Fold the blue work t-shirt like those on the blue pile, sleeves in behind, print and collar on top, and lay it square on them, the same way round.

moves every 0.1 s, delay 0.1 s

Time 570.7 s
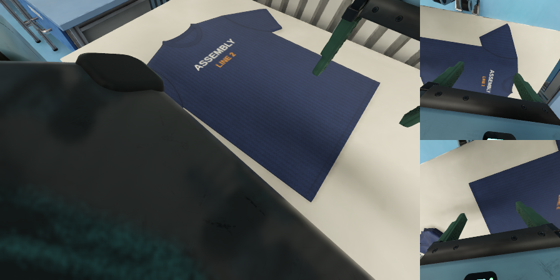C562 R549543287500600499430501572110e591501225 L470530337500600500430500572110e397498325 E546563

hold
E492497
E472489
E442476
E409463
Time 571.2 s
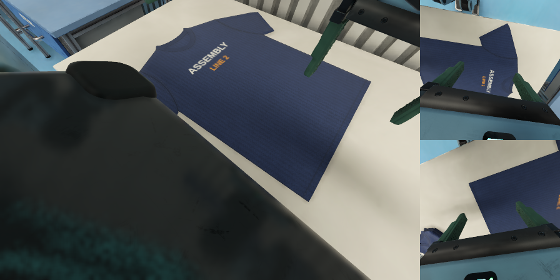C561 R545543290500600500426501567110e592501231 L463531335500600500426500567110e391498317 E542561

E381452
E361444
E350440
E349439
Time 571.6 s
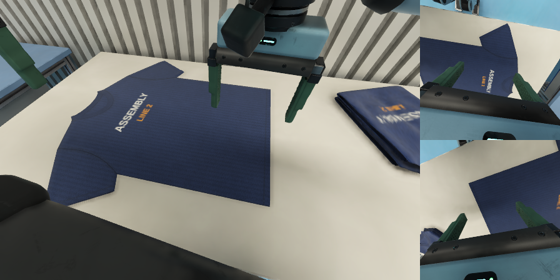C549 R510548302500600500402501521110e580505273 L417535300500600500402500521110e363503249 E512549

E359443
E377450
E404461
E438475
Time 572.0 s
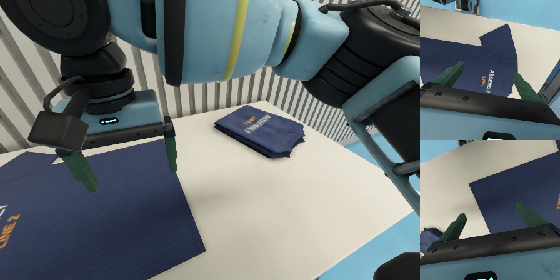C535 R466553292501600500408501462110e540511308 L391541237500600500408500462110e375508165 E478535

hold
hold
hold
hold
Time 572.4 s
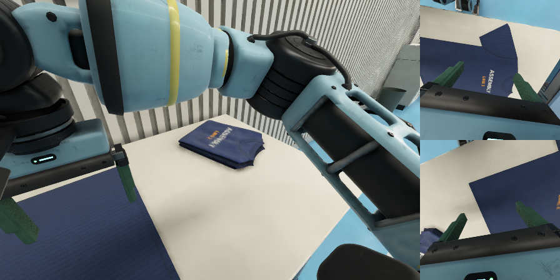C531 R456555285501600500415501448110e526513313 L390542219500600500415500448110e386510146 E469532

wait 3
B500501500
B501505501
B501510502
B502515503
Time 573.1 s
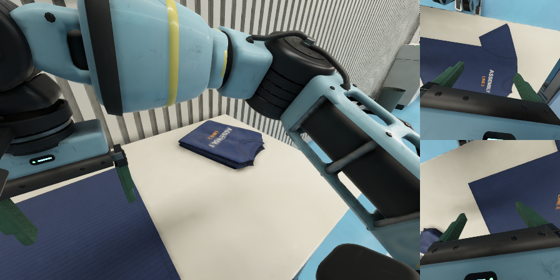C531 R456555285500600500415500448110e526513313 L390542219500600500415500448110e386510145 E468532

B503520504
B503524505
B503528505
B504531506
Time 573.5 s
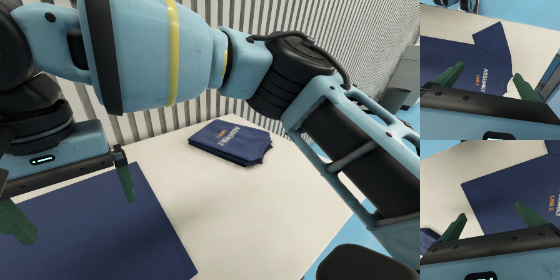C531 R456555285500600500415500448110e527513313 L390542219500600500415500448110e387510146 E468532

B504533506
B504534507
B504535507
B504536507
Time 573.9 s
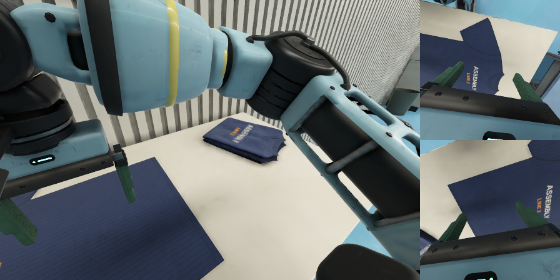C531 R456555285501600500415500448110e528513314 L390542219500600500415500448110e388510146 E468532

B504536507
B505535507
B505533506
B504531506
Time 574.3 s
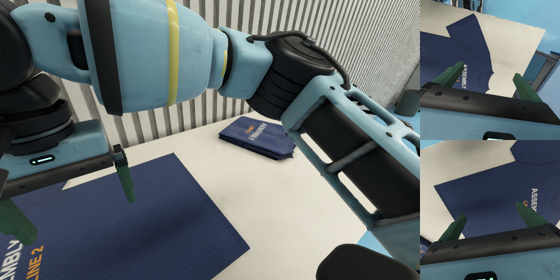C531 R456555285501600500415501448110e528513314 L390542219500600500415500448110e388510146 E468532

B503528506
B503524505
B502520504
B502515503
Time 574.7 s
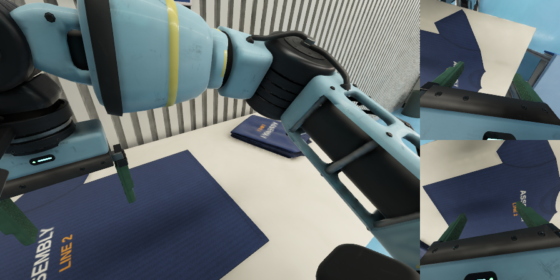C531 R456555285501600500415501448110e527513314 L390542219500600500415500448110e387510146 E469532

B501511502
B501506501
hold
hold
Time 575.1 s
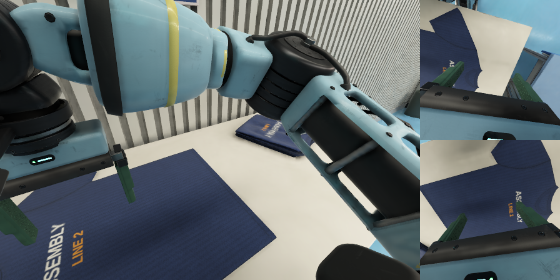C531 R456555285501600500415501448110e526513313 L390542219500600500415500448110e387510146 E469532

hold
hold
hold
E507504
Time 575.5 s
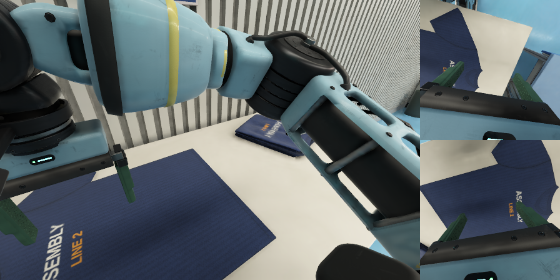C531 R456555285501600500415501448110e526513313 L390542219500600500415500448110e386510145 E468532

E529519
E561539
E589556
E601564
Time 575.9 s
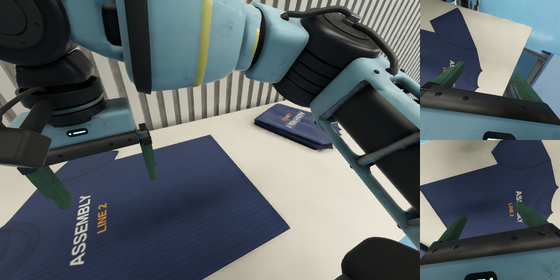C537 R466552292501600500408500461110e539510309 L391540237500600500408500461110e375507165 E477537

E592559
E564541
hold
hold
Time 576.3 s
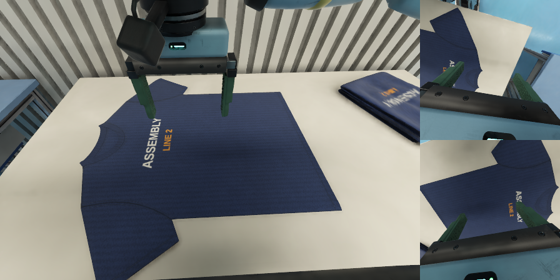C550 R492547302501600500400501497110e567505291 L402534278500600500400500497110e362502216 E499551

hold
hold
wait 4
L499501500
L497502500500500499500
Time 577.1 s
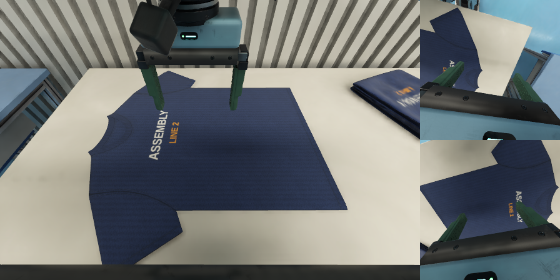C551 R494547303501600500400501500110e568505290 L403534281500600500400500500110e362502220 E500552

L495503500500501499500e497505496
L493505500501502499500e497506494
L491506500501502498500e496508493
L490508499501502497500e495510493
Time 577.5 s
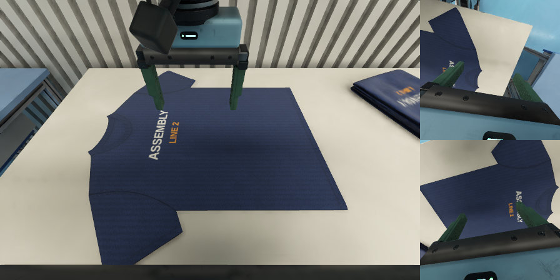C551 R494546303500600500400500500110e568504290 L401536281502600501400502502110e360504219 E500552

L490510500501502497500e494513494
L490512500501503497500e494515495
L489514501501504497500e494517495
L490515501501505497500e494517495
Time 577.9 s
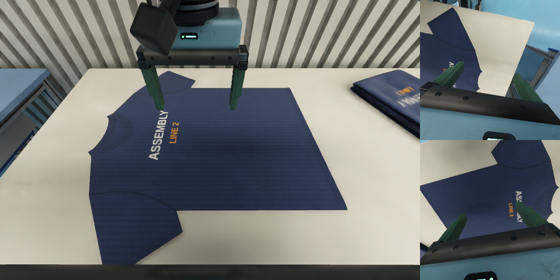C551 R494547303500600500400500500110e568505290 L396541281507600502400507506110e358510216 E500552

L491517502501507496500e494519496
L493519503501508496500e494521498
L495521504501509495500e494524500
L498522505502510496500e495523501
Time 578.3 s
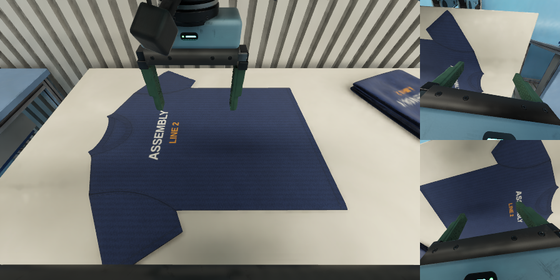C551 R494547303500600500400500500110e568505290 L392549282514599503402513517110e355519214 E500552

L501522506502511496500e496524505
L504523508502512496500e497524509
L507524510502513496500e497523510
L510523510502515497500e498521514
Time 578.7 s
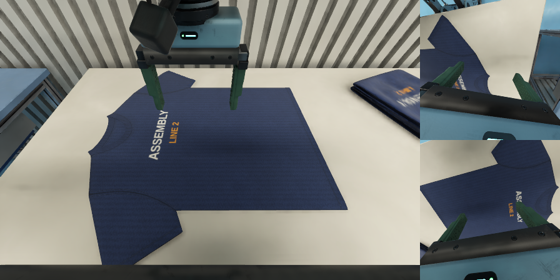C551 R494546303500600500400500500110e568504290 L393559285521598503408519534110e353529216 E500552

L513522511502516498500e500522517
L516521512503517498500e501520520
L518520512503518499500e502517521
L520517513503519500500e503512523
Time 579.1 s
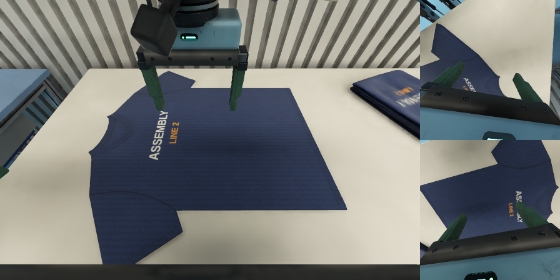C551 R494547303501600500400501500110e568505290 L399569291525597500420520557110e353540224 E500552

L521515513503519501500e504508524
L521514513503519501500e504506522
L521513511503519502500e506505523
L520511511504519503500e507502523
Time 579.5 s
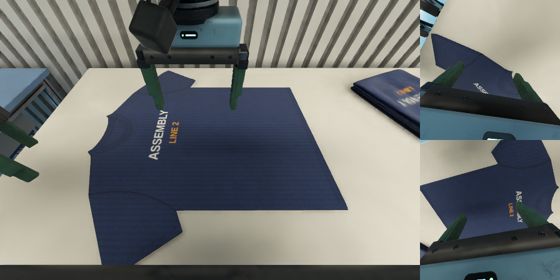C551 R494546303501600500400501500110e568504290 L408575296523597498441516579110e355543234 E500552

L519510510504518504500e507500522
L518508509503517504500e507497521
L516506509503517504500e509495522
L514505508503516505500e507493518
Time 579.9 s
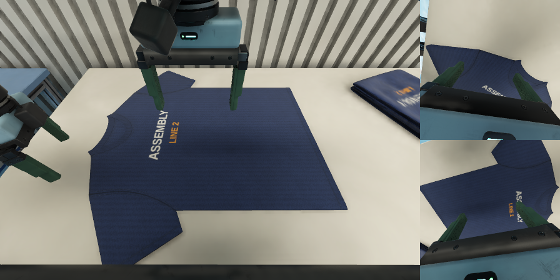C551 R494547303501600500400501500110e568505290 L417579301516599497464509593110e358543244 E500552

L512505507503514505500e507492516
L510504506502513505500e507492515
L508503505502511505500e507491513
L507502505502510505500e506494512
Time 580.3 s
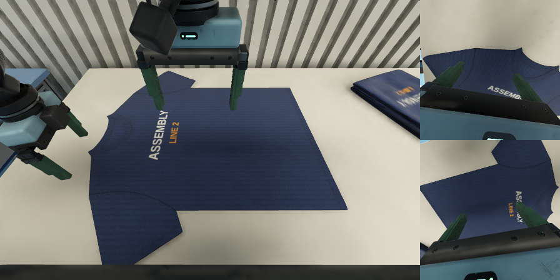C551 R494547303501600500400501500110e568505290 L422582304508600498485503599110e362540252 E500552

L505501504502509504500e505494509
L503501503501507504500e504494507
L503500503501505503500
L502502502500504502500
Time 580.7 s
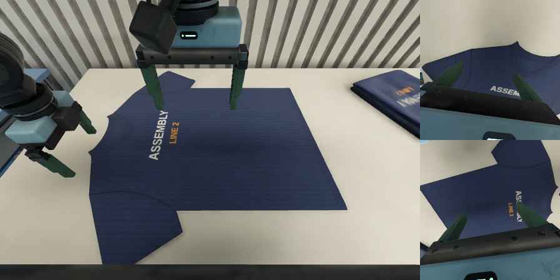C551 R494547303501600500400501500110e568505290 L424582305501600500497500600110e364537257 E500552

hold
hold
hold
R502500500500499500460 L500500500500500500460
R506500501500498500460 L501501500500500500460
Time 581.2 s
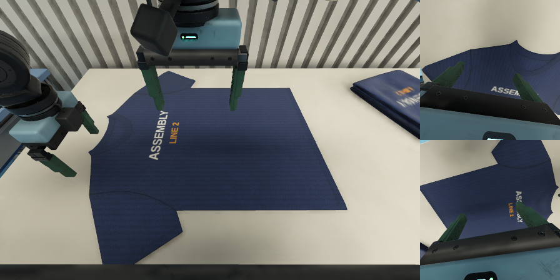C551 R494547303501600500400501500110e568505290 L424583306500600500500500600110e365537258 E500552

R511501501500495500460 L501502500500500500460
R515502501500493500464 L500503500500500500469
R520503501500491500500 L500504500e499498499
R525504501500488500500 L500504500
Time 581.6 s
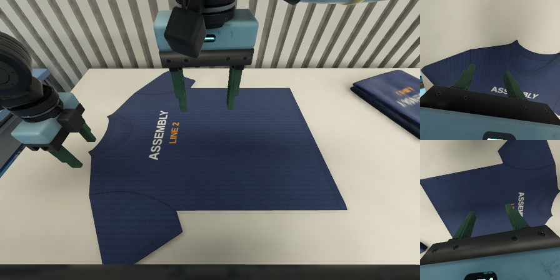C551 R500547303500600500400500491060e573506290 L424584306500600500500500600061e365537258 E500552

R530506502500486500500 L500504500
R533507502500485500500 L500505500
R533510502500485500500e530510495 L500507500
R532512502500484500500e528510494 L500507500
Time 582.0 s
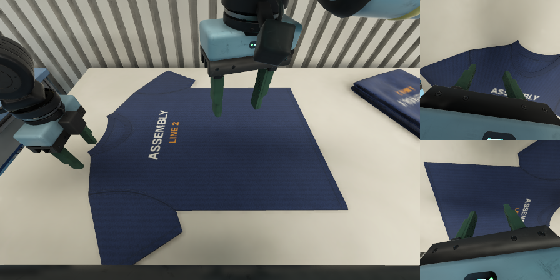C551 R513550304500600500405500470060e585510289 L424585306500600500500500600061e365537258 E500552

R531513502500484499500e528512493 L500506500
R531514502500484499500 L500506500
R531515501500485500500 L500506500
R531516501500485500500 L501506500
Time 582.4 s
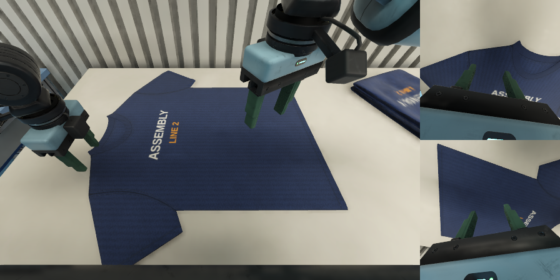C551 R527556305500600500415500447060e598516286 L424588306500600500500500600061e365538258 E500552

R530517501499484500500 L501506499
R529518502500484499500 L500506500
R529518501500484499500 L500506500
R529519501500484500500e524511484 L500506500501501500500
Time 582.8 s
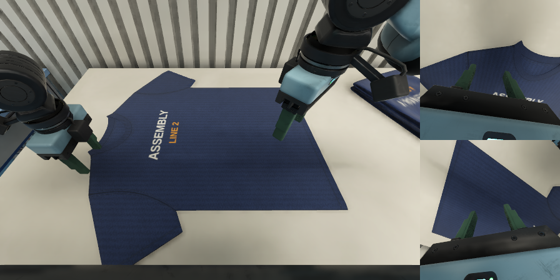C551 R540564305500600500430500428060e609523281 L424591306500600500500500600061e365539258 E500552

R528520501500485500500e524512483 L500506500
R528521501500485500500e521513484 L500506500
R528522500500484499500 L500507500
R527520500500484500500 L500505500
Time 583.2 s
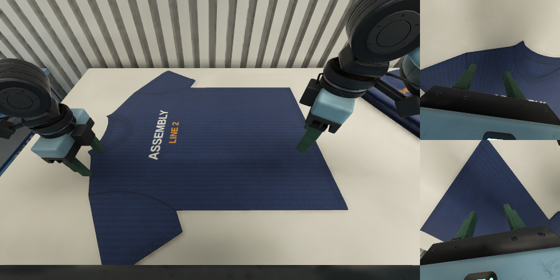C551 R552572305500600500450500414060e620529274 L424594306500600500500500600061e365540257 E500552

R526522501500484500500 L500506500
R526523501500484500500 L500506500
R526526500500484499500 L500506500
R525529500500485499500 L500506500
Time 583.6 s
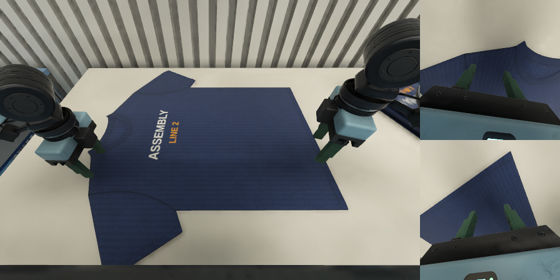C551 R564582306500600500472500404060e628535266 L424596306500600501500499600061e365541257 E500552

R522529500500486500500 L500506500
R519526500500487500500 L500505500
R515522500500490500500 L500503500
R511518500501493500500 L500502500
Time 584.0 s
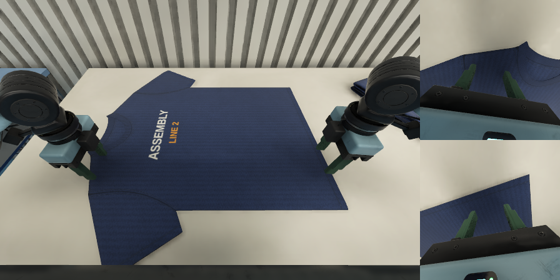C551 R573595306500600499493499400060e633540259 L424598306500600500500500600061e365542257 E500552

R508512500501495500500e503500494 L500502500
R505507499500497500500
L500501500
hold
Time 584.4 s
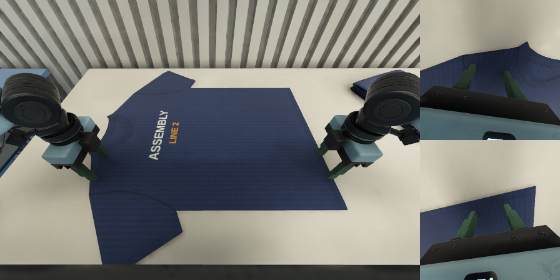C551 R576600306499600500500500400060e634542256 L424600306500600500500500600061e365542258 E500552

hold
hold
R500503500500499499500 L499503500
R500506500 L497506500
R500508499 L495507500
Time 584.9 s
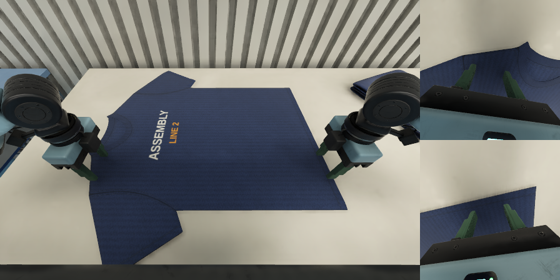C551 R576600306500600500500500400060e634542256 L424600306500600501500499600061e365542257 E500552

R500508499 L495507500499499500500
R500507499 L496508500
R500507499 L496507500
L498504500
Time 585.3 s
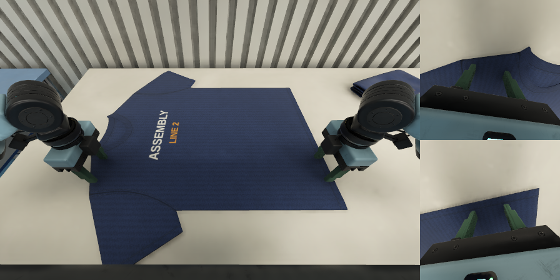C551 R576604305500600500500500400060e634543256 L422604306500600500500500600061e364543256 E500552

hold
R500500500
L500500500
hold
R500501500 L500501500
R500503500 L500503500
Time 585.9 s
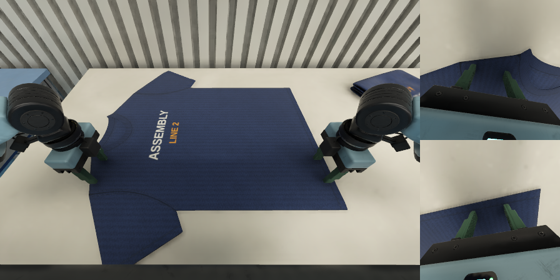C551 R576605305500600500500500400060e634544256 L422605306500600500500500600061e364544256 E500552

R500503500 L500503500
R500503500 L500503500
R500503500 L500503500
R500503500 L500503500
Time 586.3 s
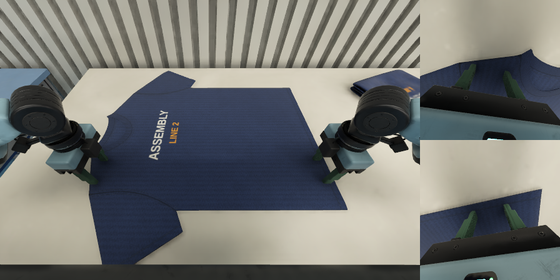C551 R576606305500600500500500400060e634544256 L422606306500600500500500600061e364544256 E500552

R500503500 L500503500
R500503500 L500503500
L500503500
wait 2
R500503500500500500490 L500503500500500500490
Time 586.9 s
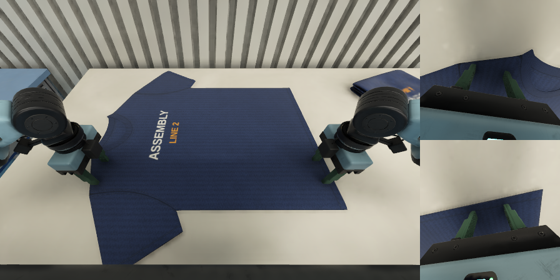C551 R576606305500600500500500400060e634544256 L422607306500600500500500600061e364545256 E500552

R500503500500500500490 L500503500500500500490
R500503500500500500490 L500503500499500500490
R500503500500500500490 L500503499499500501490
R500503500500500500490 L500503499499500501490
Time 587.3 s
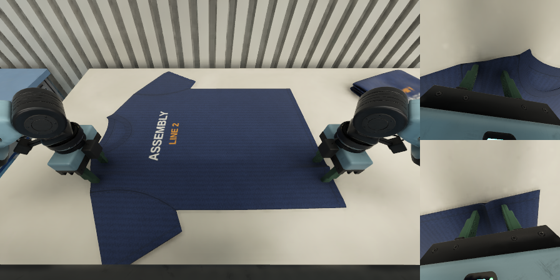C551 R576606305500600500500500400050e634544256 L422607306500600500500500600051e364545256 E500552

R500503500500500500490 L500503499499500500490
R500503500500500500490 L499503500499500500490
R500502500500500500490 L499503500500500500490
R500503500500500500490 L499503500500500500490
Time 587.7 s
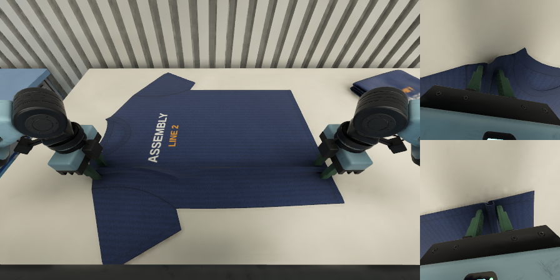C551 R576606305500600500501500400031e634544256 L422607306500600500500500600031e364545256 E500552

R500503500500500500490 L500503499499500500490
R500502500500500500490 L500503499499500500490
R501503500500500500492 L500503499499500500494
R501503500500500500494 L500504499499500500494
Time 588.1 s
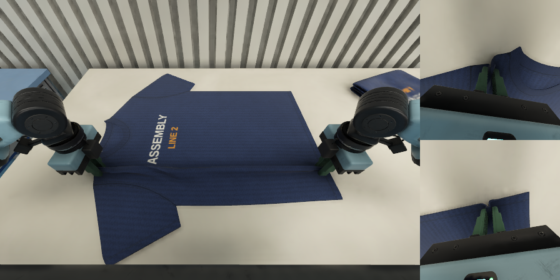C551 R576606305500600500501500400012e634544256 L422607306500600500500500600012e364545256 E500552

R500503500499500500494
R500503500 L499503500
hold
L500503500500500500490
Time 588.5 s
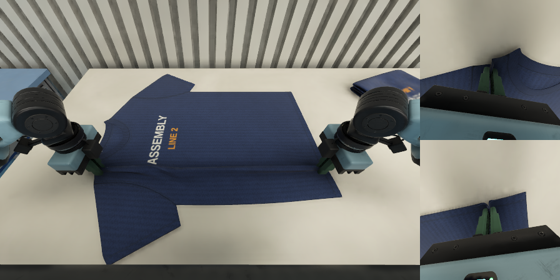C551 R576606305500600500501500400004e634544256 L422607306500600500500500600005e364545256 E500552

hold
hold
hold
L499504499
hold
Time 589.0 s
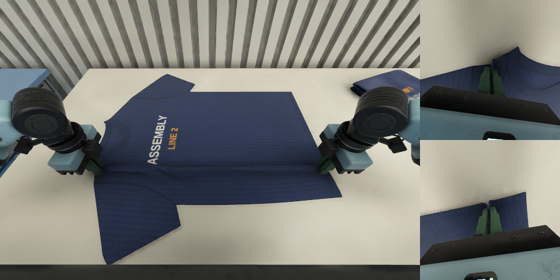C551 R576606305500600500501500400004e634544256 L422607306500600500500500600004e364545256 E500552

L500503499
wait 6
L499504499
hold
hold
hold
L500503499
hold
hold
hold
hold
hold
L499504500
hold
hold
L500503499
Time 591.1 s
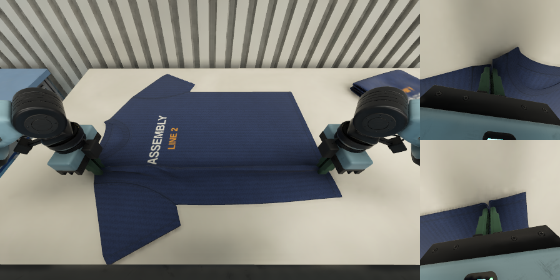C551 R576606305500600500501500400004e634544256 L422607306500600500500500600004e364545256 E500552

hold
hold
hold
L499504500
hold
hold
L499503499
hold
hold
hold
L500504500
hold
hold
hold
L499503499
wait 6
R500502500 L499502500
R501500500 L499501500
R501497501 L499498501
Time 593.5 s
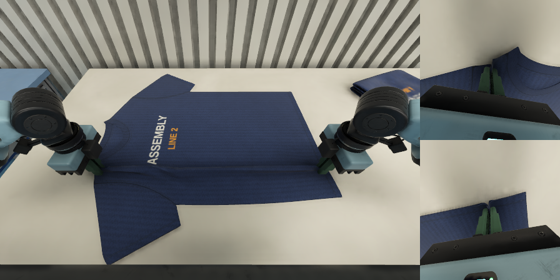C551 R576606305500600500501500400004e634544256 L422607306500600500500500600004e364545256 E500552

R501494502 L499494502
R501490502 L498490502
R502487503500501500500 L498488503
R501485504501501500500 L498485505
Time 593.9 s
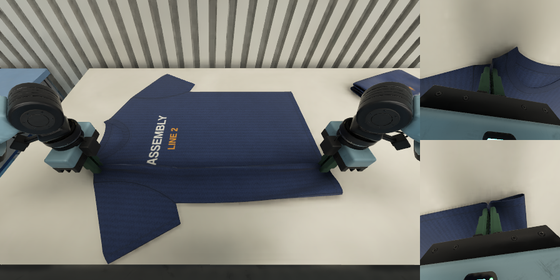C551 R576604306500600500501500400004e634544256 L421604306500600500500500600004e364544256 E500552

R501483506 L499483506500500501500
R501480509502500500500 L499481508501500501500
R500479511503500500500 L499479511503500500500
R500478512503500499500 L499478513503500500500
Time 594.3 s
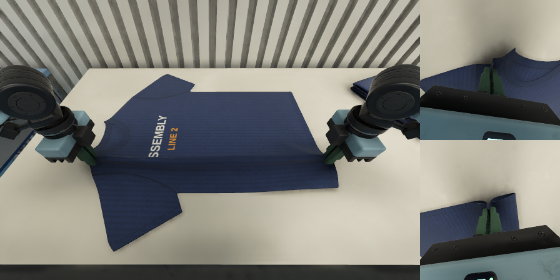C551 R577596309500600502500502400004e634541256 L421596309500600501500499600004e364542257 E500552

R500477514503500500500 L499477514503500500500
R501476516503500500500 L500477515503499500500
R500477516503500500500 L501477516504500501500
R500478517504500500500e495490507 L500477518504500501500e505490508
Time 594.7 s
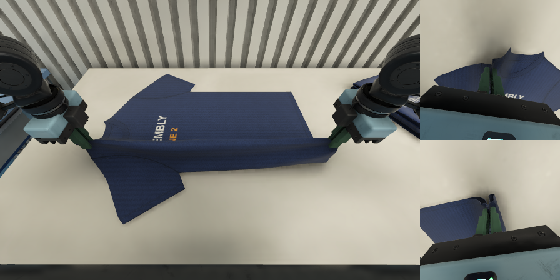C551 R577586315500600506500506400004e633538259 L421586315500600505500495600004e366539259 E500552

R500478518504500500500e495489507 L500478518503500500500e506488508
R500478518503500500500 L500479517503500500500
R500479518503500500500 L500479518504500500500
R500480517504500499500 L500479518504500500500
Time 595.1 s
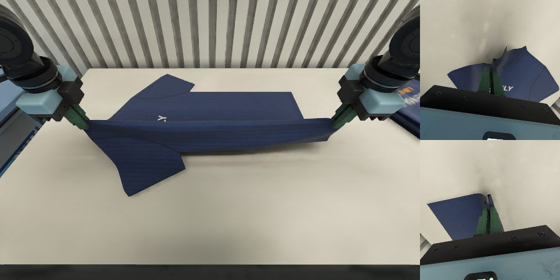C551 R577576323500599512500512401004e630534263 L421576323500599511500489599004e368535263 E500552

R500479518504501499500 L500479518504500500500
R500479519504501500500 L500479519504500500500
R500480519504500500500 L500479519504500500500
R500480519504500500500 L501480520504500500500
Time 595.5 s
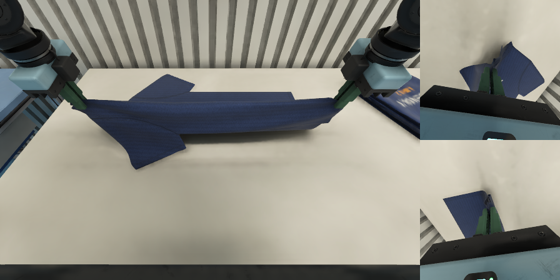C551 R577567331500599517499517401004e627531267 L421567331500599516500484599004e372532267 E500552

R500479520504500500500 L500480520504500501500
R500480521504500500500 L500481521504500501500
R500482521504500500500 L500482521504500500500
R500483521504500500500e490490508 L500482522504499500500
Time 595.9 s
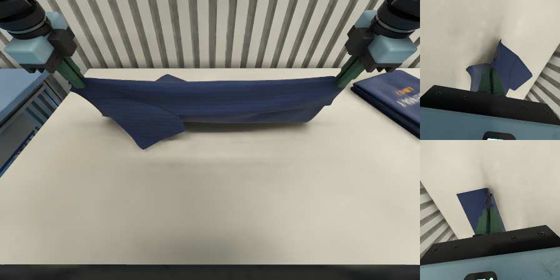C551 R577558340500597523499523403004e623528271 L421558340499598522500478598004e376528271 E500552

R501484522504500499500e489488508 L500483522504500500500
R501484522504500499500 L500485522504500500500
R500485522503500500500 L500485523504500500500
R500487522503500500500 L500487523503500500500e513490508
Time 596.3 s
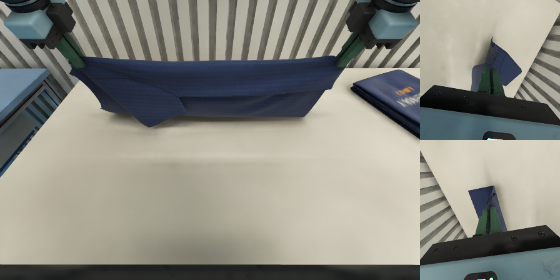C551 R577550349501596528500528404004e617524275 L421550350500596527500473596004e381525276 E500552

R500489522503500500500 L500488522503500500500
R500490520503500500500 L500490520
R500491518 L500491519502500501500
R500493516502500500500 L500493516503500501500
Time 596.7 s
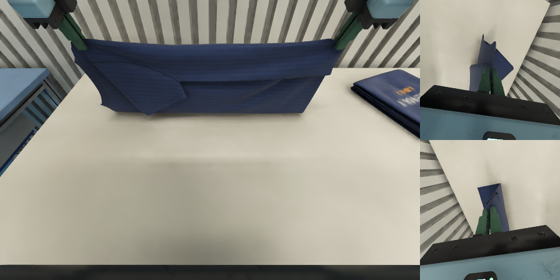C551 R577545359500595531500531405004e611521279 L421545359500595530500470595004e388521280 E500552

R501494514 L500494513
R501495510502500499500 L500495511
R500497508 L500497509501500500500
R500498506 L500498506
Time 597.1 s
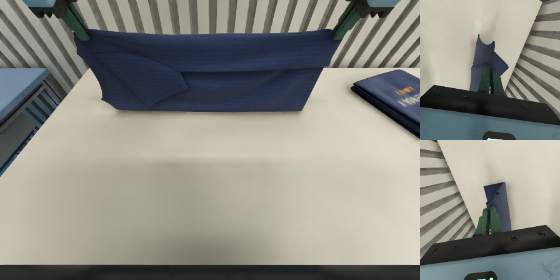C551 R577542365500594534500534406004e606520282 L421542366499595532500468595004e393519283 E500552

R500499503 L500499503501500500500
R500499501 L500499501
hold
hold
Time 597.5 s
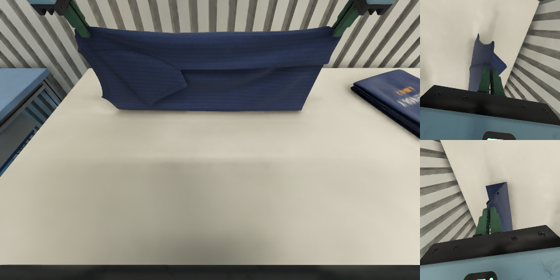C551 R577541367501594534500534406004e605519283 L421542367499594533500467594004e394519284 E500552

hold
hold
hold
hold
hold
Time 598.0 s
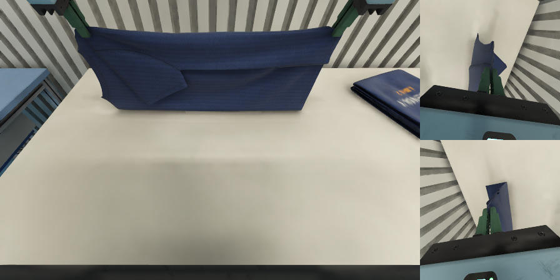C551 R577541367501594534500534406004e605519283 L421542367499594533500467594004e394519284 E500552

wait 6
R500501499
R500501498 L500501498
R500502495 L500502495
R500502492 L499503492501500500500
R500504490500500501500 L499503490
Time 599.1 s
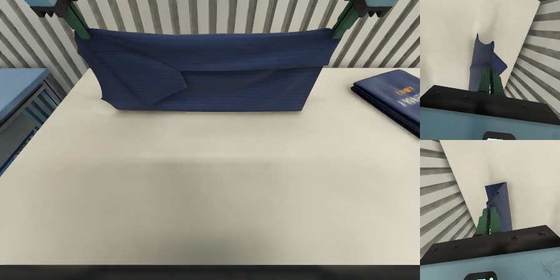C551 R576542365501594534500534406004e606520282 L421542366499594533500467594004e393520283 E500552

R500505488 L499504488
R501506486 L500506486
R501507484e515502489 L500508483
R500510482501500500500 L500510481501500499500
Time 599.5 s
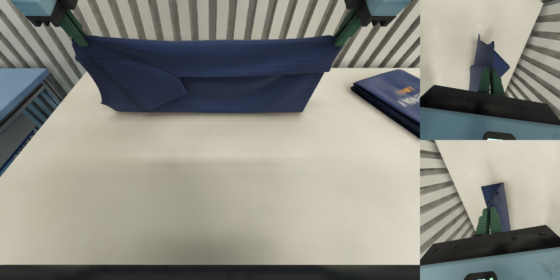C551 R577545359500594534500534406004e611522279 L421545360499594534500466594004e387522280 E500552

R500511481 L500511481
R500513481 L499512481
R500513481 L500513481500500500500e485505487
R500514482 L500514482
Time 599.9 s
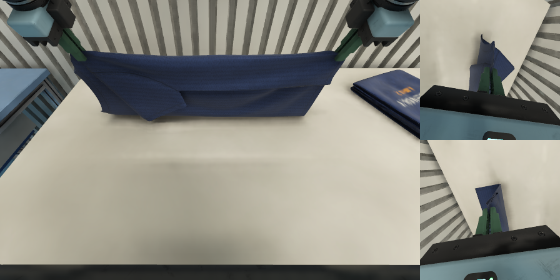C551 R577550351500594535500535406004e618525274 L421550352500594535500465594004e380525275 E500552

R500515482500500500500 L499514482501500500500
R500516482501500500500 L499516482
R500515483 L500516482
R500516483 L500516483500500500500
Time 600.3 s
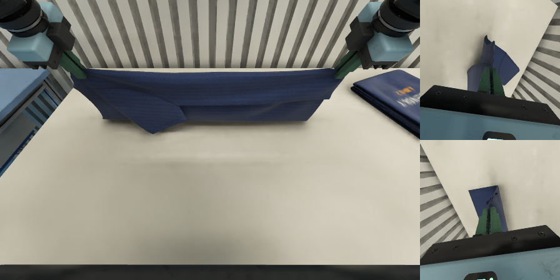C551 R577557343500593536500536407004e624528269 L421557344500593536500464593004e374528269 E500552

R500517483 L500516483
R500517483500500500500 L499517483501500500500
R500517483501500500500 L499517483
R500517483 L500517483
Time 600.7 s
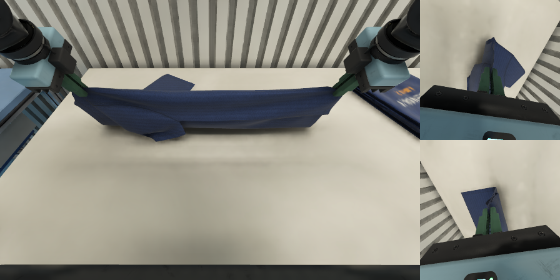C551 R576564335500593537500537407004e629532264 L421564336500593537500463593004e369532264 E500552

R501517483 L500517484
R501517484e509504487 L500517484501500500500
R500517484501500500500e508502487 L500517483
R500516483 L499517483
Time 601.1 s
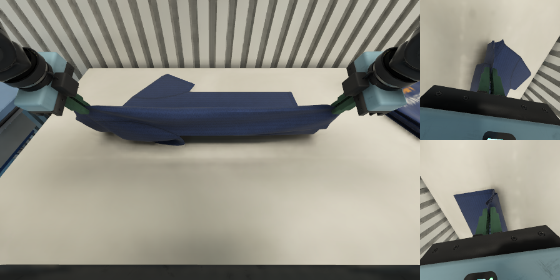C551 R577572328500593537500537407004e633535258 L421572329500593538500462593004e365535258 E500552

R500516483501500500500 L500517483501500500500
R500517484 L500517483
R500517484501500500500 L500516484501500500500
R500517483 L500516484501500500500
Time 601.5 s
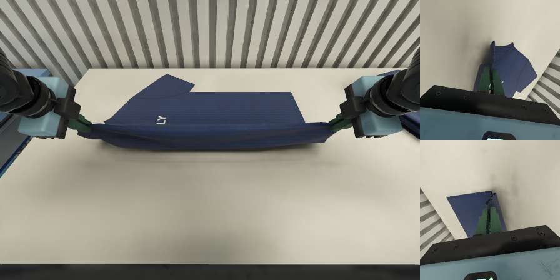C551 R577580321500592539500539408004e636537253 L421580321500592539500461592004e362538253 E500552

R500517483501500500500 L500517483501500500500
R501517484501500500500 L499517484502500500500
R500517484501500500500 L500517484
R500517484501500500500 L500517483501500500500
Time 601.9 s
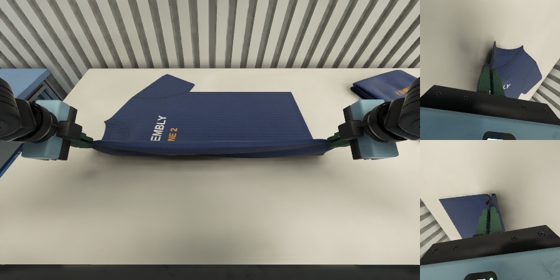C551 R577588313500591541500541409004e639540247 L421588314500591541500459591004e359541247 E500552

R501517484501500500500 L500516484
R501517483501500500500 L500516484501500500500
R500517484501500500500 L500517484
R500516485 L500516485501500500500
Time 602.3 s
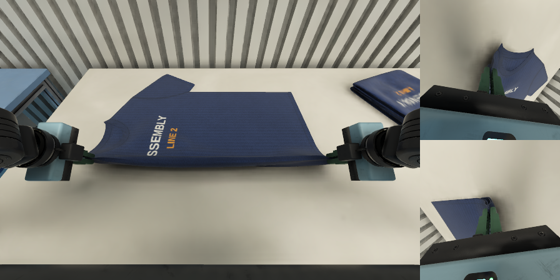C551 R577595306500591542500542409004e641542242 L421595307500591542500458591004e357543242 E500552

R501514487 L500514487
R500512488 L499511488
R500510490 L500510490
R500508493 L500508492
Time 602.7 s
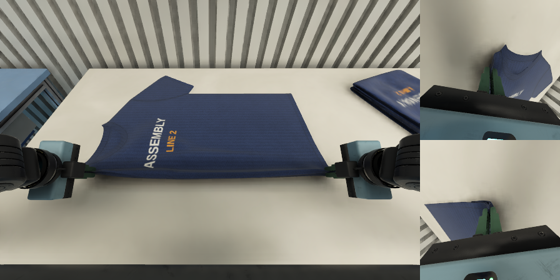C551 R577601300500591542500542409004e642544238 L421601301500590543500457590004e356544238 E500552

R500507494 L500506494
R500505496 L499504496
L499503497
R500501500
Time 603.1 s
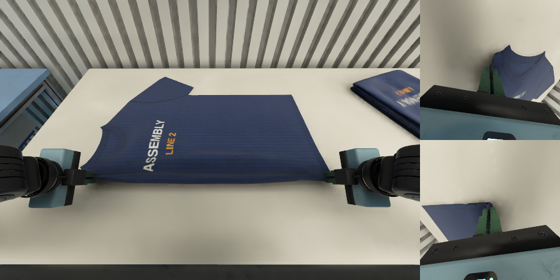C551 R577604298500591542499542409004e642544236 L421603299500590543500457590004e356545236 E500552

hold
hold
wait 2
R501500500500500500535 L500500500500500500535
hold
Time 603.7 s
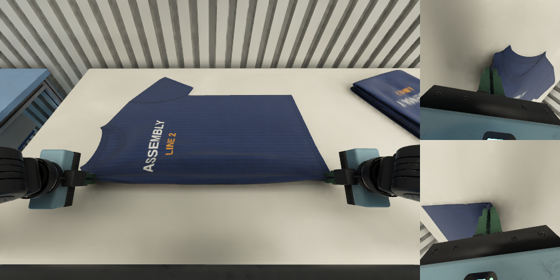C551 R577604298500591542499542409005e642544236 L421604299500591542500458591004e356545236 E500552

hold
hold
hold
hold
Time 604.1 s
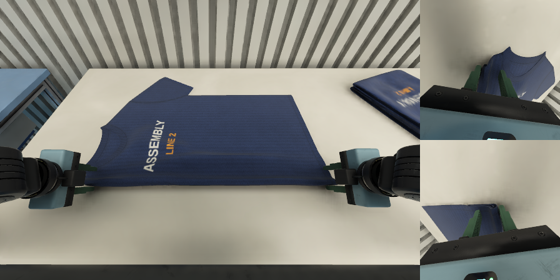C551 R577604298500591542499542409039e643544236 L421604299500591543500457591039e356545236 E500552

hold
R499499500 L500498500
R500497500 L500497500
R501495498499499500500 L499496499498500500500
R503493496497500500500 L497493498496500500500
R506487495493500500500 L494488497493500500500
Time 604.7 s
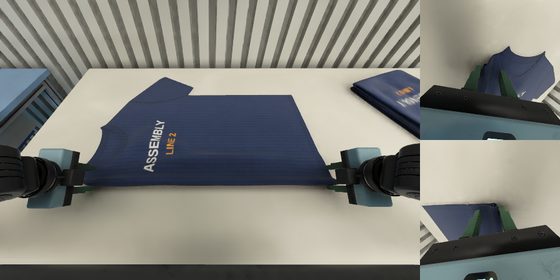C551 R577603298500591542500542409039e643544236 L421603298500591541500459591039e356544236 E500552

R508482495490500500500 L493483497490500500500
R508479496488500500500 L492480497488500500500
R508476498487500500500 L492477498487500500500e501490507
R507474501486500500500 L492475502487500500500e503489512
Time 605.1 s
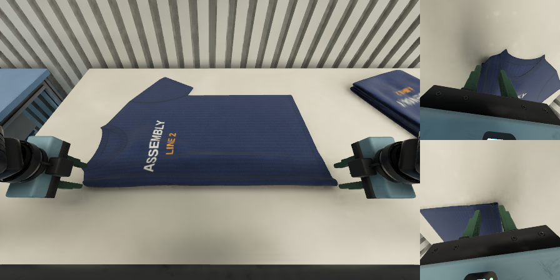C551 R580595296500596529500529404039e643541235 L418595297500596528500472596039e356542236 E500552

R506475505487500500500 L493475506487500500500
R505476509488500500500e493491521 L494476509487500500500
R505478511489500500500 L495477510488500500500
R503484509492500500500 L497483509492500500500
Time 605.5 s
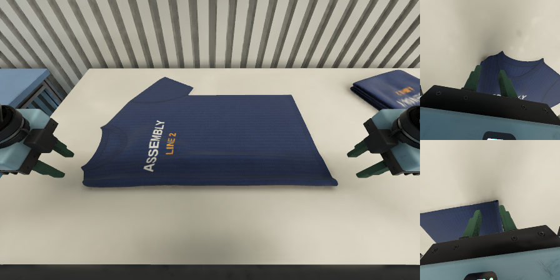C551 R583584298500600509500509400039e641538242 L415584299501600509500491600039e358538243 E500552

R502490505495500500500 L498490506495500501500
R501495502
hold
L500500500
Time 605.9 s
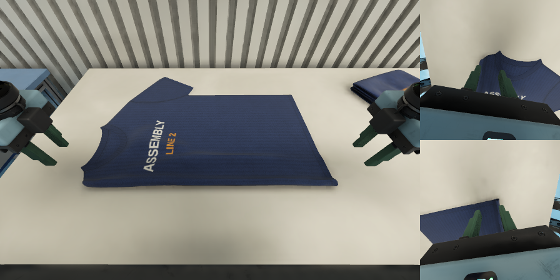C551 R584579300500600501500501400039e639536247 L414579302500600500500500600039e360536248 E500552

L500500500
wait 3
R501501501
hold
R500500500499500500500
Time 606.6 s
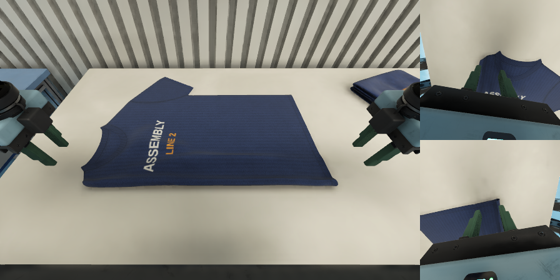C551 R584579300500600501500501400039e639536247 L414579302500600500500500600039e360536248 E500552

hold
hold
B504500500
B517500500
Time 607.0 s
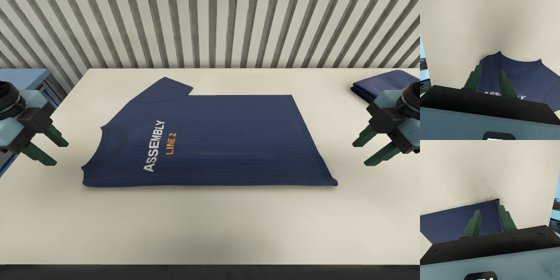C551 R584579300500600500500500400039e639536247 L414579302500600500500500600039e360536248 E500552

B531500500
B539500500
B537500500
B523500500
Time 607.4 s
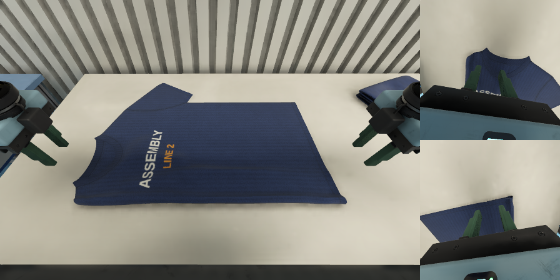C551 R584579300500600500500500400039e639536244 L414579301500600500500500600039e360536245 E500552

hold
hold
hold
hold
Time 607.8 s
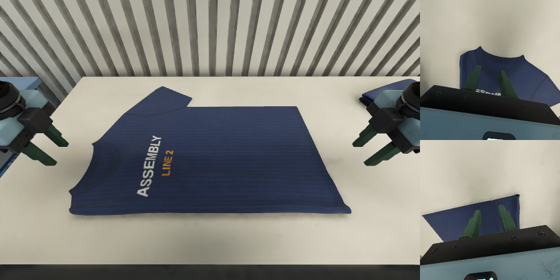C551 R584579301500600500500500400039e639536248 L414579302500600500500500600039e360536249 E500552

hold
hold
hold
hold
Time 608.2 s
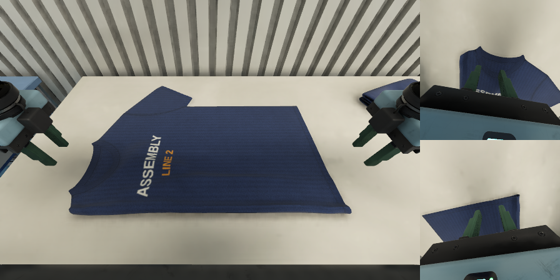C551 R584579300500600500500500400039e639536247 L414579302500600500500500600039e360536248 E500552

hold
R499501504500500500521 L501500504500500500521
R499501508 L502501508
R497502515 L505502515
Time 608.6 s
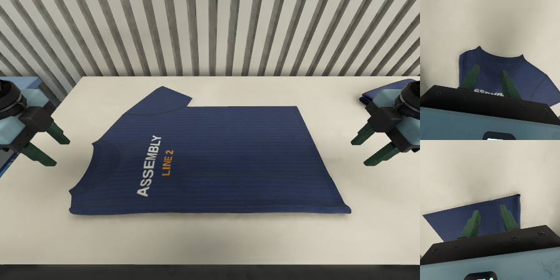C551 R584579302500600500500500400051e638536248 L414579303500600500500500600055e360536249 E500552

R496504522 L507503521
R495506529 L508506528
R494508534 L508508532
R493510535 L508510533
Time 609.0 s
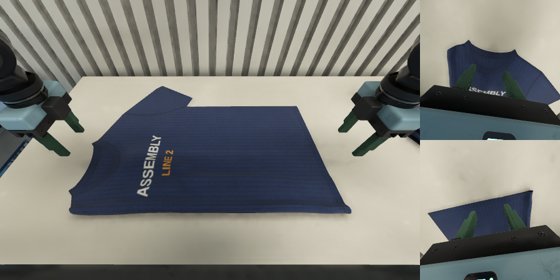C551 R582581312500600500500500400060e635537255 L417581313500600500500500600060e364537256 E500552

R493511534 L508511532
R494512533e483501523 L507512531e516501521
R494513532e483500521 L506513531
R493513531 L505513530
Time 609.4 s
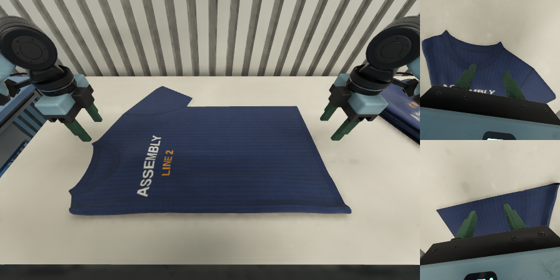C551 R579586327499600500500500400060e627538266 L420586327500600500500500600060e371538267 E500552

R493515530 L504515529
R494518530 L503519528
R495520529 L503521527
R495519524 L503519523
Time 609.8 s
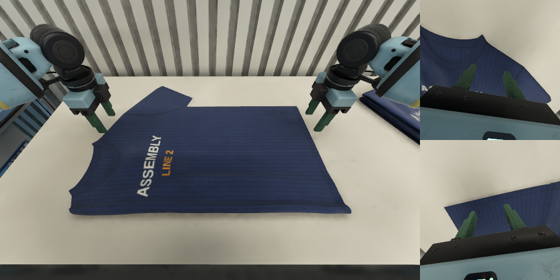C551 R576593341499600500500500400060e619541275 L421593340500600500500500600060e379541275 E500552

R495517519500500499500 L502516518
R497511513 L502511512
R498507508 L501507507500500500500
L500503504
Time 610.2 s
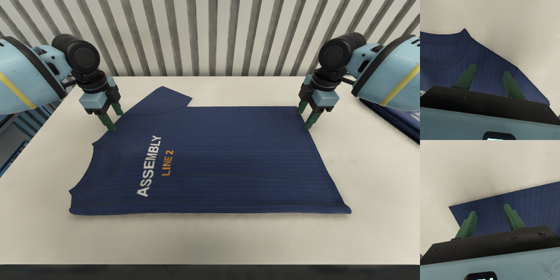C551 R575600349500600499500499400060e611544281 L422600347500600500500500600060e385544280 E500552

L500501501
hold
hold
hold
hold
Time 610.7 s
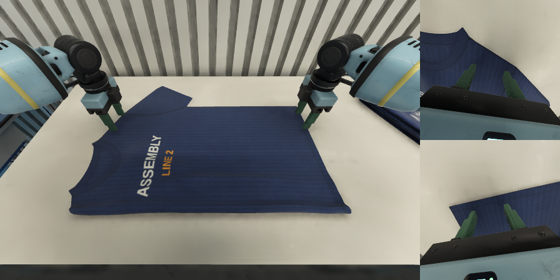C551 R574600349500600500500500400060e611544282 L422600348500600500500500600060e386545281 E500552

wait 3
R499503500 L499503500
R499506500 L499506500
R500508500 L499508500
R500508500501501500500 L499507500
R500508501 L499507500
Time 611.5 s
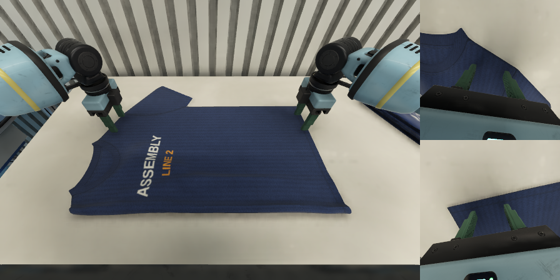C551 R574602349500600500500500400060e611545282 L422602348500600500500500600060e386546280 E500552

R500507501 L499507500
R500504500
L500501500
hold
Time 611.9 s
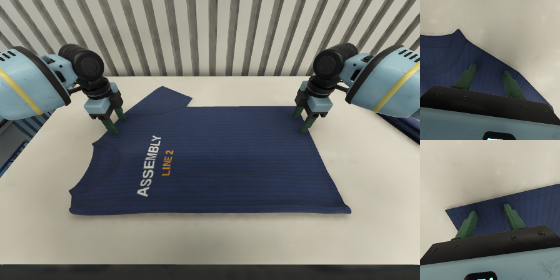C551 R574605349500600500499500400060e611547282 L422605348500600500500500600060e386547280 E500552

hold
R500501500 L500501500
R500502500 L500502500
R500503500 L500503500
R500503500 L500504500
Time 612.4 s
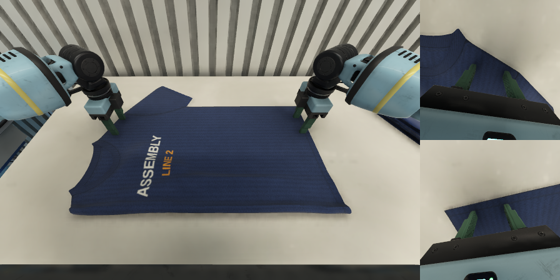C551 R574606349500600501499501400060e611547282 L422606348500600500500500600060e386547280 E500552

R500503500 L500504500
R500504500 L500503500
L500504500
R500504500
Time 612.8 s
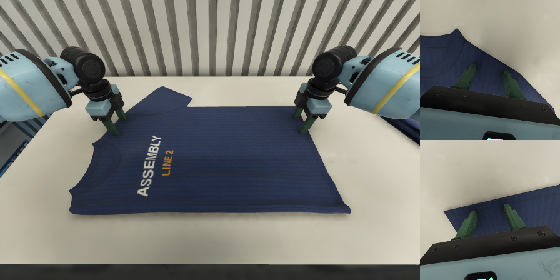C551 R574606350500600501499501400060e611547282 L422607348500600500500500600060e386548281 E500552

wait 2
R500504500500500500490 L500504500500501500490
R500504500500500500490 L500504500500501500490
R500504500500500500490 L500504500500500500490
R500503501500500500490
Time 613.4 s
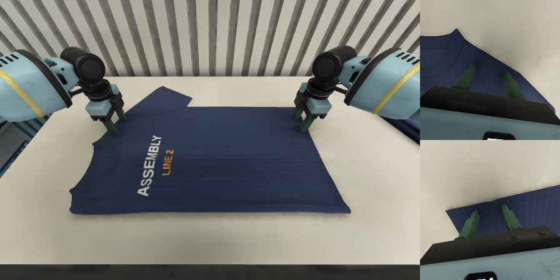C551 R574606350500600501500501400050e610548282 L422607348500600500501500600060e386548281 E500552

R500504501500500500490
R500504500500500500490 L500504500500500500490
R501503500500500500490 L500504500500500500490
R501504500500500500490 L500504500499500500490
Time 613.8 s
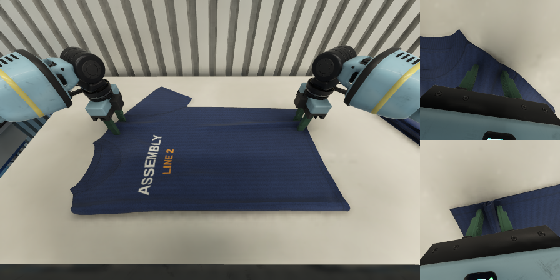C551 R574606350500600501500501400031e610548282 L422607348500600501500499600047e386548281 E500552

R500504501500500500490 L499504500499500500490
R500504501499500500490 L499503500500500500490
R500504500499500499493 L499504500500500500490
R501504500500500499494 L500504500500500500490
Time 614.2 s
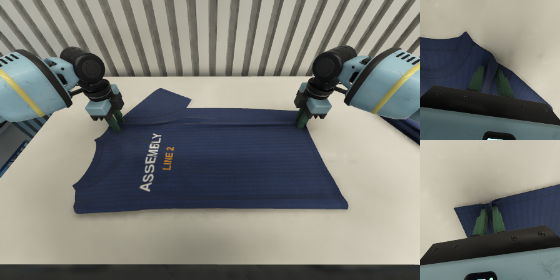C551 R574606350499600500500500400012e610548282 L422607348501600500500500600028e386548281 E500552

R501503500500500500500 L500504500500500501490
L500504500500500501491
R501504500 L499504500499500500494
L499504500499500500495
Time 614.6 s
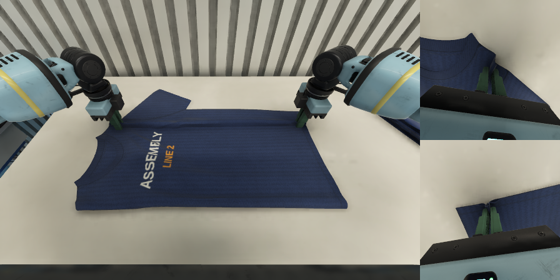C551 R574606350500600501500501400005e610548282 L422607348500600501500499600009e386548280 E500552

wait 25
R501505500
hold
R501504500
hold
hold
hold
hold
hold
hold
hold
hold
hold
hold
hold
hold
hold
hold
hold
hold
hold
hold
R501503500 L499503499
R501501499 L499502499
R501498498 L499498498
R502494497 L498495497
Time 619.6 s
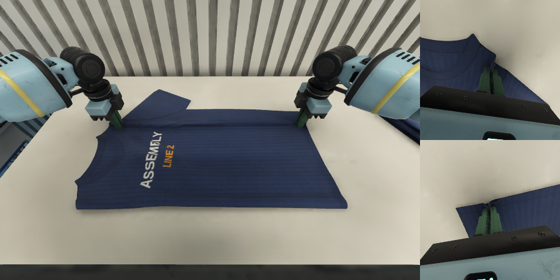C551 R574606349500600500500500400005e611548282 L422606348500600500500500600005e386548280 E500552

R502490496 L498491496
R502488496 L499487495
R501485495 L499485494
R501484492499500500500 L499484492
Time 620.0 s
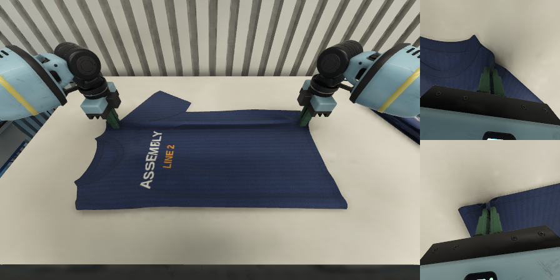C551 R575602348500600500500500400004e612546281 L421603346500600500500500600004e384546279 E500552

R501482489 L499482489
R501480487 L499480487499500501500
R500479485499500500500 L499478485
R500479483498500500500 L499478483499500500500
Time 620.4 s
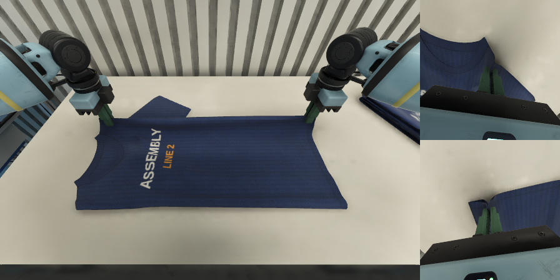C551 R575594343500600500500500400004e616543278 L421595342500600500500500600004e381543277 E500552

R500478482 L500479481498500500500
R500479481499500500500 L500480481
R500480480e509489491 L500480480e491489492
R499480480499500500500 L499480480499500500500
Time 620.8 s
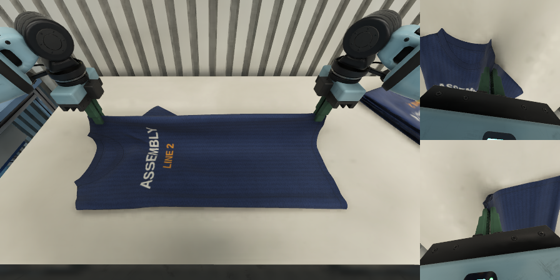C551 R575585335500600498500498400004e620540274 L421585334500600498500502600004e377540273 E500552

R499480480498500500500 L500480480
R499480480 L500480480498500500500
R500481480 L499481480
R500481480498500500500 L500481480
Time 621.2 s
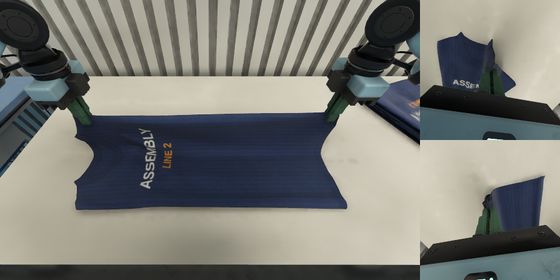C551 R575576326500600497500497400004e624536270 L421576324500600497500503600004e373536269 E500552

R500481480 L500481480499500500500
R500481480 L500481480498500500500
R500481479499500500500e507490491 L499481479
R500481479e506486490 L499482478499500500500e493490491
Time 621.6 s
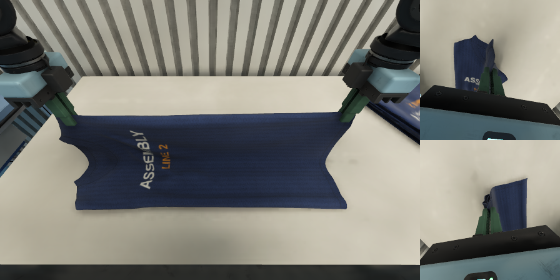C551 R575567317501600496500496400004e627533267 L421568315500600495500505600004e370533265 E500552

R500482478498500500500e506486489 L499482478499500500500e494487489
R500483478e506489490 L500483478498500500500e495486489
R500484478e506493490 L500485478e495490490
R500484478499500500500e506494490 L499485478e495494490
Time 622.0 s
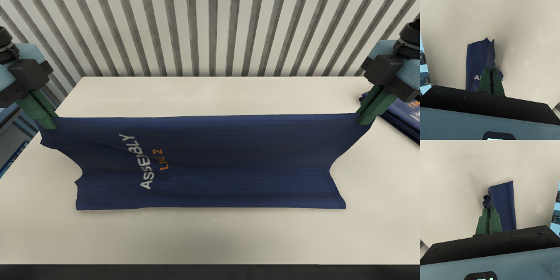C551 R575560307501600494500494400004e630528262 L421560306500600494500506600004e367529260 E500552

R500484477e506491489 L500484477499500500500e495495490
R500486477499500500500e506489487 L500486476
R500487477e505490488 L500487477
R500488478498500501500 L499488478499500500500
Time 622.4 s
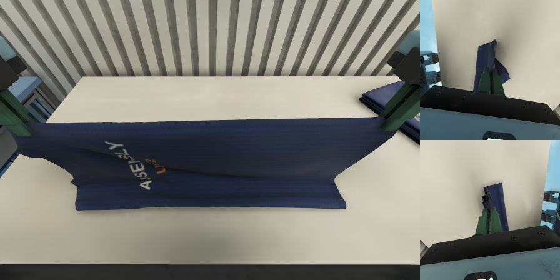C551 R575553297501600493500493400004e632523257 L421553295500600493500507600004e365526255 E500552

R500489480 L499489480
R500491482 L500491482
R500492484 L500493485499500500500
R500494487 L500494487
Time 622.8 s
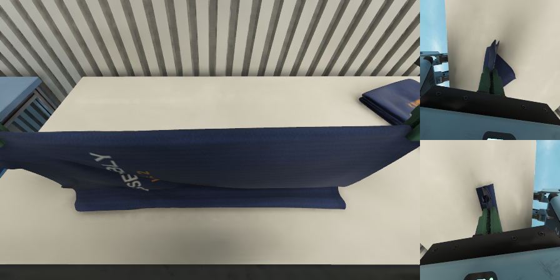C551 R575548288500600492500492400004e634522253 L421549286500600492500508600004e363525251 E500552

R500496490 L500495489
R500497492 L500497492
R500497494 L500498495
R500498497 L499498497
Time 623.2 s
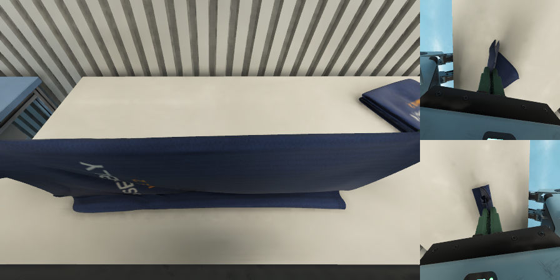C551 R575546283500600492500492400004e635522251 L421547281500600492500508600004e362524250 E500552

R500499499
hold
hold
hold
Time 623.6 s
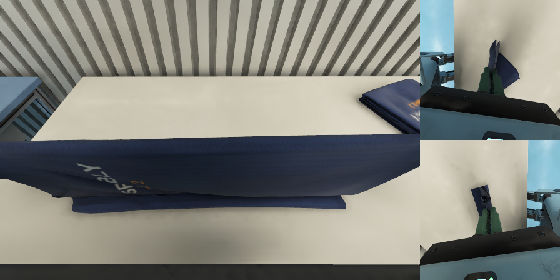C551 R575546282500600492500492400004e635522250 L421546281500600492500508600004e362524249 E500552

hold
hold
hold
hold
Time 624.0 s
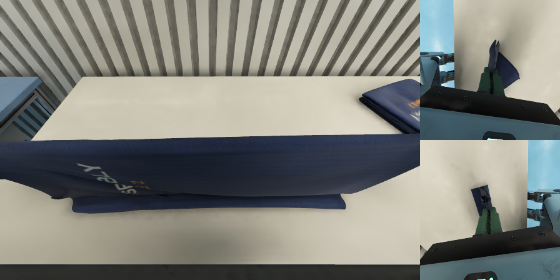C551 R575546282500600492500492400004e635522250 L421546281500600492500508600004e362524249 E500552

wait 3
R500501501 L500501501
R500501502499500500500 L500501502499500500500
R500502504 L500502504
R500504507 L500504507
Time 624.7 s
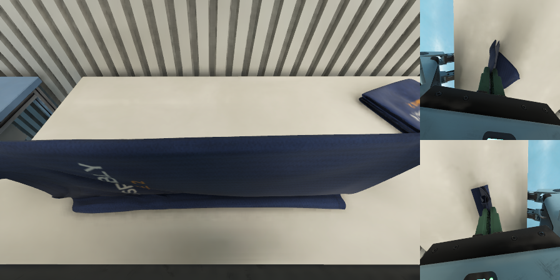C551 R575546283500600491500491400004e635522251 L421546281500600491500509600004e362524250 E500552

R500506509 L500506510
R500507511499500500500 L501506512499500500500
R500509514 L501508514
R500511516499500499500 L500510515498500501500e504499507
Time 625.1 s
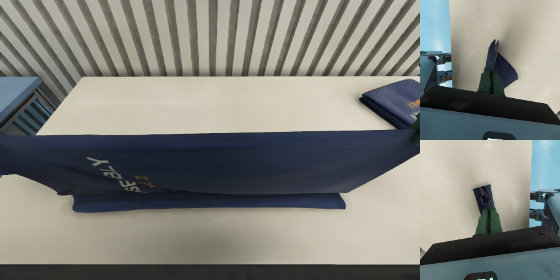C551 R575549287500599490500490401004e634523253 L421549286500599490500510599004e363525252 E500552

R500512517498500499500 L500512516e504497506
R500513518498500500500 L501513517499500500500e504498506
R501515517498500500500e496502507 L500514518498500500500e504499507
R501515517 L500514518498500500500e504502508
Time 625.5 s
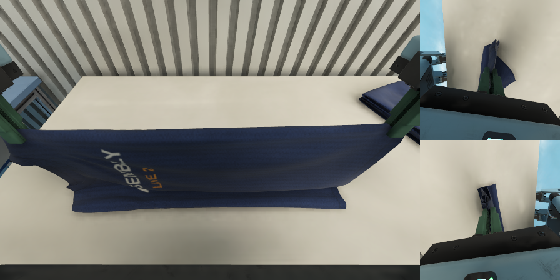C551 R575554295500599487500487401004e632524257 L421554293499599487500513599004e365524255 E500552

R500515517499500500500 L500515517498500500500
R500516516498500500500 L500516516498500500500
R501516517498500500500 L500516516
R500516516498500500500 L500516516499500500500
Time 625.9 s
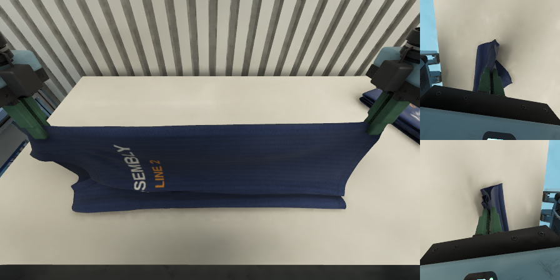C551 R575561302500599484500484401004e630526261 L421561301500599484500516599004e367526259 E500552

R500517516 L500516516498500500500
R500517516498500500500 L500517516498500500500
R501517516 L500517516498500500500
R501517516498500500500 L500517516498500500500
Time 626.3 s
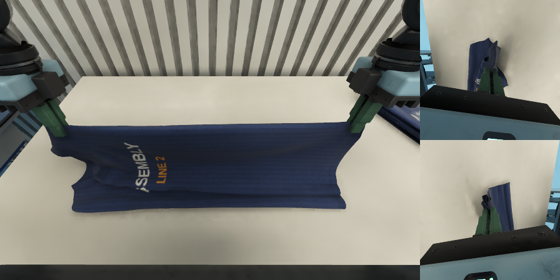C551 R575568309500598480500480402004e627528265 L421568308500598481500519598004e369529263 E500552

R500517516 L500516516498500500500
R500517516498500500500 L500517516498500500500
R500516516498500499500e491501510 L500517516498500500500
R500516516498500499500e490502511 L500516516498500500500
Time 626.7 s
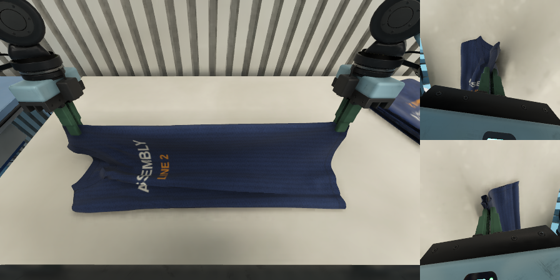C551 R575576317500597477500477403004e624531270 L421576315500597477500523597004e373532268 E500552

R500516516498500500500 L500516516498500500500e510502511
R501517515497500500500 L500517515497500500500e510503510
R501515516498500500500 L500515516498500500500
R500518515498500500500 L500518516497500500500
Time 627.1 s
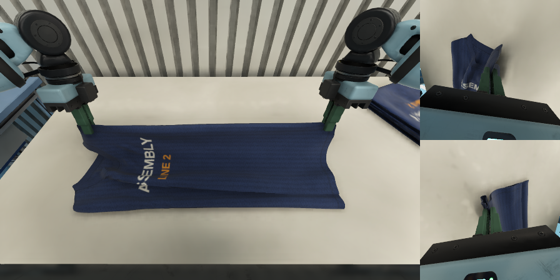C551 R575584324500596473500473404004e619533275 L421584323500596473500527596004e377534273 E500552

R500517515498500500500 L500516516497500500500
R500516516497500500500 L500516515498500501500
R500515516497500500500 L500516516498500501500
R500516515497500500500 L500516516497500500500
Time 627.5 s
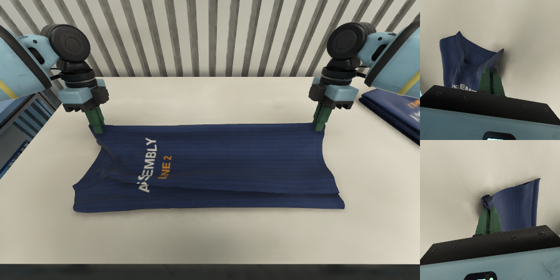C551 R575591331500595469500469405004e613537280 L421591330500595469500531595004e383538279 E500552

R500516516498500499500 L500516516497500500500
R500516516498500499500 L501515516498500500500
R500514515498500500500 L501514515498500500500
R501512514498500500500 L500513515498500500500
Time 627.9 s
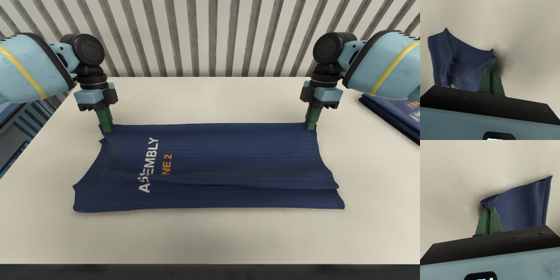C551 R575598338500594465500465406004e605540286 L421598337500594465500535594004e391542285 E500552

R501510513 L500511513
R500509511499500500500 L500509511499500500500
R500507509499500500500 L500506509499500500500
R500505507 L500505507
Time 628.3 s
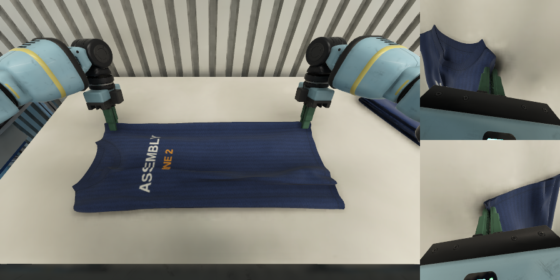C551 R575603344500593463500463407004e596543290 L421603342500593463500537593004e399544289 E500552

R500503504 L500504504
R500502502 L500503502
L500501501499500501500
R500500501 L500500501
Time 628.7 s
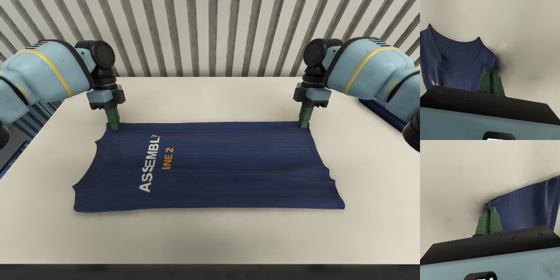C551 R575604346500593463500463407004e593545292 L421604344500593463500537593004e402545290 E500552

hold
R500500500499500500500
hold
hold
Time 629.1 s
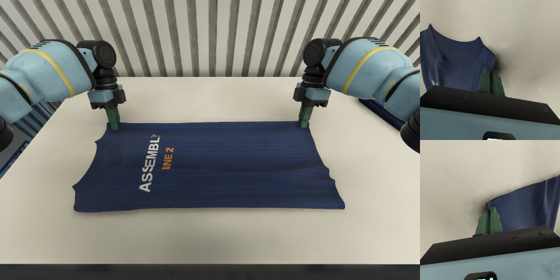C551 R575604346500592462500462408004e592545292 L421604344499592462500538592004e404545291 E500552

hold
R500500501 L500500501
R500500503 L500500502500500499500
R500500504 L500500504
R500500505501500499500 L500499505
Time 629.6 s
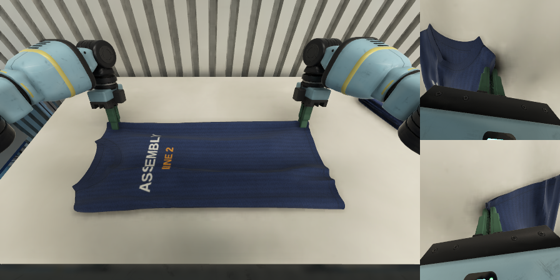C551 R575604346500592462500462408004e591545292 L421604345500592462500538592004e404545291 E500552

R501500506 L500499506501501500500
R501499506 L500499506
R500500505 L500500504
R500500503 L500500503
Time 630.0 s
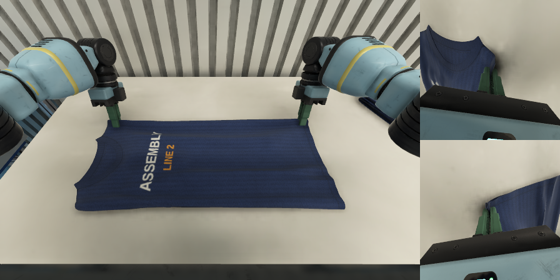C551 R575604349500593463500463407004e587545294 L421604347500593463501537593004e407545292 E500552

hold
hold
hold
R500500501
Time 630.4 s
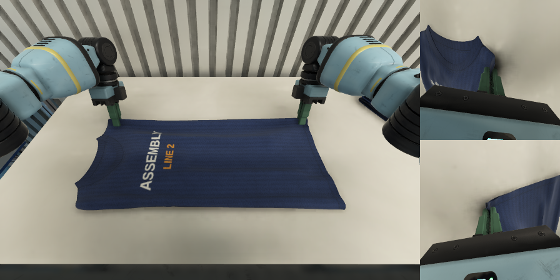C551 R575604349500593463500463407004e585545294 L421604348500593463501537593004e409545293 E500552

R500500501500500500535 L500500500500500500535
hold
hold
hold
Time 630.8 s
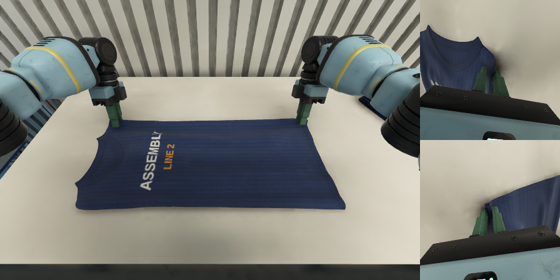C551 R575604350500593463500463407020e585545294 L421604348500593463501537593023e409545293 E500552

hold
hold
R500499500 L500499500
R500498500 L500498500
R501496501501500500500 L500496501
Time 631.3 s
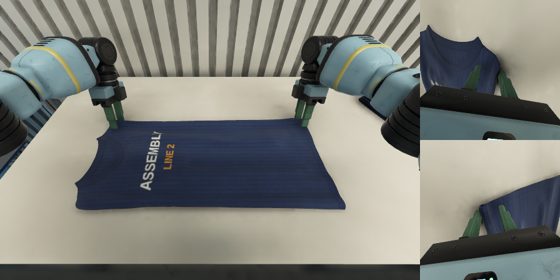C551 R575604350501593463500463407039e585545294 L421604348500593463501537593039e409545293 E500552

R501495502502500500500 L499495502502499500500
R501491503504500500500 L498492504505499500500
R502486505508500501500 L497487505508500500500
R503482506510500501500 L498481505510500500500e477485491
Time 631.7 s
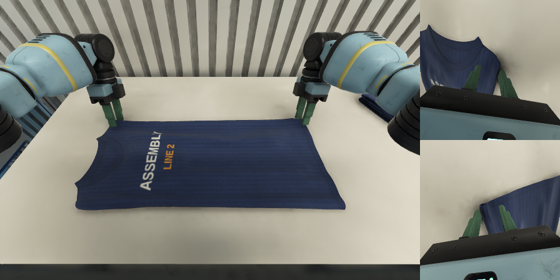C551 R575601350501594466500466406039e588543293 L421601349500594466500534594039e406544292 E500552

R502479505511500500500 L499478504511500500500e476484490
R499477503511500500500e525484489 L501477503511500500500e478485487
R497475501512500500500e524481488 L503476501512500499500
R495477498511500500500e523487486 L505477498511500499500
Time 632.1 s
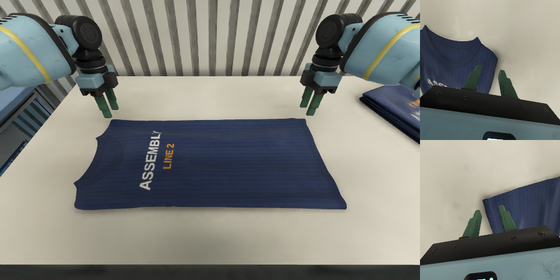C551 R576591352500598482500482402039e599537289 L420591350500598482500518598039e396537287 E500552

R493478496510500500500e519489488 L506478496510500500500
R493482496508500501500 L506481496508500500500
R495488497505500501500 L505488497506500500500
R498494499503500500500 L503494499
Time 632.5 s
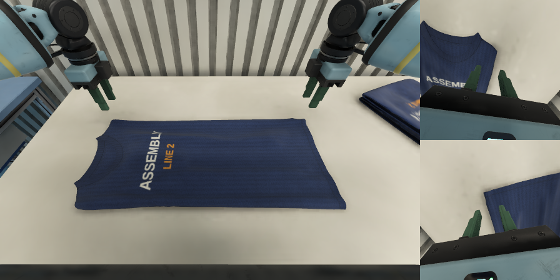C551 R573582351500600497500497400039e608531284 L423582349500600497500503600039e388532282 E500552

L501498500
R500500500
hold
hold
R498500497500501500537 L503500500500501500538
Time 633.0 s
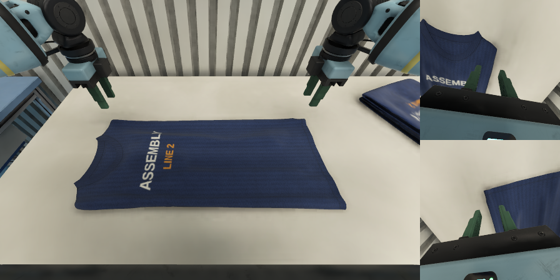C551 R573580350500600500500500400039e609531283 L424580349500600500500500600039e387531282 E500552

R497500494500502500500 L506500499500502500500
R496500490500505500500 L511500499500505500500
R493500485500508500500 L516500499500508500500
R489500479500511500500 L523501498500511500500
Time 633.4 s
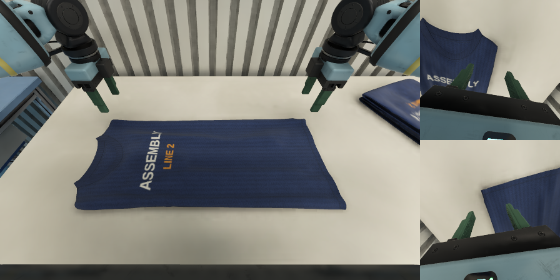C551 R571580348500600500496500400076e610531282 L426580348500600500504500600077e388532282 E500552

R486501474500513500500 L528501498500513499500
R483502471500515501500 L531501498500515499500
R480502470499516501500 L533502497500517500500e516497509
R479502470499517500500 L533503497500517500500
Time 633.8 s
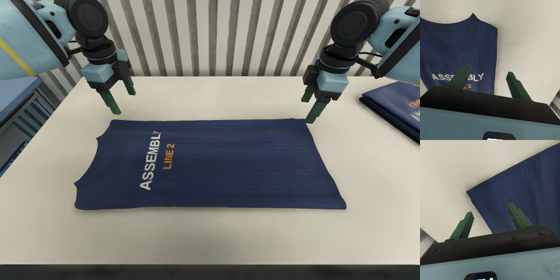C551 R565581336500600501476501403076e615531278 L438581348501600500523500597077e393532286 E500552

R478503471500517500500e502497498 L533503498501517500500
R478504472500517501500e502497498 L532504498500517500500
R477503473499517501500 L531503497500517500500
R476504475499517501500 L530504497500516499500
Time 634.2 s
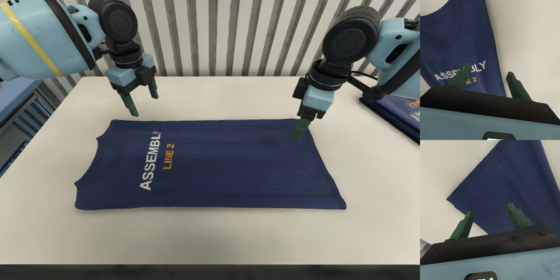C551 R556582323500600501452501412076e617530277 L453582347500600500548500588077e402532290 E500552

R475504477500517500500 L530504498500517499500
R474504478500517500500 L529505498500517500500
R473505479499517501500 L528505497500516500500e519499506
R472506480499517501500 L528506497500517500500
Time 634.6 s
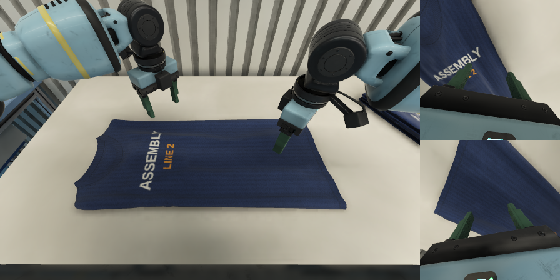C551 R545584313500600501431501428076e614530279 L466584346500600500569500572077e410533293 E500552

R472507480500517500500 L527506497500517500500
R470508481500517500500e480497513 L526508497500516499500
R468508482500516501500 L526509497501516499500
R467509483500516501500 L525510497501517500500
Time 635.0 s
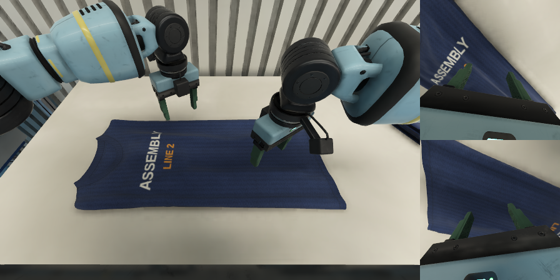C551 R532587304500600500414500448076e606530284 L478587344500600499585500552077e419534296 E500552

R467511484500517500500 L525511497500517500500
R465511486500517500500 L524511497500517500500
R464512487500517501500e466504514 L523511497500516500500
R465512487500516501500e467503512 L521512496500515500500e517504501
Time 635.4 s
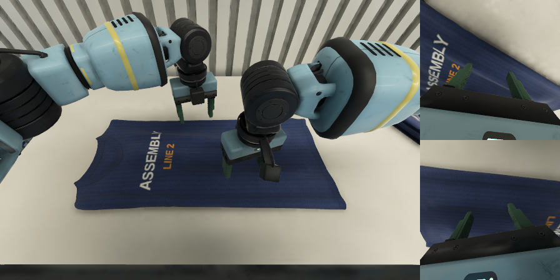C551 R518591297500600500404501472076e594531291 L489592343500600500596500528077e428537297 E500552

R469510490500514501500e469503509 L519511497500514500500
R474509492500512501500 L516508498500512499500
R479508494500509500500 L512508498500509499500
R486505496500506500500 L507506499500506500500
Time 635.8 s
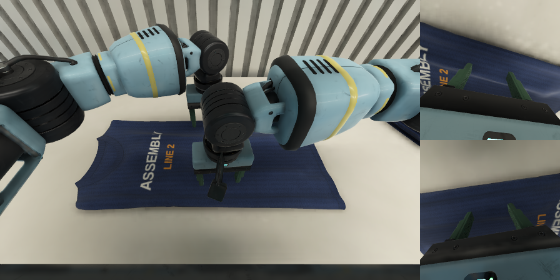C551 R504597292500600500400500493076e580534296 L498597342500600499600500507077e435540298 E500552

R492502499500503501500 L504503499500504500500
R496501500500501501500
L501500500
hold
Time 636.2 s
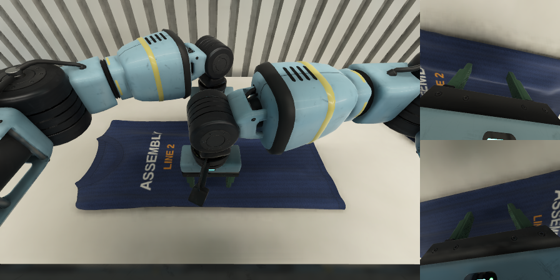C551 R500598291500600500400500499076e576535296 L500599342500600499600500500077e437541298 E500552

hold
R501504499 L500504501
R501509499 L500508501
R501510499 L500510501501500501500
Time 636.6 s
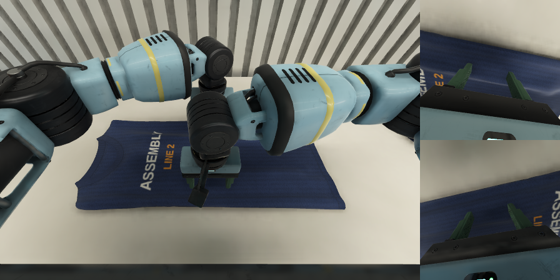C551 R500600291499600500400499499076e576535297 L500600342501600499600499500077e437541298 E500552

R501510499500501499500 L500509502
R501510499 L500509501
R500509499 L500508501
L500505501
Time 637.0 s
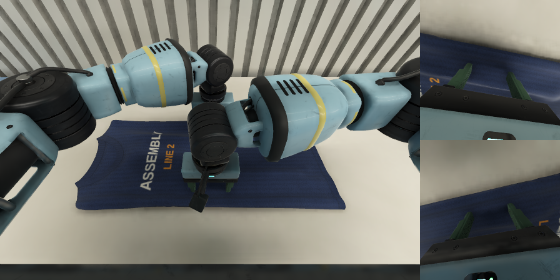C551 R500604291500600500400500500076e576538297 L500604342500600500600500500077e438543298 E500552

R500501500
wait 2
R500501500 L500501500
R500503500 L500502500
R500504500 L500504500
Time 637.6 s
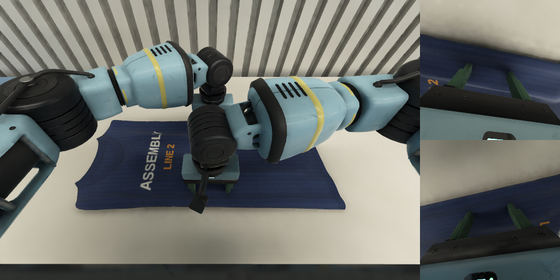C551 R500605291500600500400500500076e575539297 L500605343500600500600500500077e438544298 E500552

R500503500 L500504500
R500503500 L500504500
R500503500 L500504500
R500504500 L500504500
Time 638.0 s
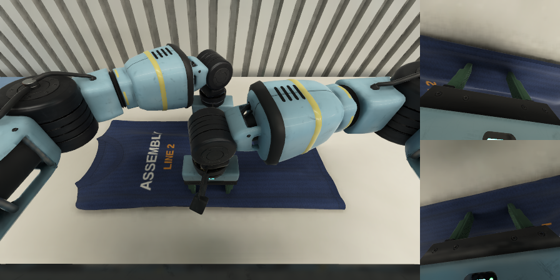C551 R500606291500600500400500500076e575540297 L500606343500600500600500500077e438545298 E500552

L500504500
R500503500
L500504500
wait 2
R500503500499500500490 L500504500500500500490
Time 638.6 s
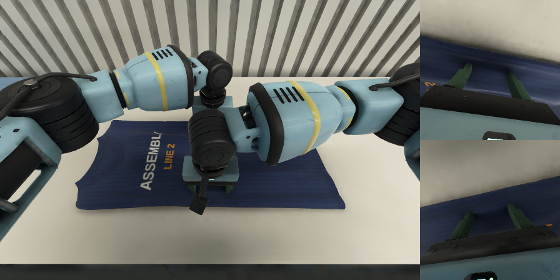C551 R500607291500600500400500500076e575540297 L500607343500600500600500500077e438545298 E500552

R500503500499500500490 L500504500500500500490
R501503500500500500490 L500504500500500500490
R501503500500500500490 L500504500500500500490
R500503500500500500490 L499504500499500500490
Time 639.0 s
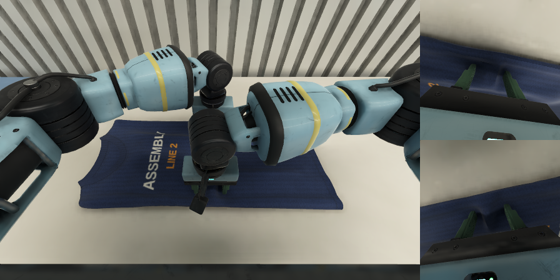C551 R500607291500600500400500500060e575540297 L500607343500600501600500500060e438545298 E500552

R500503500500500500490 L499504500499500500490
R500503500500500500490 L500504500500500501490
R501503501500500500490 L500504500500500501490
R501504501500500500490 L500504500500500500490
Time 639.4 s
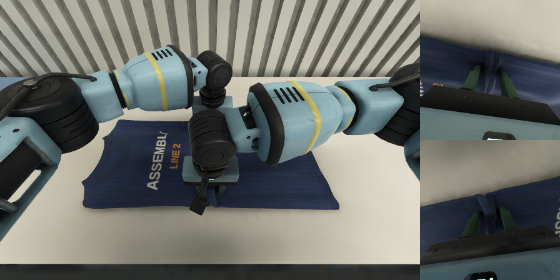C551 R500607291500600500400500500041e575540297 L500607343500600500600500500041e438545298 E500552

R500503501500500500490 L499505500500500500490
R500503500499500500490 L499504500500500500490
hold
hold
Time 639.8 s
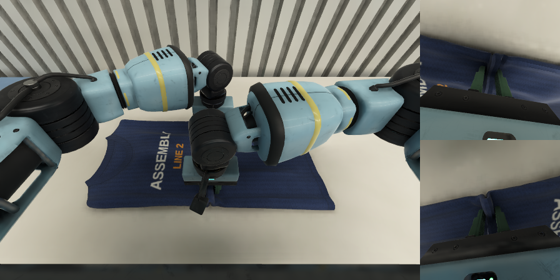C551 R500607291500600500400500500022e576540297 L500607343500600501600500500022e438545298 E500552

hold
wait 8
R501504500500500499490 L500505501499500500490
R501503500500500499490 L500505501499500500490
R500503501500500500493 L499504500500500500490
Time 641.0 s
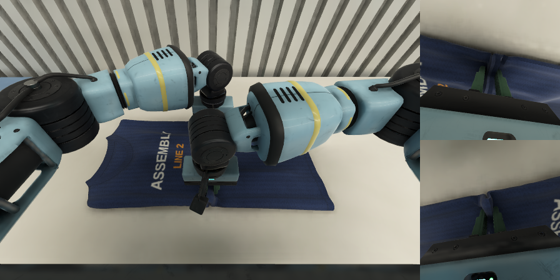C551 R500607291500600500400500500014e575540297 L500607343500600500600500500016e438546298 E500552

R500504501500500500493 L499504500500500500493
L499504500500500500493
R500503500 L500505500500500501495
L500505500500500501495
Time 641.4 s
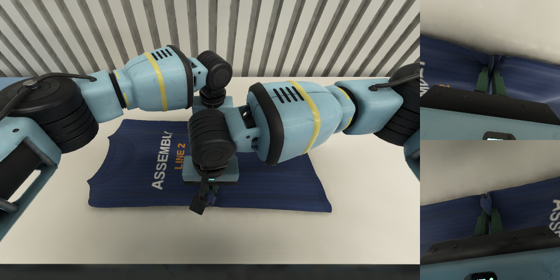C551 R500607291500600500400500500008e575540297 L500607343500600501600500500010e438546298 E500552

L499504500499500500495
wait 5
L500505500
hold
hold
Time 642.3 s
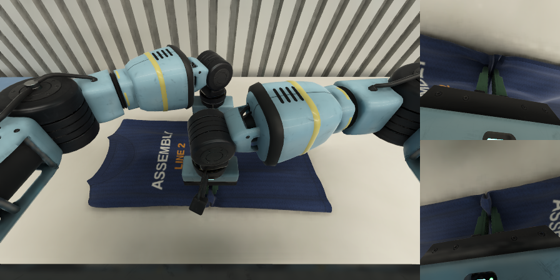C551 R500607291500600500400500500008e575540297 L500607343500600500600500500010e438546298 E500552

L499504500
hold
hold
hold
hold
L500505500
hold
hold
L499504500
hold
hold
hold
hold
L500505500
hold
hold
L499504500
hold
hold
hold
hold
L500505500
hold
hold
L499504500
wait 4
L500505500
hold
hold
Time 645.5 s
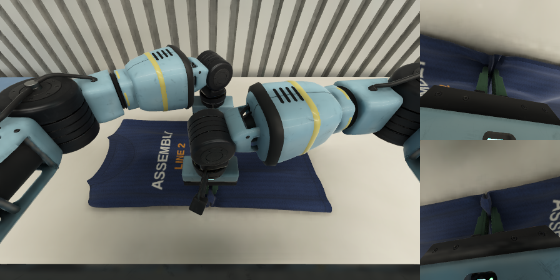C551 R500607291500600500400500500008e575540297 L500607343500600500600500500010e438546298 E500552

L499504500
hold
hold
hold
hold
L500505500
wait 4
R500502501 L499503500
R500500501 L499501500
R500497501 L499498501
R500493500 L500493501
R500487500500500501500 L500488501
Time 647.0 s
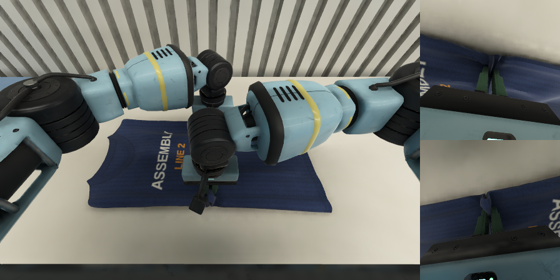C551 R500606291501600500400501500008e575540297 L500606343500600500600500500010e438545297 E500552

R500484500 L500484500
R500481500 L500480500
R500478500 L500478501
R500476500 L500478501
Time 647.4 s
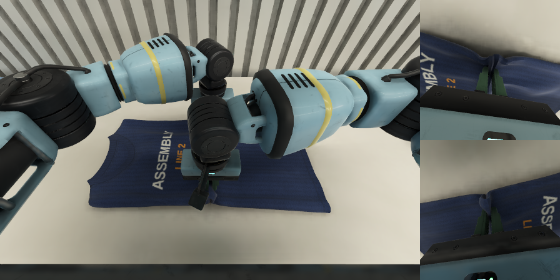C551 R500599291500600500400500500008e576536296 L500599343500600500600500500010e438542298 E500552

R500477500 L500477500
R500477500 L500477500
R500477500499500500500 L499477500
R500477499 L500478499
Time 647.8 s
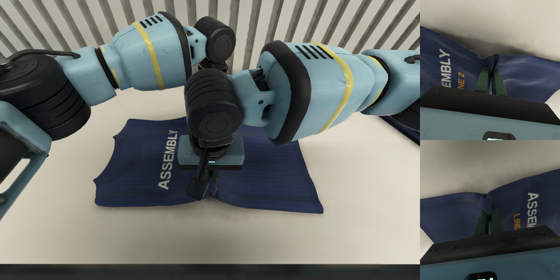C551 R500589291500600500400500500008e577531296 L500589343500600500600500500010e438537298 E500552

R500477499 L500477499
R500477499e500484498 L500476499e502494500
R500477498 L500477499e502485499
R500477498 L500478499e501482498
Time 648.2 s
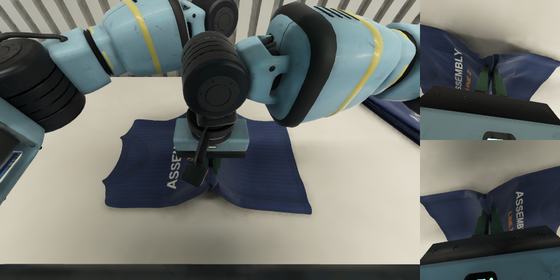C551 R500578290500600500400500500008e577525295 L500578343500600500600500500010e438533297 E500552

R500476499 L500476499e502484498
R500477499 L500477499
R499477498 L500477499
R500478498 L500479498
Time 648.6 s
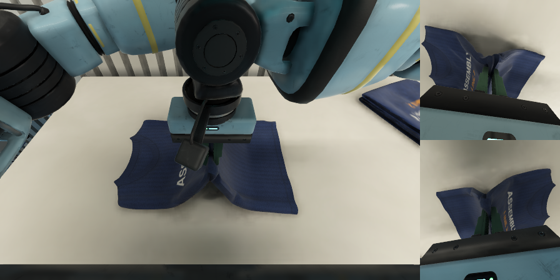C551 R500567290500600500400500500008e577519294 L500568342500600500600500500010e439525297 E500552

R500477498 L499478498
R500480498 L499480498
R500483498 L500482498
R500487498 L501486499
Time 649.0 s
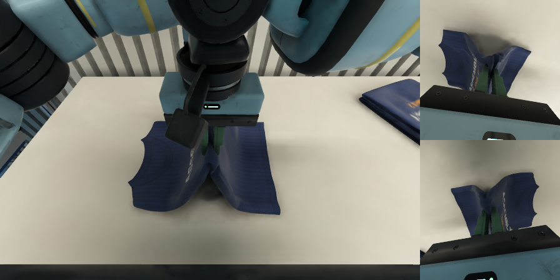C551 R500558289500600500400500500008e576514293 L500558341500600500600500500010e440521296 E500552

R500490499 L501490499
R500493499 L500493499
R499496499 L500496499
R499498500 L500498500
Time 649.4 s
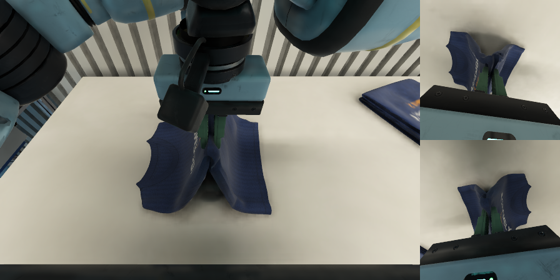C551 R500553288500600500400500500008e576512292 L500553340500600500600500500010e441519295 E500552

hold
hold
hold
hold
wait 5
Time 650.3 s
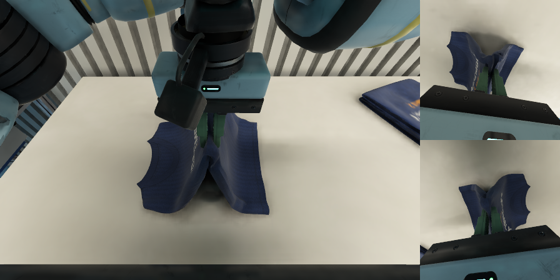C551 R500553288500600500400500500008e575511292 L500553340500600500600500500010e441518295 E500552

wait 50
R500496500 L500495500
R500489499e499498501 L500488500501499500500e504501501
R500481499501500500500e498495501 L500480499e505500501
R500475500e497491500 L500475500e508494499
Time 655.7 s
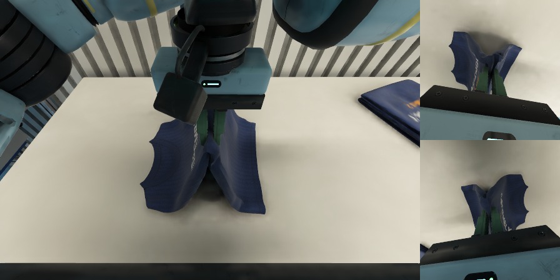C551 R500551289500600500400500500008e575513293 L500551341500600501600500501010e442521296 E500552

R501478500e497489500 L500477500e508490498
R500479499e499486498 L500478499501500501500e507486496
R500478499e499483497 L500477500e506483495
R500480500501500500500e500483497 L500479500e507484495
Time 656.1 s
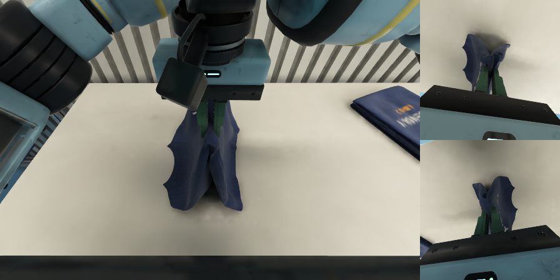C551 R500551292500600501400500500008e574518296 L500550344500600502600500501010e445526298 E500552

R500483500e500486496 L500482499e506485495
R500480500e499484495 L500480499e505483493
R500479499e499482494 L500479500e507481492
R500483499e500485494 L500483500e507483492
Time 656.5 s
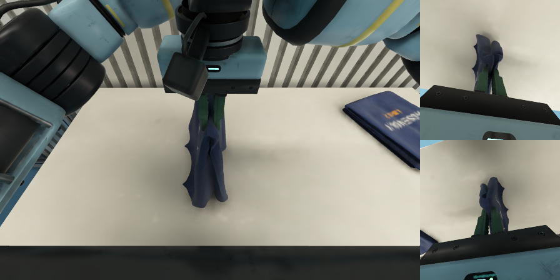C551 R500551296500600502400500500008e574520298 L500551349500600502600500501010e448528300 E500552

R500485500e499488494 L500486500e507484491
R500484501e499487493 L501485501e510482489
R500489501499500500500e500490492 L501491501e512485488
R501498501498500500500e499500495 L500500501499500500500e510494491
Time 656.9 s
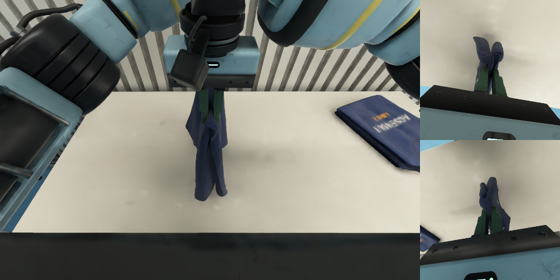C551 R500554303500600502400500500008e573524302 L500554355500600501600500500010e452530303 E500552

R500503501e499505499 L500504501e506500496
L499505501499500500500e502504501
hold
hold
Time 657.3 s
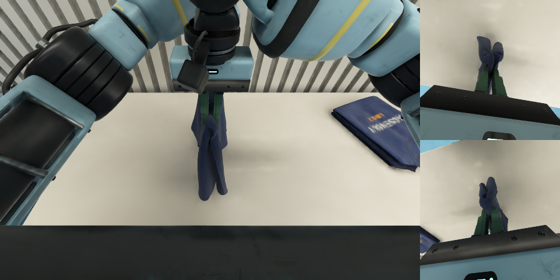C551 R500559306499600500400499500008e573528303 L500559359500600500600500500010e455533303 E500552

hold
hold
hold
hold
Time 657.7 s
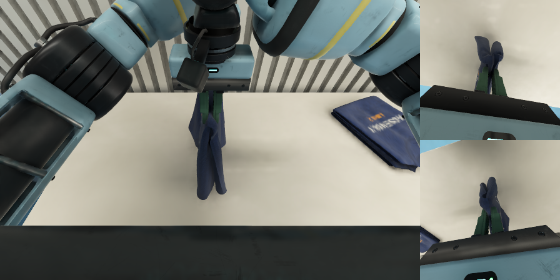C551 R500558306499600500400499500008e573528304 L500558358500600500600500500010e455532303 E500552

L500499500
hold
hold
hold
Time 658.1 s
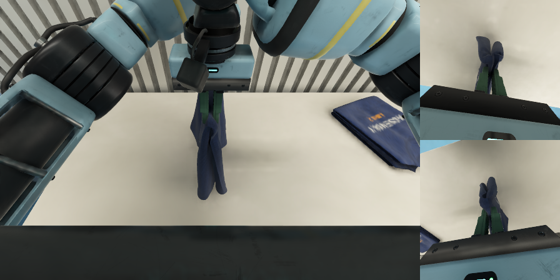C551 R500558306499600500400499500008e573528304 L500558359500600500600500500010e455532303 E500552

hold
hold
hold
hold
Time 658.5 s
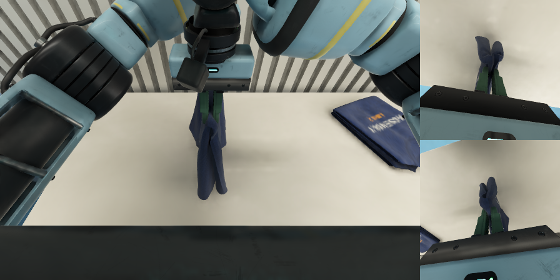C551 R500558306499600500400499500008e573528304 L500558359500600500600500500010e455532303 E500552

hold
R501499500500499499500 L500499500500499500500
R502499499500498499500e503492498 L500498499500498499500
R504499499500497499500e506489497 L500498499500497499500e495497501
R506498499500497499500e507490497 L499498499500496499500e494496501
R508498498500496499500e508492497 L499497498500496499500e494497501
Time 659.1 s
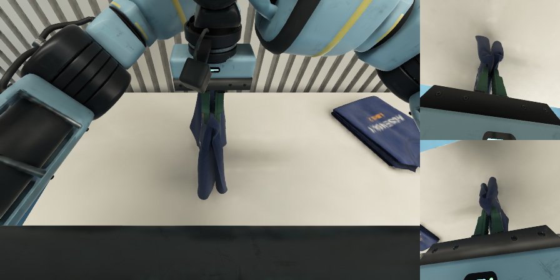C551 R501558306501600500400501497008e574525303 L500558358500600500600500503010e454532303 E500552

R510496498501494499500e510490496 L500496497500495499500e494497501
R512497498500493499500e512488495 L500497497500493499500e493499501
R514496498500492499500e514485493 L500497496500492499500
R516495498500491499500e515484491 L499495495500490498500e490497501
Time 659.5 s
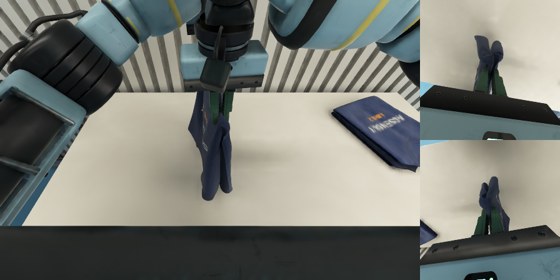C551 R505557305502600500401502489008e578520301 L500557357502600500599498511010e451531304 E500552

R518495498500490498500e516484490 L499495494500489498500e487495501
R520495498501489498500e517485490 L499495493500488498500e486495501
R521494498501488498500e517491491 L500495492501488498500e485495501
R523493498501487497500e518491490 L500493491501487498500e484493500
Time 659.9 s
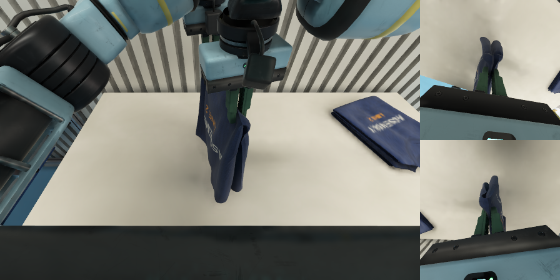C551 R513555304504600501404505474008e586514297 L499555355504600501596495527010e446530304 E500552

R523493499501486497500e519489488 L500494490500486497500e485493500
R523494500501486498500e519493489 L500494489501486497500e485492500
R523493500501486498500e518498491 L500493489501486498500e485490499
R523494501501486497500e518496490 L501494488501486498500e486490498
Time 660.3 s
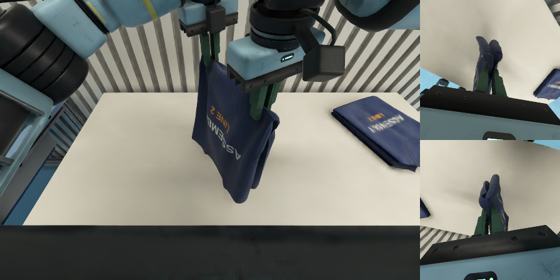C551 R523552304507600504411508455008e594510293 L499552350508600505589491545010e439527304 E500552

R523494502501486497500e518492487 L501493488501486498500e488490498
R522492502502486498500e518493486 L501492487501486498500e488490497
R521494502502486498500e516495487 L502496486501486498500
R521493503502486498500e518494485 L503493486502485498500
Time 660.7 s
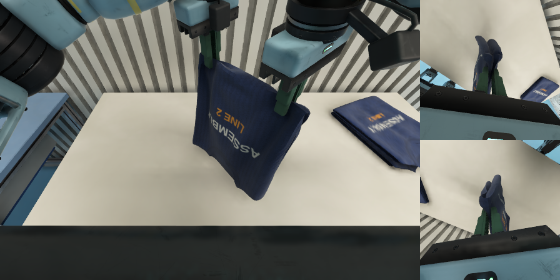C551 R533550304509599508424512437008e603508287 L500550345509599508577488563009e433522303 E500552

R521494504502487498500e517496486 L503493486502485498500
R521495504502487498500e516502489 L503494485501486498500
R520493504502486498500 L504493485502486498500
R519493505502486498500 L505493484502486499500
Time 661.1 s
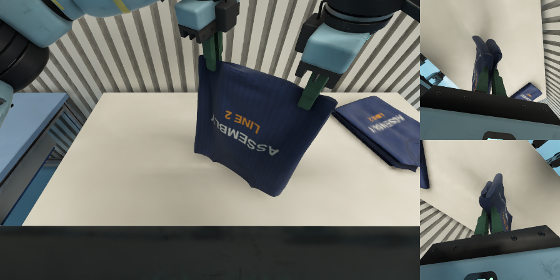C551 R542547306510599513439516423008e610507281 L501547338510599513561484578009e430520303 E500552

R518495505502486498500 L505494483502486499500e498488496
R518494506502486498500 L506494483502486499500e498482494
R518493506503486498500 L506494483502486499500e500485495
R517494506503486499500 L506495483502486499500e503488496
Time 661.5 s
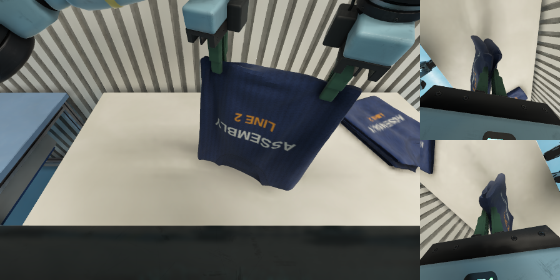C551 R550544308509598518458520412008e617510277 L504544331508598519542479588009e429515301 E500552

R516494506502486499500 L507494483502486499500
R515496507502486499500 L508496482502486499500
R515500507503487499500 L509499482502486499500
R514500507503487499500 L510499482502486500500
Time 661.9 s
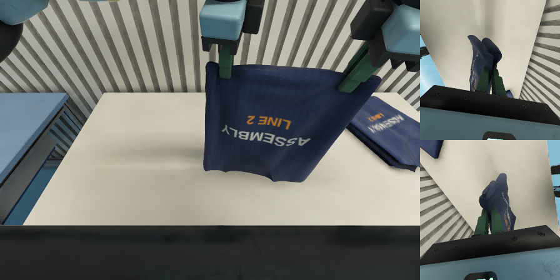C551 R558542311506597523478524405008e622513273 L507543323505597523522476594009e431511300 E500552

R514500507503486500500 L510500482502486500500
R513500507503486500500 L511500482503486500500
R512500507503486500500 L511499482503486500500e514483492
R511499507502487500500 L512500482502486500500e514477488
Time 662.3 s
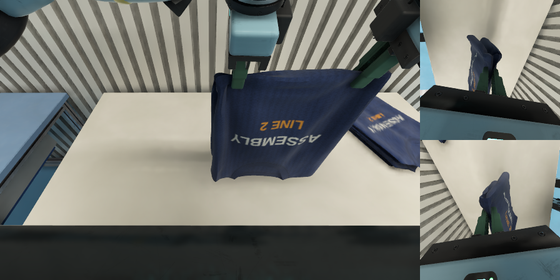C551 R564543314500596528498528404008e628518268 L511542315500596528502472596009e437507298 E500552

R510499506502487500500 L512500483502487500500
R509499506503488500500 L511499485502488500500
R508502505502490500500 L510501487501489500500
R507500505502491500500 L509499488501490500500
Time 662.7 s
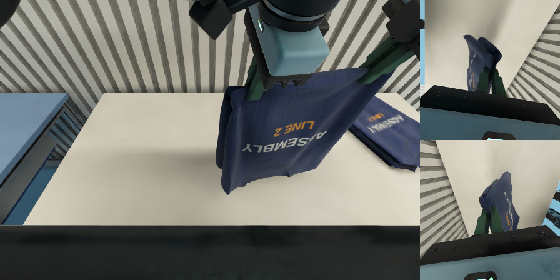C551 R568543317494595531517531407008e631521265 L517543308494595531483469593009e444500294 E500552

R505499504502492500500 L508499489502492500500
R504499503501493500500 L508500490502493500500e512491492
R504500503501494500500 L507500492501494501500e512490491
R503500502501495500500 L505500494500495501500e508491492
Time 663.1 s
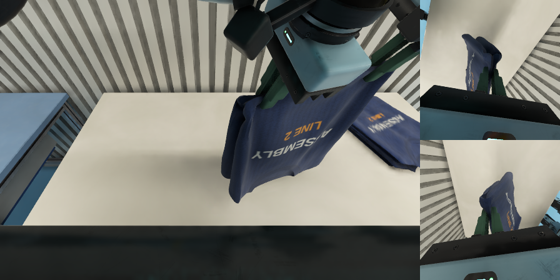C551 R570542319490594532529533410008e633523262 L521542303490594532471466590009e450497291 E500552

R502499502501496500500 L504499495500496500500e505490492
L502500497501497500500
R501500501500499500500 L501500498
R501501501500499500500 L501501499500499500500
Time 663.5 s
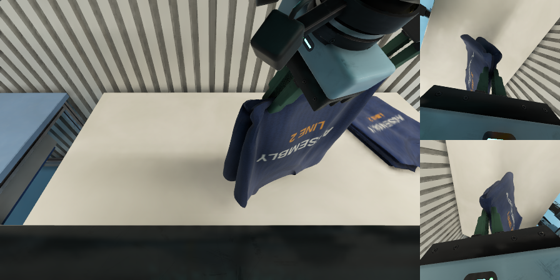C551 R571542320488594532534534412008e634524262 L522542301487594532466465587009e453494288 E500552

hold
hold
L499499500
hold
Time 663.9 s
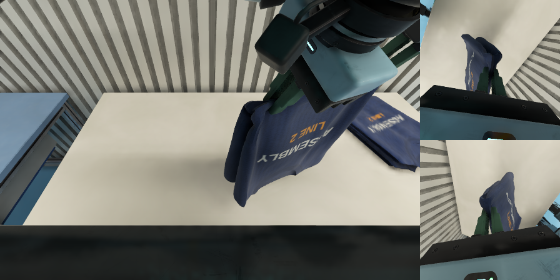C551 R571543320488594532535534413008e634524262 L523543301487594532465465587009e454494288 E500552

hold
L500500500
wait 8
B500499500
B500497500
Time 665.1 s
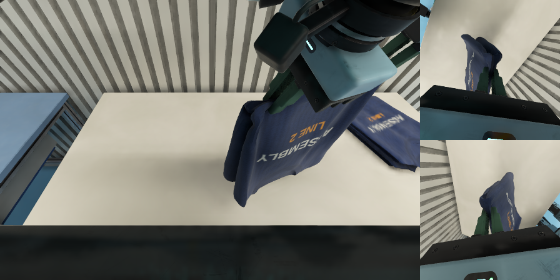C551 R571543320488594532535534413008e634524262 L523542301487594532466465587009e453494288 E500552

B500495500
B501493500
B501491500
B501488500
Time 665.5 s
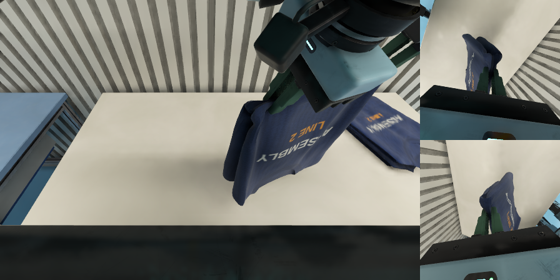C551 R571543320488594532535534413008e634524262 L523542301487594532466465587009e454494288 E500552

B502486500
B502484500
R501500500 B502482501
B502479501
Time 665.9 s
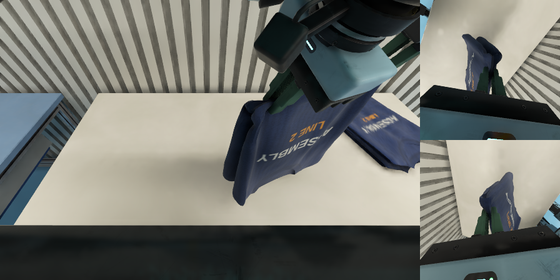C551 R571543320488594532535534413008e634524262 L523542301487594532466465587009e453494288 E500552

B502477500
B502476500
B503474500
B503472500
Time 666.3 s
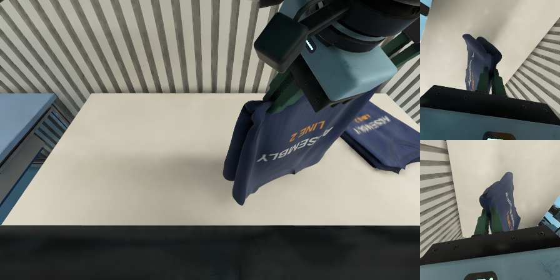C551 R571543320488594532534534413008e634524262 L523542301487594532466465587009e453494288 E500552

B503471500
B503470501
B504468501
B504466500
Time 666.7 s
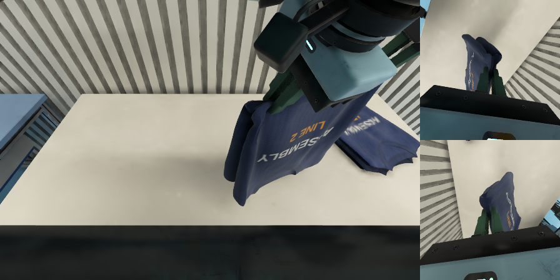C551 R571543320488594532535534413008e634524261 L523542301487594532466465587009e453494288 E500552

B504465500
B504464501
B504463501
B504463500
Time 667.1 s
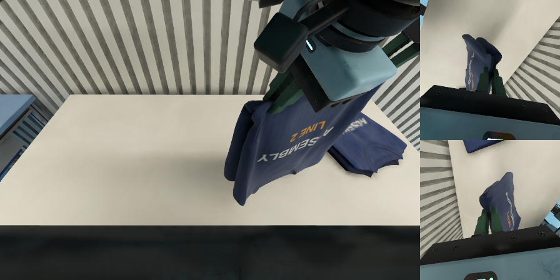C551 R571543320488594532534534413008e634524261 L523542301487594532466465587009e453494288 E500552

B504462500
B504461501
B504461501
B504461500
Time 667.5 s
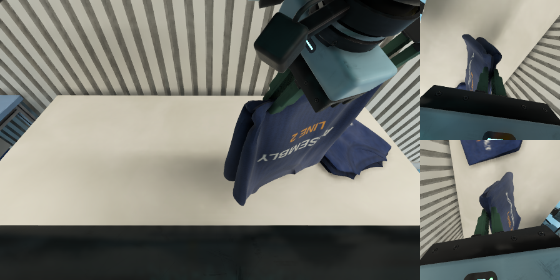C551 R571542320488594532535534413008e634524261 L523542301487594532465465587009e454494288 E500552

B504461500
B504460501
B504460501
B504461500
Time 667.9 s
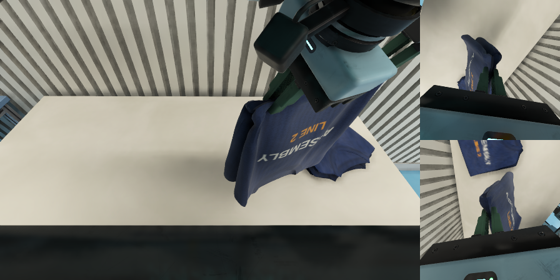C551 R571542320488594532535534413008e634524262 L523542301487594532465465587009e454494288 E500552

B504462500
B504462500
B504462501
B504463501
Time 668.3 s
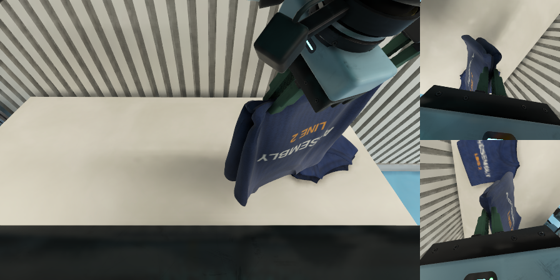C551 R571542320488594532535534413008e634524261 L523542301487594532465465587009e454494288 E500552

B504464500
B504466500
B504467501
B504468501
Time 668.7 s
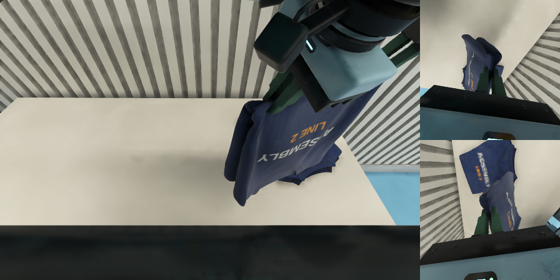C551 R571543320488594532534534413008e633524262 L523542301487594532466465587009e453494288 E500552

B503469500
B503471500
B503473500
B503474500
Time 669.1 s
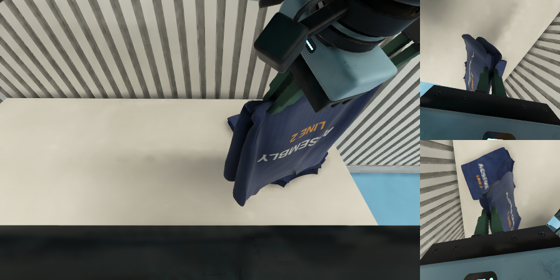C551 R571543320488594532534534413008e633524261 L523542301487594532466465587009e453494288 E500552

B502476500
B502478501
B502480501
B502482500
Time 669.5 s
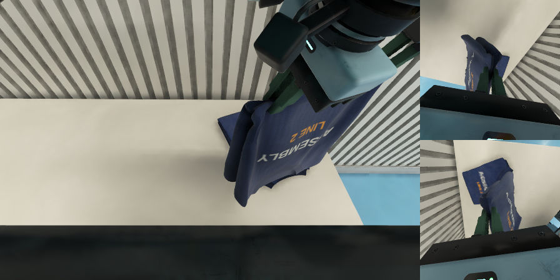C551 R571543320488594532534534413008e633524261 L523542301487594532466465587009e453494288 E500552

B502484500
B502486500
B501488500
B501490500
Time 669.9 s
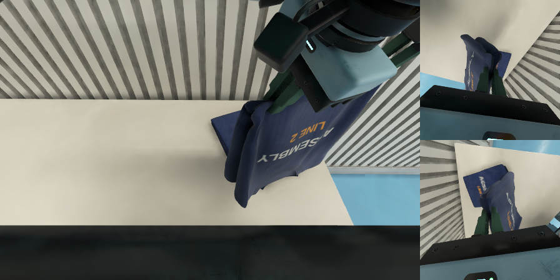C551 R571543320488594532534534413008e634524261 L523542301487594532466465587009e453494288 E500552

B501493500
B501495500
hold
hold
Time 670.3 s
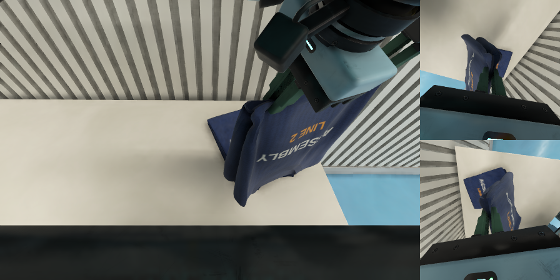C551 R571543320488594532535534413008e634524262 L523542301487594532465465587009e453494288 E500552

hold
hold
hold
hold
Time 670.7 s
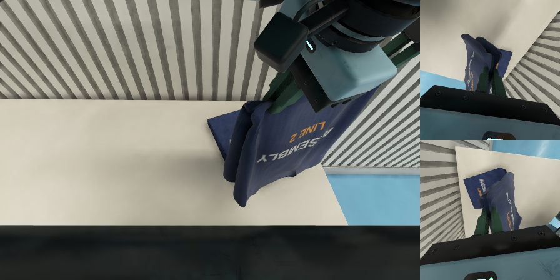C551 R571542320488594532535534413008e634524262 L523542301487594532465465587009e454494288 E500552

hold
hold
hold
hold
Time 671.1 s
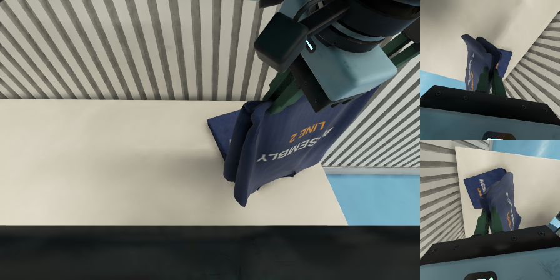C551 R571543320488594532535534413008e634524261 L523542301487594532465465587009e453494288 E500552

hold
L500500500
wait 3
R501500500 L501500500
R502500500 L502500499499500500500
R504501499499500499500 L504501499498500499500
R506502498497500499500 L506501498498500499500
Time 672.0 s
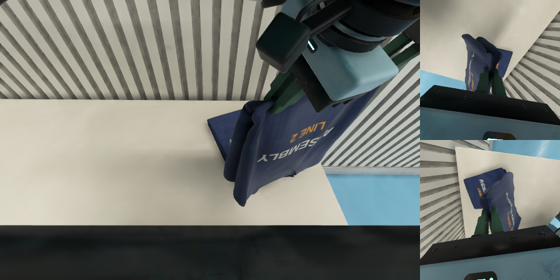C551 R572543320488594532535534413008e634524261 L523542301487594531466466588009e454494288 E500552

R507502498497500499500 L507502498497500499500
R509503498496500498500 L509503498496499498500
R510504498495500498500 L510504498496499498500
R510505498495500498500 L510505498495500498500
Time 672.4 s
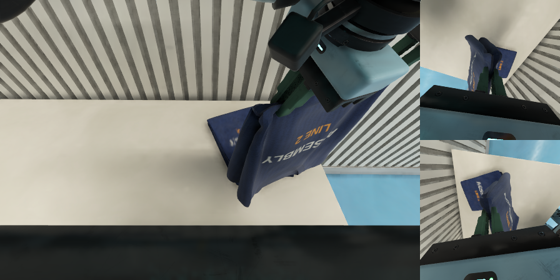C551 R575544319490596527535529411008e634525261 L526544300489596527465471589009e456496289 E500552

R510506498495500498500 L510506497495500498500
R509507498495499498500 L509506497495500497500e505512507
R507507498494500498500 L507506497494500497500
R506507498494500497500 L506507498494500498500
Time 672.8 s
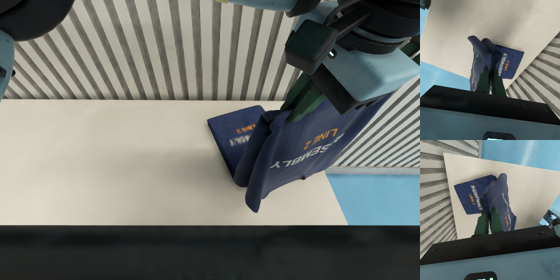C551 R579546318492598520536521409008e634526261 L531546299492598520464479591009e459500291 E500552

R504507498495500497500 L505508498495500498500
R503508498495500498500 L503508498495499498500
R502508499496500498500 L502508499495499498500
R501509501497500499500 L501508501497500498500
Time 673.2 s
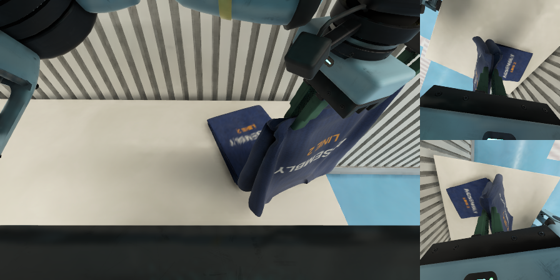C551 R581550318496599511536512408007e634526262 L533550298495599511463488592009e459504293 E500552

R499510505 L499510505
R498511509501500500500 L497511509
R497512513 L496512513501500501500
R496512516501500500500 L495513515
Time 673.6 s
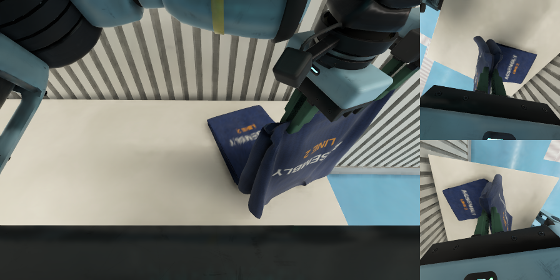C551 R581554320496599509536510407007e633528264 L533554300497600509463490593009e458507295 E500552

R495513516501500501500 L495513516501500500500
R496513515502500501500 L495512516502500500500
R496513514 L496512514
R496513514502500500500e496500506 L496512513501500501500
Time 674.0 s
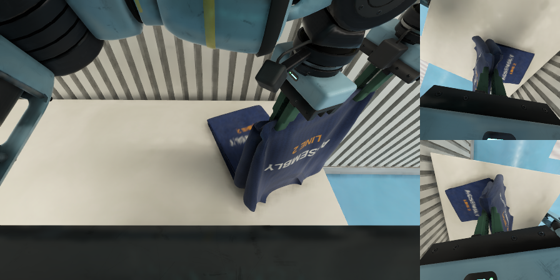C551 R579560326495599511536512408007e631530267 L531560307496599511464488592009e457511297 E500552

R496513514502499500500 L496513514502499501500
R496512514502500500500 L496514514e497503502
R495513514502500501500 L496513514502500500500
R496514514502500501500 L495513514502500501500
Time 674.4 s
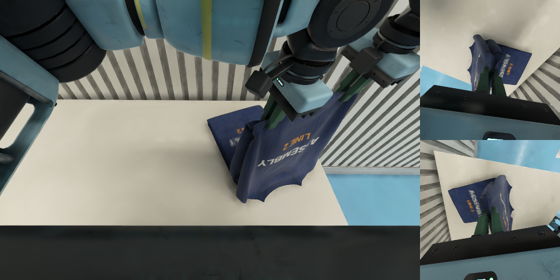C551 R577565333495599513536514408007e630530270 L529566313495599513463486592009e456513298 E500552

R496514514502500500500 L495513513
R495514514502500500500 L495513514502500500500e496512505
R495513514502500501500 L495513514502500500500e496513505
R496513514502500501500 L495514514502500501500
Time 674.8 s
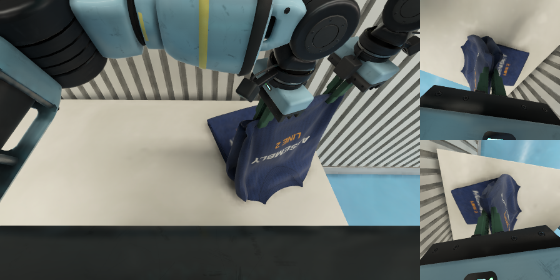C551 R575571339494599516536517408007e627533273 L527571320494598516464483592009e454517300 E500552

R496513514 L496514514
R496513514502500500500 L496513513501500500500
R495513514 L495513514502500500500
R495514513501500501500 L495513514
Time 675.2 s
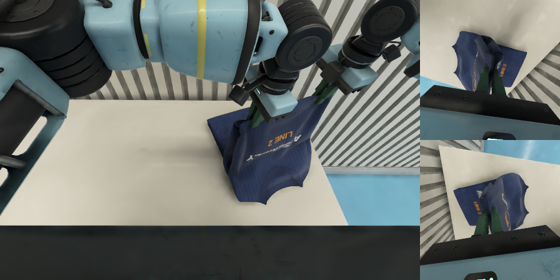C551 R573577345493598519536520409007e625535277 L525578326493598518464481591009e453521301 E500552

R495513513502500501500 L495513514501499501500
R496513514 L495513514501500501500
R495513514502499500500 L495513513502500500500
R495513514 L495512514502500500500
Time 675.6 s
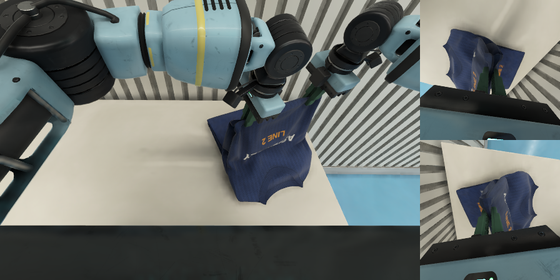C551 R571583351492598520536522409007e622538280 L523583332492598520464478591009e453525302 E500552

R495513514502500501500 L495512514
R496513513 L495512513501500501500
R496511511e494501505 L496511512502499501500
R496509510501500500500 L497510509
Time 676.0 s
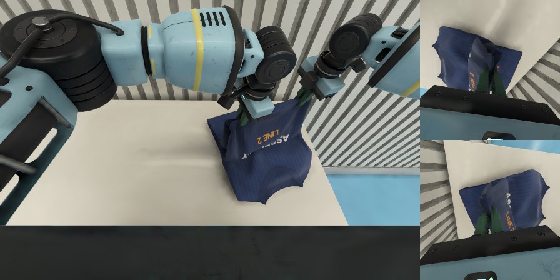C551 R569589357491597522536524410007e619541283 L520589338491597522464476590009e452528303 E500552

R497506508502500500500 L497507507501500500500
R498506506 L497506506
R499503504 L498503505
R499502502 L499502503
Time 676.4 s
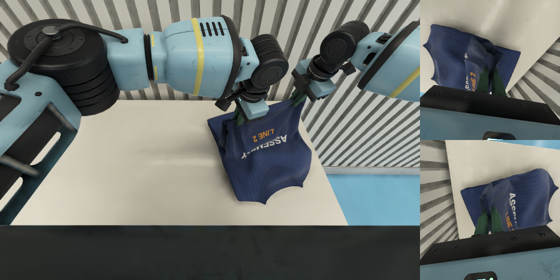C551 R567593361491597524536526410007e617541286 L519593342491597523464475590009e452530303 E500552

R500501501
L500500500501500500500
L500500500
hold
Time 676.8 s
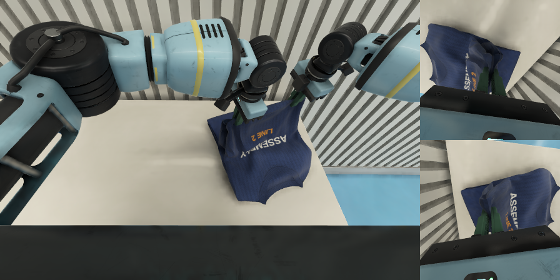C551 R567593362491597524536526410007e616542286 L519593343491597524465474590009e452531303 E500552

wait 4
R500499500 L500499500
R500498500 L500498500
R500498500501500500500e503503501 Le499498502
Re504507502 L500499500e498500505
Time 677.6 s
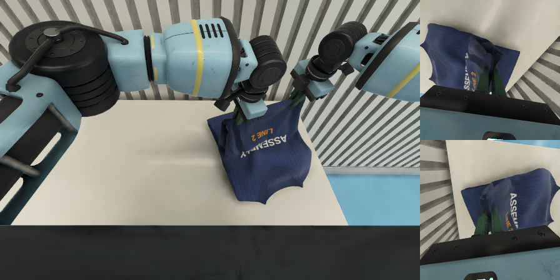C551 R567593362491597524536526410007e616541286 L519593343491597524465474590009e452531303 E500552

R500500500e504510503 Le497505506
Re504510504 L500495500e497506506
Re504512504 Le497509507
R500499500e504514505 Le497511507
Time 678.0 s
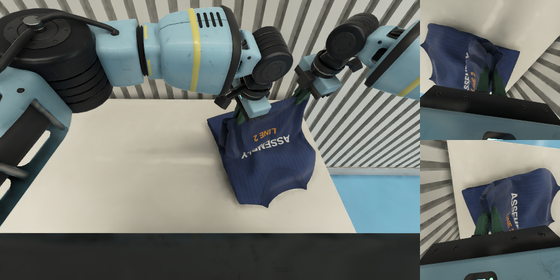C551 R567587357491596525536526410007e618540282 L519587338491597524465474590009e451527301 E500552

Re503515505 L500498501e498511506
Re502515505 Le499511505
R500498500500500501500e502514504 Le498510504
Re501515505 Le499512504
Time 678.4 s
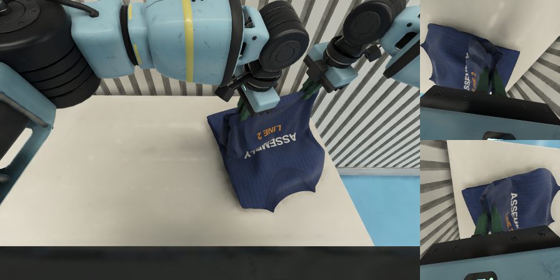C551 R567576351491596525536526410007e619536278 L519577332491597524465474590009e450521298 E500552

R500500500e500515505 L500500500e500513503
Re499513505 Le500512502
Re499511504 L500500500e500509501
R499500501e498509504 Le501507501
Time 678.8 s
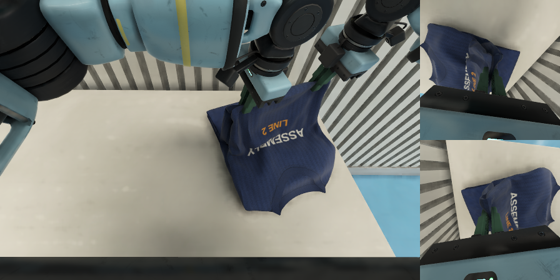C551 R567566346490596524536526410007e620531275 L519566327491597524465474590009e450516294 E500552

Re498507503 Le501507501
R500502500 L500501501
Re500504501 L499502500e501504501
Le499501500
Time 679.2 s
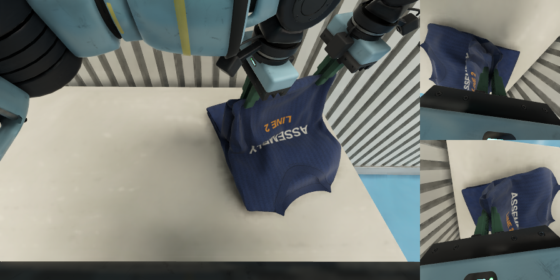C551 R567561345490596524536526410007e619530275 L519561326491597524465474590009e450514293 E500552

R500501500
R500499501500500500500
L500501500
R500501500
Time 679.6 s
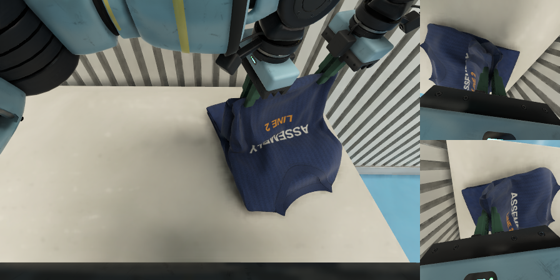C551 R567560345490596525536526410007e619530275 L519560325491597524465474590009e450513293 E500552

hold
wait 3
R500501501 L500501501
R499501502 L499501503
R498502504 L498502505
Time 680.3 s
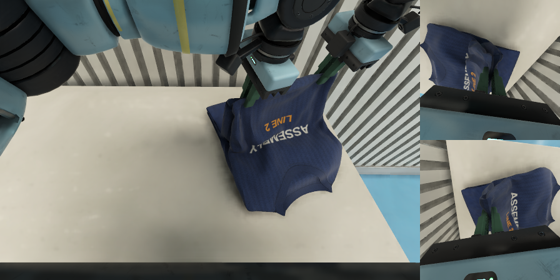C551 R567561345490596524536526410007e619530275 L519561326491597524465474590009e450514293 E500552

R498503506 L498503506
R498504509 L497504508
R497505511 L496505511501499501500
R495507513 L495506513
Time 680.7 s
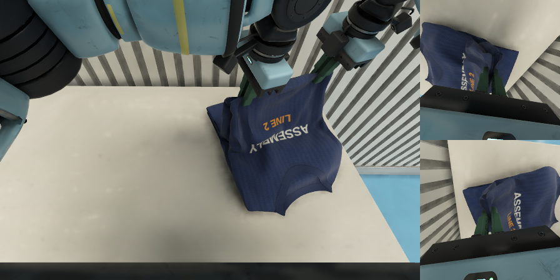C551 R566562348490596524536526410007e617530276 L517562329491597524464474590009e449515293 E500552

R495508514 L495507514
R494509515501500500500 L495508516
R494510516 L494509517501500500500
R495510516 L494510516
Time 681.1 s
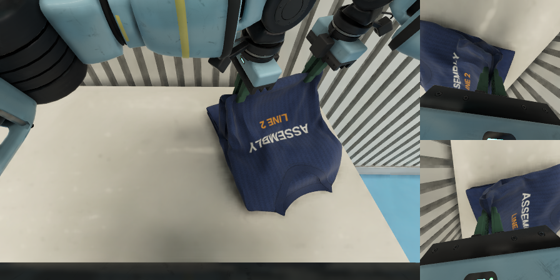C551 R563565354490596525536527410007e613531280 L515565335490596525464473589009e449517294 E500552

R495510516 L494510516
R494511515 L495511515
R494512515 L495512514
R495512515 L495512514
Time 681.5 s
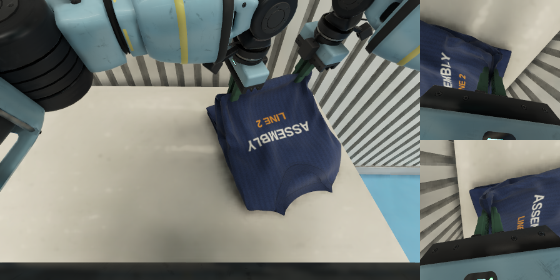C551 R561570361490596525536527410007e608533284 L513570342490596525464473589009e449521295 E500552

R495513514 L495513515
R495514513501500500500 L495514514
R496514513 L495514513e502504502
R495514513 L495514513e502504500
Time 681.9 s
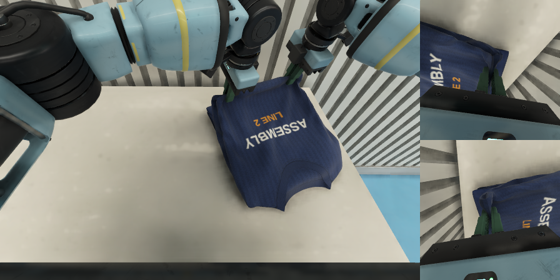C551 R558576368490596525535527411007e602536288 L510576349490596525464473589009e450525296 E500552

R495514513 L495514513e503507501
R495515513 L495515513e502511501
R496515513 L495515513
R496515512 L495515512
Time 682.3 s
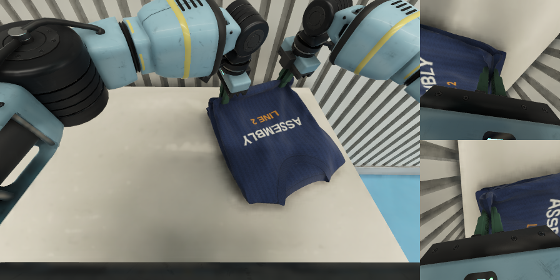C551 R556583374490596525535527411008e596538291 L508583354490596525464473589009e451528296 E500552

R495514512 L496514512
R495514511 L496514511
R496514510 L496513511
R497512509 L496512509
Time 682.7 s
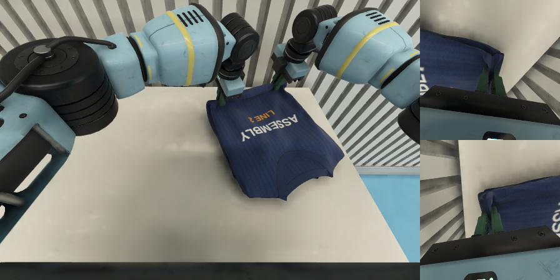C551 R554589379490596525535527411008e589541293 L506589360490596525464473589009e453533296 E500552

R497510508 L497510507
R498508506 L498508506
R498507504 L499507505
R499504503 L499505503
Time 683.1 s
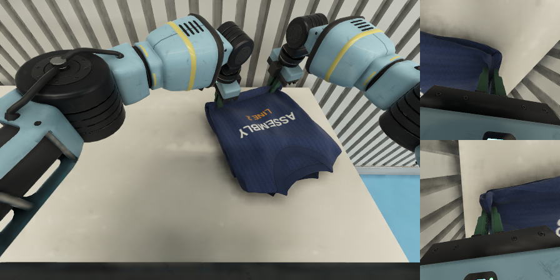C551 R553593382490596525535528411008e584543295 L505593363490596525464473589009e455536296 E500552

R499502502 L499503502
hold
R500501501
hold
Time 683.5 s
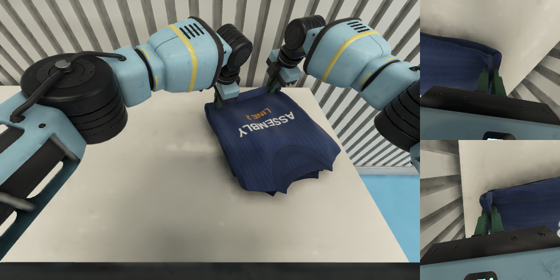C551 R553594383490596526535528411008e582544295 L505594363490596526464473589009e455537296 E500552

hold
hold
hold
hold
R500501501
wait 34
R500500502 L499500502501500501500
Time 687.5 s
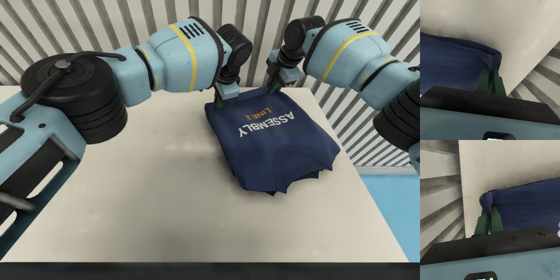C551 R553594383490596526535528411008e582544296 L505594363490596526464473589009e455537296 E500552

R500500503501500500500 L499500504
R499500505502500500500 L499500505502500501500
R499500506502500500500 L499501506
R499500505502500500500 L499500505502500500500
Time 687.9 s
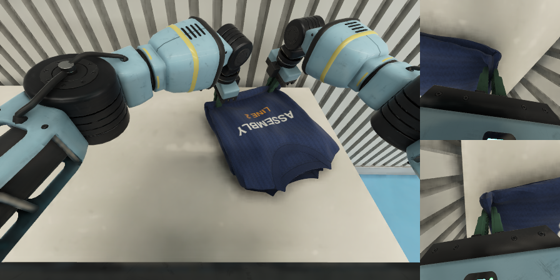C551 R552594384490596527535529411008e581544296 L504594365489596527465470589009e456537296 E500552

R499500504 L499500504502500500500
R499500502
hold
hold
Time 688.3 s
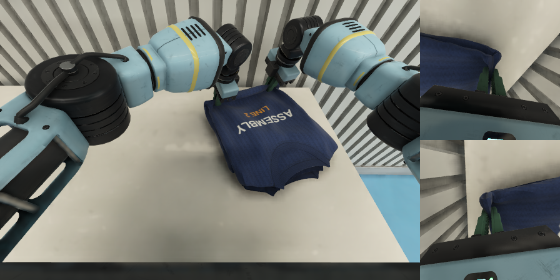C551 R552594385490595528535530411008e580544296 L504594366489595529465469588009e456537296 E500552

hold
R500500501500500500525 L500501501500500500525
hold
R500500500
L500500499
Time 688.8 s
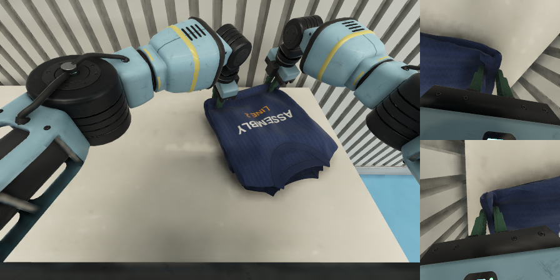C551 R552594386490595528535530411023e579544296 L504594367489595529465469588033e457537296 E500552

hold
hold
hold
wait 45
R500499501500500501500 L500499501
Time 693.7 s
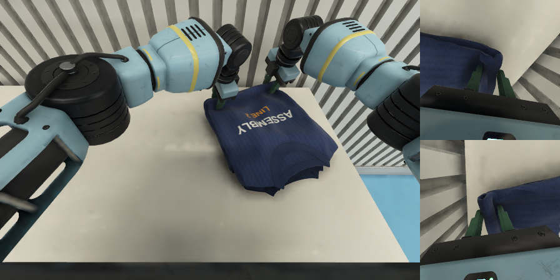C551 R552594385490595528535530411033e580544296 L504594366489595529465469588034e456537296 E500552

R500497501 L500497501
R500493502501500501500 L499493502500500501500
R499487504502500501500 L498488504501500501500
R498484505503500501500 L498484506503500501500
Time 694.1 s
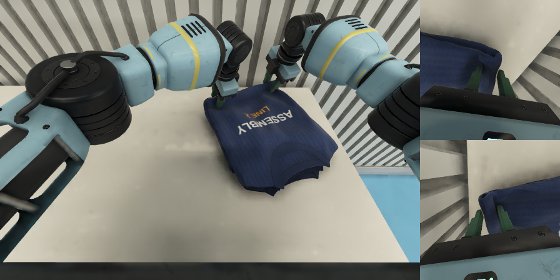C551 R552592386488595529535532412033e580543296 L503592367488595529465469588034e457537295 E500552

R497482506503500501500 L497482506503500501500
R498481505502500501500 L498482504502500501500
R499482502501500501500e500488500 L499481502
R500482499 L501481500
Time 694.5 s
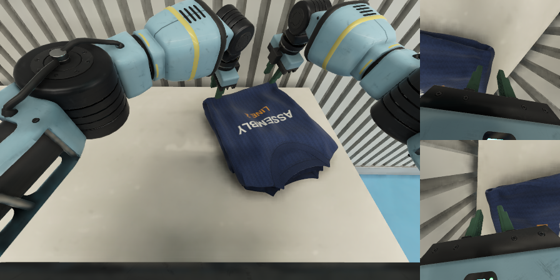C551 R551584388487594532534535413033e579540296 L503584369487594532466465587034e457533295 E500552

R502481497 L502482497e499488498
R502482495 L502483495e498487499
R503484494499500500500 L502485493e498489500
R502487494 L502487494499500499500
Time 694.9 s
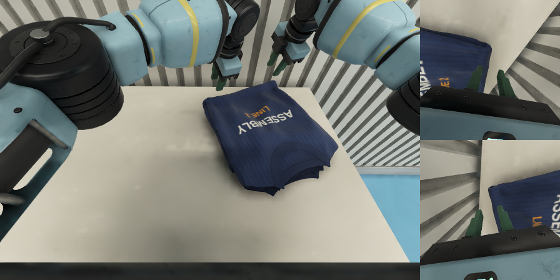C551 R552576387487594533534535413033e581535296 L503576367487594533466465587034e457528295 E500552

R502492495 L501492495
R501496497 L501495497
hold
R500500500
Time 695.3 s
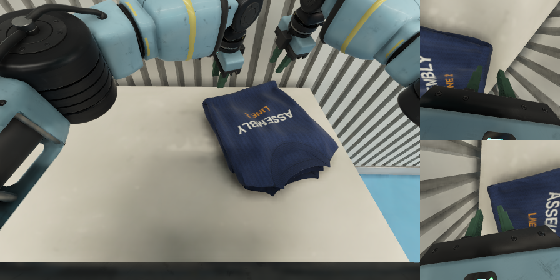C551 R553572385487594532534535413033e584533295 L504572365487594532466466587034e456525295 E500552

hold
hold
R502497497499500499540 L498498497499500500540
R505494493499500499540 L495496494499501500540
R510489486498501499540 L490492489498502500540
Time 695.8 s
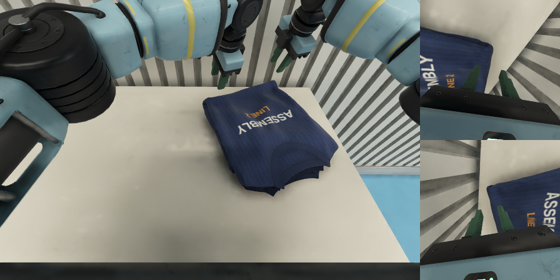C551 R553572384487594531535534412039e584533295 L503572364487594531466467588050e455525294 E500552

R515484479497502499540 L485489483497503500540
R520478472496502499540 L478485477495504499538
R525476465494503499534 L473483472494506499500
R528476461493503499500e535488481 L470483468493506499500e454486497
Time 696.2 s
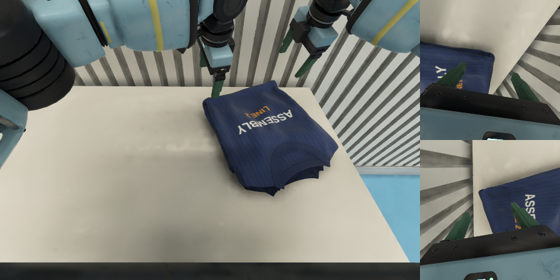C551 R561564373490596527533529410097e594530291 L496567356490596526471472591108e442521296 E500552

R529478458493503499500e535488479 L468484467493506500500e455488494
R530484456493503499500e535493477 L467488467493506500500e457493493
R530491456493503498500e533498476 L466491467493506499500e456497491
R530496456494504498500e533501473 L465494468493506499500e458497489
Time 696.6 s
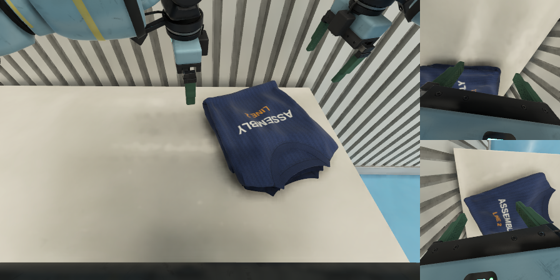C551 R574556355493598518529519406109e610526282 L482561341493598518479481596110e422516294 E500552

R530498455494505499500e533504470 L464496469494506499500
R530500454494506499500e531503468 L464496469495505499500
R530500454495506499500 L464496469495505499500
R530500453494505499500 L462498469494506499500
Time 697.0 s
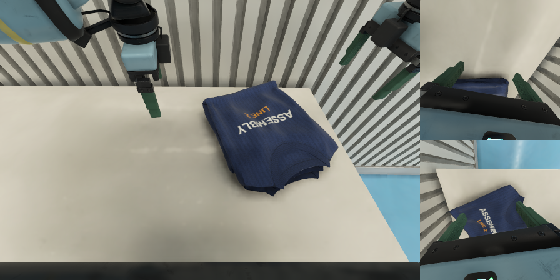C551 R587555334497599511521511403109e624527269 L466559327496599511487488598110e403516288 E500552

R530499453494505499500 L462498470494506499500
R529500454495506499500 L462498472495505499500
R527500456495506499500 L464499473495505499500
R523500462496504500500 L470500477496504499500
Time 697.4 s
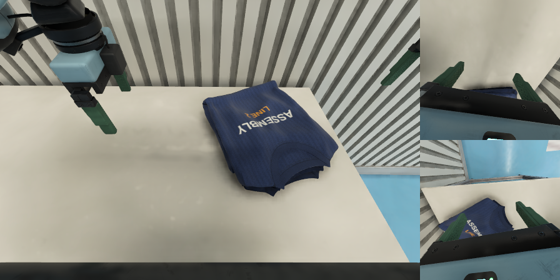C551 R600555314499600505513505401109e636530253 L450558314499600505496495600110e386519278 E500552

R518500470496503500500 L476500483497503500500e481501482
R512500481497502499500 L484500489497502500500
R507500489 L491500494
R504500495499501500500 L495500498
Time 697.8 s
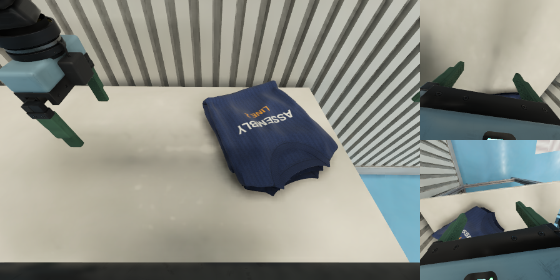C551 R607555303501600501509500400109e641532242 L441558307500600500500500600110e377520270 E500552

hold
L500500500
hold
hold
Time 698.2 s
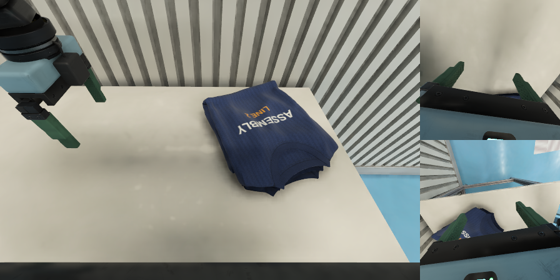C551 R608555302500600500508500400109e641532241 L440558307500600500500500600110e376521269 E500552

hold
hold
hold
hold
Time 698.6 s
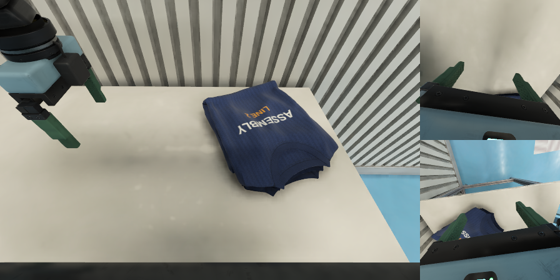C551 R608555302500600500508500400109e641532241 L440558307500600500500500600110e376521269 E500552

hold
hold
hold
hold
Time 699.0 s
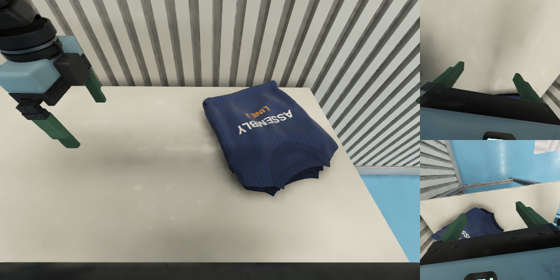C551 R608555302500600500508500400109e641532241 L440558307500600500500500600110e376521269 E500552

done
